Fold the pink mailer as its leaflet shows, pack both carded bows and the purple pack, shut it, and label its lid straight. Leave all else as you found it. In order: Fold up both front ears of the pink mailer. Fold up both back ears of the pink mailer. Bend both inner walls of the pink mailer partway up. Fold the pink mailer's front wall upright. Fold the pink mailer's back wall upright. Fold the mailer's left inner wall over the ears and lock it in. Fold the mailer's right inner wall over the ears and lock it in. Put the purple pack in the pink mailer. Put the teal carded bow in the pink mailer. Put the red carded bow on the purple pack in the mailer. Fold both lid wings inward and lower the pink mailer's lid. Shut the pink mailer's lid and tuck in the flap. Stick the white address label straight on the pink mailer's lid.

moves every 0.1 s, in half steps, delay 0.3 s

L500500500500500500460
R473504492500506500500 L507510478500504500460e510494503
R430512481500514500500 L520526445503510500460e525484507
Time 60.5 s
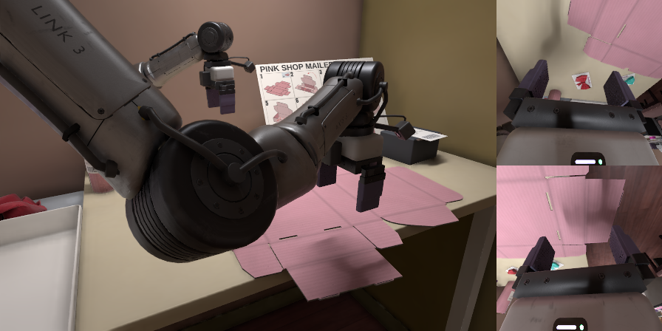C522 R537566375500600500541500409094e487532311 L478546469500600500541500409094e403528488

R398520469500520500500 L523540418503514500500e539476507
R389520468500522500500 L520544410503514500460e545474505
R392518471500522500500 L508544414503514500460e536488492
R392518471500522500500 L493544414503514500460e524510476
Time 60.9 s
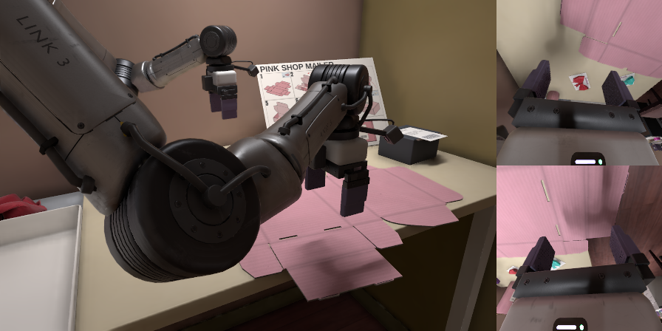C522 R531567373500600500537500407094e483534308 L480549465500600501538501408088e406527488

R389520468498522501500 L477544411501514502460
R388520469500522503500 L462542414501514502460
R390518472501522502500 L452538421503516500460
R390518472500522500500 L447538425503516500466
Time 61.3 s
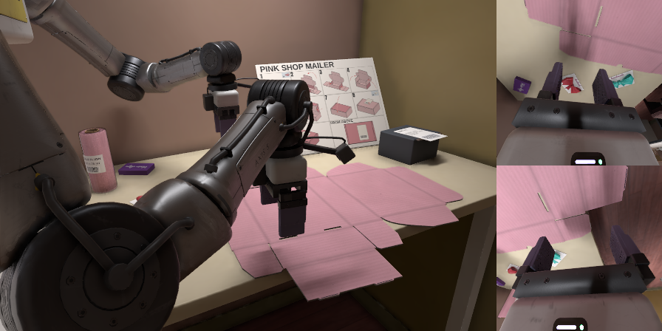C522 R506571366501600500520500402094e468541298 L481559444499600504527504404047e413525487

R390520469500520500500 L446538423503514500500
R390520469500520500500 L446536423503514500500
R421514478500516500500 L460526443503510500500
R461506490 L482512474
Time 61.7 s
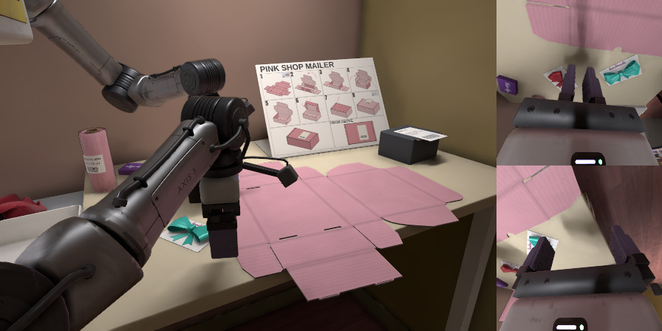C522 R483575359501600500504500400094e450545289 L471567428499600506517506402011e412531480

L499502498500502500500
hold
R500500500
B503500502
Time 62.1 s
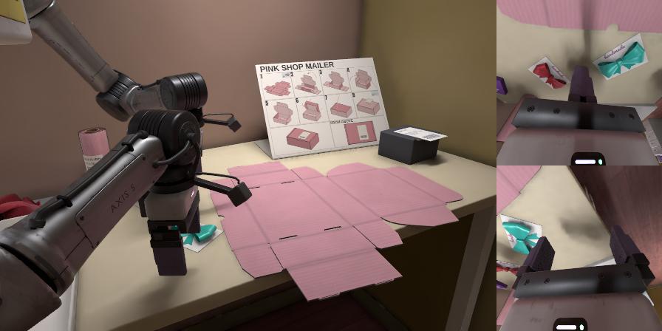C522 R469577355501600500495500400094e436545282 L465571418499600507511507401000e410536474

B511500507
B523500514
B536500521
B546499527
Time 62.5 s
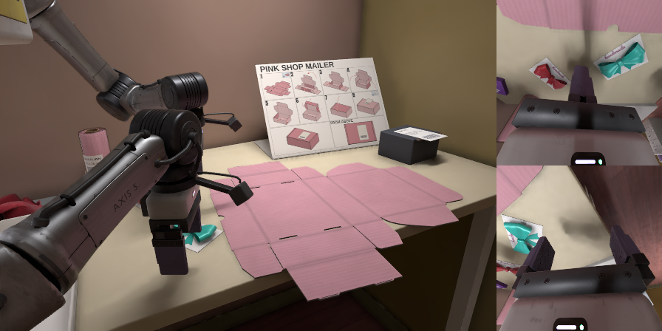C522 R470577356500600500496500400094e437545283 L465571419499600507511507401000e410536474

B555498532
B561497537
B567495540
B569492542
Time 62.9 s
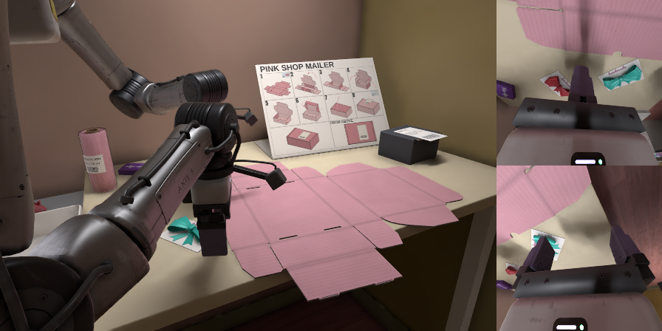C522 R485577367501600500502500400094e453545290 L476571430499600507517507402000e416536481

L502500499 B569490541
B566489540
B562488538
B556487535
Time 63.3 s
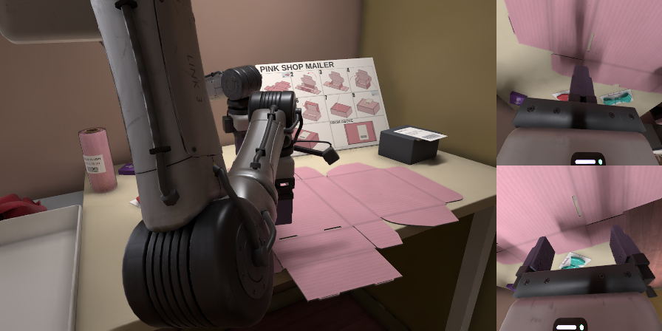C522 R508577385501600500512500401094e487545307 L492571446498600507527507404000e429536492

B548487530
B538489524
B527492517
B516495510
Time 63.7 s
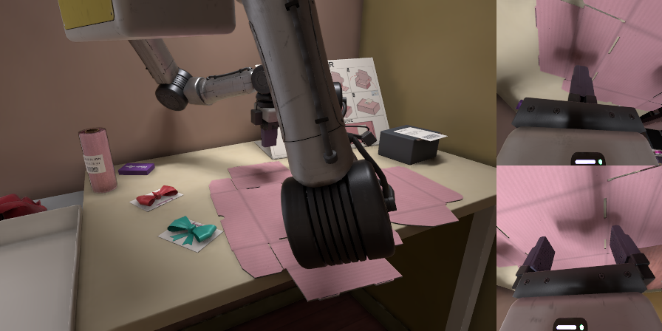C522 R534577407501600500524500403094e519545325 L512571465497600506538507408000e441536502

hold
hold
hold
hold
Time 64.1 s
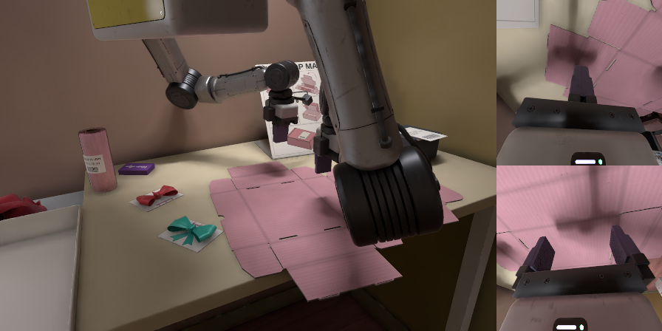C522 R544577414501600500528500404094e535545334 L518571472497600506542507410000e448536507

hold
hold
hold
hold
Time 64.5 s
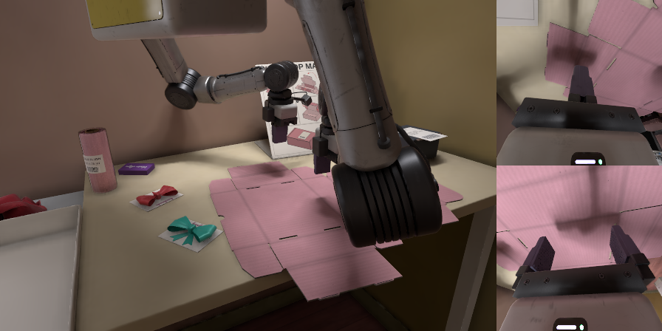C522 R543577414500600500528500404094e535545334 L518571472497600506542507410000e447536507

hold
R500502500e499492498 L500502500e499492498
Re498484497 Le496486498
Re495478496 Le495482496
Re495476496 Le494480495
Re495472496 Le494476495
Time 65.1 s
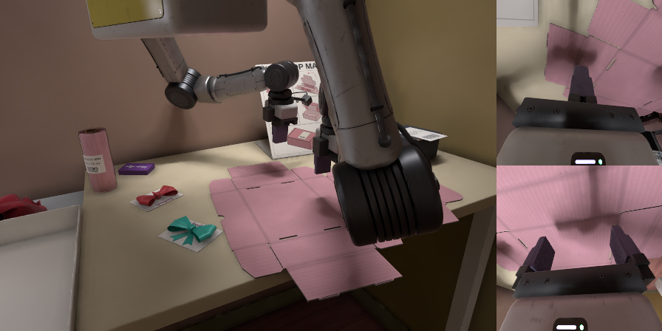C522 R543577414500600500528500404094e535545334 L518571472497600506542507410000e448536507

Re495468496 Le494474492
Re493464497 Le494470492
Re493460497 Le494466492
Re494458499 Le494464492
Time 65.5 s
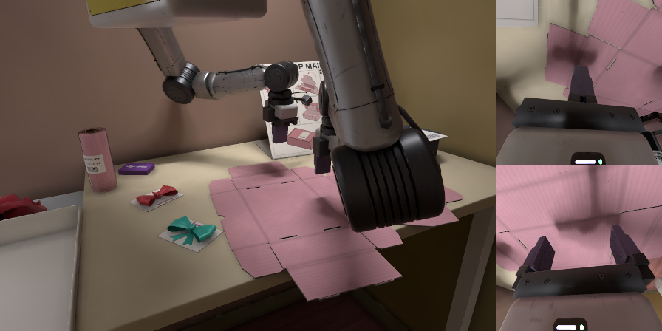C522 R543577414500600500528500404094e534540333 L518571472497600506542507410000e447531506

Re493458500 Le496464491
Re493458500 Le498464490
Re494458502 Le496464488
Re493458505 Le496464488
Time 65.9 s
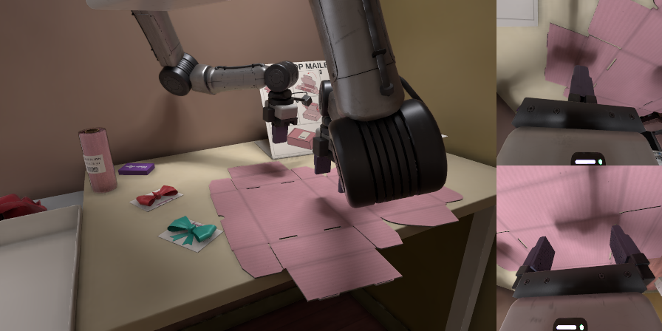C522 R543577414500600500528500404094e533532333 L518572472497600506542507410000e446525504

Re493460505 Le499464488
Re493460505 Le500464490
Re495460506 Le500464490
Re496460508 Le501464487
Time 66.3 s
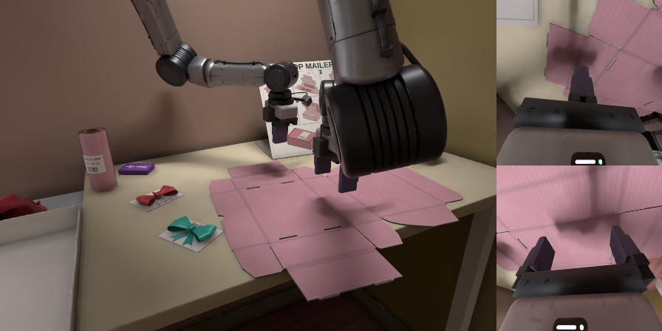C522 R543577414500600500528500404094e532523333 L518572472497600506542507410000e445517502

Re494460509 Le501464487
Re494460509 Le502464486
Re496466508 Le504468488
R500498500e497472507 Le503474490
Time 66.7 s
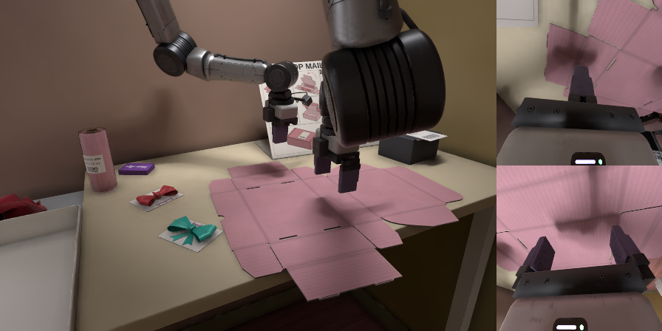C522 R543577414500600500528500404094e530515335 L518572472497600506542507410000e445510499

Re497478507 L500498500e503480493
Re498482504 Le502482496
hold
R500498500e500492503 Le500492497
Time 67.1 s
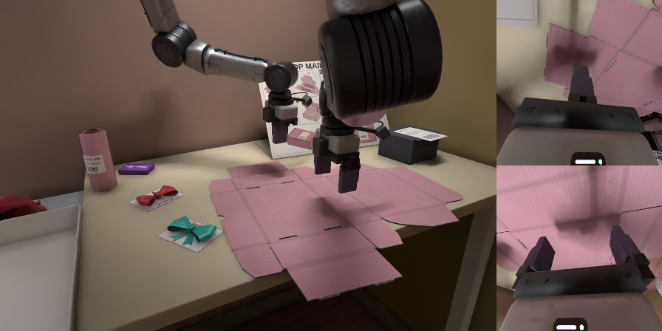C522 R543577414500600500528500404094e530508337 L518572472497600506542507410000e446503497

hold
hold
hold
hold
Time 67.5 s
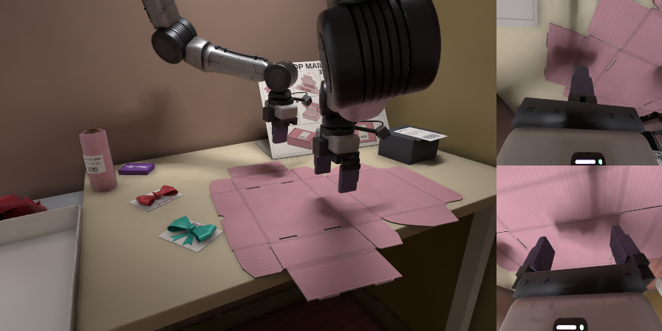C522 R543577414500600500528500404094e529506337 L518571472497600506542507410000e446501496

hold
Le493506490
Le481518467
Le474528445
Le474530435
Le478528430
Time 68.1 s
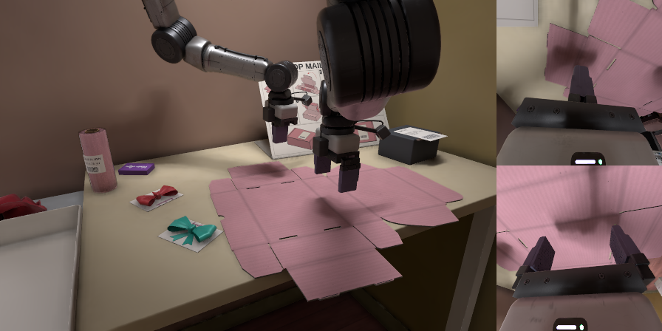C522 R543577414500600500528500404094e529505337 L518571472497600506542507410000e446501495

Le481526428
Le486524424
Le489520422
Le495514420
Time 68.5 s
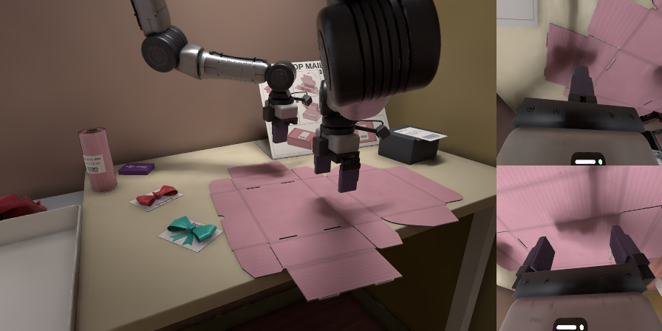C522 R543577414500600500528500404094e529505337 L518571472497600506542507410000e441506483

Le500510420
Le504508422
Le505504445
hold
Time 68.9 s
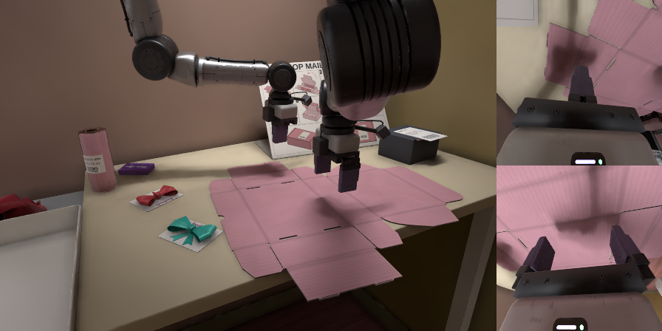C522 R543577414500600500528500404094e529505337 L518571472497600506542507410000e439510467

hold
hold
hold
R463516499 L459508497
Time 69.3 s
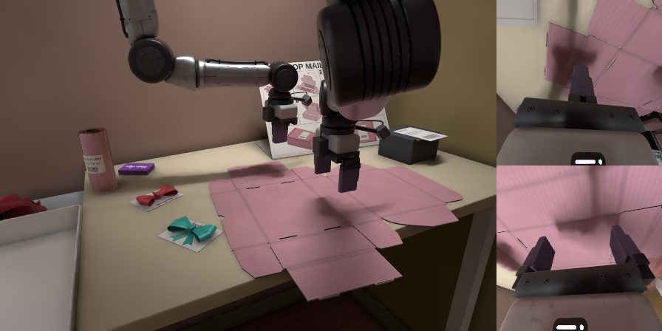C522 R543577414500600500528500404094e529505337 L518571472497600506542507410000e440511456

R426532496 L418516491
R398542494 L389524488
R408542494 L396522488
R424548497500502500500 L403522490
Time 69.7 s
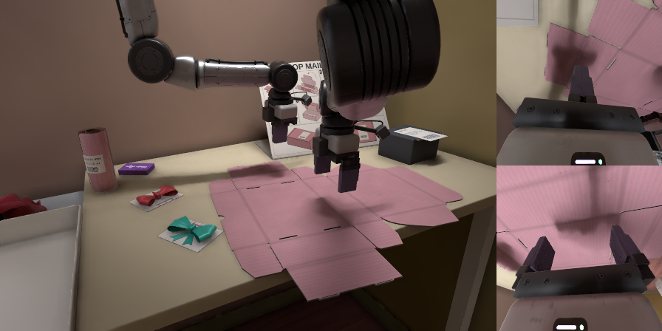C522 R542578414501600500528500404094e528505337 L516572472497600506542507410000e437511456

R433554498 L397522492
R459542497 L395522490
R487524499 L400522490
R502514499 L402522489
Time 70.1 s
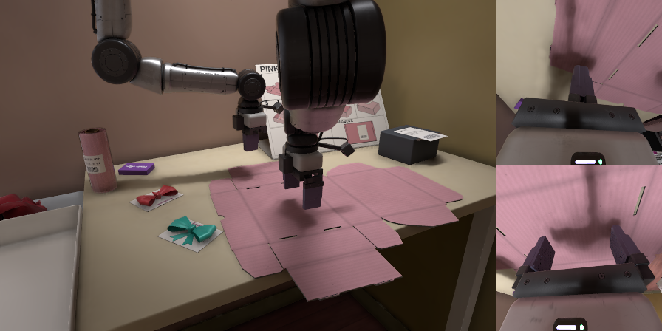C522 R525586413501600500528500404094e516507339 L497576469497600506542507410000e417510453

R500512500 L405520491
R500508500 L437512493
R500508500
L500500500
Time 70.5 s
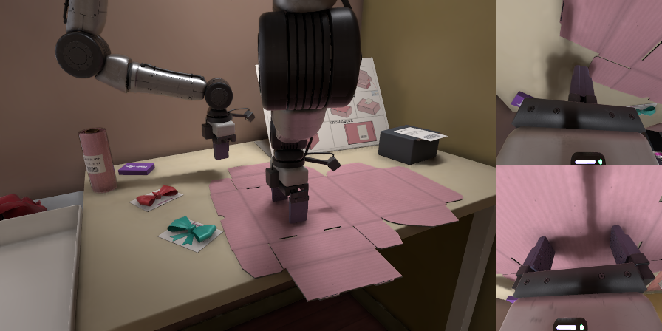C522 R517593412500600500527500404094e513508341 L476580467497600506542507410000e399505452

hold
R500508503500498500500
R498508511500494500500
R497508524500488500500
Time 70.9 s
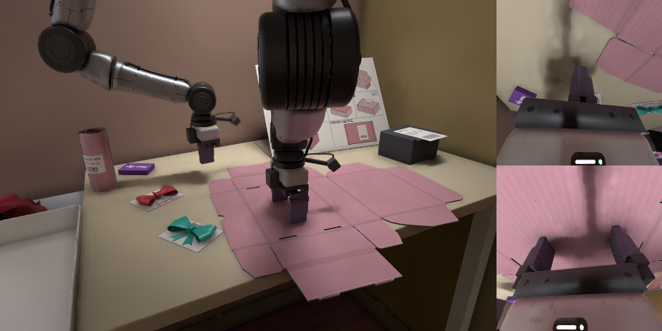C522 R517594412500600500527500404094e513508341 L465583466497600506542507410000e393503451

R496508532500484500500
R497508534500484500500
R497506534500484500500
R496506532500484500500
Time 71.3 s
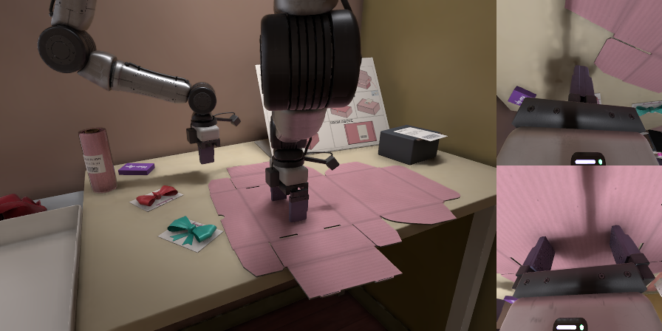C522 R517594414500600500531500405094e513508343 L465583465497600506542507410000e393503451

R496506522
R498500511500496500466
R500480503500498500500e510498493
R500458500
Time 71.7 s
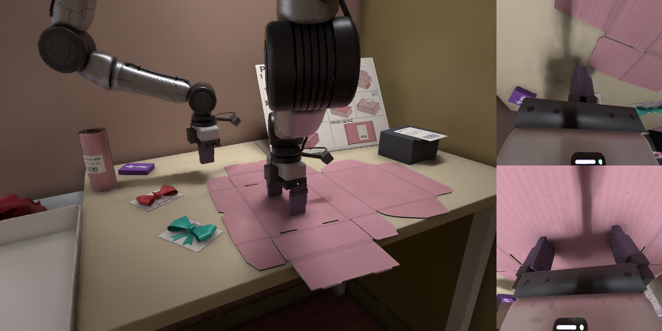C522 R517594421500600500541500409094e515510348 L465583466497600506542507410000e393503451

R502464499
R499486498
hold
R500500500
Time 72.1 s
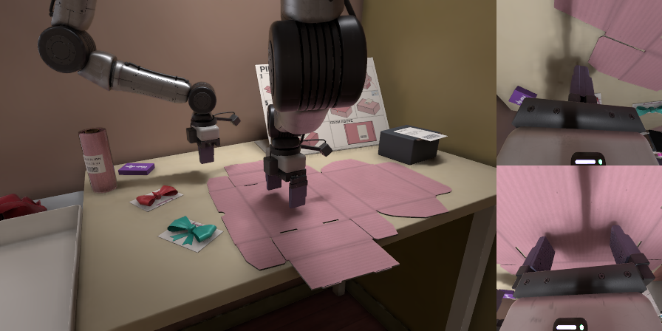C522 R517588422500600500542500409090e516509347 L465582466497600506542507410000e393503451

hold
hold
R491500460499502498460 L504506502500504500500
R484500418497504500460 L508512504
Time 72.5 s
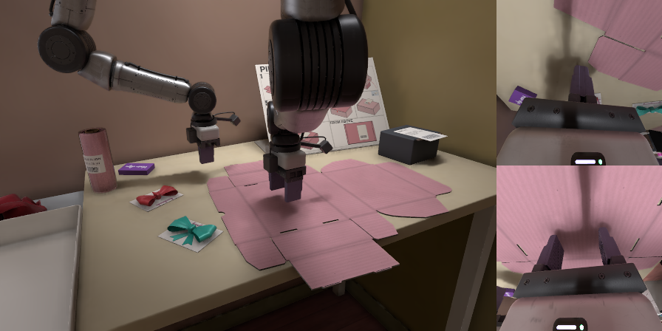C522 R516588422500600500542500409060e516509347 L465582466497600506542507410000e393503451

R477500391497506500460 L510516500500506500500
R480500395497506500500 L510516500500506500500
R479500397496506498460 L509516506500506500500
R481500396496506498460e498464423 L511516505500504500500
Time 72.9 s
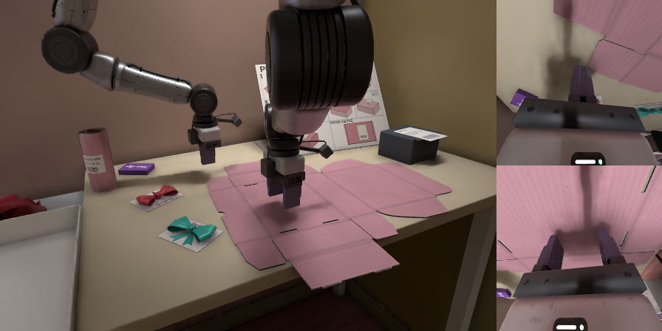C522 R514588411500600499541499409060e515507340 L466584466497600506541507409000e394503452

R481500396496506498462 L510516503500504500500
R482500395 L510516503500506500500
R485502395497506500500 L509516506500506500500
R489506398496506498500 L511516505500506500500
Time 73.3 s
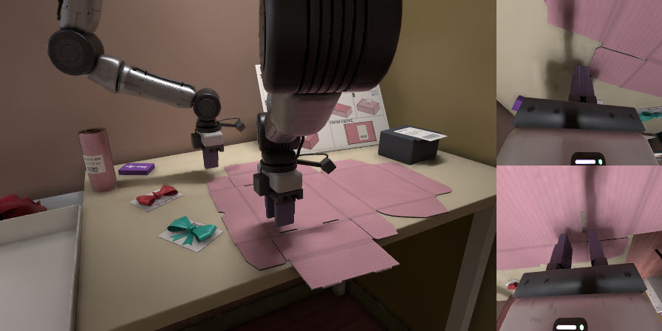C522 R510588390501600497537496407025e513501323 L468587467497600506537507407000e397505453

R492518408496506498500 L510514503500506500500
R492530423497504500500 L510514503
R498530455 L505514504500502500500
R501520484 L504514502
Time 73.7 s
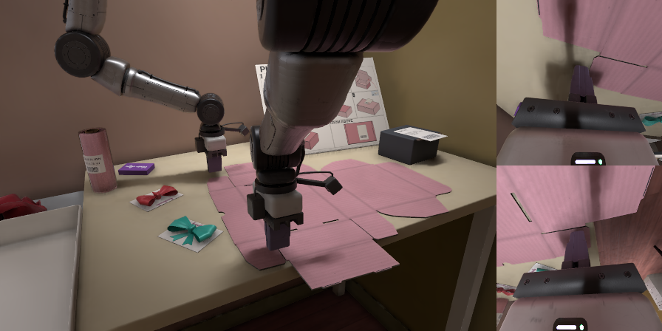C522 R508588369502600494533494406000e512492309 L470591468498600506533507406000e400506454

R500514500 L500514500
R498514501 L500514500
hold
hold
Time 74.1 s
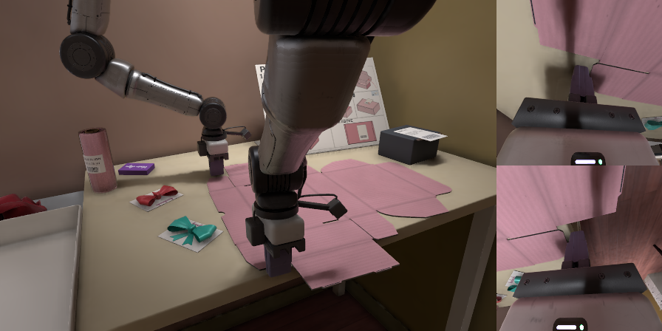C522 R507594360502600494532493405000e512489306 L471594468498600507532507405000e402507455

hold
R498504511 L503502490
R495502518 L506500484
R495498521 L506496484
R496490515 L503490493
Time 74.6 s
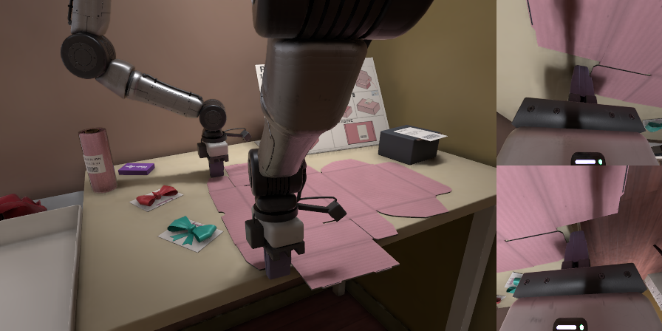C522 R507594360502600494532493405000e511490307 L471594468498600506532507405000e403507455

R499470508e509490489 L501470494
R495452511e509484481 L504452485
R492438523e503484483 L508440473
R489442530 L508444470
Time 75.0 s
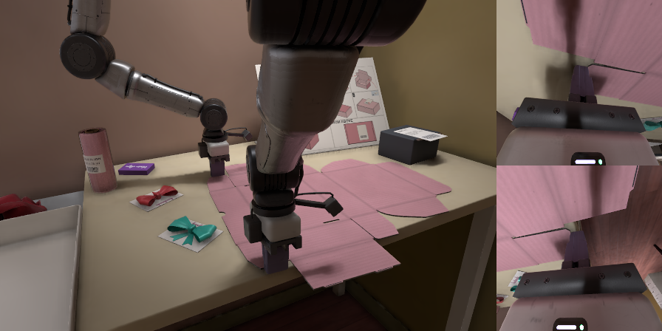C522 R506593363502600493532493405000e511490308 L472593466497600507532507405000e403507454

R500492503 L499494496
R509550471 L491550529
R511566470 L489566530
R505546489 L496546512
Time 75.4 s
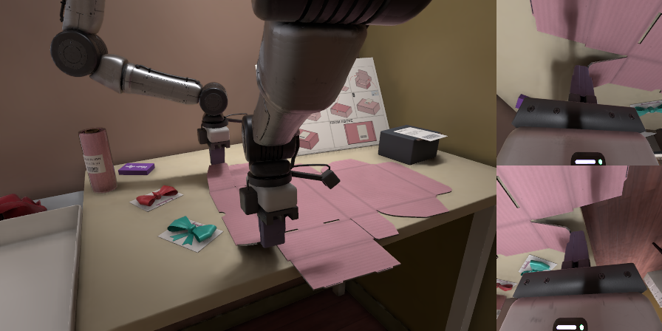C522 R505583366502600493532492405000e511487304 L473583463497600507532508405000e399505452

R498514504 L503514493
R495486511 L504486488
R494460519 L506460481
R491446526e502490489 L506446474
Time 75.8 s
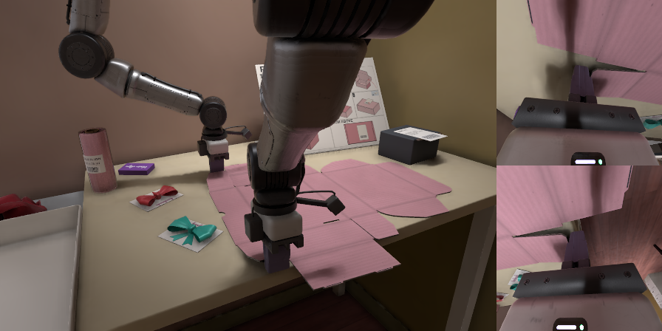C522 R507593362502600493532493405000e512489307 L472593467498600506532507405000e402507454

R488440538e498496494 L512442462
R484444550e489504505 L516446450
R479454564e479516519 L521454436
R476466573e475526534 L524466427
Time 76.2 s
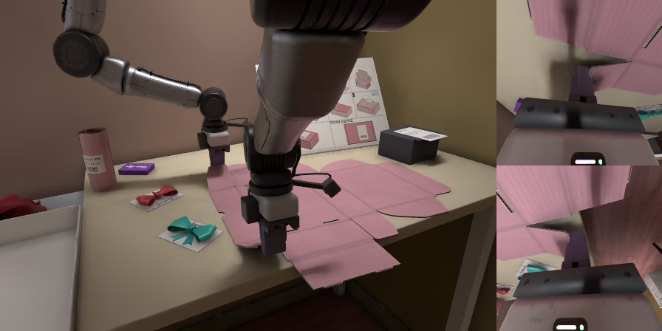C522 R505585366502600493532493405000e511488305 L473584463498600507532507405000e400506452

R474486582508500501500 L526486418493502497500
R472504586515500504500 L528504414487500495500
R473530583519500506500 L526532416481500494500
R473552580519500506500 L524552420481500494500
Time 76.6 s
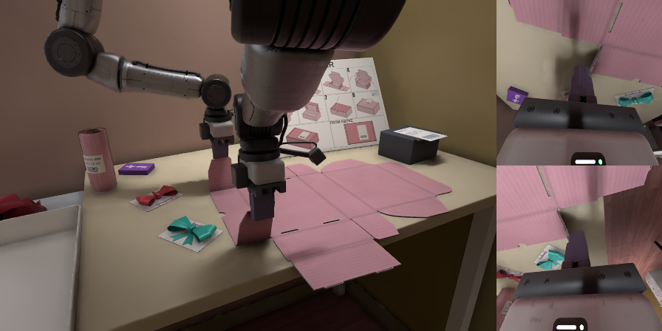C522 R501576379502600494532493405000e508491309 L478576450498600506532507405000e400505445

R480570563513500505500 L520570437487500495500
R485574545 L515574455492500499500
R493554522503500500500 L507554478
R497520507 L502518496
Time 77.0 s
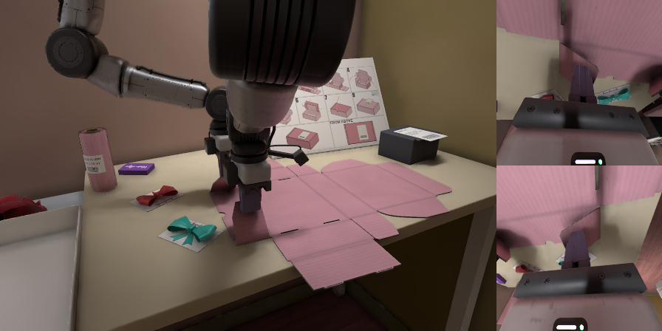C522 R495583395498600506532506405000e503498319 L483583433502600495531494405000e405506437

R506470484500500500500e512490475 L494470516502500499500
R510434466494500499500e516476447 L487432534503500500500
R517420441489500498500 L480420555510500503500
R523434425485500496500 L476434573516500506500
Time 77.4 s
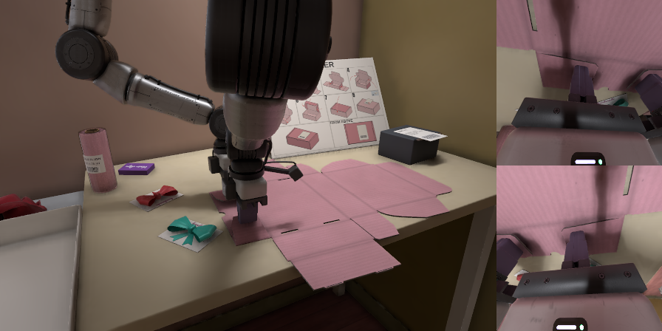C522 R494591399497600508532509406000e502502327 L484591429502600492531492405000e411507436

R528462412481500494500 L473462587519500506500e471496542
R528484412483500493500 L473484587519500506500
R520496442488500496500 L479498561
R509500474 L492500523
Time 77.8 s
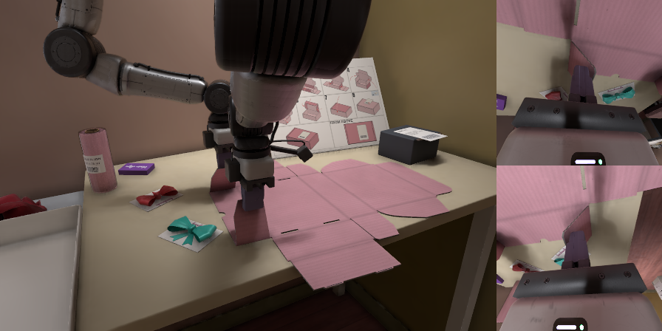C522 R498577387499600500532501405000e505496316 L480577441500600500532500405000e403506439

R502500496499500498500
R500500500
hold
hold
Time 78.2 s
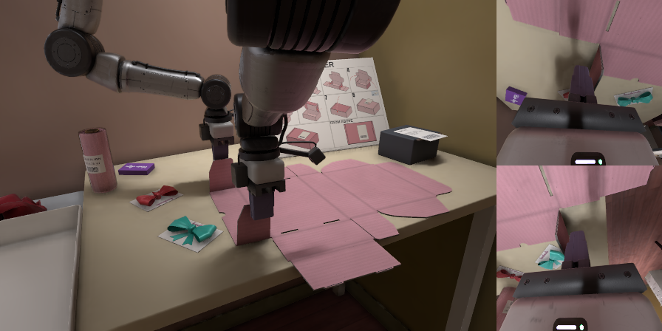C522 R502577377502600493532493405000e507491309 L477577451498600506532507405000e400505445

hold
Le501502536
Le502504569
L501500504e505502584
Le510500581
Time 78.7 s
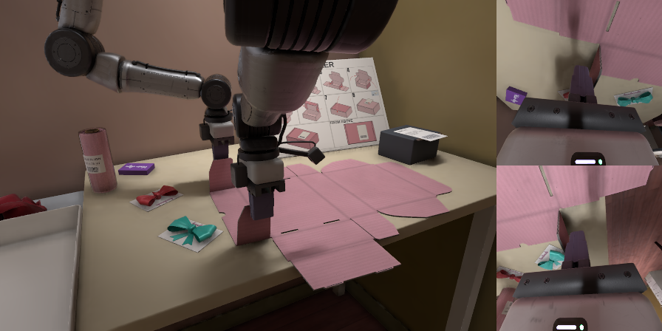C522 R502577377502600493532493405000e507491309 L477577451498600507532507405000e400505445

Le515498580
L498500501e518496578
Le523494574
R530504501 L524504517e539498558
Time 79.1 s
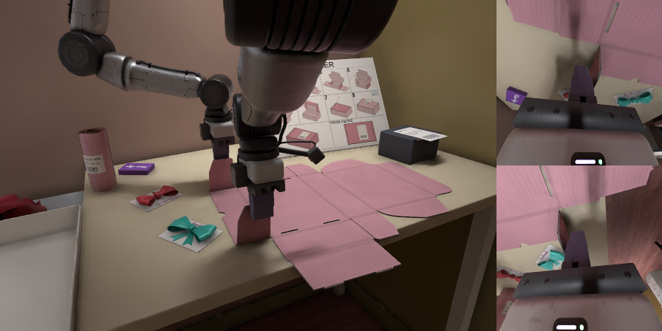C522 R502576377502600493532493405000e507491309 L477576451498600507532507405000e401506460

R573512500 L559512542e558508537
R608516500 L586516557e572512523
R610518501 L590516562
R605518500 L585516562
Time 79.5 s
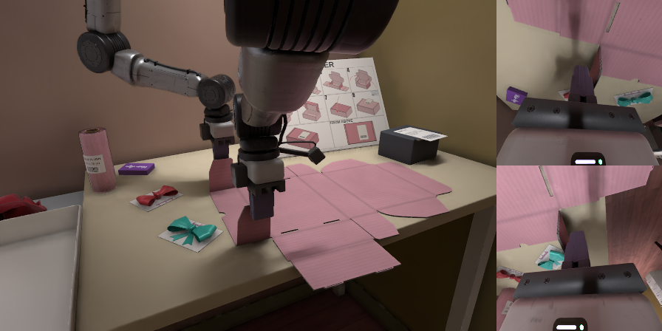C522 R503577377502600493532493405000e508491309 L478577452498600507531507405000e406505474

R608518500 L585516562
R608516500e568500513 L587516558
R608516500 L586516559
R608516500 L587516561
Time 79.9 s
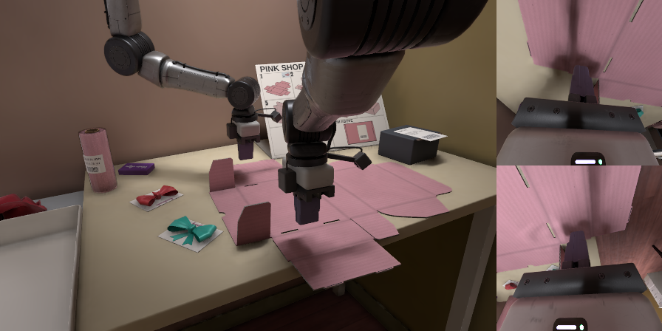C522 R525580378502600493532493405000e521492311 L496580465498600507532507405000e421507479

R606518501 L586518559
R598532504500498500500 L581532553500498500500
R588550507 L575548545
R556550507 L548550527
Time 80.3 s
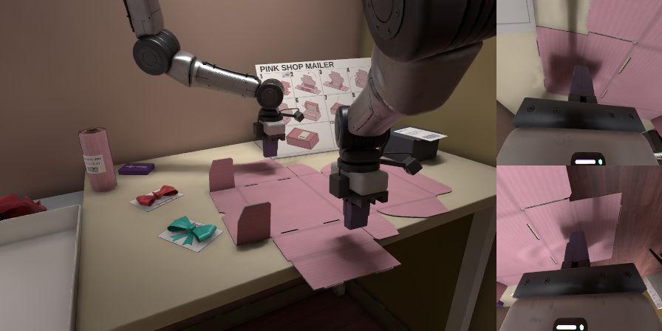C522 R547584378502600493532493405000e534492314 L513584477498600506531507405000e439507481

R522536504 L520536511
R497520507 L499520496
R493508515 L501508484
R496496515 L506498484
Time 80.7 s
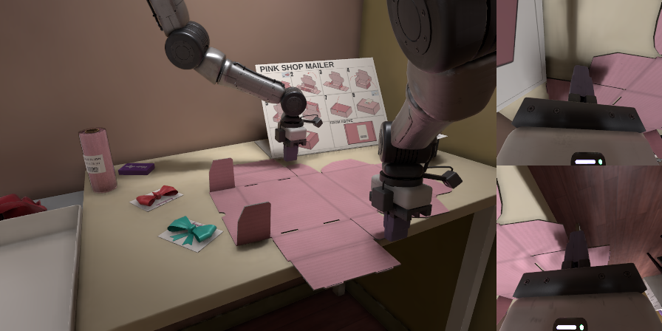C522 R564591379502600493532493406000e542495322 L528591486498600506532507406000e459504480

R497490507 L504492488
R496476505 L501478492
R495458511 L503458490
R493440522 L507442478
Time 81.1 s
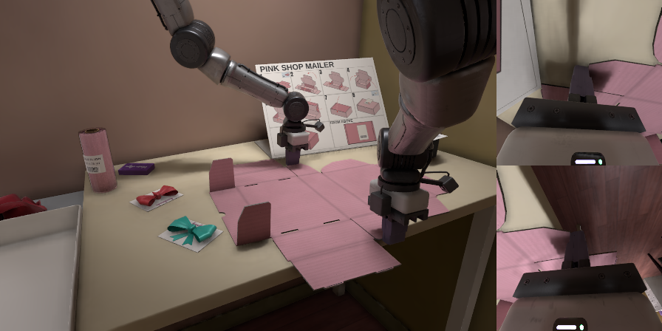C522 R564595381502600493532493406000e541497325 L529594485498600507532507406000e462503478

R490436531 L510436469e478502511
R495476513 L504476488e491498509
R506538477 L492536523
R507566465 L486566532
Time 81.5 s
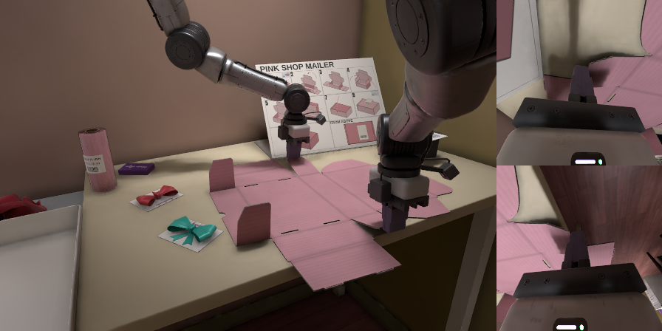C522 R564587383503600493532492406000e542495322 L530587483498600507532508406000e458504480

R503554483 L492554516500500500500
R501520504 L503522498
R498492511 L503494490
R494466516 L506466484
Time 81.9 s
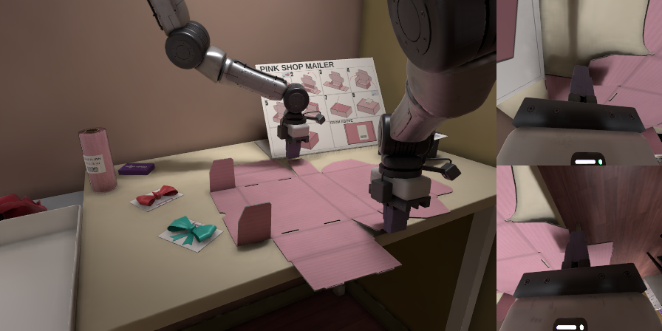C522 R564590381502600493532493406000e542495322 L529590485497600507532507406000e459504480

R492450520 L507450478
R489442532e511492492 L512442465
R485442545 L514442454
R481450557 L520450442
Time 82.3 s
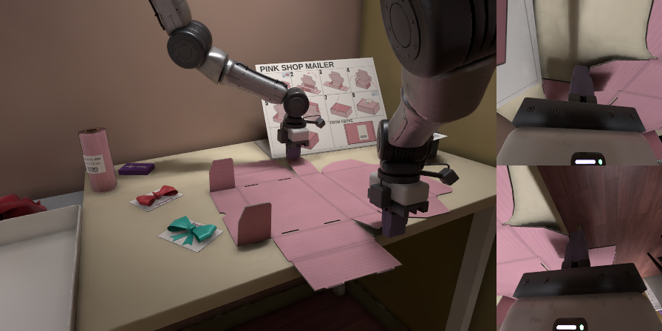C522 R564590382502600493532493406000e541496323 L529590484498600507532507406000e459504479

R477460568 L523460432
R474478577504500502500 L526478423494500499500
R471498584512500504500 L528498414488500496500
R472524586517500507500 L526524416482500495500
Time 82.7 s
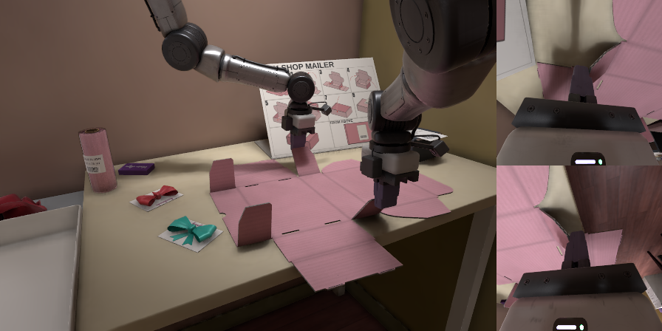C522 R561579391503600493532493406000e543495323 L532579475498600507532507406000e457505478

R471546581519500506500 L526548418481500494500
R477566568515500504500 L522566433485500493500
R483576549510500503500 L516576450489500495500e554484465
R491562529 L508562473e548482478
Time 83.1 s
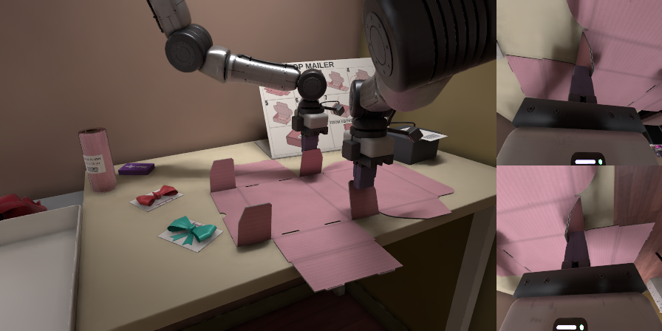C522 R555578407500600500532500405000e540501333 L538578459500600500532500405000e461506470

R496532512503500500500 L506530491
R503482490500500500500 L499482508502500499500
R507444471497500500500 L490442524503500500500e452518529
R516422447490500497500 L482422551510500503500
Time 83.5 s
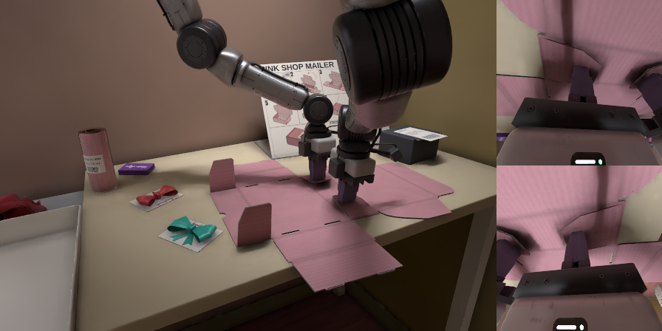C522 R552591418497600507532508406000e535506345 L541591448503600492532491406000e471503462

R524428430487500495500e529468430 L478428569513500505500
R529454416484500494500 L472454586517500507500
R530480410481500494500 L470478592519500506500
R522496433485500496500 L475494569515500504500
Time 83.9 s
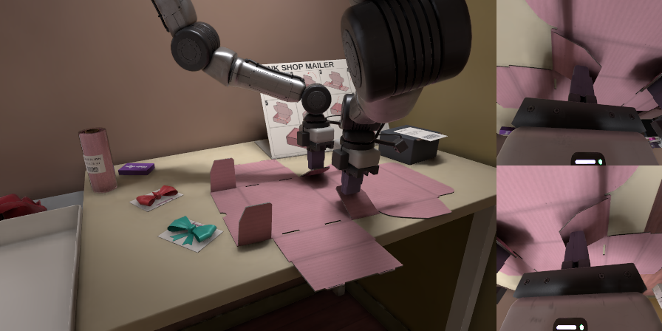C522 R553583413498600505532506405000e537503338 L540582452502600495532494405000e464505467

R510498469 L487498534
R503498493
hold
hold
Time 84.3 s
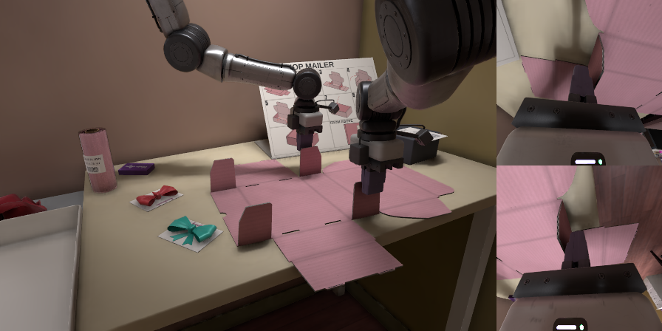C522 R559577397502600494532494406000e542498327 L534577469498600506532506405000e458505476

hold
R488508462 L469510522
R476518424 L436518545
R463524399 L413524557
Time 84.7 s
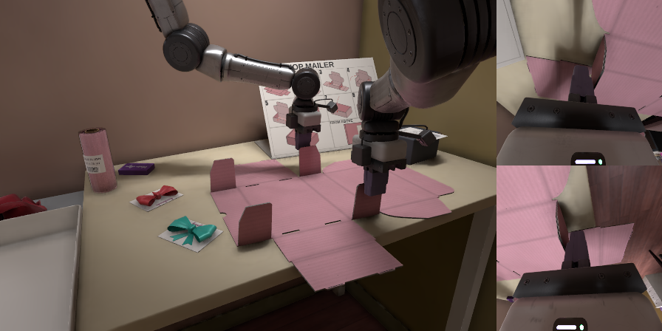C522 R559577396502600493532493406000e542497326 L534576470498600507532507405000e458505476

R465522405 L417522556
R471520406 L423522557
R469522404 L418522557
R467522404 L419524555
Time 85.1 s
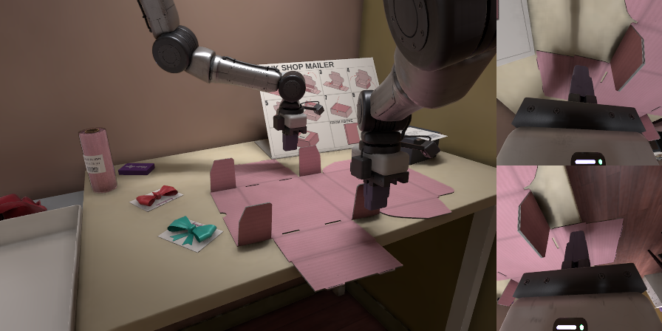C522 R555580384502600493532493406000e539493317 L524579476498600507532507406000e448506481

R466526407e487464458 L421526555
R469540417 L429540545
R472552436 L440552533
R479548466 L463548514
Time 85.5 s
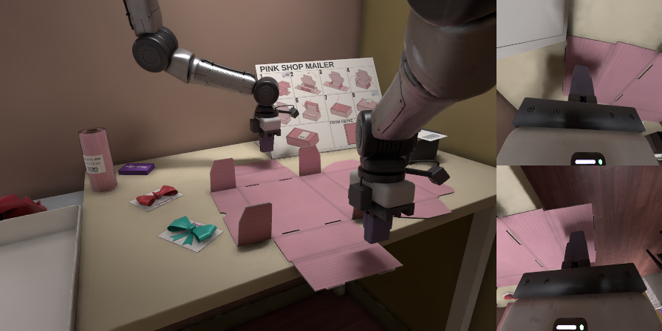C522 R549584364502600494532493406000e536485306 L507584488498600507532507405000e433505487

R489532495 L489532498
R497514517 L508514484
R496502522 L509504479
R494494516 L506498481
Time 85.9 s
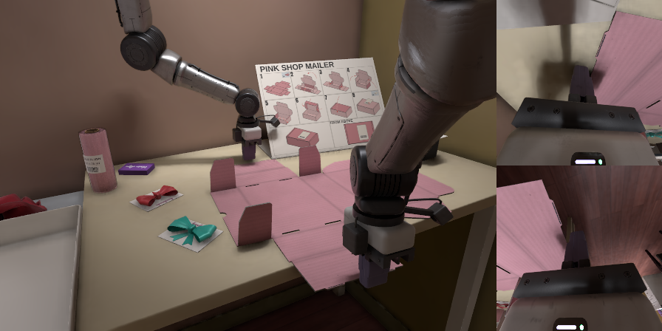C522 R543593351502600493532493406000e532484303 L495593495498600507532507406000e426504489

R496488505 L504490488e499498506
R497478507 L503478490
R496466515 L505466487
R494456523 L508456477
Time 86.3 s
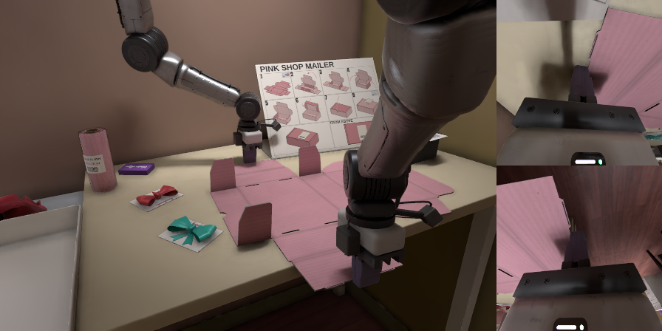C522 R542594354502600493532493406000e531486305 L496594492498600507532507405000e427505487

R490452531 L511452468
R486454539503500500500 L514454461
R486464539 L513464459
R495496513 L506496484
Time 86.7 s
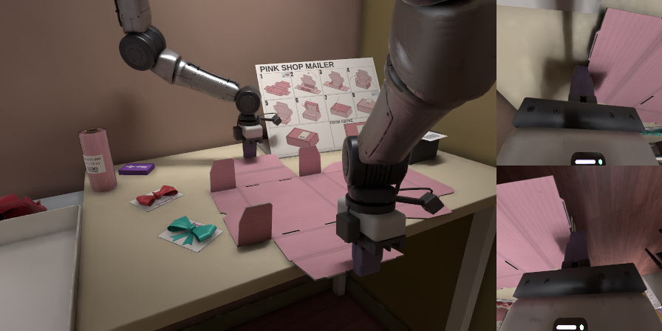C522 R542588355503600492532492406000e531483303 L496588491498600508532508406000e425504489

R505530482 L495530513
R510548466 L489548532
R510548466 L490550534
R507544478 L493544522
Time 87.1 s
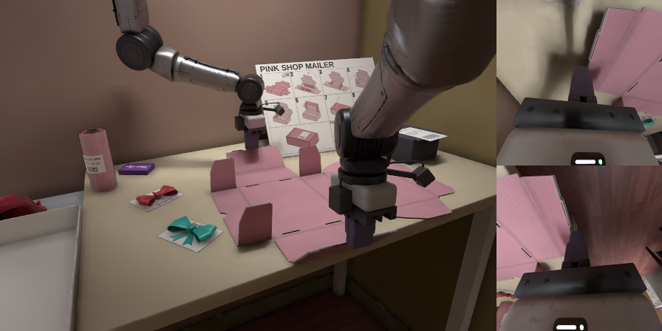C522 R540581360503600492531492405000e531482301 L498581487497600508532508406000e423504488

R503536493e503516518 L499536508500500500500
R497514507 L503514493
R497490510 L503490490
R496468515 L506466484
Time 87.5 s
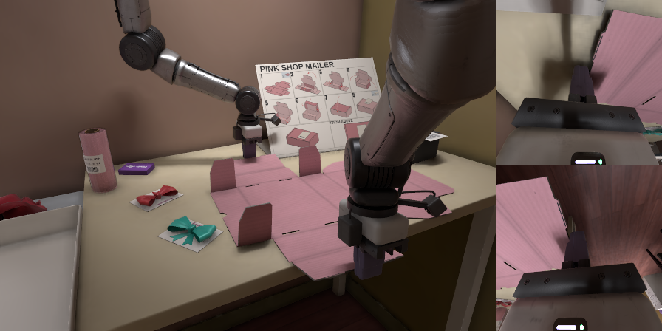C522 R542591353502600493532493405000e531484303 L496591493498600507532507406000e426504489

R493454522 L507454478
R489448532 L510450466
R485450542 L513452456
R482458554 L519458443
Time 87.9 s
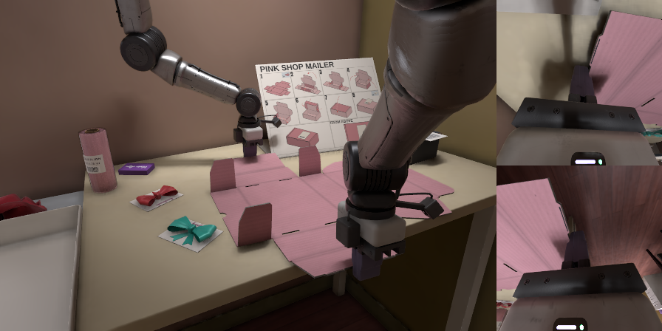C522 R542590355502600493532493405000e531484303 L496590491498600507532507405000e426504488

R477468565 L522468433
R475486576 L526486423
R476500570 L524500430e524514468
R495502513 L504502485
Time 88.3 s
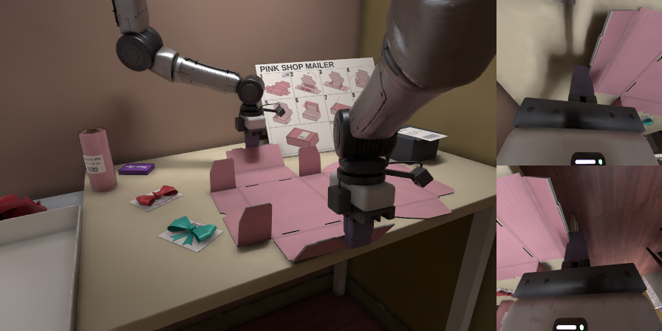C522 R539580362502600493532493405000e531483302 L499580484498600507531508405000e424505487

R516500447 L482500554
R530508408e533448453 L470508590
R528518412 L472518586
R518514446 L483514556
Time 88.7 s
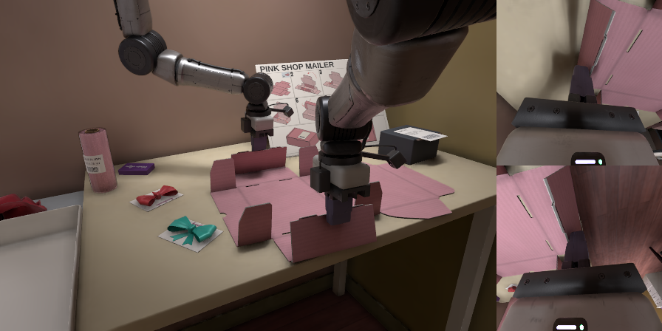C522 R535578374502600493532493405000e528489308 L502578472498600507532507405000e427507482

hold
R502500499
hold
hold
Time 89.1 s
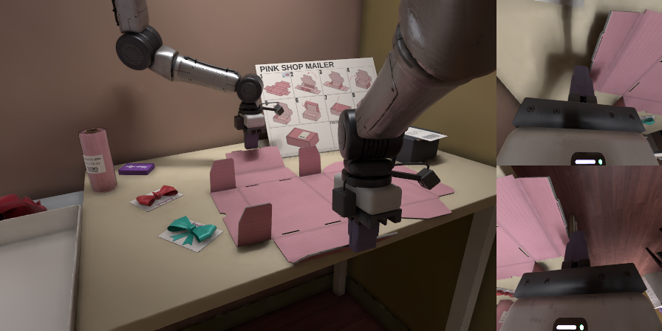C522 R541581357502600493532493405000e533480300 L497581488498600507532507405000e423504490

hold
Le498504490
Le495512465
Le491520443
Le494522433
Le498520431
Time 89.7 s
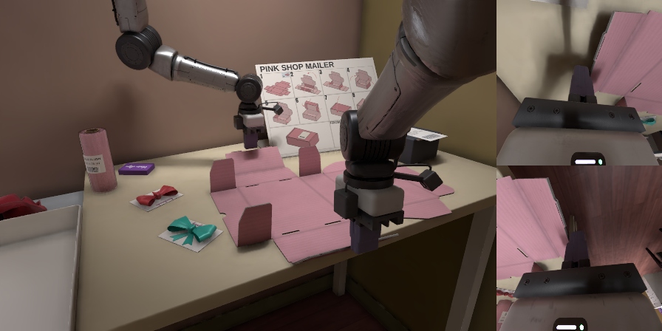C522 R541581357502600493532493405000e533480300 L497581489498600507532507405000e422504489

Le502518430
Le507516429
Le511514429
Le512510438
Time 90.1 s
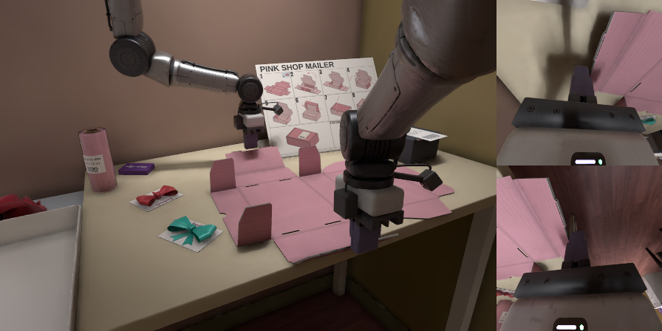C522 R541581357502600493532493405000e533480300 L497581489498600507532507405000e421508477

hold
hold
hold
R495476511500492500500 L488480494502510499500
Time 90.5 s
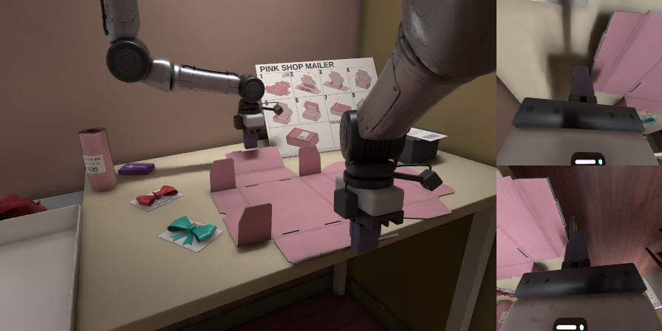C522 R541581357502600493532493405000e533480300 L497581489498600506532507405000e423511463

R492456523500482500500 L479462483503518498500
R484460540501472502500 L472460474504524499500
R481478553501464502540 L473470465504528499536
R479488561501462502540 L472478461505532497500
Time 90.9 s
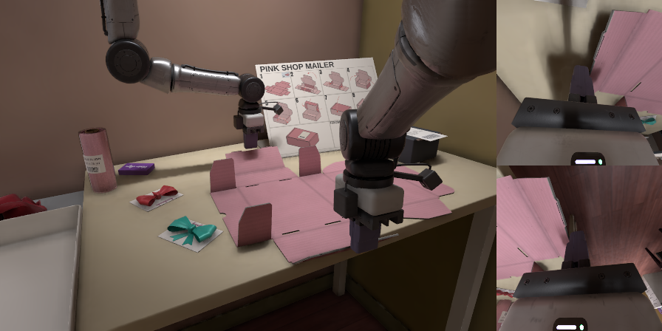C522 R541579358502600493533493406000e533480299 L497579488498600507530507405000e422511462

R478492562500460503540 L468484459505532497500
R479494561500460503540 L471484455505532497500
R480496563501462502540 L472484456506532498500
R480498563501462502540 L471484455506532498500
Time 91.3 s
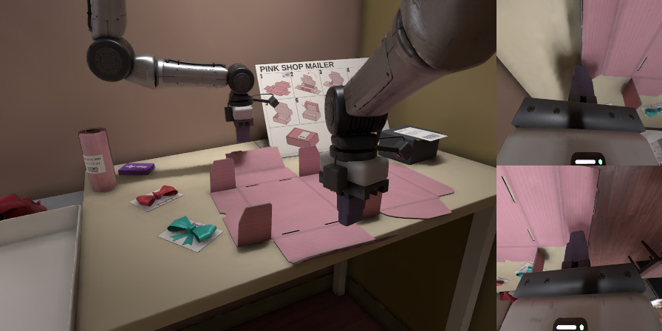C522 R537573368503600495554494416000e536481302 L491572482501599511511510401000e412509461

R480500563501462502540 L471486455505532497500
R485504562501462502540 L469488456505532497500
R488510562501462502540 L469492456505534497500
R492516562501462502540 L467496457506532498500
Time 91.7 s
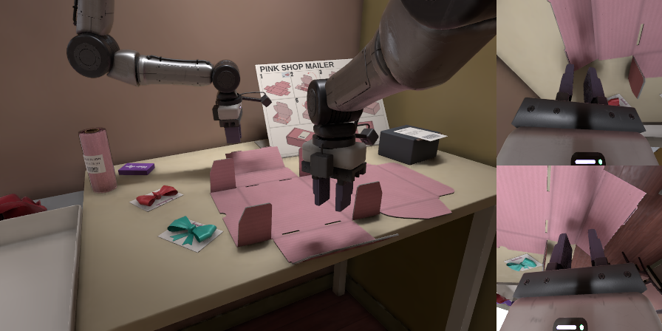C522 R533572379503600496573495432030e538488310 L486569474506599514491514401020e402506461

R497520561501462502532 L466500458506532498500
R503522559501462502500 L466506458505532497500
R507524559501462502500 L465510461505532497500
R510524559501460504500 L462516463505532497500
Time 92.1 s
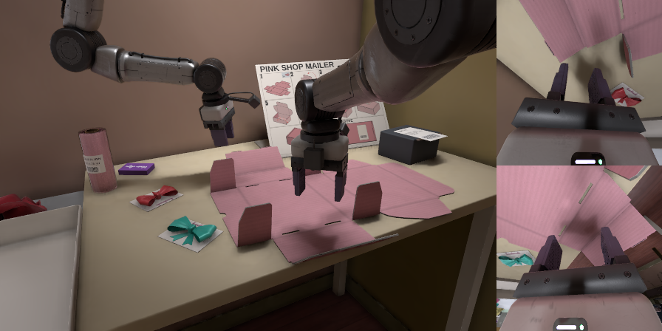C522 R530574393503600497591496458071e539495320 L478567463512598516466519408036e394503462

R513522560500460503500 L461520466506532498500
R515522560501462502500 L461524466506532498500
R514522558501462502500 L464524466505532497500
R515524556501462502500 L464528466505534497500
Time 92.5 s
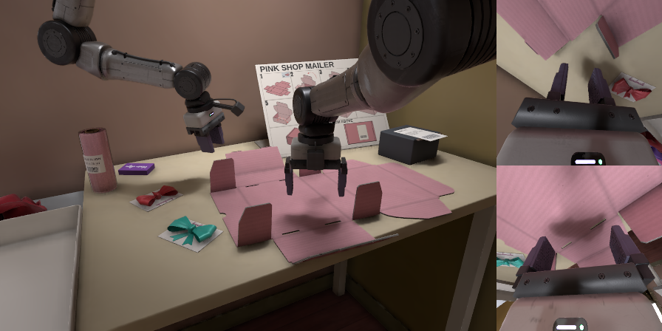C522 R531579405502600498599498484094e543500333 L471569455518597516446523419036e387499464

R513528557501464502500 L465528468505532497500
R513540550501468502500 L471530466506532498500
R510550542501472502500 L476532466506532498500
R507542524501484502500 L487536465505532497500
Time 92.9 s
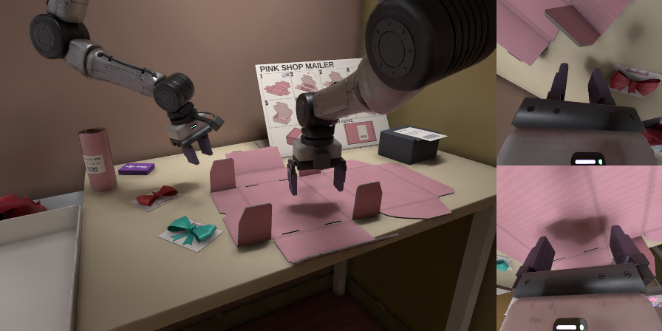C522 R534584417501600499599499512094e547503345 L463574448523596516430528435036e382496465

R504528509 L497540465505532497500
R499520498500500500500 L515542470505530497500
R499520498 L526542477504526499500
L520528491503516500500
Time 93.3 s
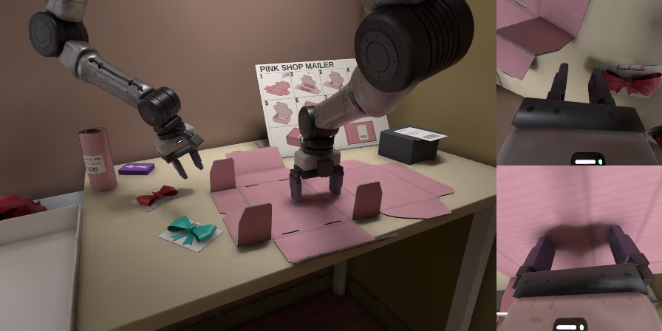C522 R536593426500600500595500531094e547505357 L458581441529595514417532454036e382496465

L506510498
L497500500500502500500
hold
L501496504
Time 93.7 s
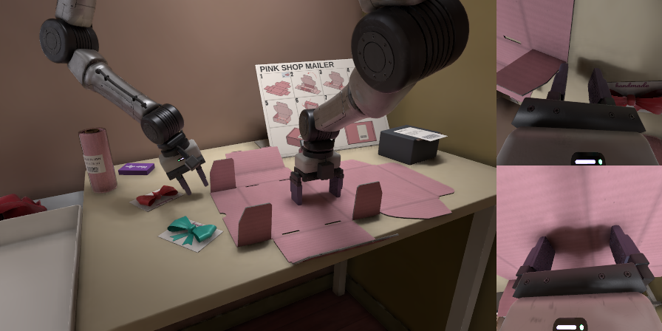C522 R536594426500600500595500531094e547505358 L462588436532594511411534470036e388499464

L513492508
L528484512
L539468514
L545454515
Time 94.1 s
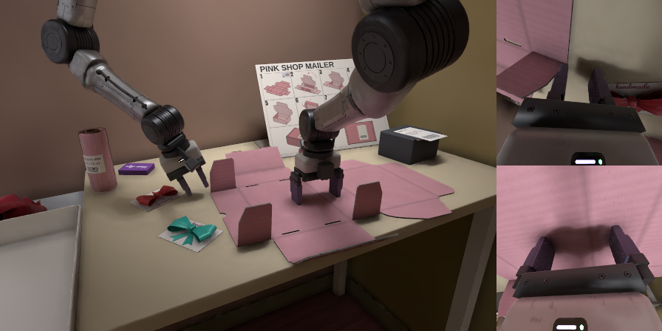C522 R536594426500600500595500531094e547505358 L463589436532594511411534471036e388500464

L558454520
L568460523
L577472526
L581486529
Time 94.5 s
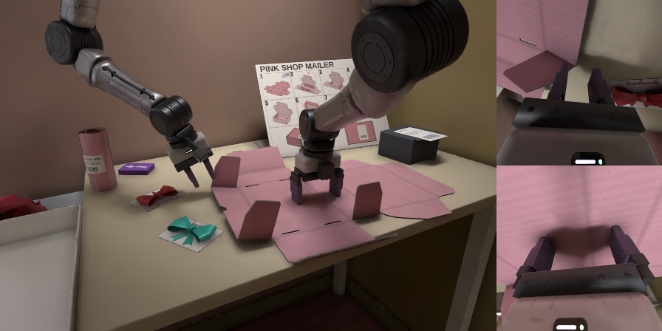C522 R536594426500600500595500531093e547505358 L468583438532594511410533471035e390500466

L580500530
L573506520
L556504478
L535502431498500501488
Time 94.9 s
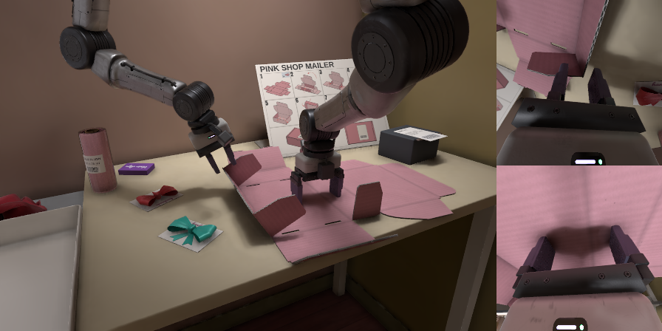C522 R536594426500600500595500531093e547505358 L482577443532594511411534471036e398503469

L517516402495500513500
L506536408490498527464
L501540436488498535500
L499532467488500535500
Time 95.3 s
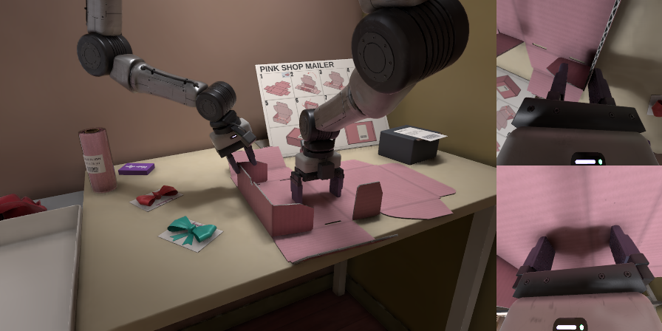C522 R536594426500600500595500531093e547505358 L494578439532594511410533471037e408508465

L498524487489500530500
L499518496492498523500
hold
hold
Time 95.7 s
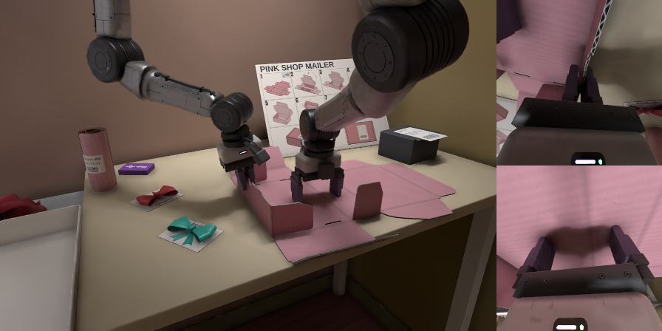C522 R536594426500600500595500531093e547505358 L494584426513599505406514469010e419511455

hold
R528502490500498500493
R559484483e542480483
R586470469e556470468
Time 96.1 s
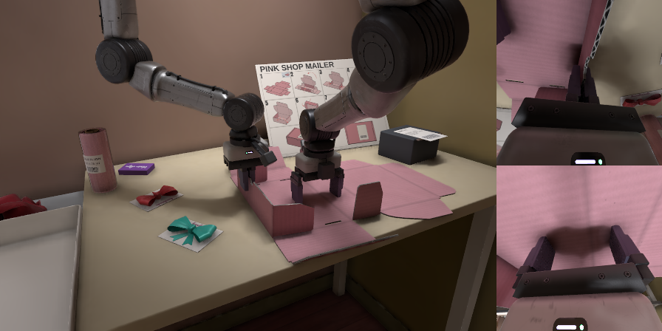C522 R536594426500600500595500531093e547505358 L494585426499600501405500469003e423511455

R576464462e551466457 L499516496498498501500
R558474440
R548486425
R536498411
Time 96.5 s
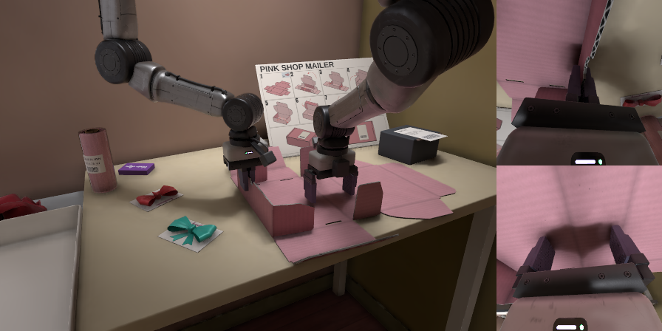C522 R546591424500600500595500532094e554502355 L494585426500600501405500469003e423511455

R523500415
R499490440
R474474467
R460458484
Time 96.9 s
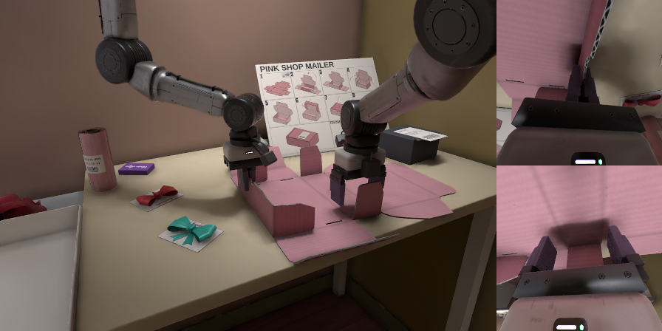C522 R556587410500600500595500532086e560495342 L494585426500600501405500469003e423511455

R449452482
R437456480
R428464477
R420478476
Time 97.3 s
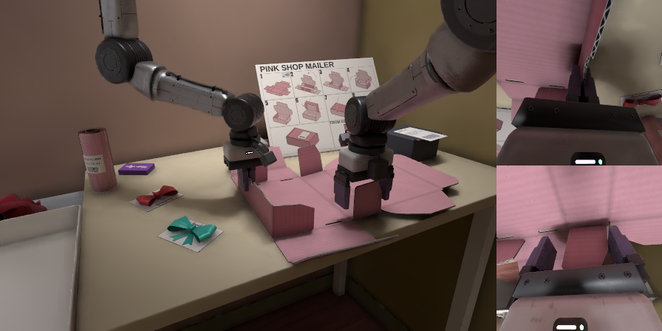C522 R555584402501600500595499532087e561491333 L494585426500600501405500470003e423511455

R418494474
R421512475
R431524478498502504492
R451528486
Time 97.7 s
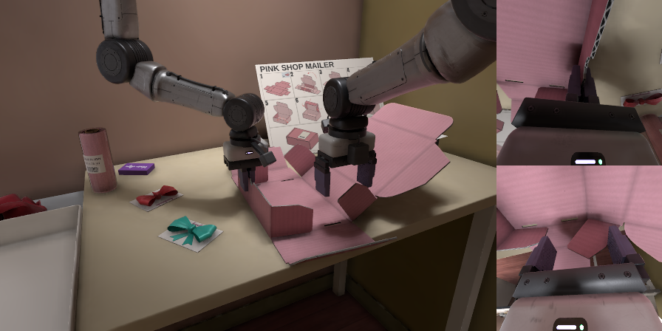C522 R542574398502600501595498532087e558489327 L494585425499600500404499471003e424511455

R474524491
R495520496
R500518497
R502516499
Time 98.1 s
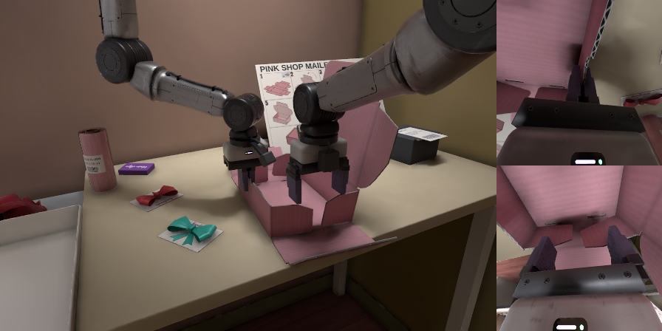C522 R529576394502600500595499531086e552492325 L494585425500600501404500471003e424511455

hold
hold
hold
hold
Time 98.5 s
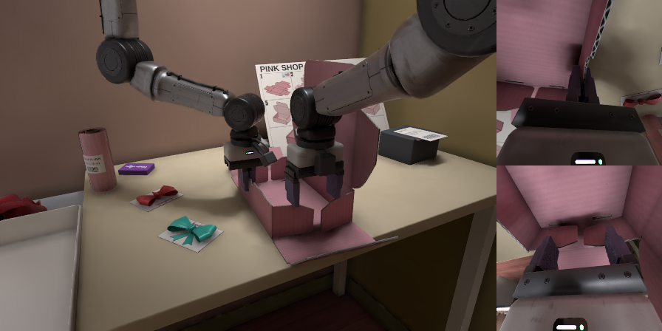C522 R528577394500600499595500531078e551493326 L494585425499600500404499471003e424511455

L497516500499496498513
hold
hold
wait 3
R502514499501500502500 L498476501
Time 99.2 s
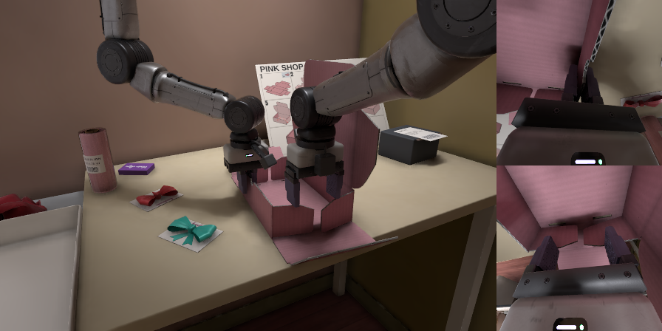C522 R528577394500600499595500531078e551493326 L494587425499600500405499470015e424511455

L500434503500498500500
L490416514498488501520
L477434533495474503500
R502516499500500500510 L464462550493464505500
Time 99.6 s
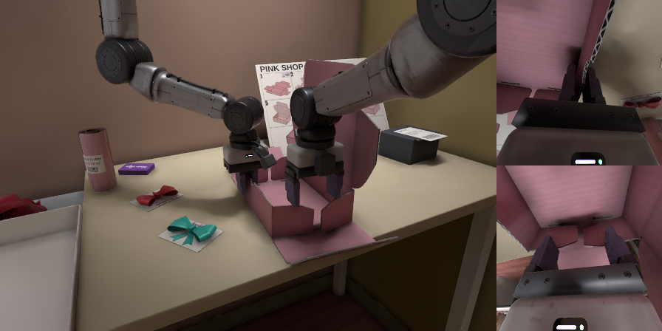C522 R528577394500600500595500531078e551493326 L494585425500600500405500469016e423511455

L458478559492462506500
R502514499 L459486563491462504500
R502512499 L461490566491462504500
R502514499 L468494569493460505500
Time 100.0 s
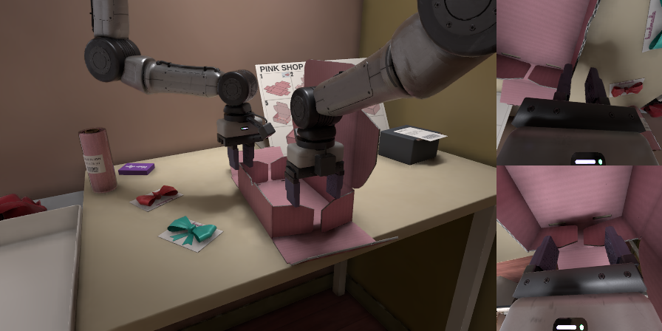C522 R528577394500600500595500531078e551493325 L490572431498600497411497455029e415510457

L477498572493460505500
L487502572492462506500
L496506574491462504500
L506510574491462504500
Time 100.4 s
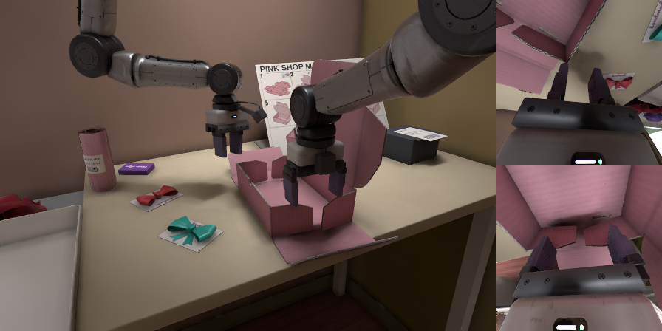C522 R528576394501600500595499531087e551493325 L482569444497599490427491433036e405507462

L512512572492462506500
L516514572493462505500
L518514571493462505500e523508506
L517514573491462504500e526508506
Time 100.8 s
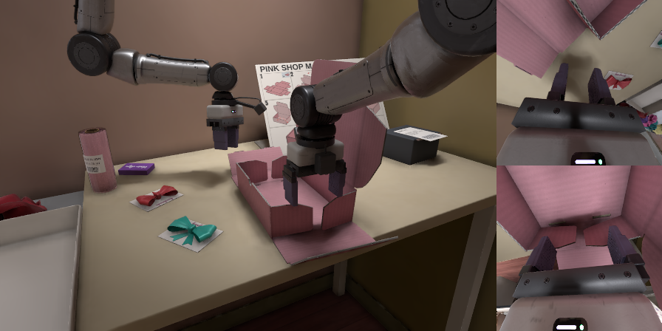C522 R528576394501600500595499531087e551493325 L481570459498598483448484416036e402506465

L517514573491462504500
L516516572493462505500
L519518569493462505500
L523522567492462506500
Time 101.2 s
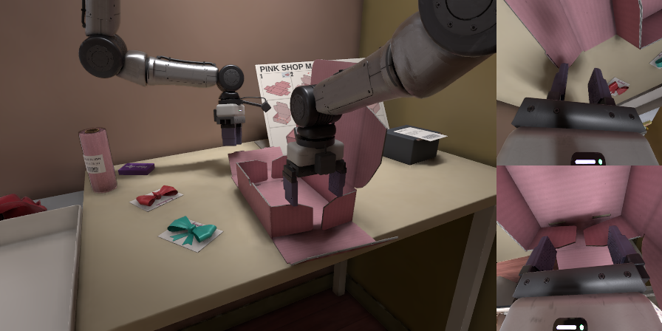C522 R528576394501600500595499531087e551493325 L484573472500597477470478407036e407507467

L529528563491460504500
L537538545492462503500
L541550523493462505500
L536544506495470503500
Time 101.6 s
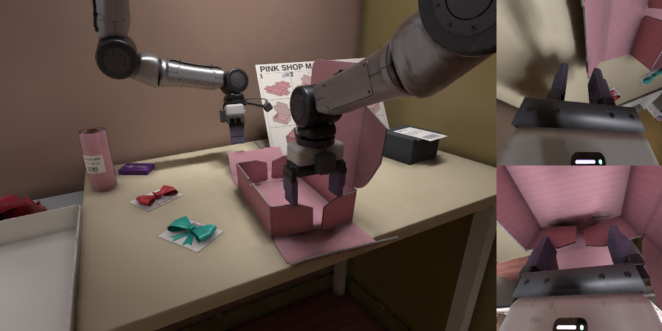C522 R528576394501600500595499531087e551493325 L488577488504596471501471404036e415508471

L520522501
L504506502500496500500
hold
hold
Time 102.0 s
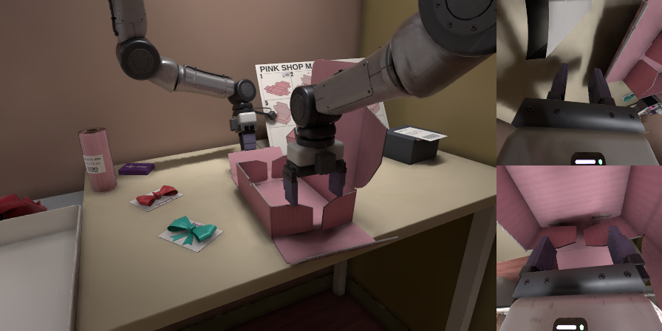C522 R528576394501600500595499531087e551493325 L496586494509594467526466410036e427510471

L509496474
L518490449
L523482425
L521482426503502500500
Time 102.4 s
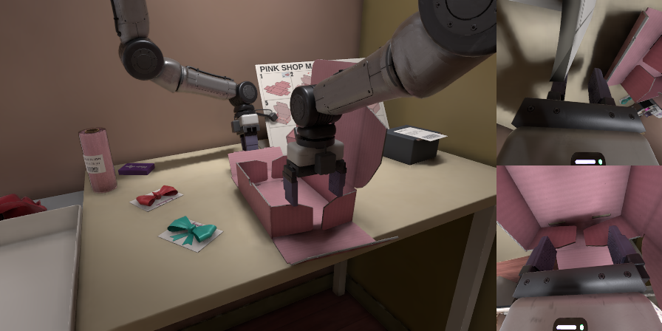C522 R528576394501600500595499531087e551493325 L497586494510594467527466410036e428510471

L514522451512500504500
L505562479522500507500
L500554497520500508500
L500518497
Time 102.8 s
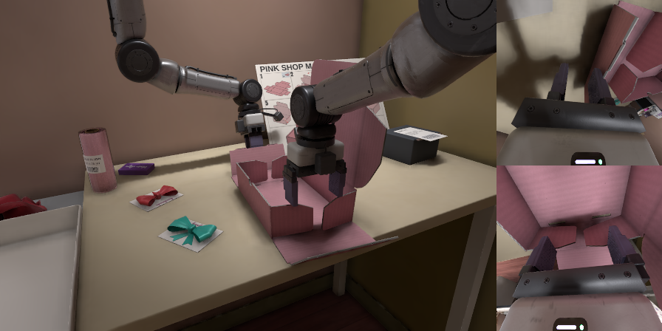C522 R528576394501600500595499531087e551493325 L501583482510594468527467410036e427511464

L503482493502500499500
L502462486496500498500
L506452474490500497500
L510452466485500496500
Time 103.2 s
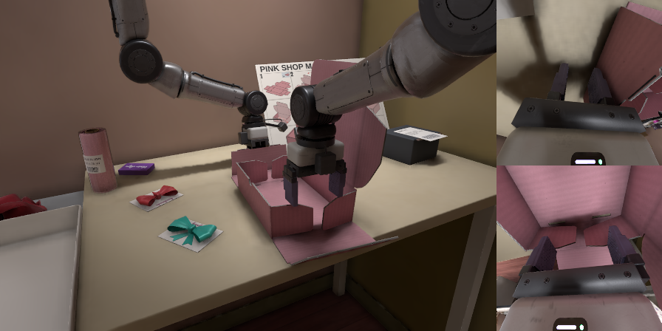C522 R528576394501600500595499531087e551493325 L502592479506598479528478407036e431511461

L513456456484500494500
L514462451485500496500
L516470442
L518476439
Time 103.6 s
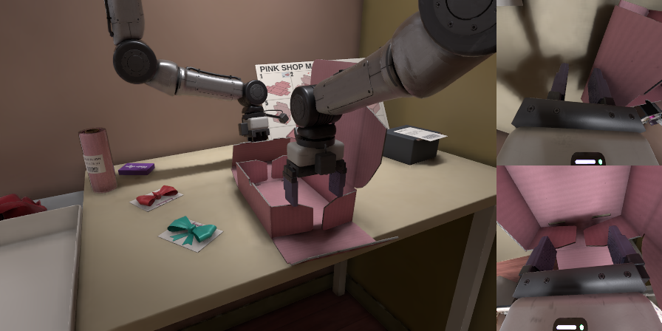C522 R528576394501600500595499531087e551493325 L503583475508596474528473408036e428511459

L519486433
L518496436
L516508442
L513520452
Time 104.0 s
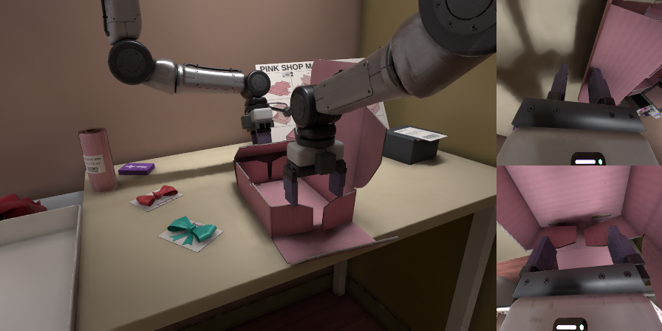C522 R528576394501600500595499531087e551493325 L506576465509594468527467410036e427512454

L509524464503500500500e515498472
L509524464508502501500
L503530480522500507500
L498538494532500511488
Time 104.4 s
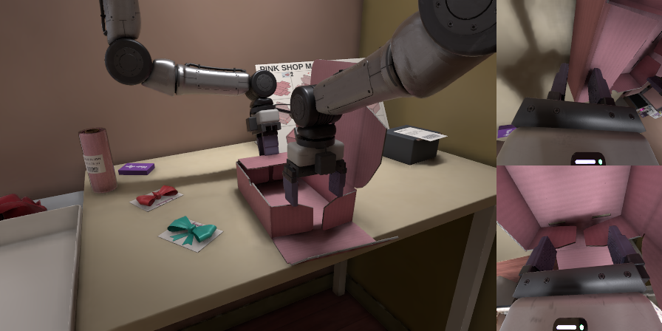C522 R528576394501600500595499531087e551493325 L509575454510594468527466410035e429511448

L496544505538500512500
L495544513537500511474
L494536516533500509500
L494528519527500508500
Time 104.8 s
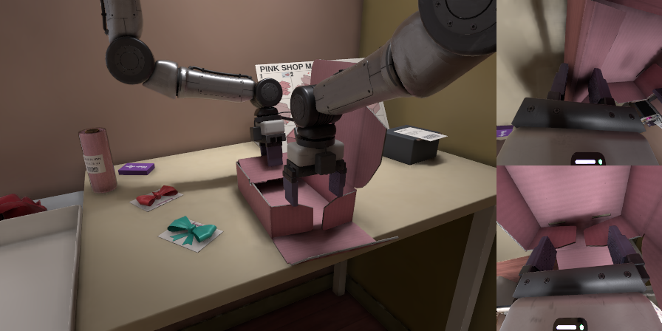C522 R528576394501600500595499531087e551493325 L511581449506598480528479406036e432511443

L494518516522500507500
L496514512518502505500
hold
hold
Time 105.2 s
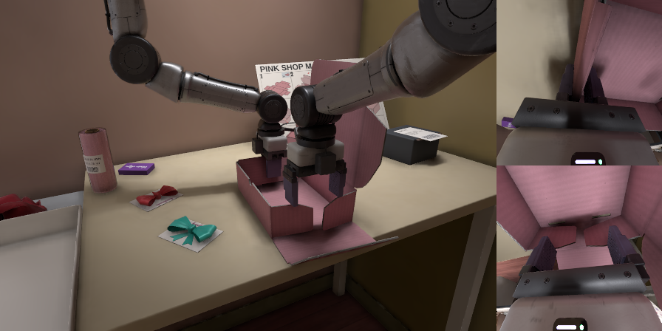C522 R528576394501600500595499531087e551493325 L510588451499600502529502404017e435511442

L498510504504500502496
L498510504504500502505
hold
hold
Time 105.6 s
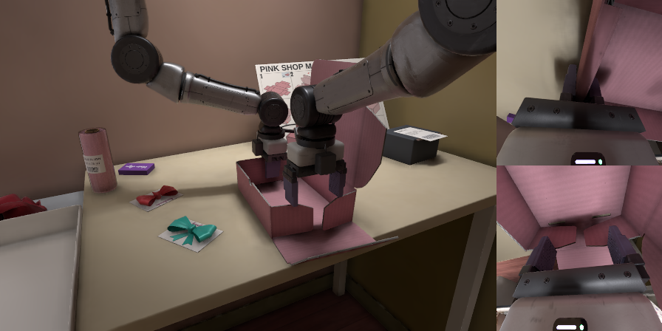C522 R528576394501600500595499531087e551492325 L510588452498600509529509405013e436511442

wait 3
L498518504
L498524504
L498530504
L498534504
L495534503
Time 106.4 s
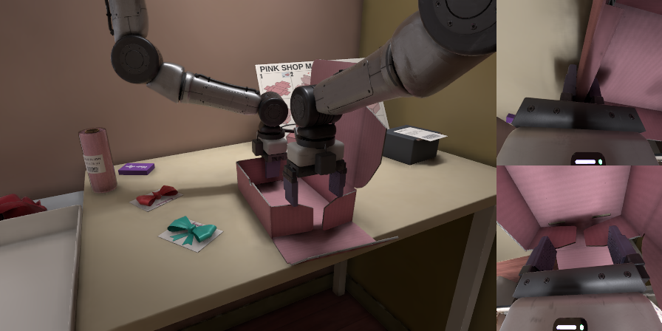C522 R528576394501600500595499531087e551492325 L510588452498600508529508405013e436511442

L495534503
hold
L495532503505500504510
L495530503505500504504
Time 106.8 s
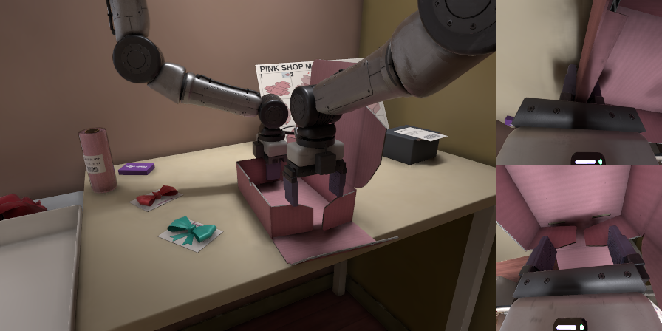C522 R528576394501600499595499531087e551492325 L510590452498600508529508405013e437511442

hold
L495530503
L494528502
L496528501
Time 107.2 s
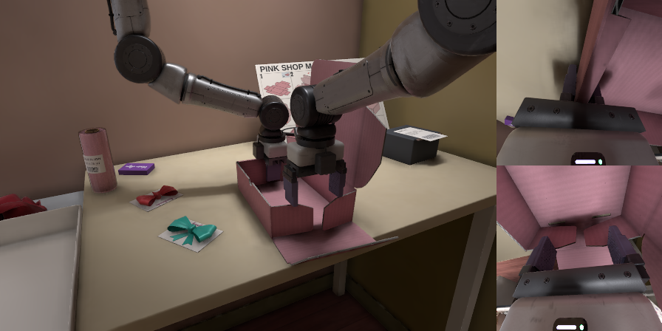C522 R528576394501600499595499531087e551492325 L510591452498600508529508405013e438511442

L496530501501500502500
L496532501
L494530502
L493518500
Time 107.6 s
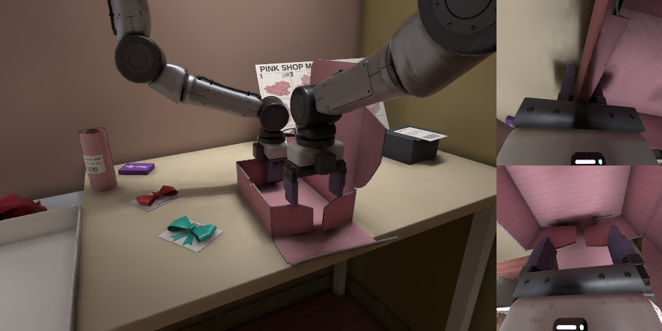C522 R528576394501600499595499531087e551492325 L510591453497599510529510405017e438511442

L493504500
L493502500
hold
hold
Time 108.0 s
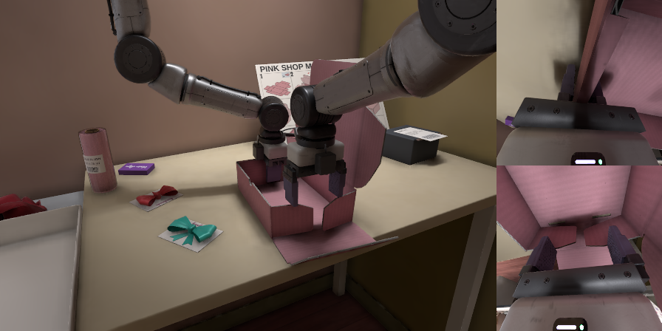C522 R528576394501600499595499531087e551493325 L510591453498599510529510405017e437511442

R505492489502508503500 L498510497489500498491
R508472477503518505460 L498514494479500495500
R513468466504530509460 L498514494484500494500
R515480462504536509460 L497514500
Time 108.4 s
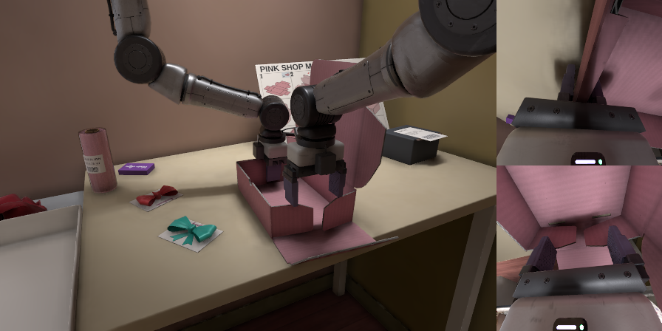C522 R528576394501600500595499531087e551493325 L510591453497599510529510405017e437511442

R515490458504538509460
R514494454506538508460
R515498455505538507462 L494514499497500500497
R512502455503536508500 L494514499498500501497
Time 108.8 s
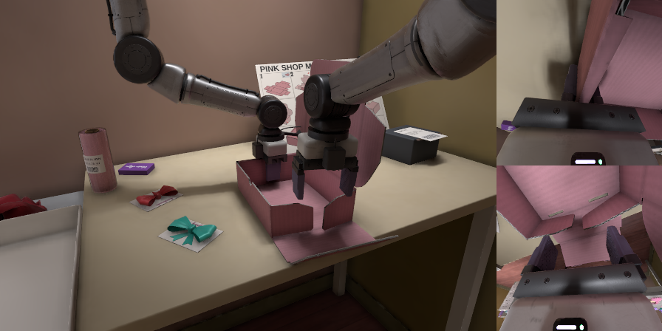C522 R531571387495600503599504509078e553487318 L511591452500600501529501404011e437511443

R511504456504536509500 L494514499498500501497
R511506453506538508500
R509510454506538508500
R508510455503538508500
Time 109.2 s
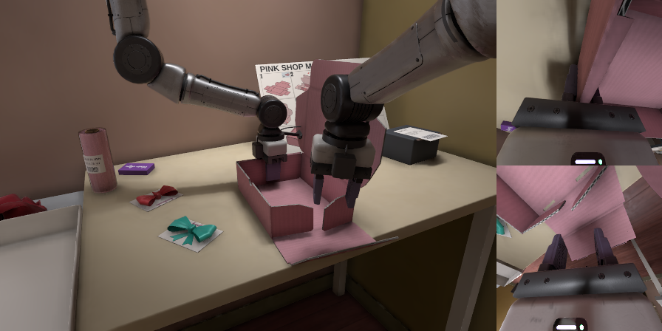C522 R534571377491599508598510483042e553480309 L511591452500600501529501404010e437511443

R508510455503538508500e498474477
R508512455504538509500
R508514455506536508500
R506514457506538508500
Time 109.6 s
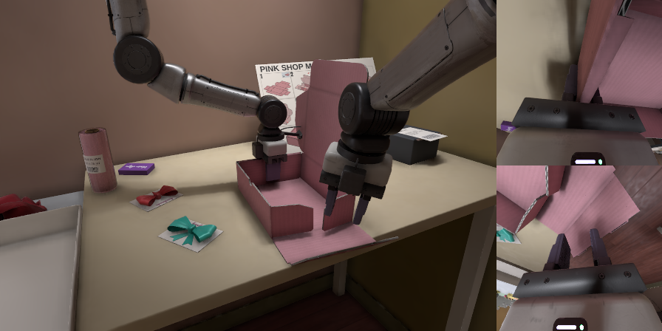C522 R536572368488598514589517458036e552473302 L511591452500600501529501404010e436511443

R505514455503538508500
R508514455503538508500
R509516457503536508500
R509520457506538508500
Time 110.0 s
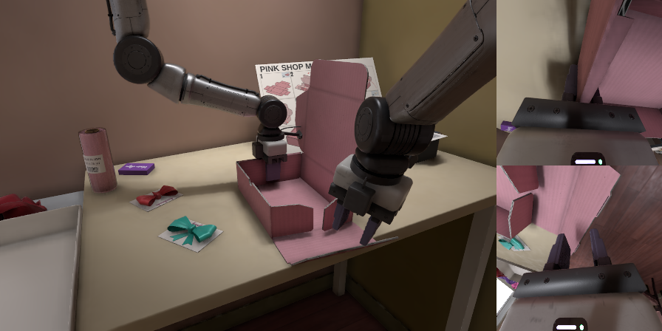C522 R537575359487597521573524436036e551468298 L511591452500600501529501404010e436511443

R510526466506538508500
R509534474503538508500
R510540493503536508500
R506540505505534507500
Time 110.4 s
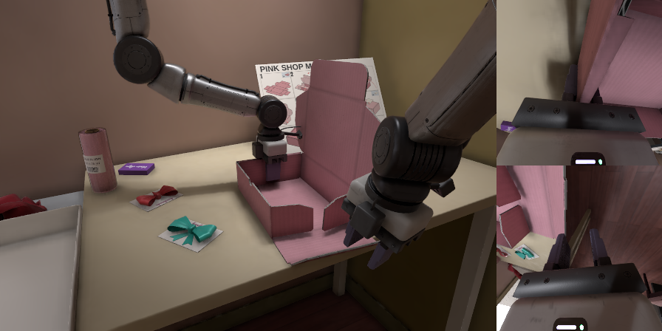C522 R539578351488595527552530420036e548465294 L511591452500600501529501404010e436511443

R506526508503522505500
R501512502
hold
hold
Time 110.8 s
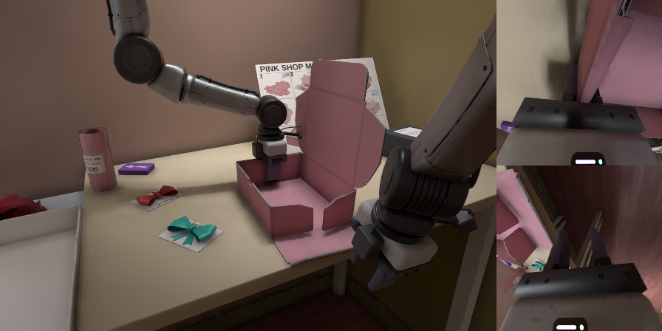C522 R541585349490594532531534411036e545470296 L511591452500600501529501404010e436511443

hold
hold
R497500500
R496500498
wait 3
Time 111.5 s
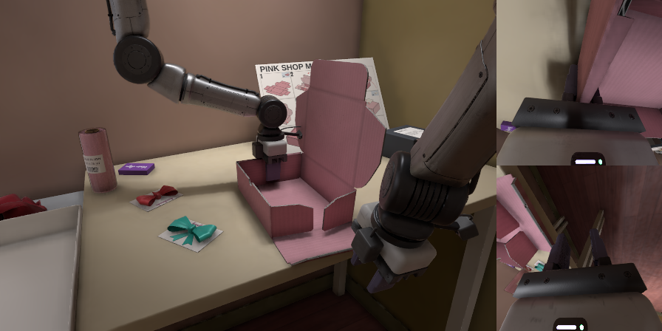C522 R541587350490594533527534410036e545471297 L511591452500600501529501404010e436511443

R494496526
R486490554
R479480574
R477482572497500500500
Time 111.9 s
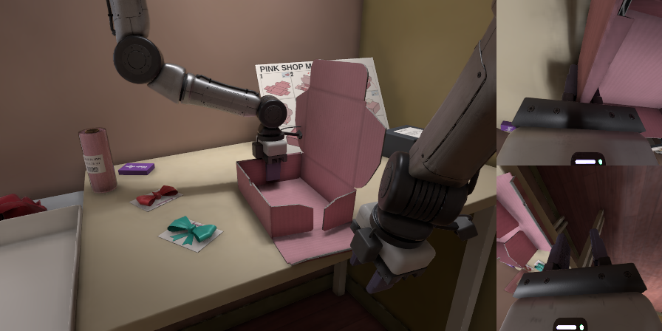C522 R541587350490594533527534410036e544471296 L511591452500600501529501404010e436511443

R484522550487500495500
R493562522477500492500
R498554504479500495500
R500518503489500498500
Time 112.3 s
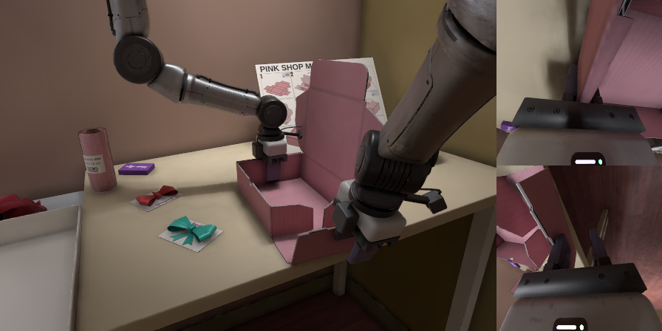C522 R537583362490594532527534410036e538475297 L511591452500600501529501404010e436511443

R497482507500500500500
R494462516506500501500
R491450526511500502500
R488450535515500504500
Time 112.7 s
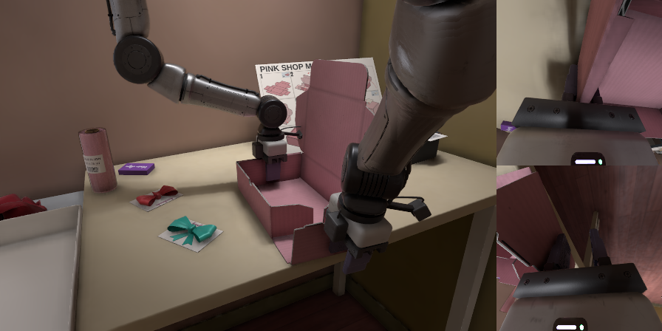C522 R537591365494598520528521406036e531484303 L511591452500600501529501404010e436511443

R487456544516500506500e513486491
R484462550515500504500e509496499
R481468557
R482476561
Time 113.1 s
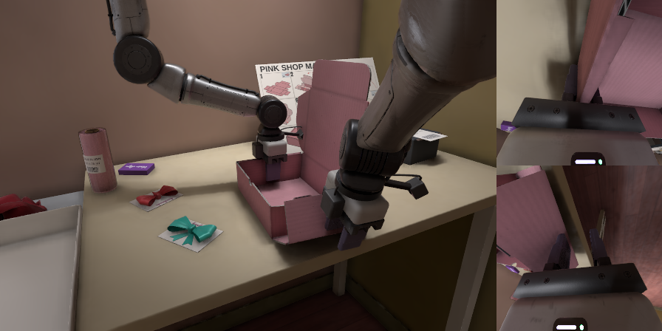C522 R535582370492596527528529408036e532480300 L511591452500600501529501404010e436511443

R480486565
R480494563
R481508557
R485520548
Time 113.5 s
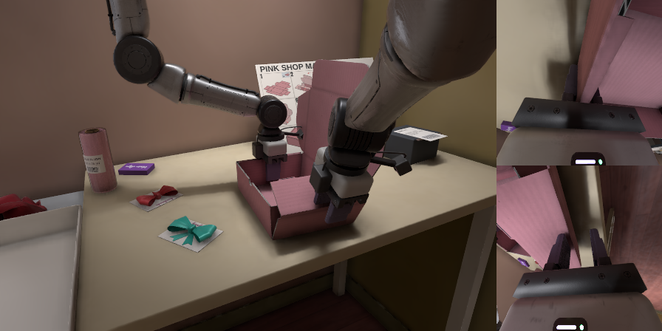C522 R532575381490594532527534410036e532481301 L511591452500600501529501404010e436511443

R489524537496500501500
R489524530490500497500
R494528516478500493500
R496536505469500490488
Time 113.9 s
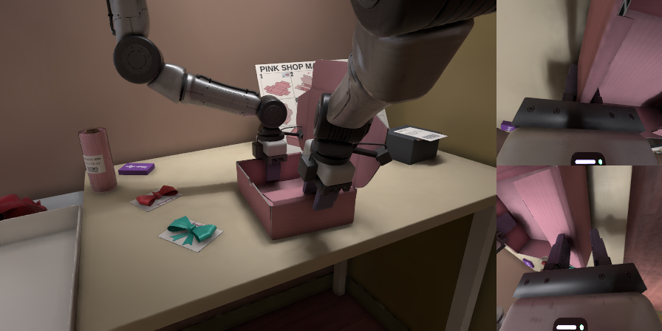C522 R528576392490594533527534410036e527488307 L511591452500600501529501404010e436511443

R499544496463500489500
R501544487461500490490
R503536483466500490500
R505528482471500491500
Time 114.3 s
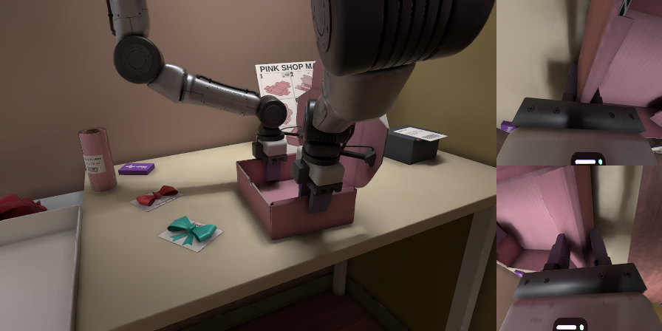C522 R527581395494598521528522407036e523495315 L511591452500600501529501404010e436511443

R504520485478500493481
R504514485482500495500
hold
hold
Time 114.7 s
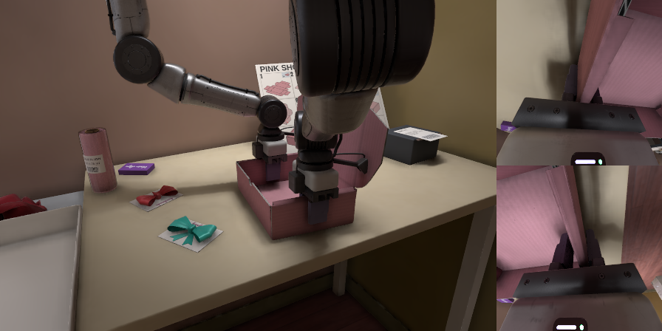C522 R528588393502600496529496404025e520501324 L511591452500600501529500404010e436511443

R499504496
hold
hold
R500502497494500499496
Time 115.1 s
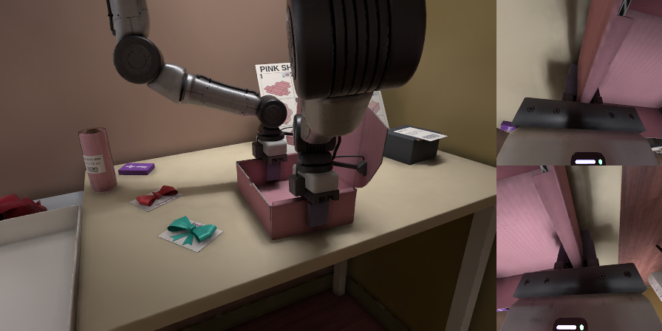C522 R528589392503600492529491405014e519502326 L511591452500600501529501404010e436511443

hold
hold
R500510497497500500504
R500516497
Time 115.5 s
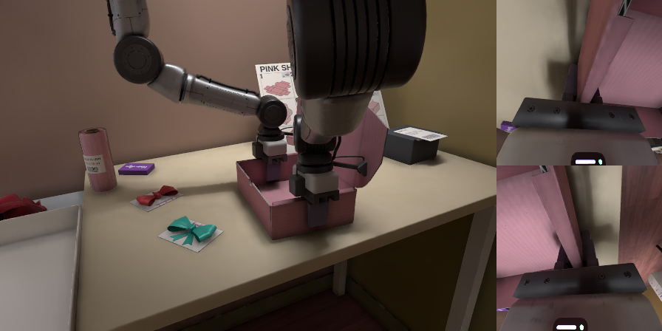C522 R528590392503600492529491405014e519502326 L511591452500600501529501404010e436511443

R499522496494500499506
R499528496
R499532496
R499532496492500499505
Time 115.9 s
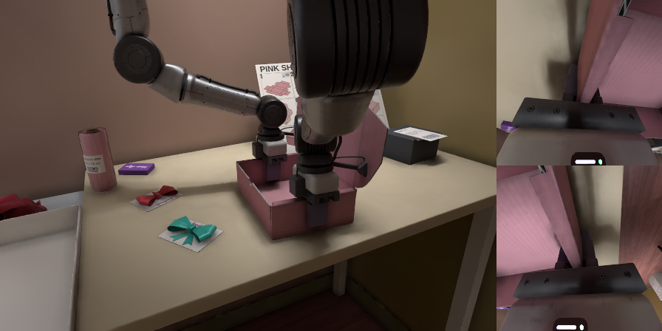C522 R528590392502600493529493405013e519501326 L511591452500600501529501404010e436511443

R499530496
R499530496494500499510
R499528496494500499504
R499528496
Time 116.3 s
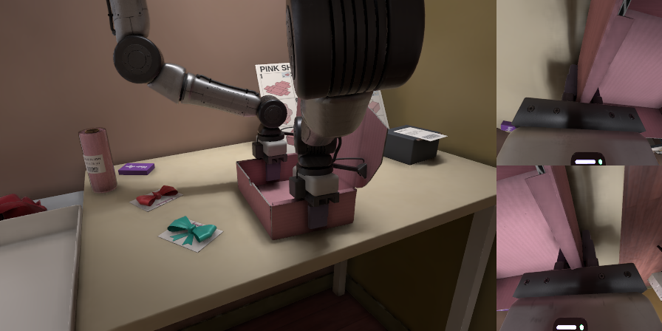C522 R528591392502600492529492405014e519502326 L511591452500600501529501404010e436511443

R499530496
R499530496
hold
R499530498
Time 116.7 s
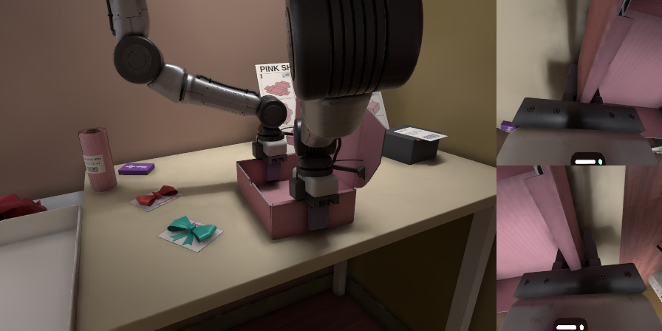C522 R528591392503600492529491405022e519502327 L511591452500600501529501404010e436511443

R499532498
R499530498497500500511 L496514501501500502518
R498500501500500500500 L498500501500500500500
hold
hold
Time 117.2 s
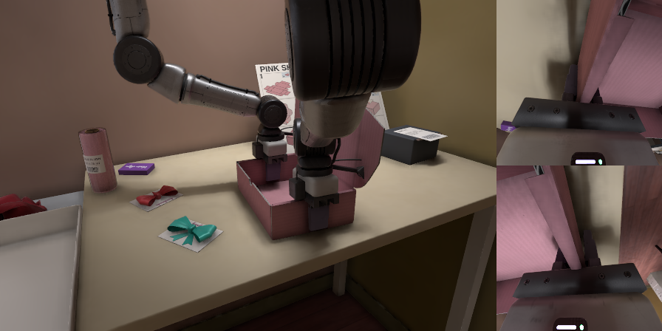C522 R529591392503600491529490405018e519502327 L511591452500600501529501404010e436511443

hold
R500504500500500500489
hold
R500502500
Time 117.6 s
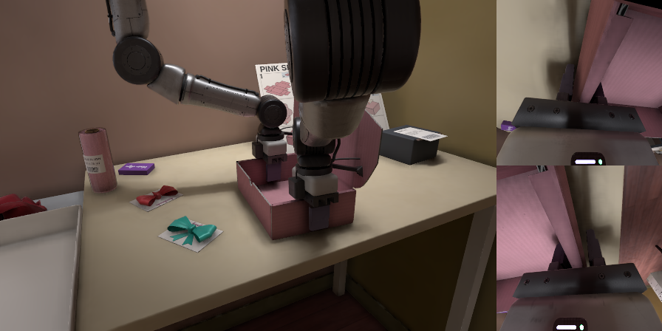C522 R528591392503600491529490405029e519502327 L510591452500600501529501404024e436511443

R498502501500500500510
R500504500500500500507 L498502501508500501500
R502504499498500501500 L497502502518500505500
R500506497 L496502501516500506500
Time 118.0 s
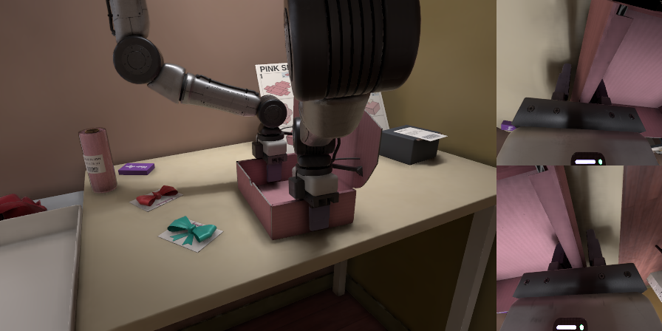C522 R528591392503600491529490405022e519502327 L510591452500600501529501404028e436511443

hold
hold
hold
hold
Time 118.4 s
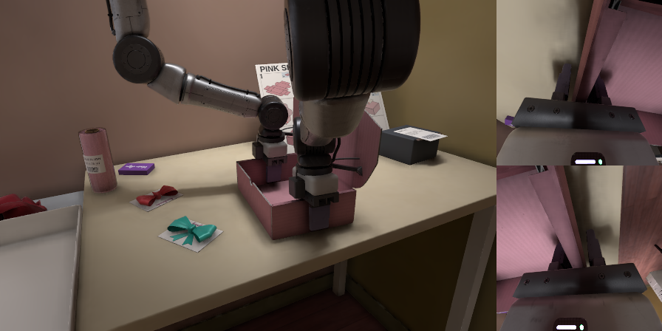C522 R528591392503599490529490405029e519502327 L510591452497600509529509405028e437511441

hold
hold
L498504501
R500504500500500500500
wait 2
R500472500 L498470501
R500438500 L498438501
R500418500 L500418500
R502416499 L502418499
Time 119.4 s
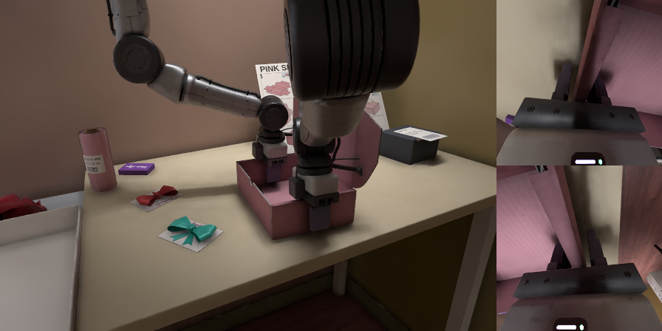C522 R528591392503599490529490405029e519502327 L510591452497599510529510405028e437511441

R500416500e512482472 L500418500
R500420500 L500424500
R500448500 L500452500
L500482500
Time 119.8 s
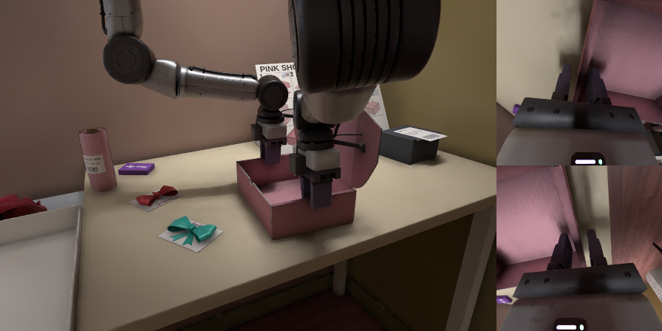C522 R528579392503599490529490405029e519499321 L510578453497599510529510405028e432511439

hold
hold
hold
hold
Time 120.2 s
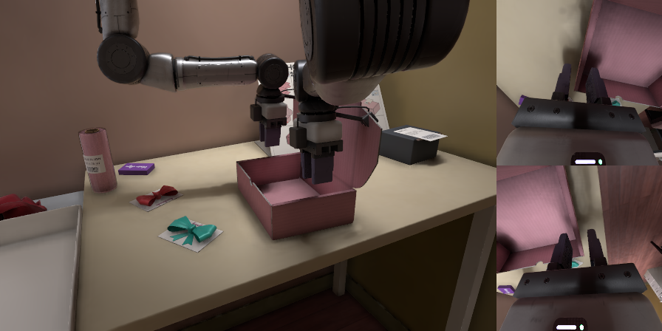C522 R528566391503599490529490405029e521497318 L510566453497599510529510405028e430510438

R501500502 L502500499
R502500503 L502498499
hold
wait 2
B500500501
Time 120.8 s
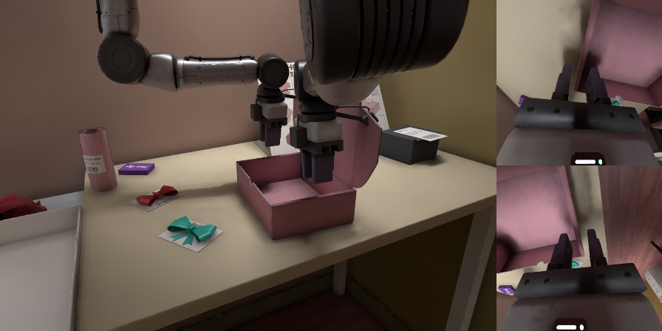C522 R529566392503599490529490405029e521497318 L510566452497599510529510405028e430510438

B498501510
B495502526
B491503544
B488504557
B487505565
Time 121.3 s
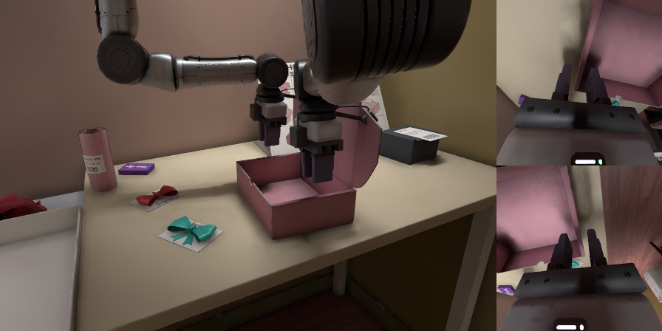C522 R529565393503599490531490405029e522497319 L509566453497599510531510405028e430510438

B487506567
B489507563
B491506552
B494504536
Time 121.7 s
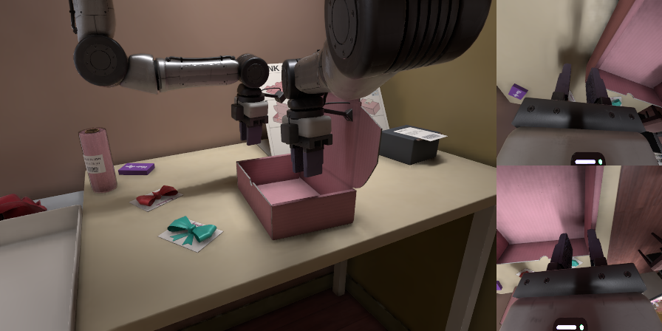C522 R525566401505599491546490412029e529497326 L495566457495599509546510412028e421510430

B497502516
L503500500
hold
hold
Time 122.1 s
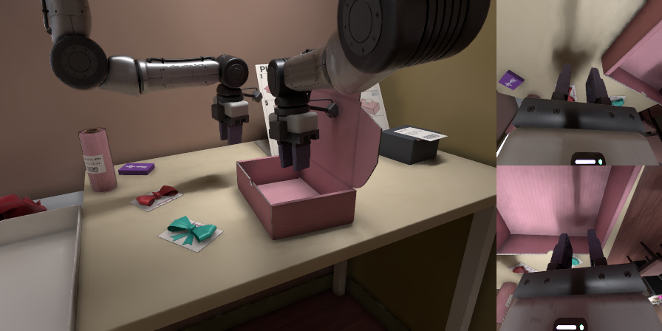C522 R520566408506599491557490419029e536497335 L483566460494599508557510419028e413510422

hold
hold
L460504513499510498540
L420508529497520500540
L392510537496526501540
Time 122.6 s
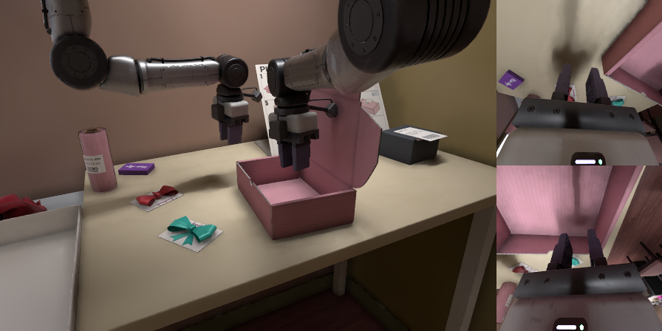C522 R520566408506599491557490419029e536497336 L484566460494599509557510419028e413510422

L396508536497526500540
L400510536497526500540
L399510537497526500535
L399510537494526499500
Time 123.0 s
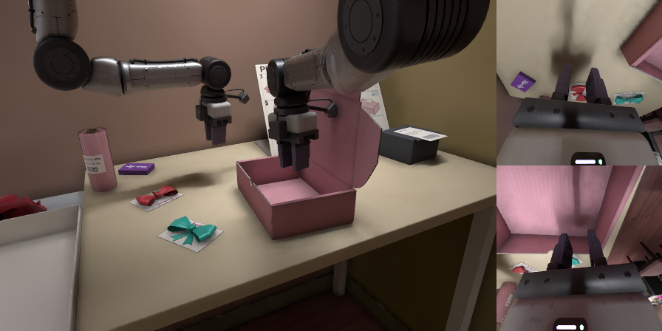C522 R520566408506599492557490419029e536497336 L471567464495600507548509412029e400510425

L399510534494524499500
L399512534497524500500
L401514533497526500500
L399518530497526500500
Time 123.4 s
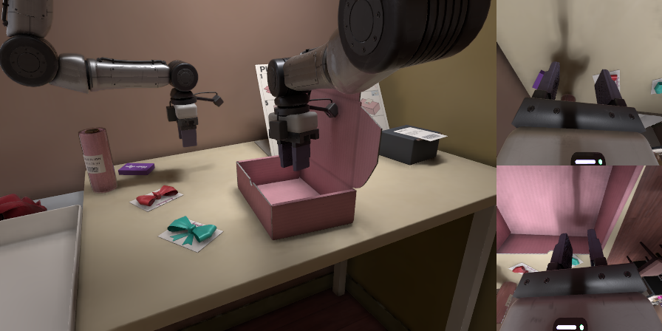C522 R520566408506599491557490419029e536497336 L452568471497600506532507406060e380506432

L399522530497526500500
L400528524497526500500
L400532524496526501500
L399532520494524499500
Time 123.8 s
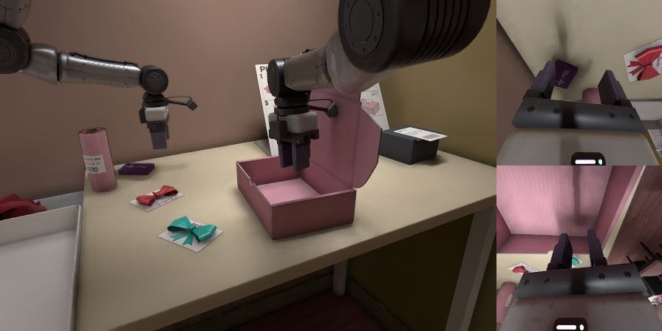C522 R520566408506599491557490419029e536497336 L429572478499600503512504401073e362498439

L407526517496522498500
L438516509499516498500
L478506503500506500500
hold
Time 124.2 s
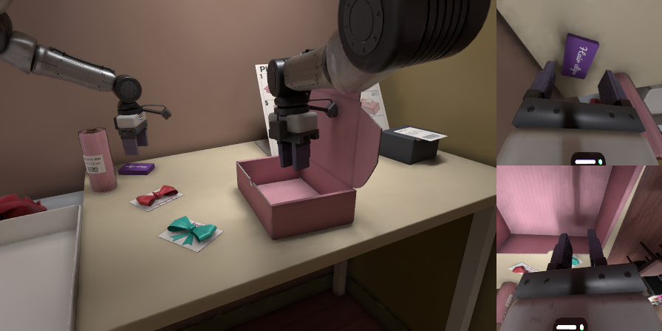C522 R520566408506599491557490419029e536497336 L408578483500600501494501400073e349489446

L502500499
L503502500
L522516497
L543534495
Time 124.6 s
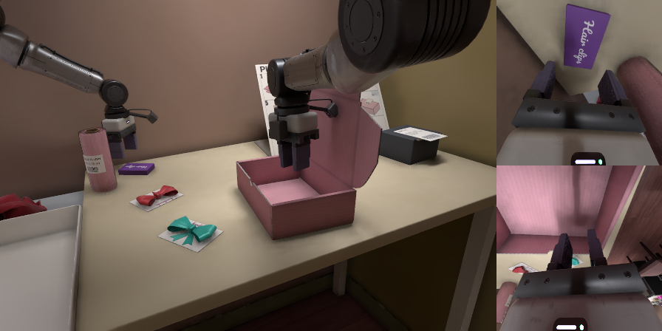C522 R520566408506599491557490419029e536497336 L401580484501600500488500401073e345485448

L544550493
L527556496
L510548498
L504534499
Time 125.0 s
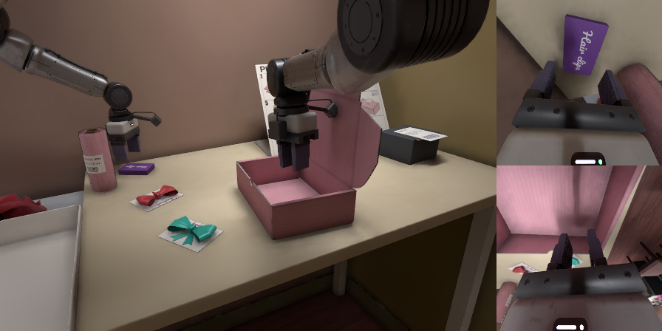C522 R520566408506599491557490419029e536497336 L405583484500600500488500401073e349488448

L500516500
hold
L500500500
L500500500500500500497
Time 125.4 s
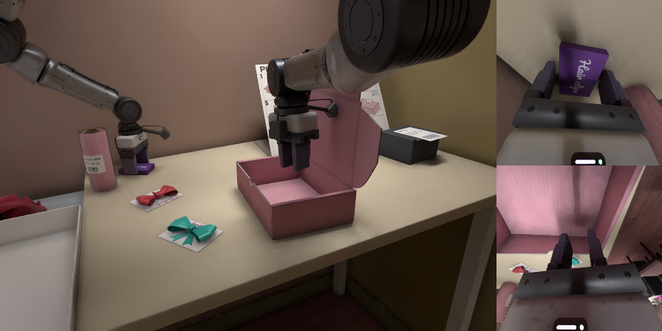C522 R520566408506599491557490419029e536497336 L408593483500600500488500401073e357494447

L500500500500500500496
hold
L500500500500500500497
hold
L500500500500500500497
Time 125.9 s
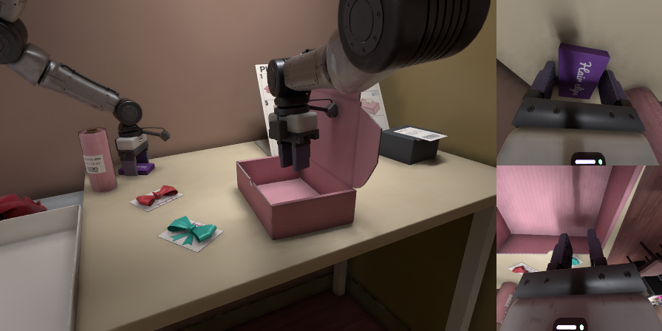C522 R520566408506599491557490419029e536497336 L408594483500600500488500401069e357494447

hold
L500500500500500500497
hold
L500500500500500500497
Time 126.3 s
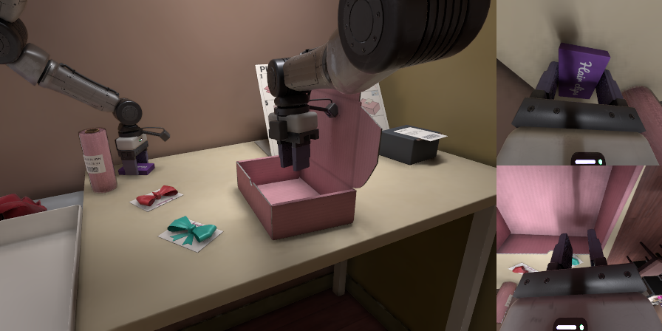C522 R520566408506599491557490419029e536497336 L408594483500600500488500401063e357494447

hold
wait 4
L501500502e493490532
Le489480557
Le489476564
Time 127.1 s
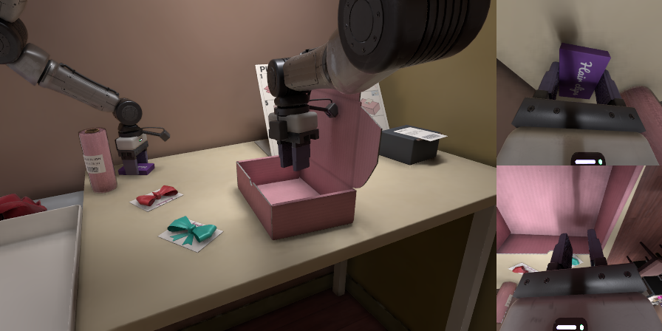C522 R520566408506599491557490419029e536497336 L408594483500600500488500401059e357494447

L499500498e493478559
Le495480559
Le501480558
Le505480555
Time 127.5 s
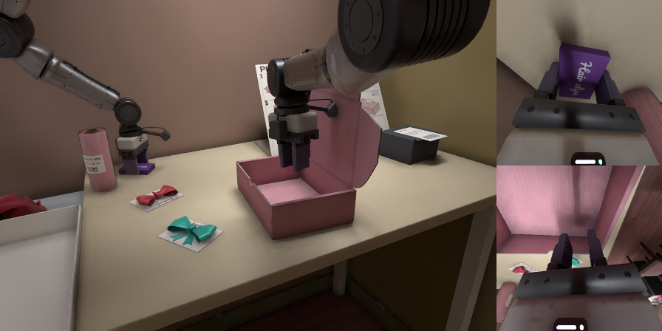C522 R520566408506599491557490419029e536497336 L408594483500600500488500401059e356491456

Le508480553
Le510482552
Le512484548
hold
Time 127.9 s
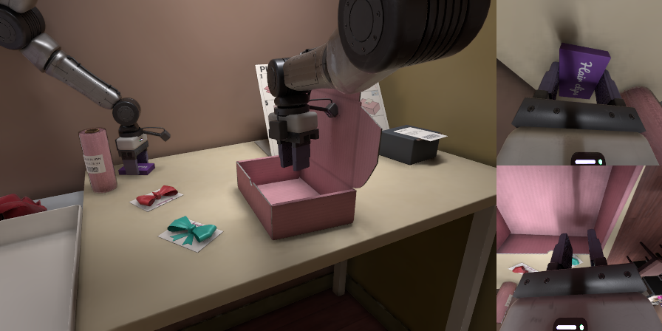C522 R520566408506599491557490419029e536497336 L408594483500600500488500401059e355487467

hold
hold
hold
hold
R471504496502516499512 L530490491
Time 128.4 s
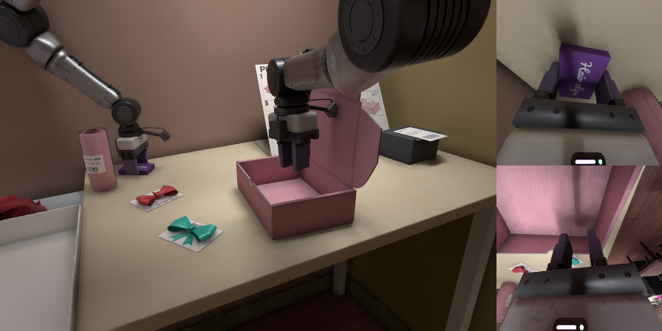C522 R520565408506599491557490419029e536497336 L408594483500600500488500401059e356486471

R441510493503532500500 L562482481
R421512489503540500500 L588472472
R426512488504540499500 L596466469
R425512487504542499500 L602462468500496500500
R426514486504542499500 L601464459500492500500
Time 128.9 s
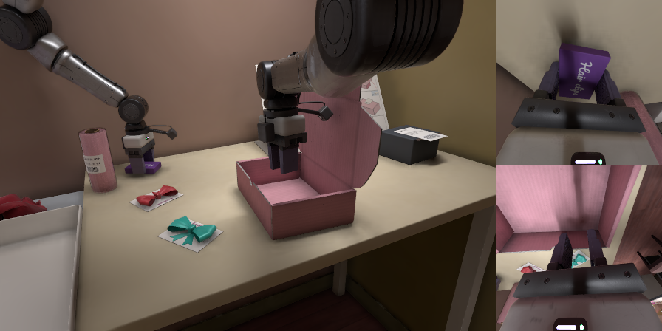C522 R514566407505600492548490413029e530498334 L414592481500600500488500401059e358487471

R425516487504540499500 L600466454500488500500
R426518488504540499500e425488491 L598468455500486500500
R428518487504540502500 L597470454500484500500
R428518487504540502500 L599470453500484500500
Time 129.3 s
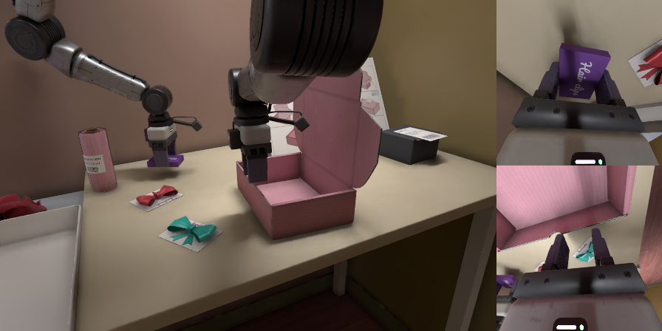C522 R497569404503600494517493402041e512498331 L437584473500600500491500400059e366494468

R428520487503540500500 L599470453500484500500
R428520487504540499500 L597470454500486500500e576532476
R428520487504540499500 L597468454500486500500
R428520487504540499500 L596470452500484500500
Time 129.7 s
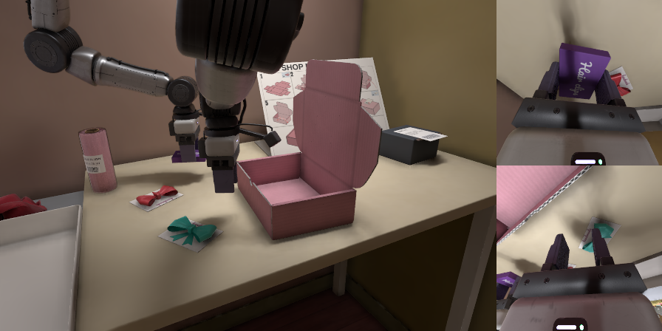C522 R482573402501600496488496401041e496495330 L457577464500600500502500400059e379502463

R426518488504540499500 L598474451500484500500
R431516489503538500500e441476510 L598478451500484500500
R457508494503524500500 L599484450500486500500
L599490450500486500500
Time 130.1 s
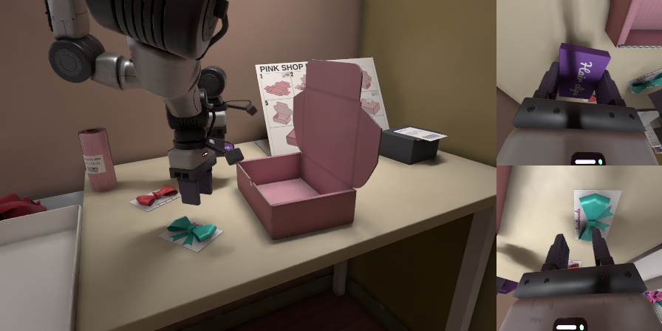C522 R469577399500600498464499407041e480490330 L475572455500600500512500401059e395508457

L601494449499486498500
L595498451499486498500
L559500469500490500500
L522500487
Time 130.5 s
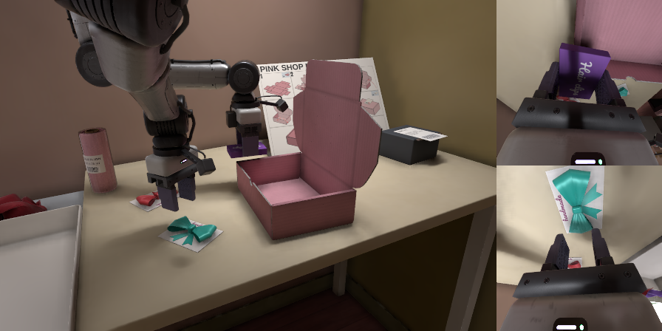C522 R460579398500600500447500415041e472487332 L498568444500600500524500403059e414511449

hold
hold
hold
hold
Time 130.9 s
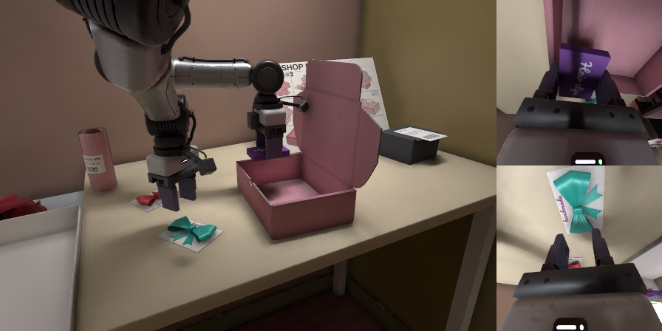C522 R460579398500600500448500415041e472487332 L508568438500600500530500404059e428510443

L498500501
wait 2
R518518487500504500500 L504540488
R534536476500508500500 L507580475
R538552474500508500500 L506604477
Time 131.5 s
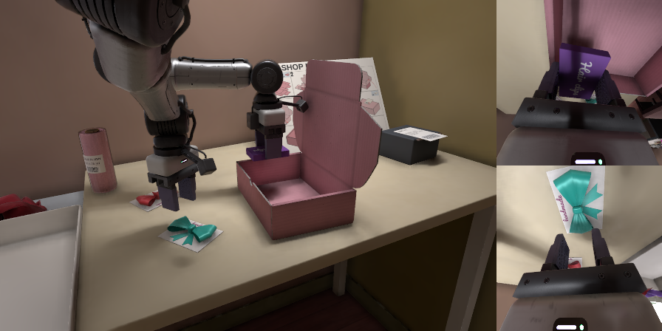C522 R460579398500600500448500415041e472487332 L508568439500600500529500404059e427510443

R521554485500506500500 L501600492
R508548497 L497578502e535490505
R502534499 L500544500e525492512
R502518499 L501518502
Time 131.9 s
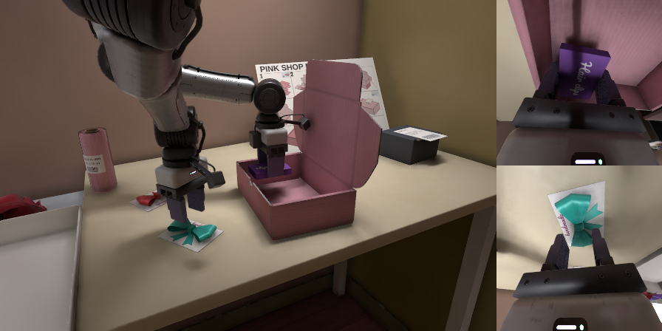C522 R465585394500600500444500417041e475488331 L509581435500600500529500404059e432509440

hold
L500500500500502500500
R500500500500500500497 L500500500500502500512
R500500500500500500496
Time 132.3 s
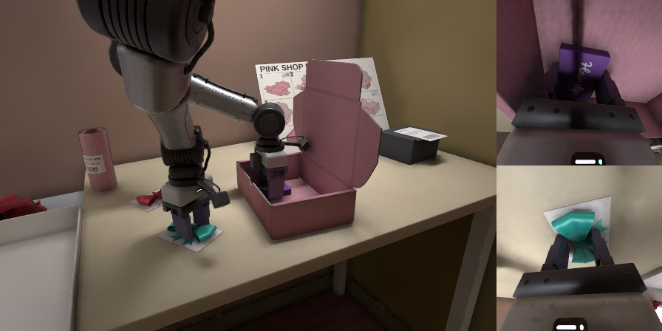C522 R466593394500600500443500418041e476491335 L509593435500600500529500404059e437507441

hold
hold
R500500500500500500497
hold
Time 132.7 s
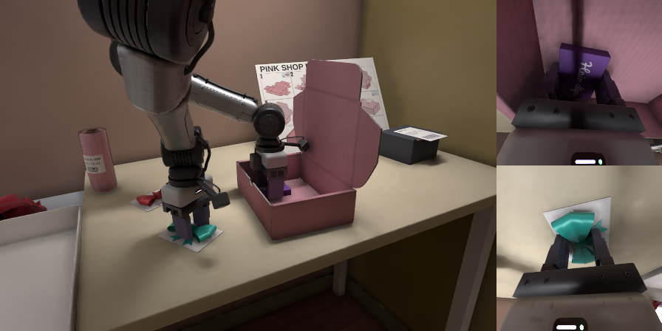C522 R466593394500600500443500418041e476491335 L509593435500600500529500404059e437507441

R500500500500500500497
hold
R500500500500500500497
hold
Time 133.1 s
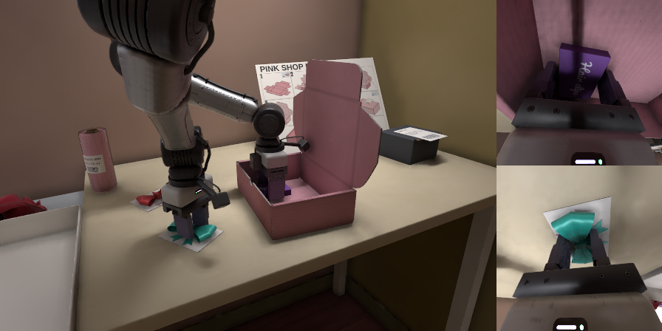C522 R466593394500600500443500418034e476491335 L509593435500600500529500404071e437507441

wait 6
R500500500500500500497
R500500500500500500496
R500500500500500500509
hold
hold
R500500500500500500509
hold
hold
hold
hold
R514460502500490500500e516492474 L500454500
R529420504500478500500e530482452 L500410500
R547402504500468500500e544482445 L492390503500498500500
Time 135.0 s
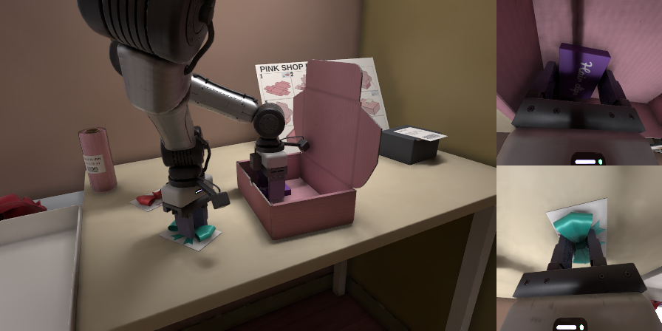C522 R466593394500600500443500418028e476491335 L509593435500600500529500404071e437507441

R558410506500464500500e557490453 L475404510500494500497
R573422510500462500500 L444438527500488500500
R582434513500460500500 L414472541500482500500
R593456520500460500500 L396494551501478502497
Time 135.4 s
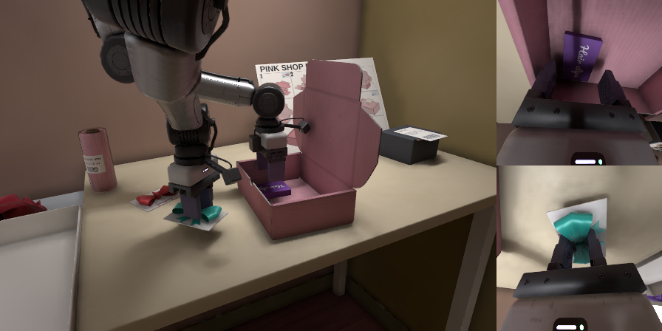C522 R470583394500600500451500413028e482489327 L509581435500600500529500404071e430509443

R600476528500460500500 L392502549501478502500
R605494531500460500500e610528521 L393506539500478500497
R603504532500460500500e614526527 L390510524500478500500
R601514532499460498500 L391514501500478500497
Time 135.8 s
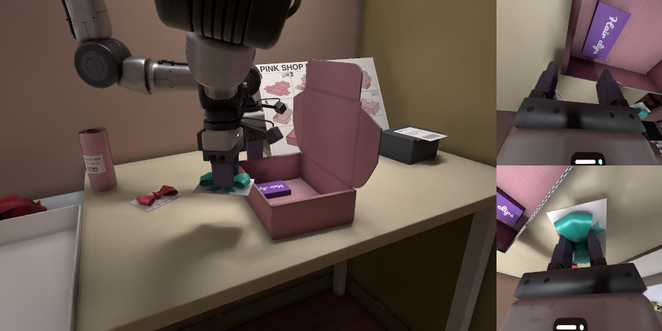C522 R487567397500600501480501402028e498490322 L493570442500600500540500408066e412511446

R598526531499460498500 L393518480500478500500
R584548529500466500500 L395520462500478500497e408476470
R567572522500472500500 L398520452501478502500e413472466
R535594512500484500500 L400520448500478500497
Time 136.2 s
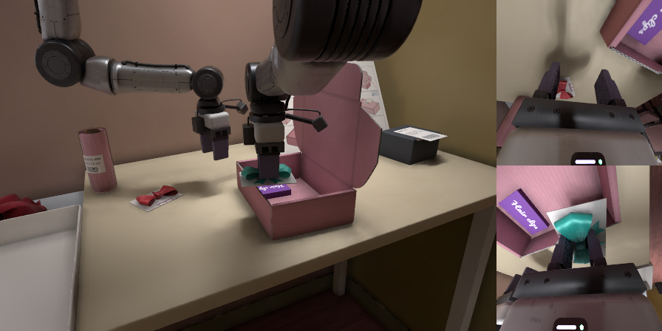C522 R508567404500600500509500400028e520495327 L471571447501600500554500416060e391509445

R512600504500494500500 L400520445500478500500
R498578501 L400522445500478500497
R500546500500500500514 L408520450498480501500
R502518499 L442512470500488500497
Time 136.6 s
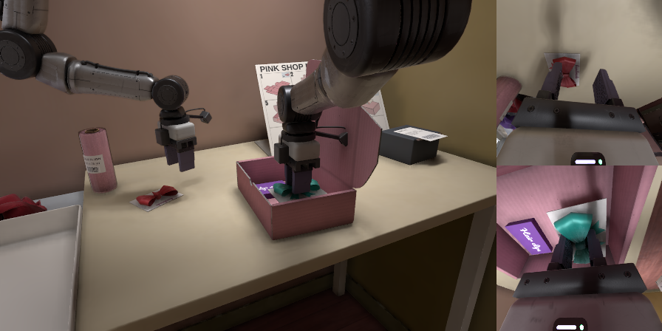C522 R523581409500600500528500404028e531498336 L450575438500600500566500425054e372503438

hold
L500500500500500500497
L503500500
L502500499500500500497
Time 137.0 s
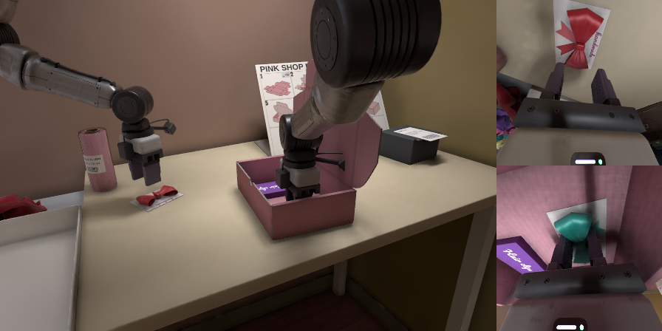C522 R522592409500600500529500404028e529501341 L432579428500600500576500434048e359496431

hold
L500500500
hold
hold
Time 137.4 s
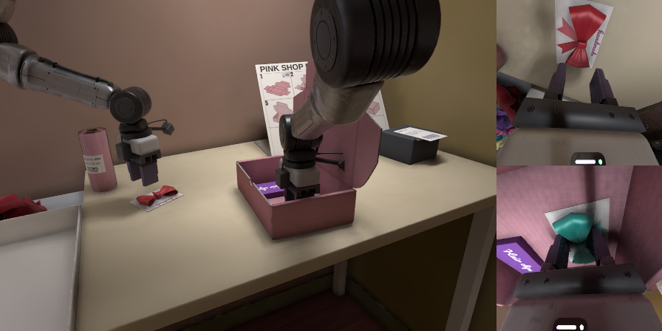C522 R522592409500600500529500404042e529501341 L432579428500600500576500435042e359496430

R500454500 L514516517500496500500
R500410500500498500500e524476464 L527534532500492500500
R505392497500492500500 L529550534500492500500
R505406489500482500500 L518556522500494500500
R507432468500472500500 L504548509
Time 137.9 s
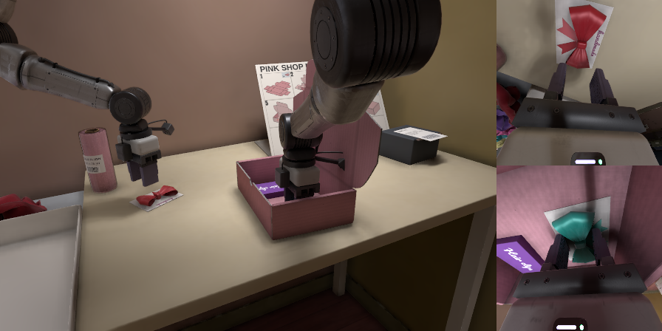C522 R522589409500600500529500404042e529501339 L433580429500600500576500435042e360497431

R512458448500464500503 L503534500500498500497
R517476434500460500500 L499518498500500500496
R518484431500460500500 L500506500
R518488431500460500500
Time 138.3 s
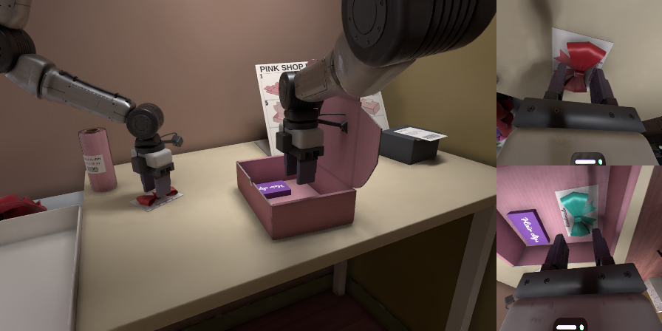C522 R523570406500600500540500408042e537494331 L437591435500600500579500439042e368501432

R519488433500460500500 L500500500500500500497
R519486433500460500500
R519486430500460500500 L500500500500500500497
R518486431500460500500
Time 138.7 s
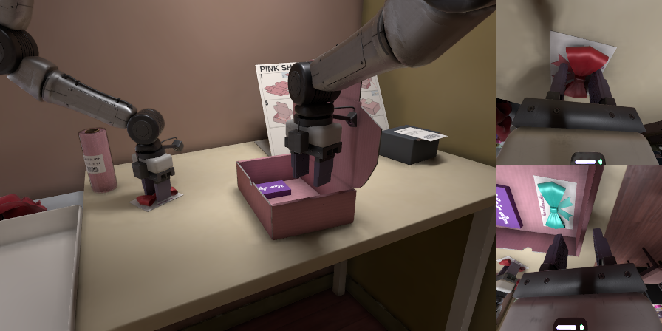C522 R527566392500600500564500423045e549483323 L437593434500600500579500439038e369502431

R516488435500462500500e555442491 L500500500500500500497
R510492459500476500500e537462496 L500500500
hold
R500500500
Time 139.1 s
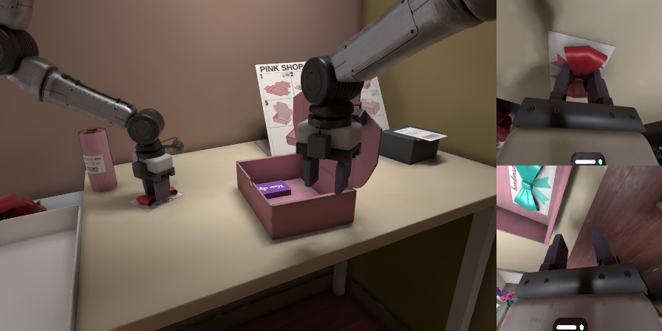C522 R531564378500600500583500444045e560470318 L437593434500600500579500439032e369502431

L500500500500500500497
L502500499500500500496
L500500500500500500509
L503494500500502500509
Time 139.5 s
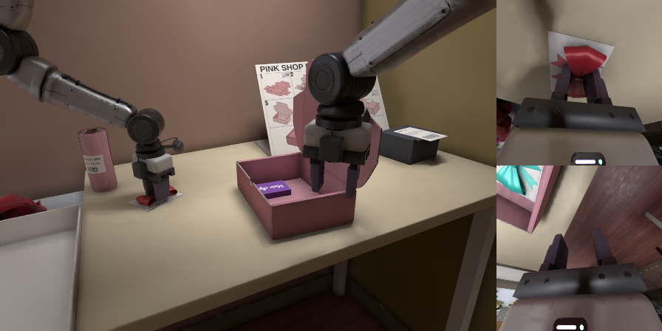C522 R532563373500600501589500454045e564466317 L437593434500600500579500439029e369502431

L524462503500506500500e502500513
L551430506500514500500
L579420511500520500500
L592428509498524501500
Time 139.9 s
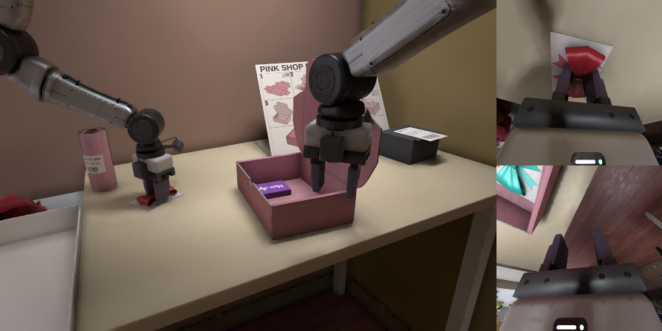C522 R532563373500600500588500453045e564466318 L437593434500600500579500438028e369502432

L602438509500524500500
L605444510500526500500
L608454507500526500500
L614460506500526500500
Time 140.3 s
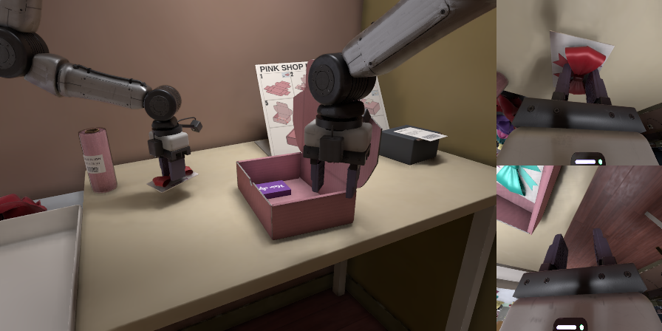C522 R532563373500600500588500453045e564466318 L448580436500600500572500431028e374504435

L617470503500526500500
L618480500500526500500e615512522
L619492495500524500509e619506519
L615506490500524500500
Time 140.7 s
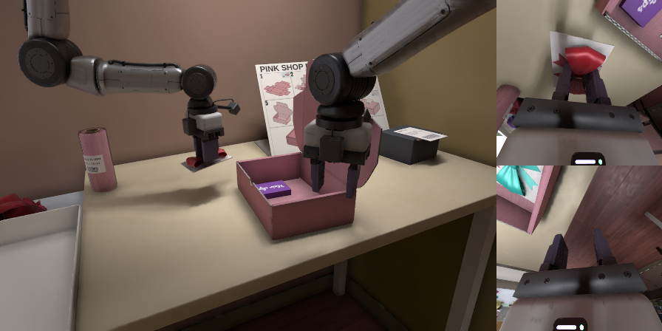C522 R532563373500600500588500453045e564466318 L473568438500600500556500417027e392510439

L606530484500524500500
L592554484500524500500
L558584489499516498500
L524600496
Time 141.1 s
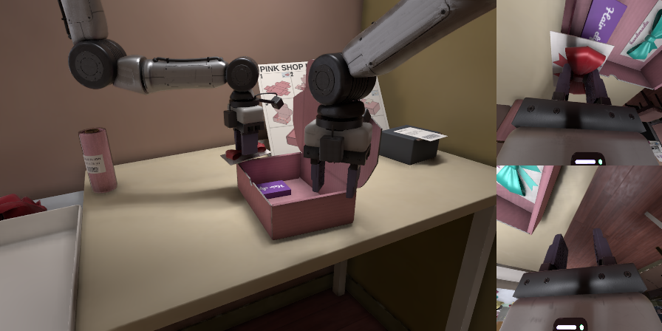C522 R532563373500600500588500453045e564466318 L497566437500600500540500409027e416511442

L500582500
L497548500500500500515
L498520501
hold
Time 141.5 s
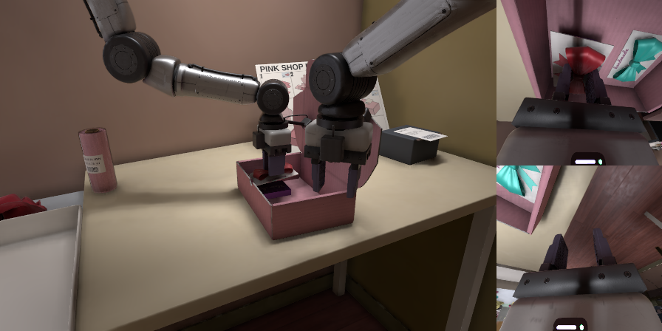C522 R532563373500600500588500453045e564466318 L511582435500600500529500404027e434508441

hold
hold
hold
hold
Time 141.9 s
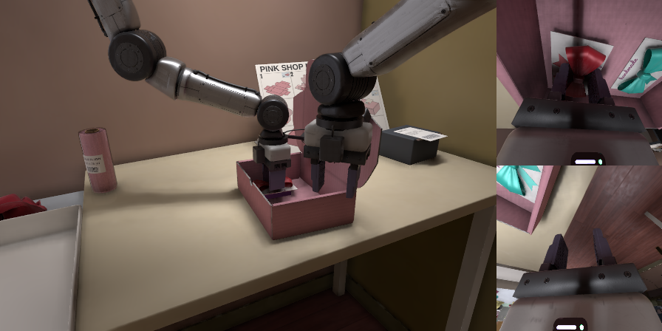C522 R532563373500600500588500453045e564466318 L511588435500600500529500404039e437507440

hold
R509494499500492500500 L502454499
R519486496500484500500 L500410500
R525482497500482500500 L502402506500512500500
R525482497500482503500 L502422513500526500503e484500536
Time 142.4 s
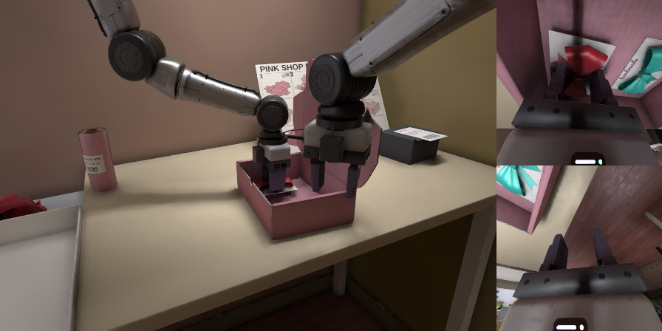C522 R532563373500600500589500454045e564466318 L510588435499600500529500404042e437508440

R524482500500482503500 L504436524500534500500
R526482502500482500500 L506446533500538500500
R521482502500482500500 L505452538498540501500
R521480502500482500500 L506454540498542501500
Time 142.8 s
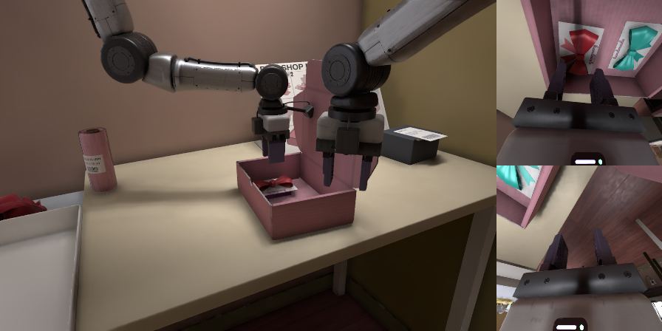C522 R537559372499600500594501465045e570461319 L511569437500600500518500402042e431509444

R525480504500482500500 L507454541498542501500
R524480503500482500500 L507454541500540500500
R522482504500482500500 L505454543500540500500
R522482504501482502500 L507456541500540503500
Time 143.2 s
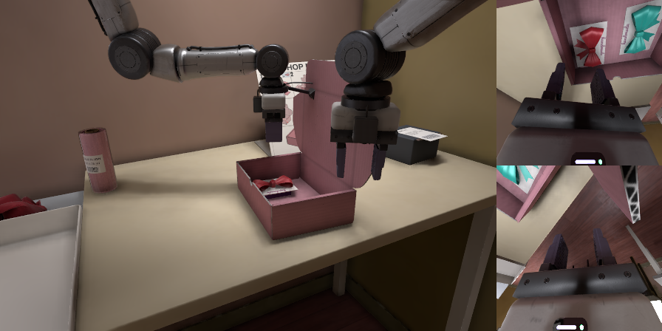C522 R542555373499600500597501478045e576456322 L512559444500600499489499401045e431507454

R522480504501482502500 L509456540498540501500
R523478506500482500500 L509454540500540500500
R521480505498482501500 L505456543500540500500
R521480505498482501500 L507456541498540501500
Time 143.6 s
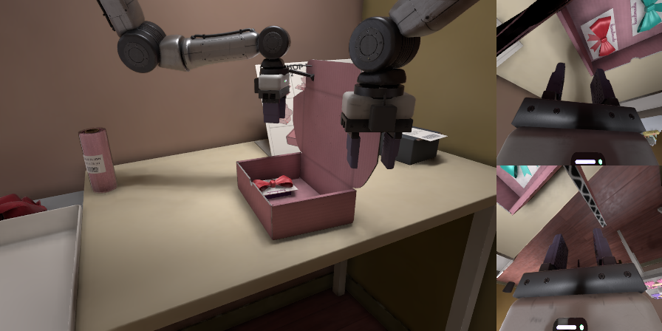C522 R547551374498600501600502491045e582450325 L514549453499600499461499408045e433504465

R522480507500482500500 L510456542498540501500
R520480508500482500500 L511458544500540500500
R520478508501482502500 L517462545500540500500
R520478508501482502500 L524468544498540501500
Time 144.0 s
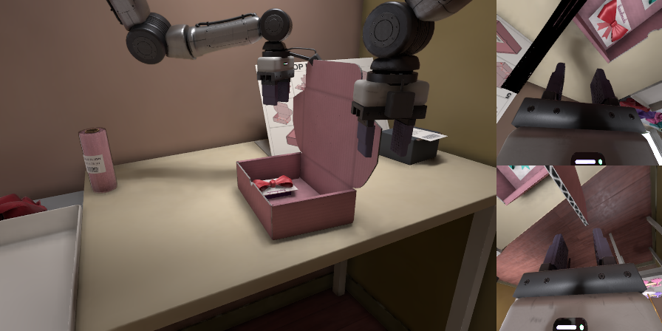C522 R551547375498600500600502504045e587444328 L515540461499600499437498423045e435499476

R517478510500482500500 L531486544498540501500
R514478512500480500500 L535504544500540500500
R511476512500482500500 L536520541500540500500
R512478514500484500500 L535526536500538500500
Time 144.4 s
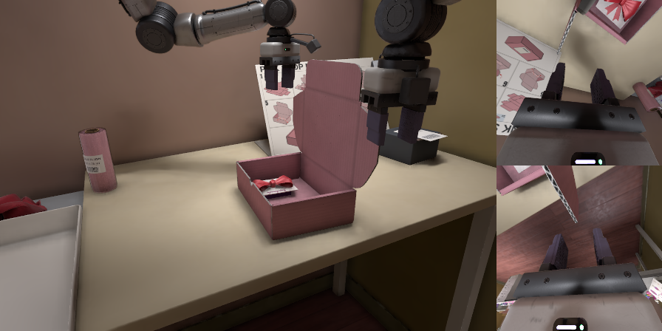C522 R555542377497600500599503517045e590438331 L519533470498600499417497444045e439492485

R507486510500490500500 L523518523500524500500
L509506509500510500500
hold
hold
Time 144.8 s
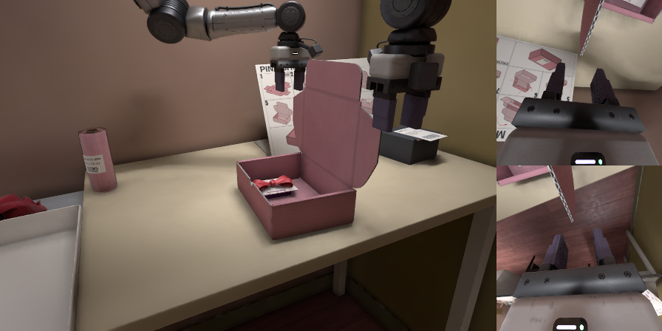C522 R558538379498600500596502529045e593434333 L526537479497600499405497469045e446486489

R491516529500500500478 L508516470502500499477
R479532554500500500460 L514532444500500497460
R478532552500500500460 L513532442499500498460
R486518532500500500460 L509518467500500500460
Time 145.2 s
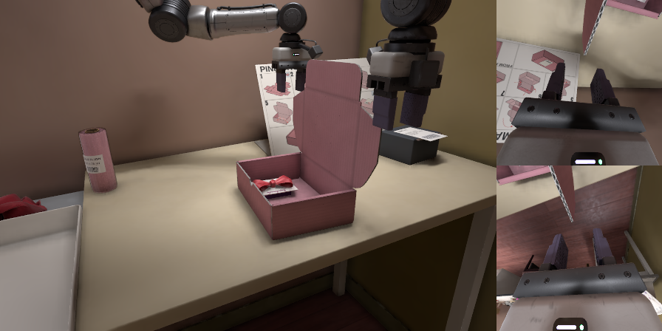C522 R558538380498600499596502530045e593433334 L527537479497600499405497470045e447486489

R497508517502500499461 L507508485502500499460
L503504493500500500466
L499502498500500500500
hold
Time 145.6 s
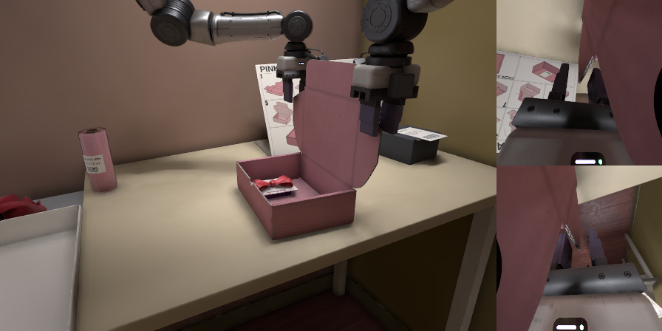C522 R554543389497600500595503530026e588448332 L529542469498600499404498471030e450488484

R500500500
hold
hold
hold
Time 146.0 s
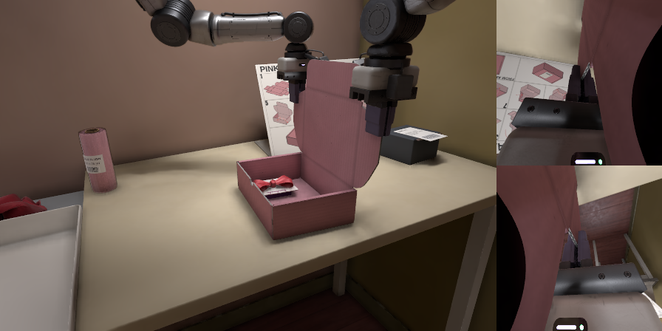C522 R554543389498600500595502530003e587449332 L529543469498600500404498471003e450489483

R493500500499516498500 L493500497500484500500
R486500498499532498500 L488500496500470500500
R482500495498538501500 L484500492500462500500
R483500497498538501500 L486500490500462500500
R483500500498538501500 L486500490500462500500
R481500501498540501500 L486500490500462500500
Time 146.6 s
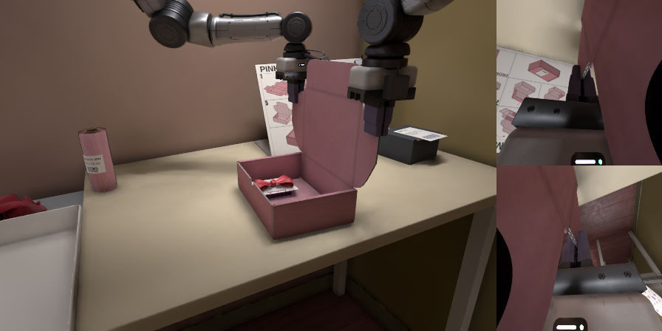C522 R553543389498600500597502523003e586450331 L528543469498600500407498464002e448490482

R484500502498540501500 L486500488500460500500
R482500503498538501500 L489500488500460500500
R483500504497538500500 L488500486500462500500
R485500506497538500500 L490500485500462500500
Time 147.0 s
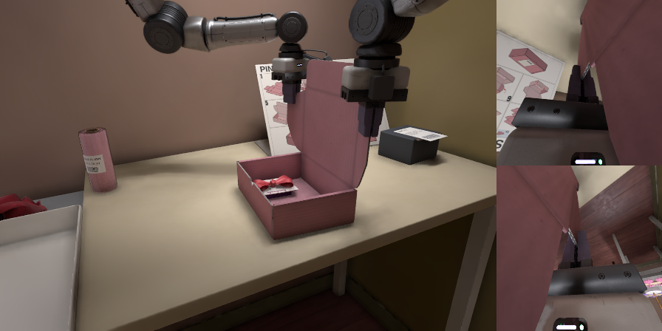C522 R549543389498600500600502492003e584452329 L525543467498600500421498438002e445493479

R485500506498538501500 L490500485500462500500
R485500506498538501500 L491500484500462500500
R484500509498538501500 L494500485500462500500
R484500509498538501500 L494500485500462500500
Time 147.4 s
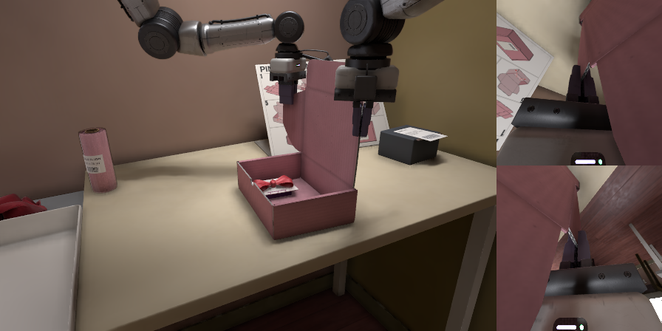C522 R546543389498600500594502466003e580456327 L523543464498600500441499419002e442496475

R485500510498538501500 L496500483500462500500
R486500512500538500500 L496500483502462499500
R489500512500538500500 L496500483502462499500
R489500512498538501500 L497500482500462500500
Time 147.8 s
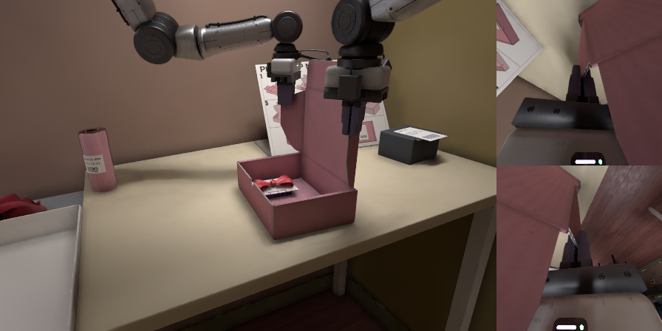C522 R543543391498600500583501445003e575461324 L521543461498600500462499407002e441499470

R490500514498538501500 L500500483500462500500
R490500514500538500500 L501500484500462500500
R490500514500538500500 L501500484502462499500
R490502514500538500500 L500502483500462497500
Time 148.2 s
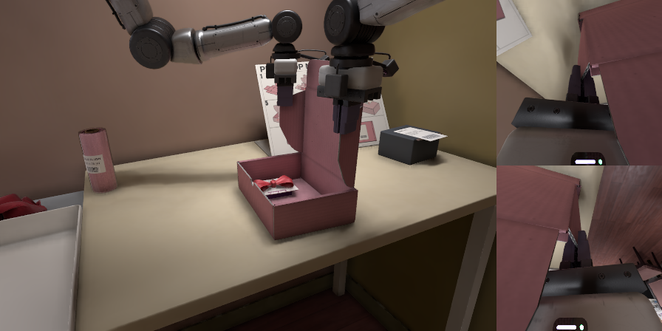C522 R540543393498600500562501422003e569467323 L520543458498600500492500400002e440502464

R482506510501534492500 L490506482502466489500
R471510503506528484500 L479510481505472479500
R463516499510522476500 L469516483506478474500
R462518495510516473500 L467520484508484470500
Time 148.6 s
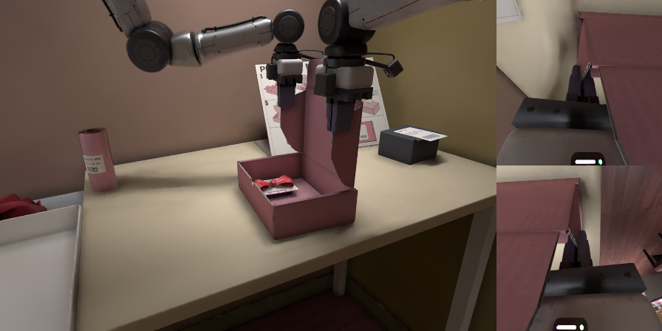C522 R538543396499600500539500408003e561473321 L520543454498600500519500402002e440504458

R465522493511508470500 L466524487509492467500
R464526491511504468500e434518486 L463526489509496464500
R466530490510502466500 L464530491511498463500
R466532490512500465500 L467532491511500463500
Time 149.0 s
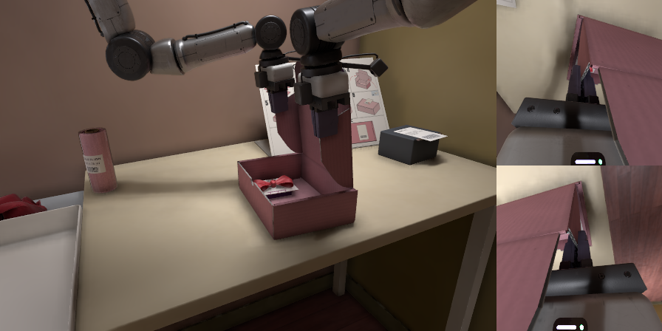C522 R532546397515599505524501403003e547480318 L516545450514599505534499406002e428508452

R469534487510500466500 L470534492511500463500
R470536489510500466500 L471536493511500463500
R474538491509500464500 L474538494511500463500
R475540493512500465500 L477540494511500463500
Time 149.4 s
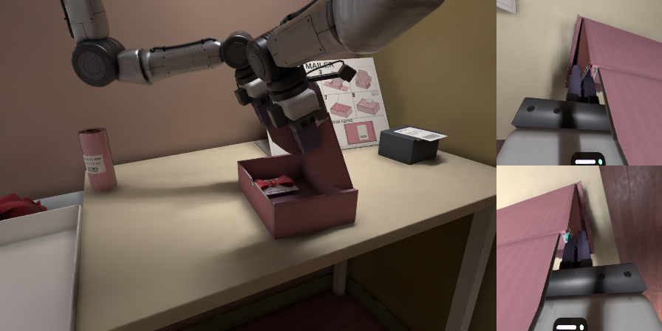C522 R525551395539591512523503403003e533483316 L509551448539591512535497407002e409510450

R480542492512500465500e452520519 L479542495511500463500
R483542493510500466500e458524527 L482542495511500463500
R484544494509500464500e460528533 L484542499511498463500
R487542495511502468500 L486540498509498464500
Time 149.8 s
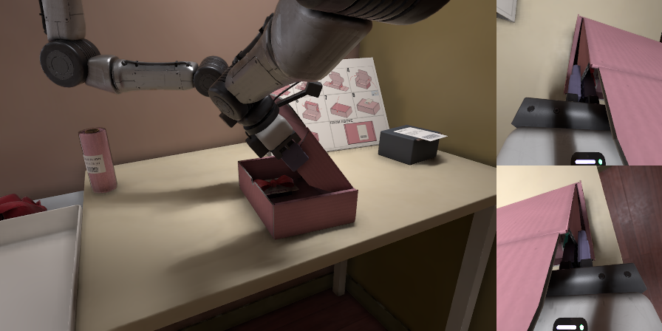C522 R520558393559579518524504403003e519487317 L504557447558580518534496406002e395510445

R492528496508500480500 L490528497507500478500
hold
R503502500500500500500
L501500502
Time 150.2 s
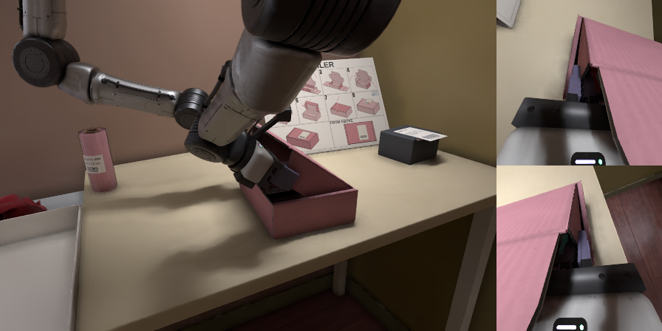C522 R516567392578557524525506403003e511492323 L500567446578558524533494406002e389509433

R500500500500500500520 L500500500499500498500
L500500500
hold
hold
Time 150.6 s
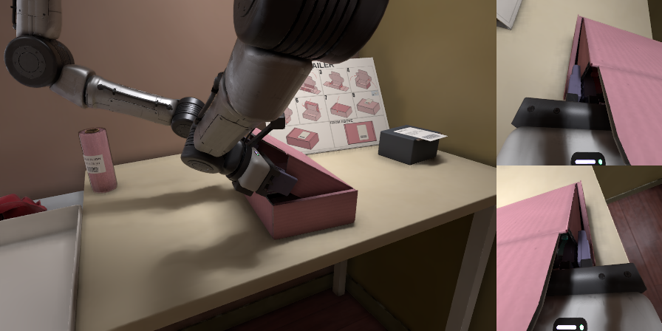C522 R516569392580555525526506404003e510493324 L499568445580555525533495406002e389509429

hold
hold
hold
hold
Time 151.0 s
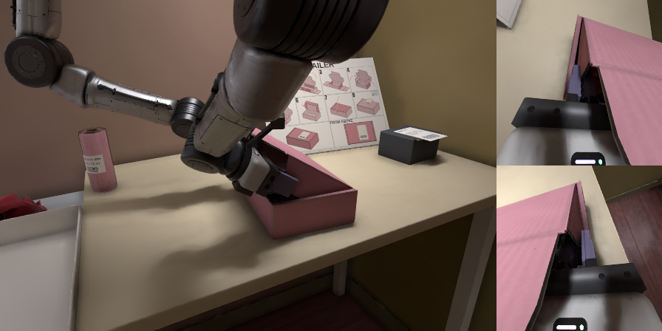C522 R516568392580555524526506404012e510493324 L499568445580555525533494406002e388509429

R494498499
R466480490
R441466475500500500478
R469476449498498501500
R524498430497494502500
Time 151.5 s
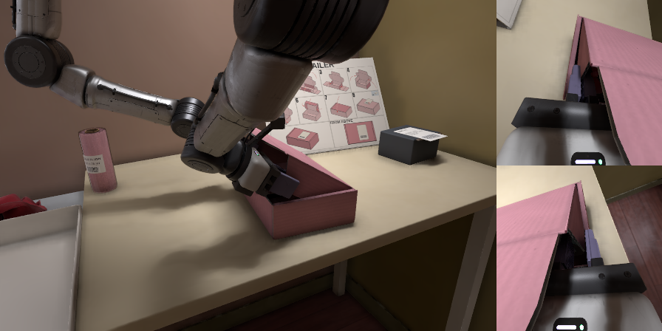C522 R516568392580555525526506404023e510493324 L499568445580555524533494406002e388509429

R555510429489484505500
R554512448483474507500
R553512468480468509500
R561510482478468511500e592472484
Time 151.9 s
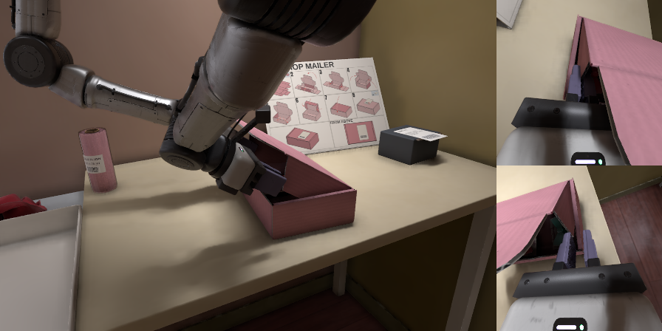C522 R511564383579556525527505404012e510488317 L499568445580555524533494406002e388509429

R565508496478468511500e594474495
R563506507478468511500e590476503
R564506514480468509500e586476508
R563504520481468511500
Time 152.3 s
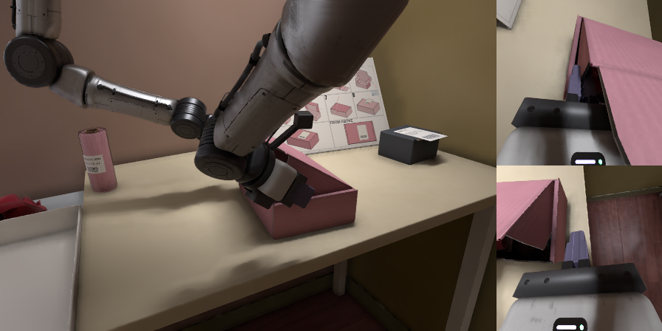C522 R523567375569564532546495412000e526481312 L499568445580555524533494406002e388509429

R563504524479470512500
R561504523478470511500
R562504525478468511500
R560504526478468511500
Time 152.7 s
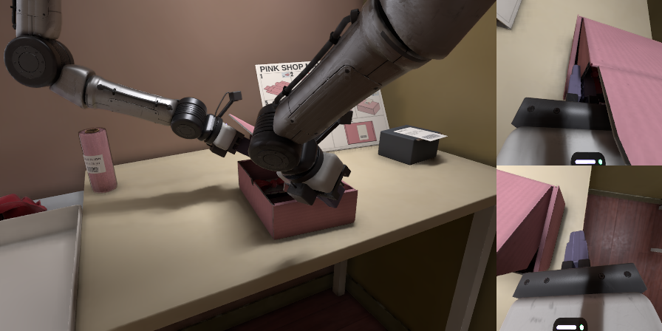C522 R536568377556574537566487426000e544476313 L499568445580555524533494406002e389509429

R559504532480468509500
R551504538481468511500
R539504548479468512500
R529504558478468511500
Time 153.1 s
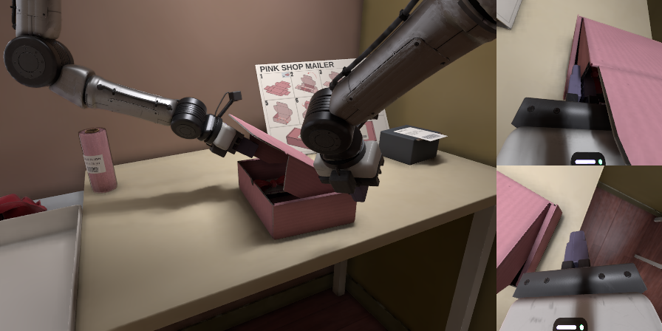C522 R548569382542583535582482445000e561471319 L499568445580555524533494406002e388509429

R510504564478468511500
R500504563478468511500
R489502564478468511500
R483502566478468511500e524522566
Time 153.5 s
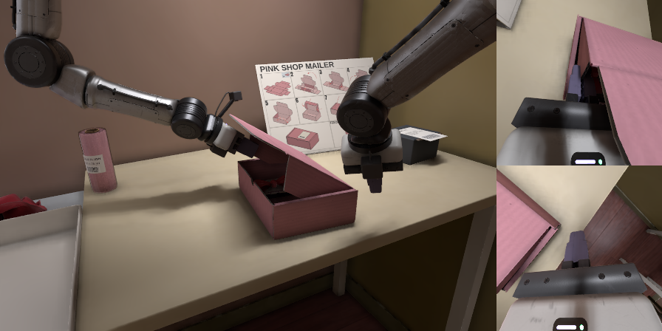C522 R557570392528591531593482468000e573469329 L500568445580555525533494406002e388509429

R477502565479470512500e520524567
R479502564479470512500e514526568
R475504562478468511500e508528567
R476504563478468511500
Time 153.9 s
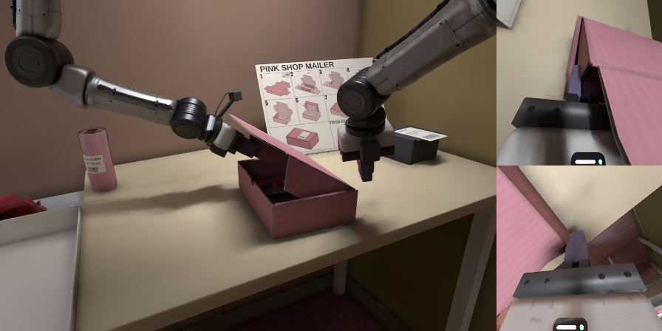C522 R555570405516597521599486493000e579472341 L500568445580555525533495406002e389509429

R475510569480470509500
R475520569482472510500
R479552557489482505500
R486576536
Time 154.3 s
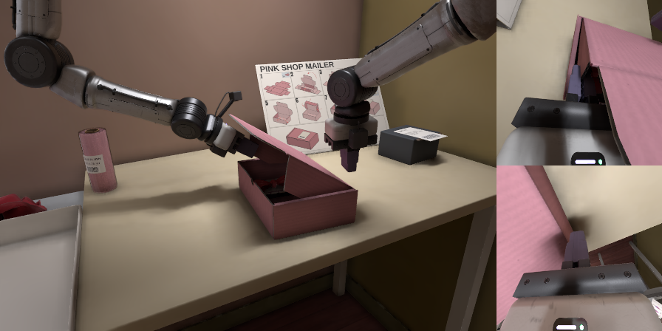C522 R551571418505600508598494516000e581478355 L500568445580555525533495406002e388509429

R488570514
R490542502
R493518497
hold
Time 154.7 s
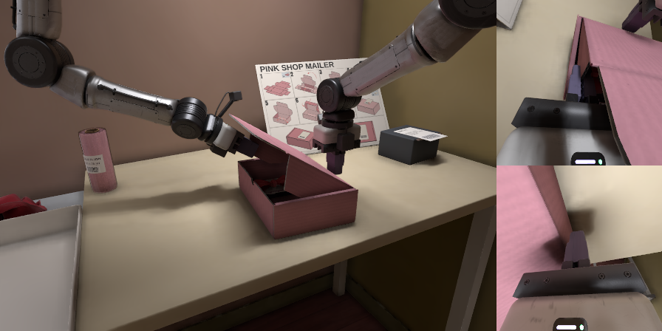C522 R547580430500600500596500529000e575487369 L500568446580555525533495406002e388509429

hold
R499502498500500500500 L500500500500500500520
hold
hold
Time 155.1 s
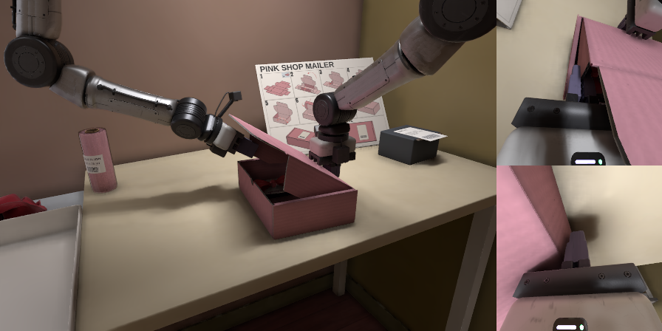C522 R545586430500600500596500529000e572490371 L499568445580555525533494406002e388509429

hold
hold
hold
hold
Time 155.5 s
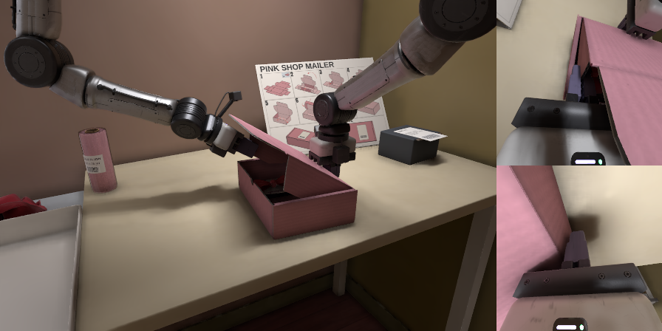C522 R545586430499600500596501529000e572490371 L499568445580555525533495406005e388509429

hold
L494496499
L466480490
L436464474500500500538e429478493
L429454447501502502500
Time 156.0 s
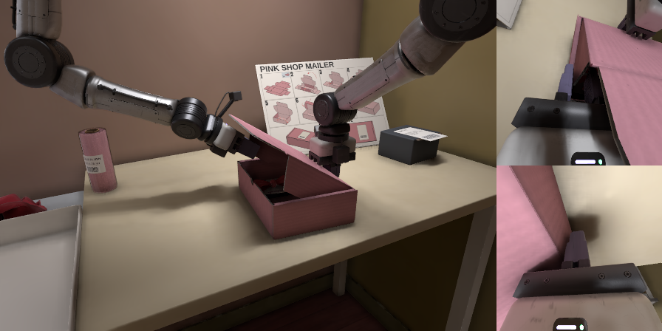C522 R545586430499600500596501529000e572490371 L500568445580555525533494406022e388509429

L447452428502502503500
L459452414502502506500
L462452414502502506500
L469446417503502505500
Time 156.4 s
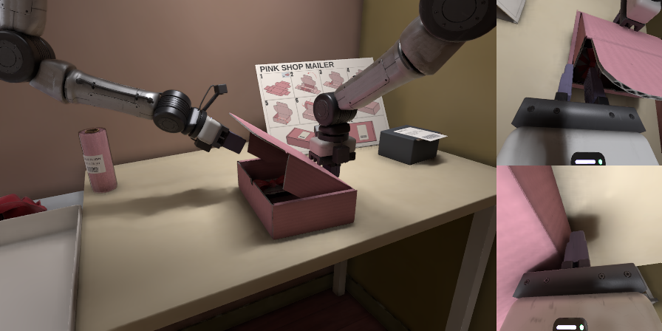C522 R545586430499600500596501529000e572490371 L489562440580555524532495405022e377505428

L485442420503502505500e478476454
L517434434502504506500e505494469
L544434455502504506500e531510478
L550454477e540516487
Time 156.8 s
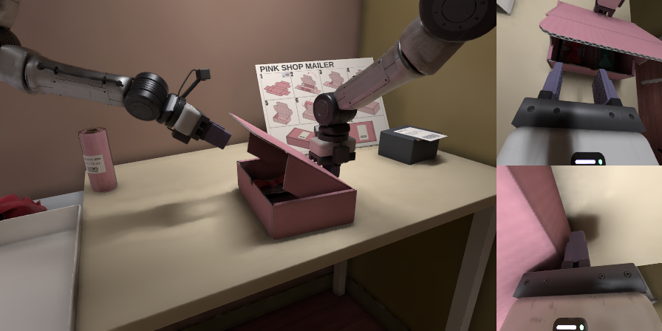C522 R545586430499600500596501529000e572490371 L482552423578558524531498405056e368499416

L539478497e533514499
L521494505e520510503
Le507504503
hold
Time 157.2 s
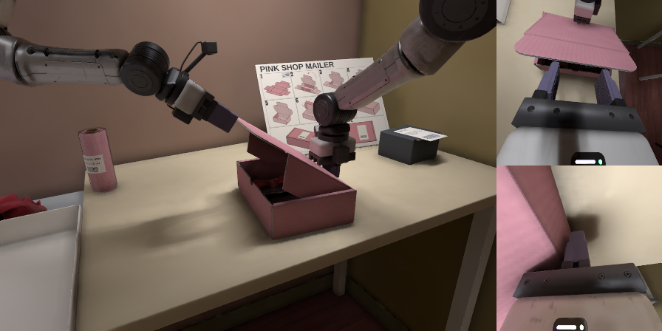C522 R545586430500600500596501529000e572490371 L488540413576560523529500404060e372500411

hold
L512500504500498500500
L525502507
L518510505500498497500
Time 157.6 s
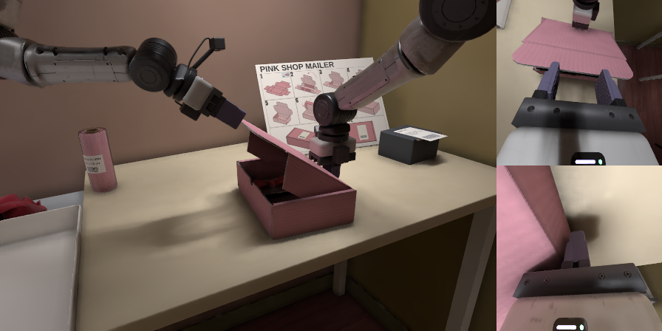C522 R545586430500600500596500529000e572490371 L491539413576560523529500404060e375501411

L497522500502500496500
L488540496502500496500
L490554497502500496500
L500566500
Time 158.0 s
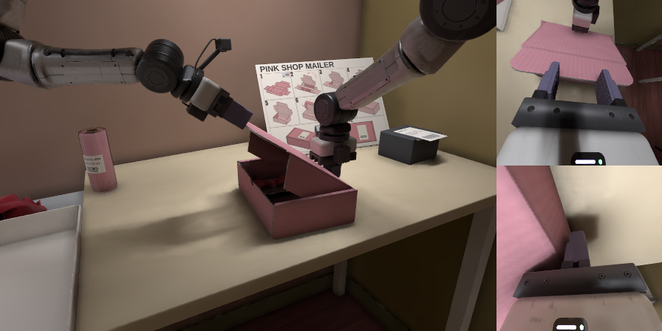C522 R546586430500600500596500529000e572490371 L493540414577559524530500405060e377502411

L513570505e527510493
L531568513e546518499
L547562518e559522505
L547546518499500506500
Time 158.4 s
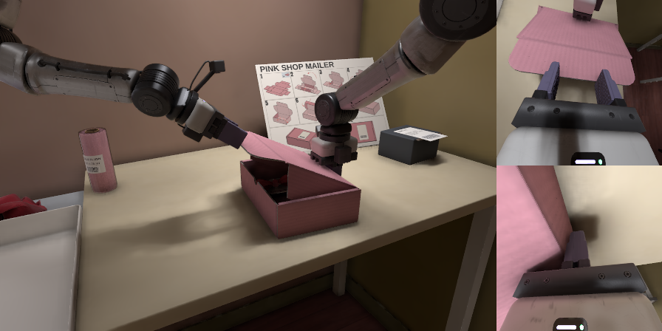C522 R547586430501600500596499529000e572490371 L491551413578558524530500405060e376500408

L536532514496500512500
L530522511494498519500
L523524508493498522500
R493514497 L511540505496500515500
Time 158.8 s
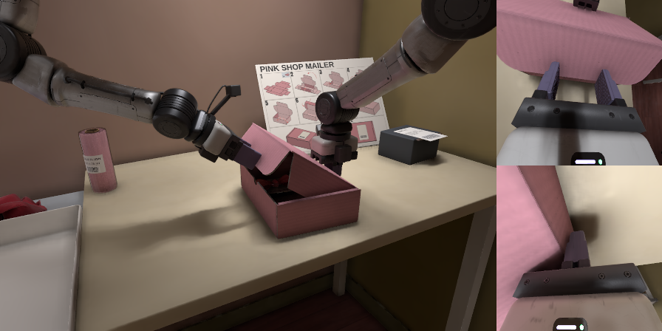C522 R546585430499600500596501529000e573489371 L498562415576560524530500404060e386504409

R493520500 L494554499
R492524499 L485548496
R492522499 L485530496
R493520497 L483518497
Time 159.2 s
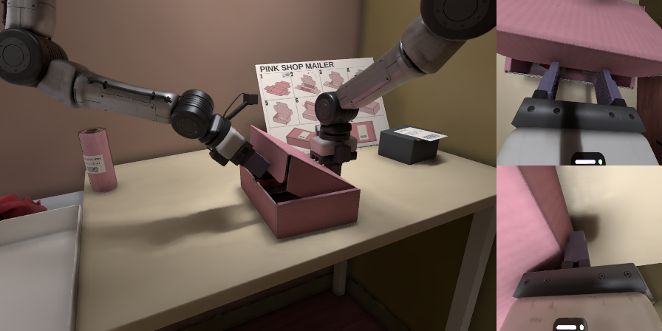C522 R546586430499600500596501529000e572490371 L502568417569569522530500405060e393507414

R493520497 L480510497
R493520497 L467492491
R493520497 L459474490500500503500
R492522496 L458464503496498515500
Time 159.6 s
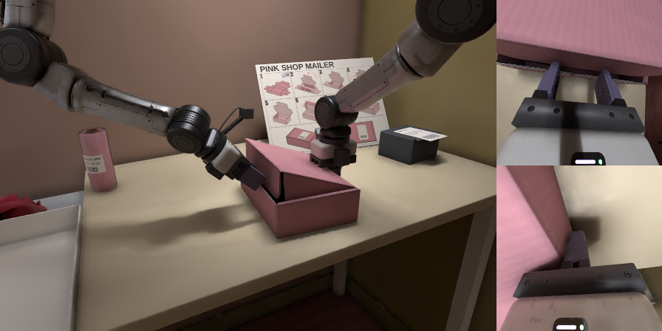C522 R546588431499600500596501530000e571491372 L499574416569569522530500405060e394507412

R492524496 L466460521491498529500e475504547
R496518498 L473456531489500537500
L475460527488502535500
R500498497 L482474515492502523500
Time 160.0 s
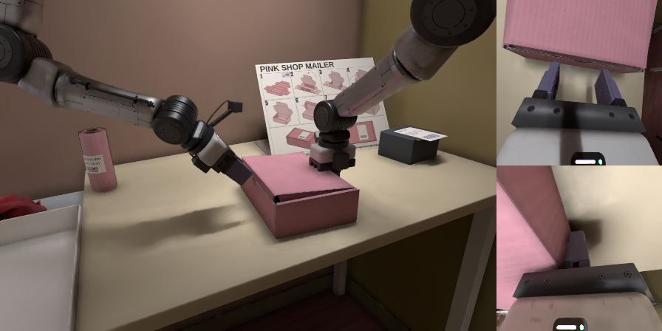C522 R545591431499600500596501530000e570492373 L491569415564574521531500405060e387505412

R500486497 L492490506497500510500
R502486499 L498498501
R501492502
hold
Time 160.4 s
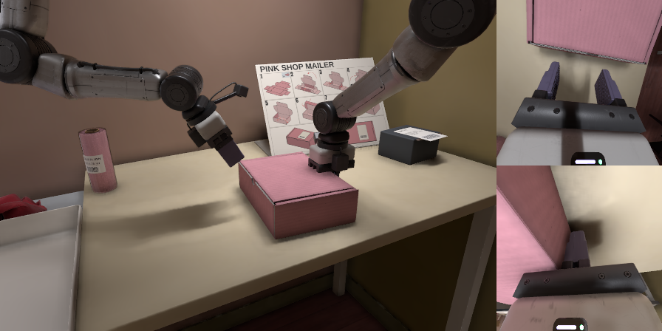C522 R545590430499600500596501529000e570492373 L487562420548586515530500405060e385507421

hold
R506456501 L482498505496494505470
R510416500 L465494510494488509500
R507410485508496497500 L455492512492486513500
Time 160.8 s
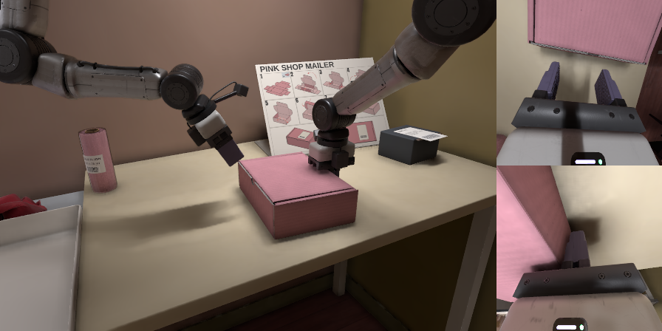C522 R545589430500600500596500529000e570491372 L487562420548587515530500405060e385507420

R495436465513490494524 L455494512492486513500
R485460452519484489500 L454494511492484513500
R487474453524480488500 L455492509492484513500
R485480454527478486500e508472445 L455492512492484513500
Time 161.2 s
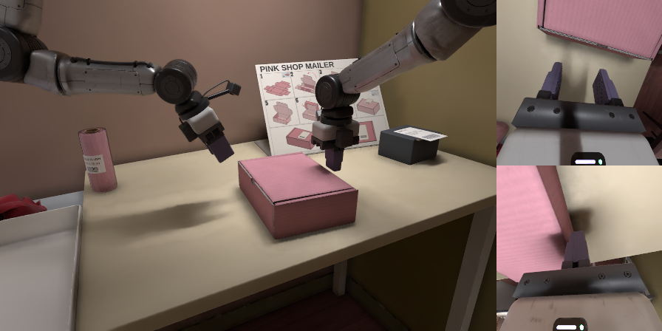C522 R546575429501600504595498531000e576486367 L480561422541590515537498407049e382505419

R485482454527476486500 L456492514492484513500
R483482455528476485500 L455492512492484513500
R484482453527478486500 L455492512494486512500
R483482455528478488500 L455492512494486512500e477492502
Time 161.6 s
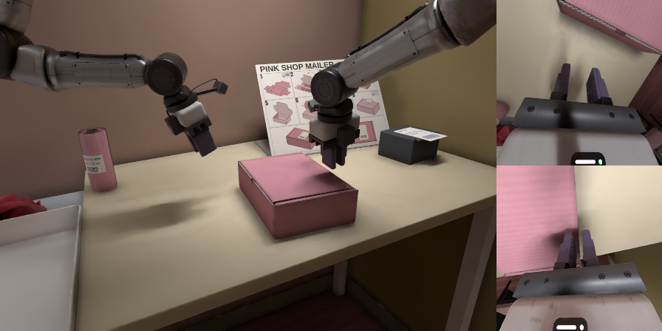C522 R543569419509597521589483542019e579479356 L471559424531594513548496412030e376503418

R485482457528478488500 L456492514492486513500
R483482455528478485500 L456492511492484513500
R483480455528478485500 L455492509492484513500
R483480455528478485500 L455492509492484513500
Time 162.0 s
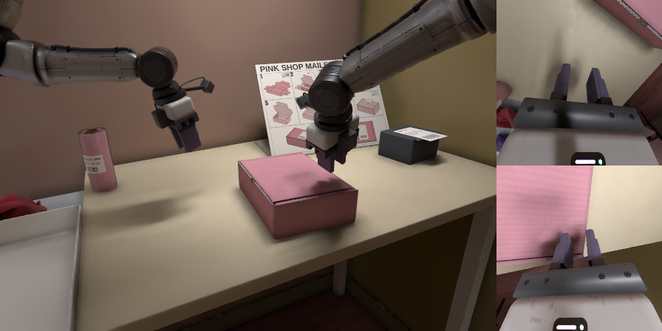C522 R540565411512591539580468550024e579475344 L463558426523597511556496417030e371501417

R485480457528476485500 L456492514492486513500
R482480457527476486500 L455492512492486513500
R483480455527478486500 L455492512492486513500
R483480455528478485500 L456492511492484513500
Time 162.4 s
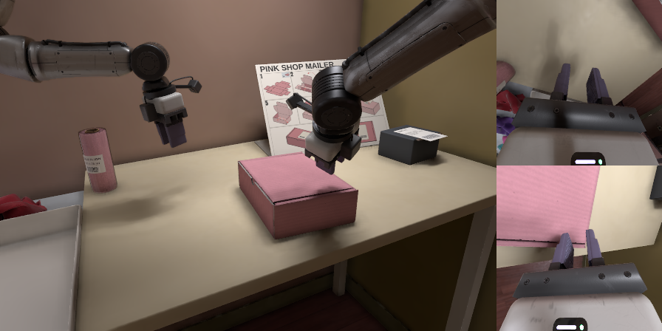C522 R537561401513579560566448554024e576470334 L452556429512599506566497425030e367499416

R482480457527478486500 L458492510494486512500
R486486473519486492500 L473494507496490508500
hold
R501500502 L501500502500500500500
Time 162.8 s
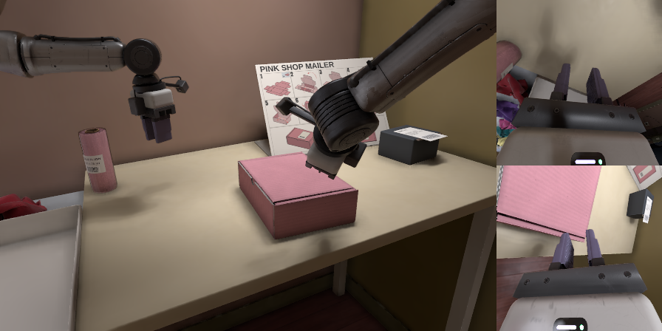C522 R533557391509564576551432552024e574466327 L443554431502600501574499433030e363496416

hold
R500500500
B504497502
B511491504
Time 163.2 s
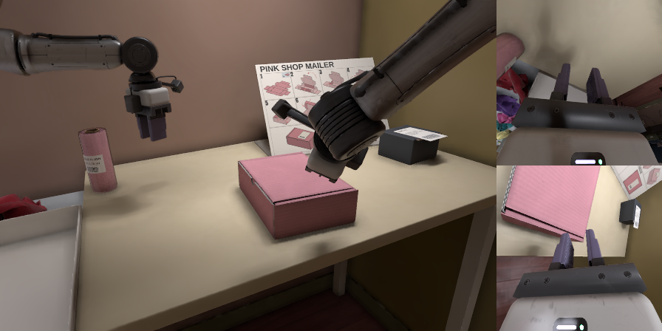C522 R532556389508560580548428550024e574465326 L441553432500600500576500435030e362495415

B520485506
B528479507
B535473509
B542467512
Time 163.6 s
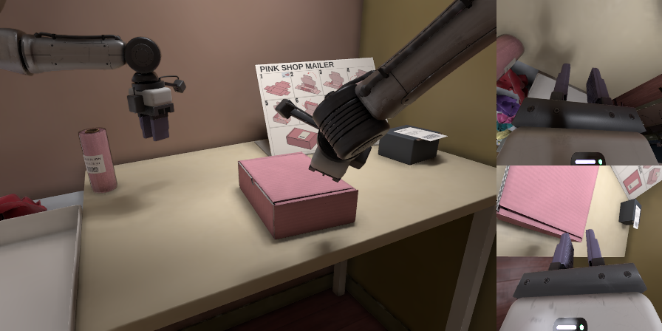C522 R535556391507560580548428550024e576465327 L443554433500600500576500435030e364495416

B547463514
L501500502 B551459515
B553456515
B555454516
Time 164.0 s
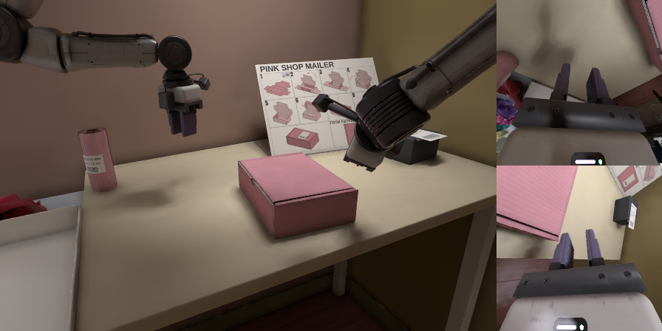C522 R553556401505560580546428551024e593465338 L460554440500600500578500437030e379495420

B555453516
B554452516
B551453515
B547457514
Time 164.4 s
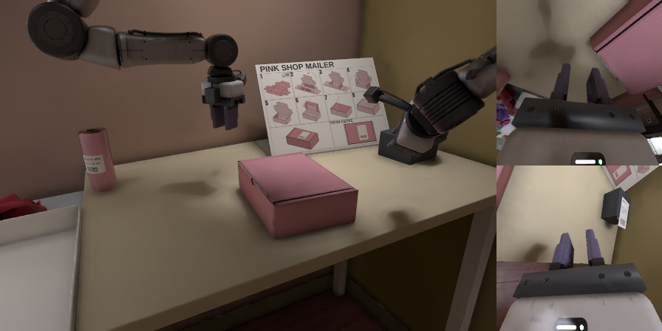C522 R579556416501560580544427553024e622465354 L485554451500600500581500441030e404495428

B543460513
B538463512
B531469510
B525476508
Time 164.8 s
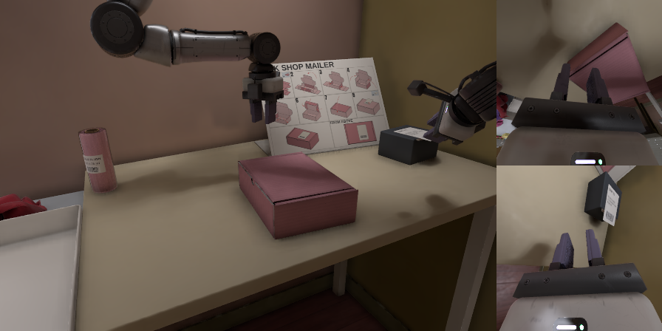C522 R602556429498560580542427555024e651465371 L507554461500600500583500444030e430495435

B518482506
B510489504
hold
hold
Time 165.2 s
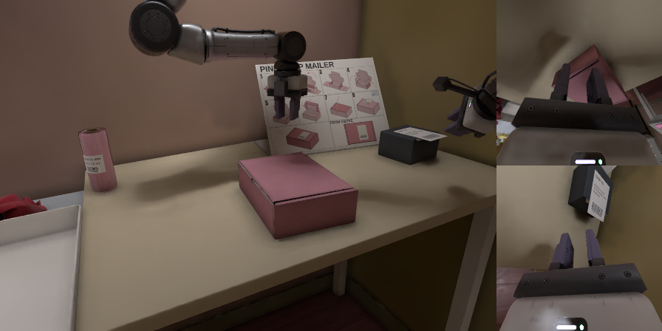C522 R621556440495560580540427556024e670465383 L524554469500600500585500447030e447495440

hold
hold
hold
hold
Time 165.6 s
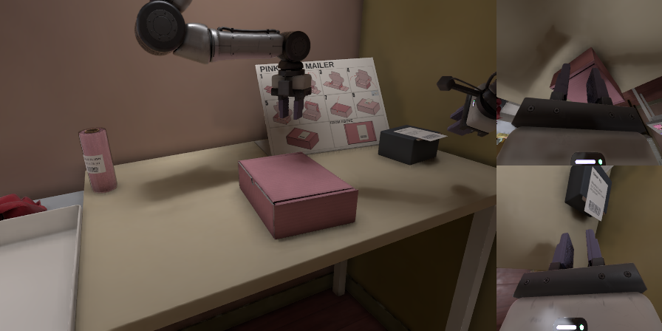C522 R622556441495560580540428556024e674465385 L526554469500600500585500447030e450495441

R509510513512490496500
R517520527524482493500
R523524536529478489500
R521524534529476489500
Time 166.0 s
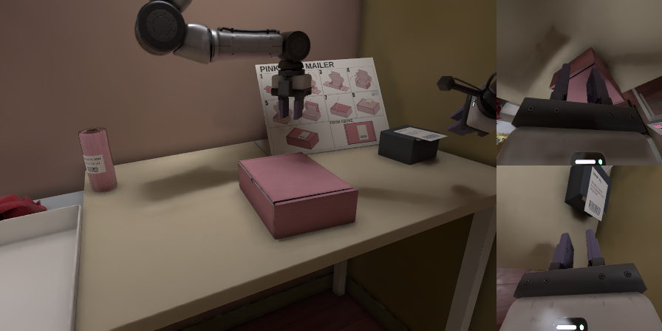C522 R623556441495560580540428556024e674465385 L526554469500600500585500447030e450495441

R523524533530476491500
R521524534530476491500
R521524534529478489500
R523524533529478489500
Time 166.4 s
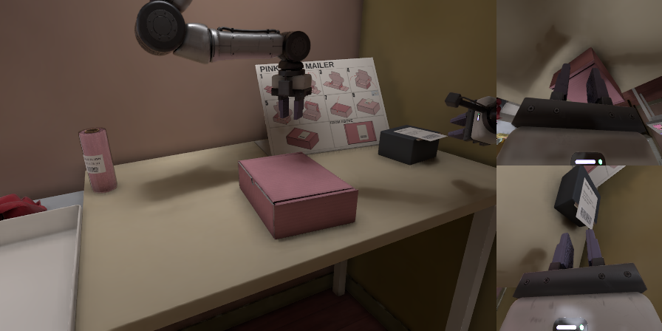C522 R627561448484542589525414545024e672470389 L526554469500600500585500447030e450495441

R522524531530478491500
R519524531530476491500
R519524533529476489500
R517524535529478489500
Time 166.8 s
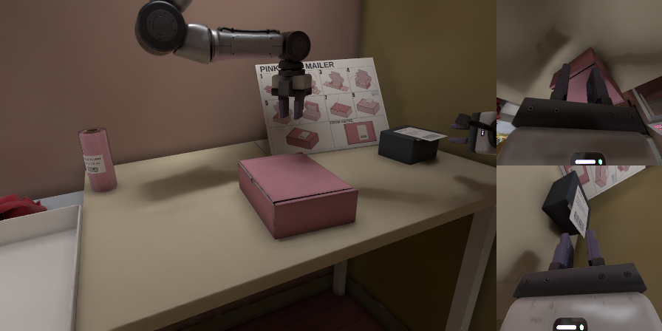C522 R631565454474526593514406530024e670477396 L526554469500600500585500447030e450495441

R508526543528480490500
R496524547524482493500
R494516533514490495500
R498506511
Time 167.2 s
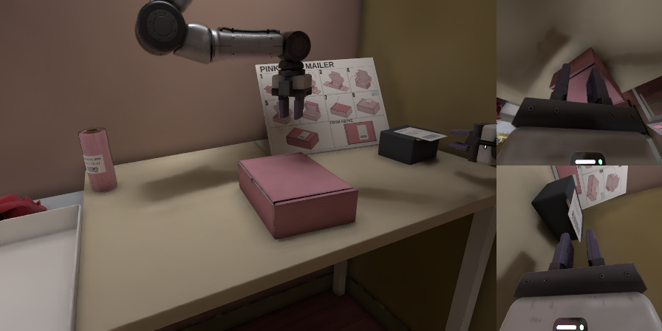C522 R635571462457506590503400508024e665486406 L526554469500600500585500447030e450495441

hold
hold
R503504518500500500500
R505508531500498500495
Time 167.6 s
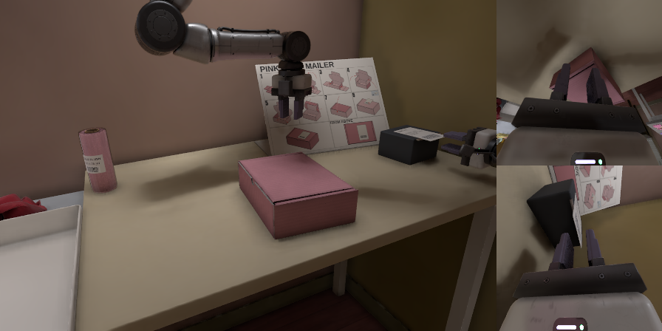C522 R635573467452500588500400500024e660493413 L526554469500600500585500447030e450495441

R495506542
R484504540500500500476
R483502531
R487500524500500500500
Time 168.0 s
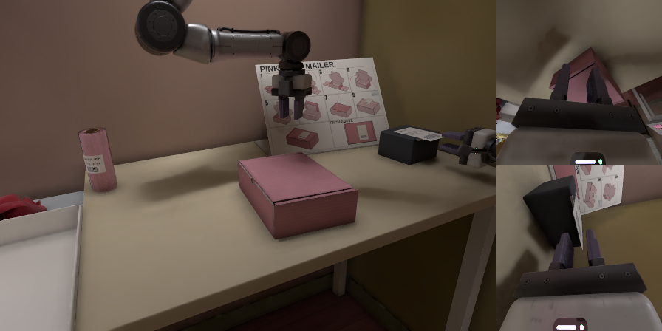C522 R635574471451500587500400500024e659494415 L526554469500600500585500447030e450495441

R495498513
R496500505
R498502504
hold
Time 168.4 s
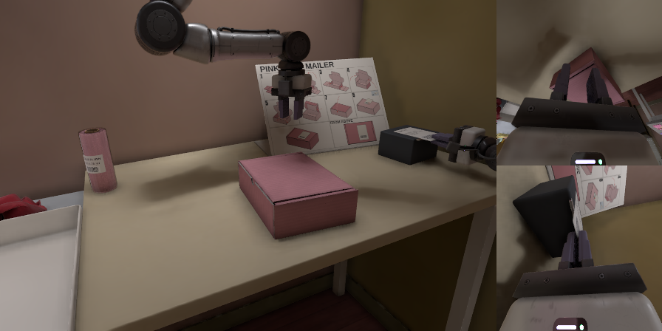C522 R632574477451500587500400500001e658495419 L526554469500600500585500447030e450495441

hold
R500488500
R498472494
R492448479500504500500
R478436459499512498500
R450446460497524500500
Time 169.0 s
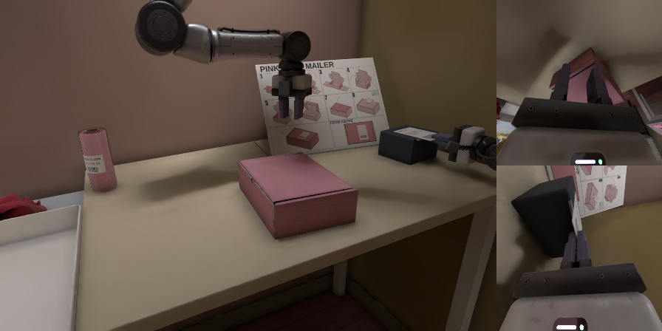C522 R632574477451500587500400500000e659494418 L526554469500600500585500447030e450495441

R422468469498534501500
R405484476501538502500
R405488476500540500500
R409488478500542500500
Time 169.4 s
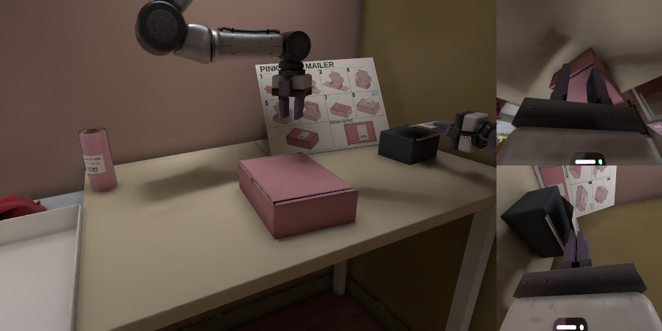C522 R628562471459501591499400501000e666486407 L526554469500600500585500447030e450495441

R408488477498542501500
R407488475498540501500
R408488474498540501500
R410488476500540500500
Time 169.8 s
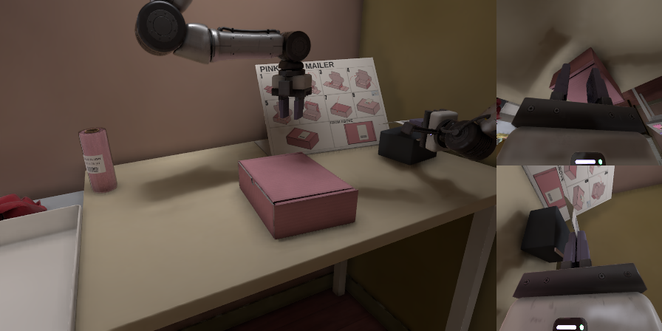C522 R608559467486501599500400501000e653491396 L526554469500600500585500447030e450495441

R407488475499540498500
R407488475497540500500
R407486475498540501500
R408486474500540500500
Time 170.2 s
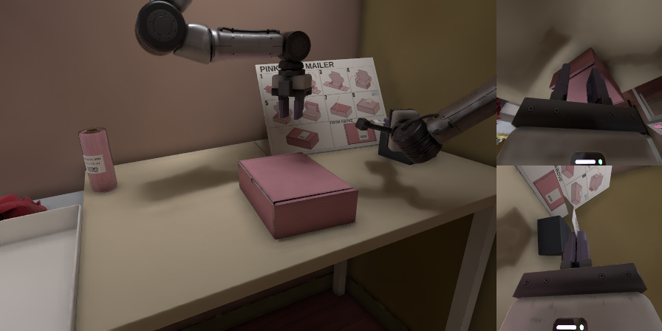C522 R589557461515502599501400502000e632497387 L526554469500600500585500447030e450495441

R413488473500538500500
R444492483500524500500
R479496495
R503500500
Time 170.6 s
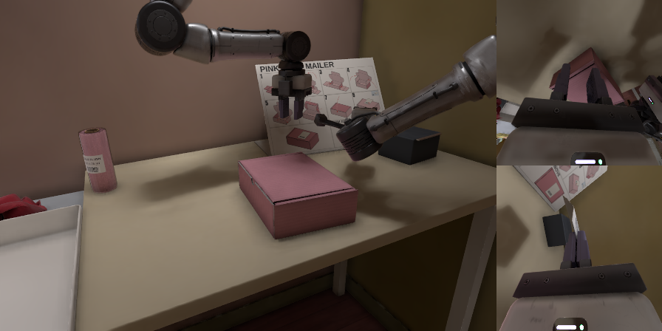C522 R570554456542503590502400503000e605500384 L526554469500600500585500447030e450495441

R501500502500500500500
B499501499
B497503494
B493507483
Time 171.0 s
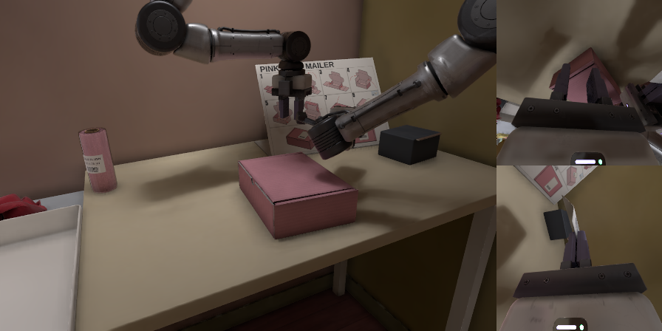C522 R563553453552503585502400503000e595500385 L526554469500600500585500447030e450495441

B488513470
B482519457
B476523446
B470526436
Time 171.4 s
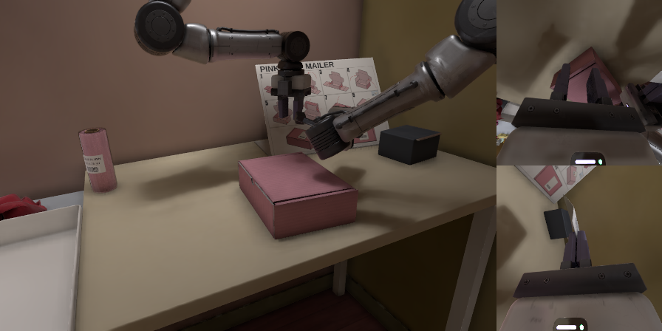C522 R562553453553503585502400503000e592500383 L526554469500600500584500446030e449495442

B466527429
B462528423
B459528419
B456526418
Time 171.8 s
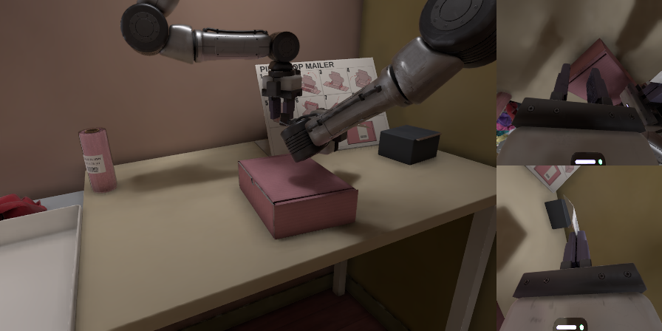C522 R552553445565503576502400502000e572500372 L518554467500600500575500434030e439495451

B455523419
R500500497 B456519423
B458515428
B462511435
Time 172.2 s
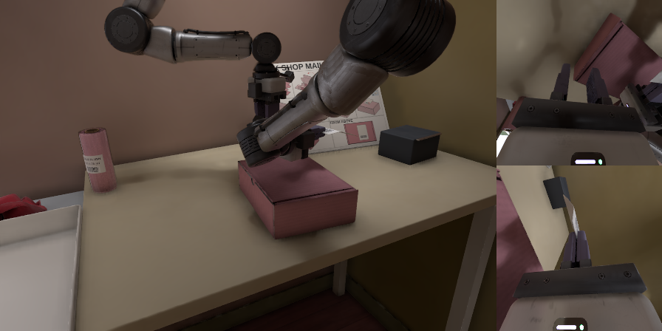C522 R536553432581503559503400502000e538500356 L507554461500600500558500419030e427495464

B467508444
B474506455
B481504466
B488501479
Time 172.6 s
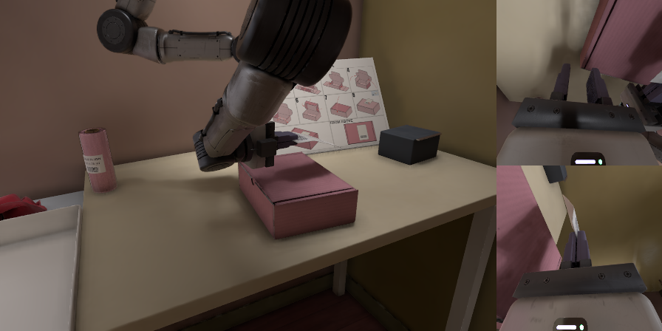C522 R519553420591503541503400501000e507500345 L498554454500600500540500408030e419495473

hold
hold
hold
hold
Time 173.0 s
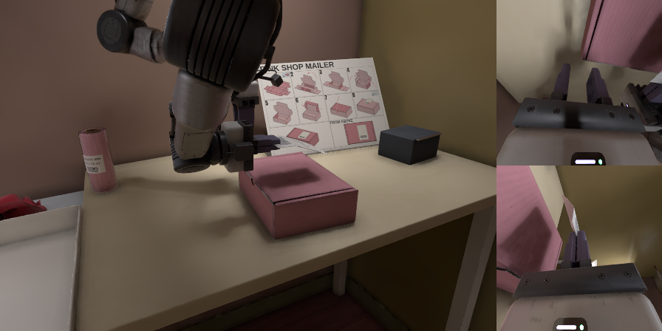C522 R511553414595503531503400501000e491500341 L493554451500600500530500405030e418495478

hold
hold
R500506500 L508502497
R497536500 L542508483
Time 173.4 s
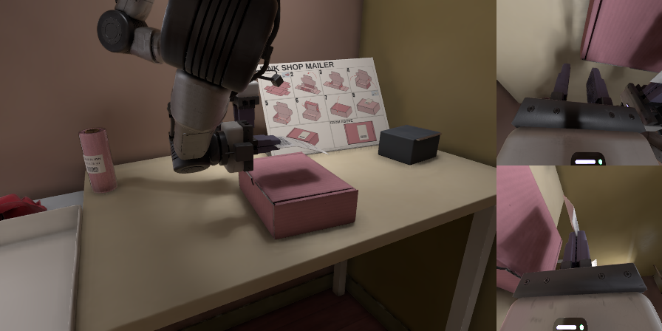C522 R511553414595503531503400501000e491500341 L494554450500600500530500405030e418495478

R496566501498502501500 L582514467
R500564500498502504500 L608518459
R501542502497502510500 L608520456
R499530498496500515500 L601520449
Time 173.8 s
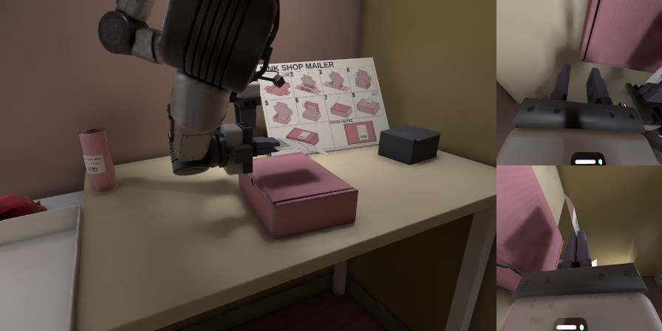C522 R511556414595503531503400501000e491500343 L496554449500600500530500405030e420497476

R500528500496500515500 L592522440
R500528500496500512500 L575526423
R500526500496500512500 L556536412
R499516498 L532558424
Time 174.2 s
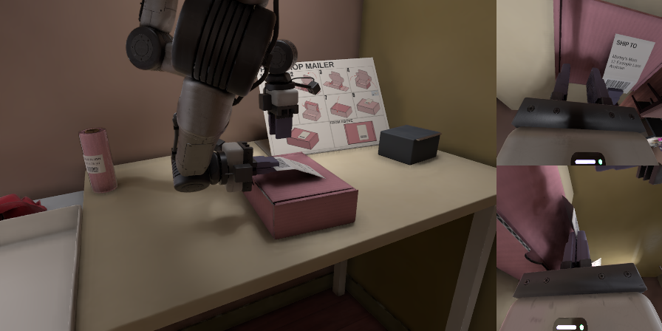C522 R511566414595509530509400503000e491502350 L518558440500600500530500405030e441507465

R499506498498500504514 L518574446
R500500503 L506560474e526502492
R500498503500500500500 L501534492
R501496502 L500516500
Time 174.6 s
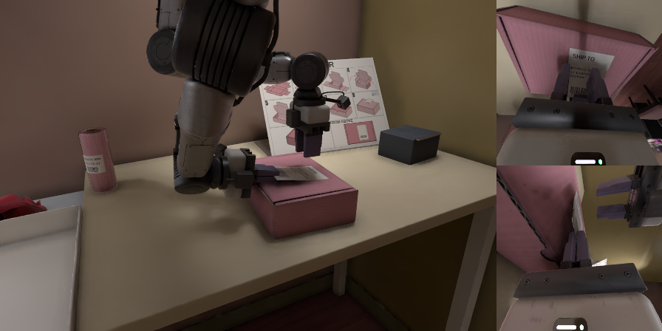C522 R511571414594517529516401505000e491502351 L531566424500600500530500405030e455509453

R500494500 L498510501
R500492500 L498508501
R499494498
R496494498
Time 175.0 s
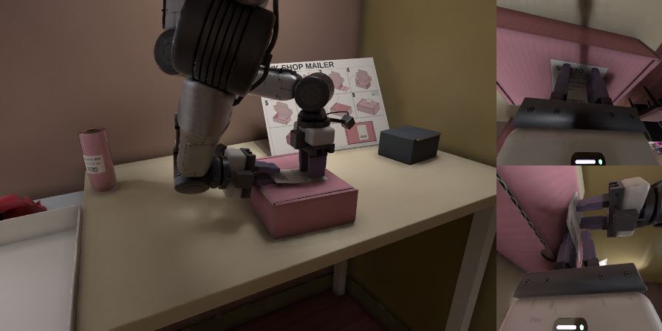C522 R511571414594518529517402505015e491502351 L532575420500600500530500405030e459509452

R488496496
R463494489
R444492476500500503500
R461486442496500512500
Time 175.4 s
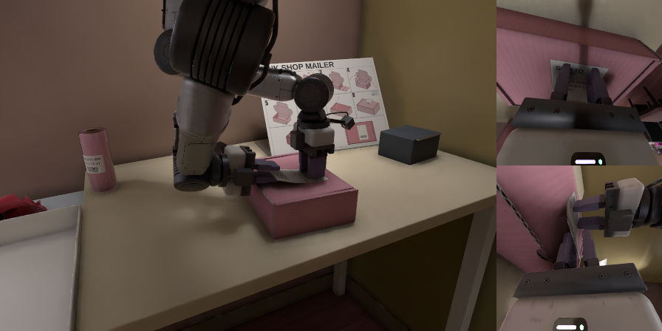C522 R511570414594518529517402505015e491502350 L532575420500600500530500405030e459509452

R500482407493500522500 L498504501
R524480385491500526500 L496494501
R525478390491500529500 L486484498
R522478392492500530500 L457486491
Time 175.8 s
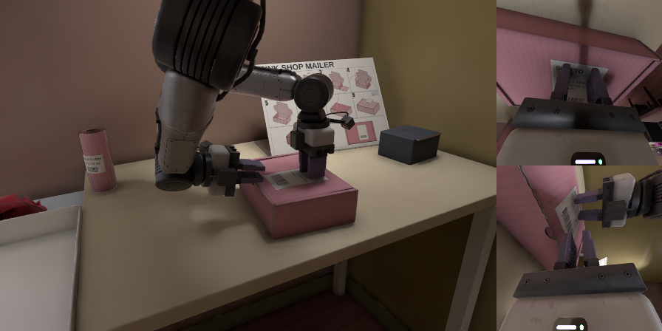C522 R502568409593521529520402506015e487499346 L532575420501600500530500405030e459509452

R523480391492500530540 L435496480
R522480389492500527540 L447508484
R521480397491500526540 L478512493
R516486435494500516540 L501514502
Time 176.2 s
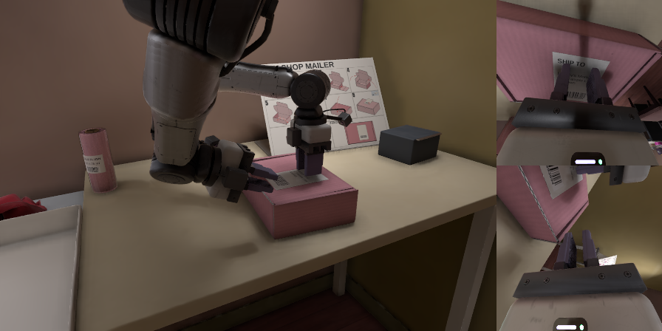C522 R507564389588539527537408512015e491489318 L530573420500600500530500405030e455509452

R508496477499500506540 L500512500
R498502501500500500540 L494496502
R500502503500500500539 L486482498
R498500501 L459484487
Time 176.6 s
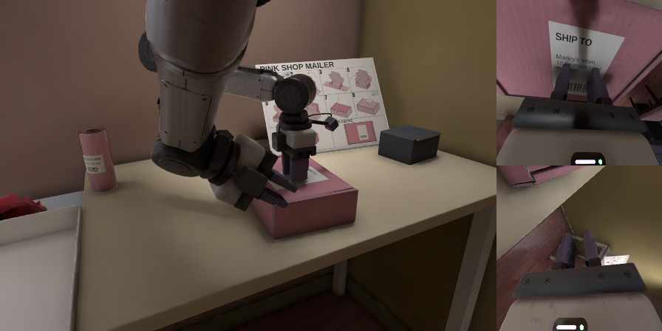C522 R511560367579557525554418517018e499477301 L521575417500600500530500405030e450508452

L437494480
L448508485
L479514495
L500516500
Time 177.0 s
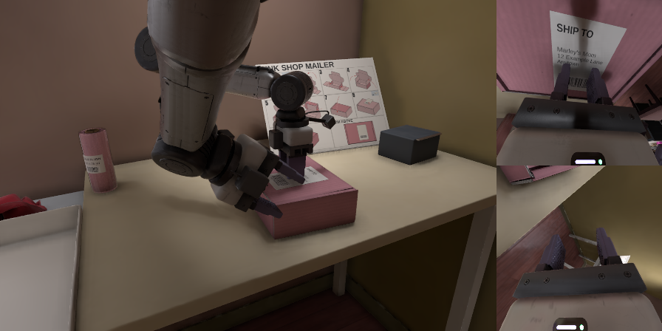C522 R512560366578558525555418517055e499477301 L518573416500600500530500405030e447507451

L502516499
L500510500
L500506500
hold
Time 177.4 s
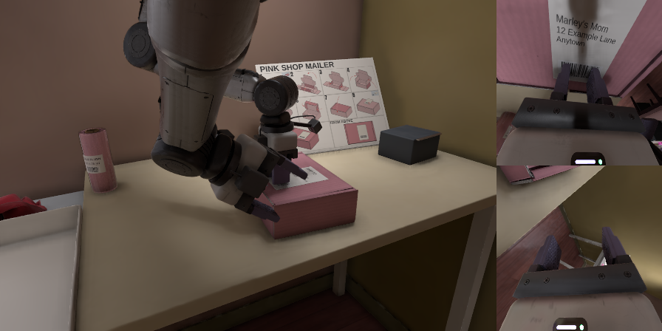C522 R512560366578558525555418517071e499477301 L512575414500600500530500405030e442505451

hold
L500488500
L498466501498500501540e492500506
L492438513500500500540e478496513
L480428531500500500540
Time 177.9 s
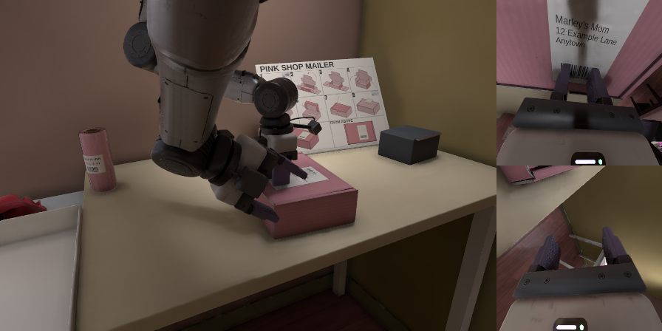C522 R512560366578558525555418517071e499477301 L511576414501600500530500405030e442505451

L465436554501500502540
R500500500 L453454572501500502540
L448462583500500500540
L445466582500500500536
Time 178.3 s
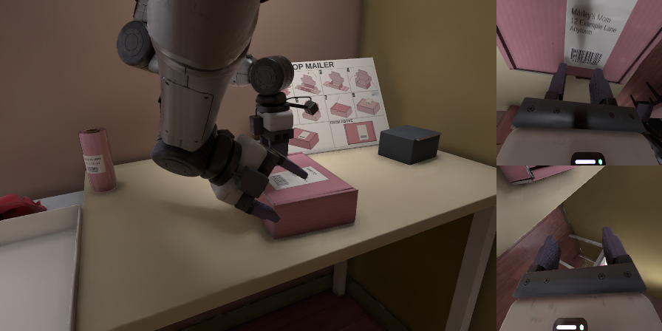C522 R512560366578558525555418517071e499477301 L509564418500600500530499405045e438504454

L447466581
L447468581e447468574
L448468583
L452470578
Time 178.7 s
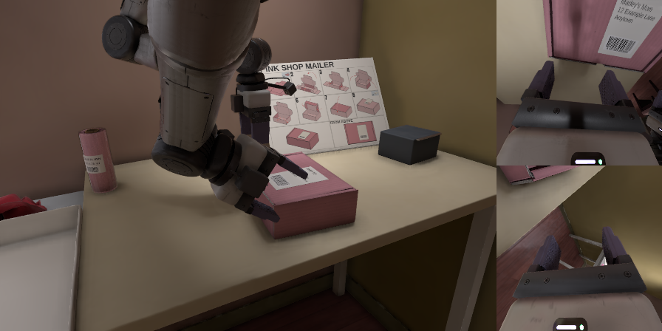C522 R512560366578558525555418517071e500477300 L498555434500600500530500405081e425500465

L470480548
L488492518
hold
hold
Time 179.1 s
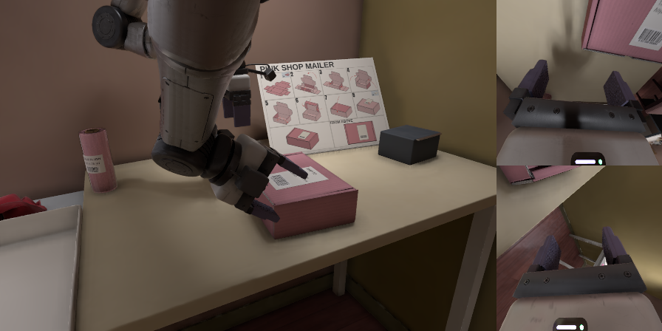C522 R512560366578558525555418517071e500477300 L488549450500600500530500405094e414493480

hold
hold
hold
hold
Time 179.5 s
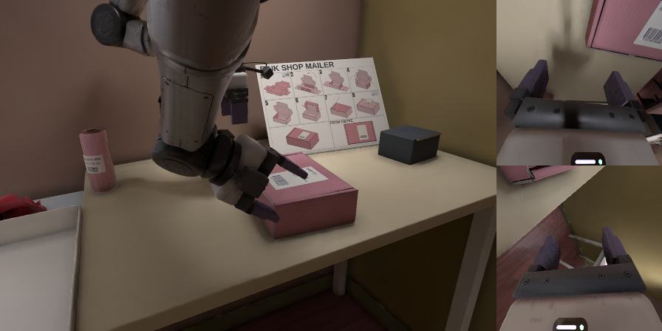C522 R512560366578558525555418517071e499477300 L487549451500600500530500405094e412491482

hold
hold
hold
hold
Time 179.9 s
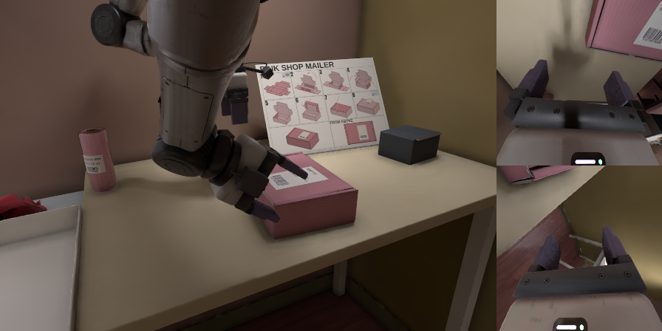C522 R512560366578558525555418517071e499477300 L487549451500600500530500405094e413491482

hold
hold
hold
hold
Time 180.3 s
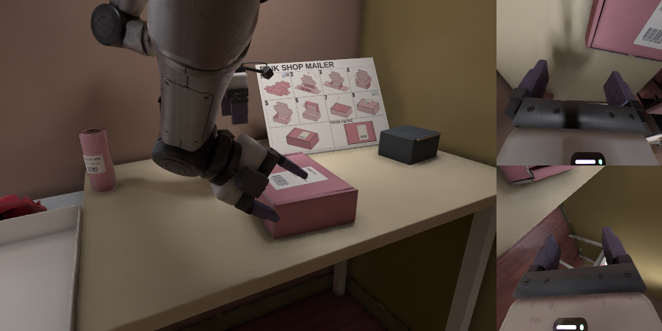C522 R512560366578558525555418517071e499477300 L487549451500600500530500405094e413491482

done
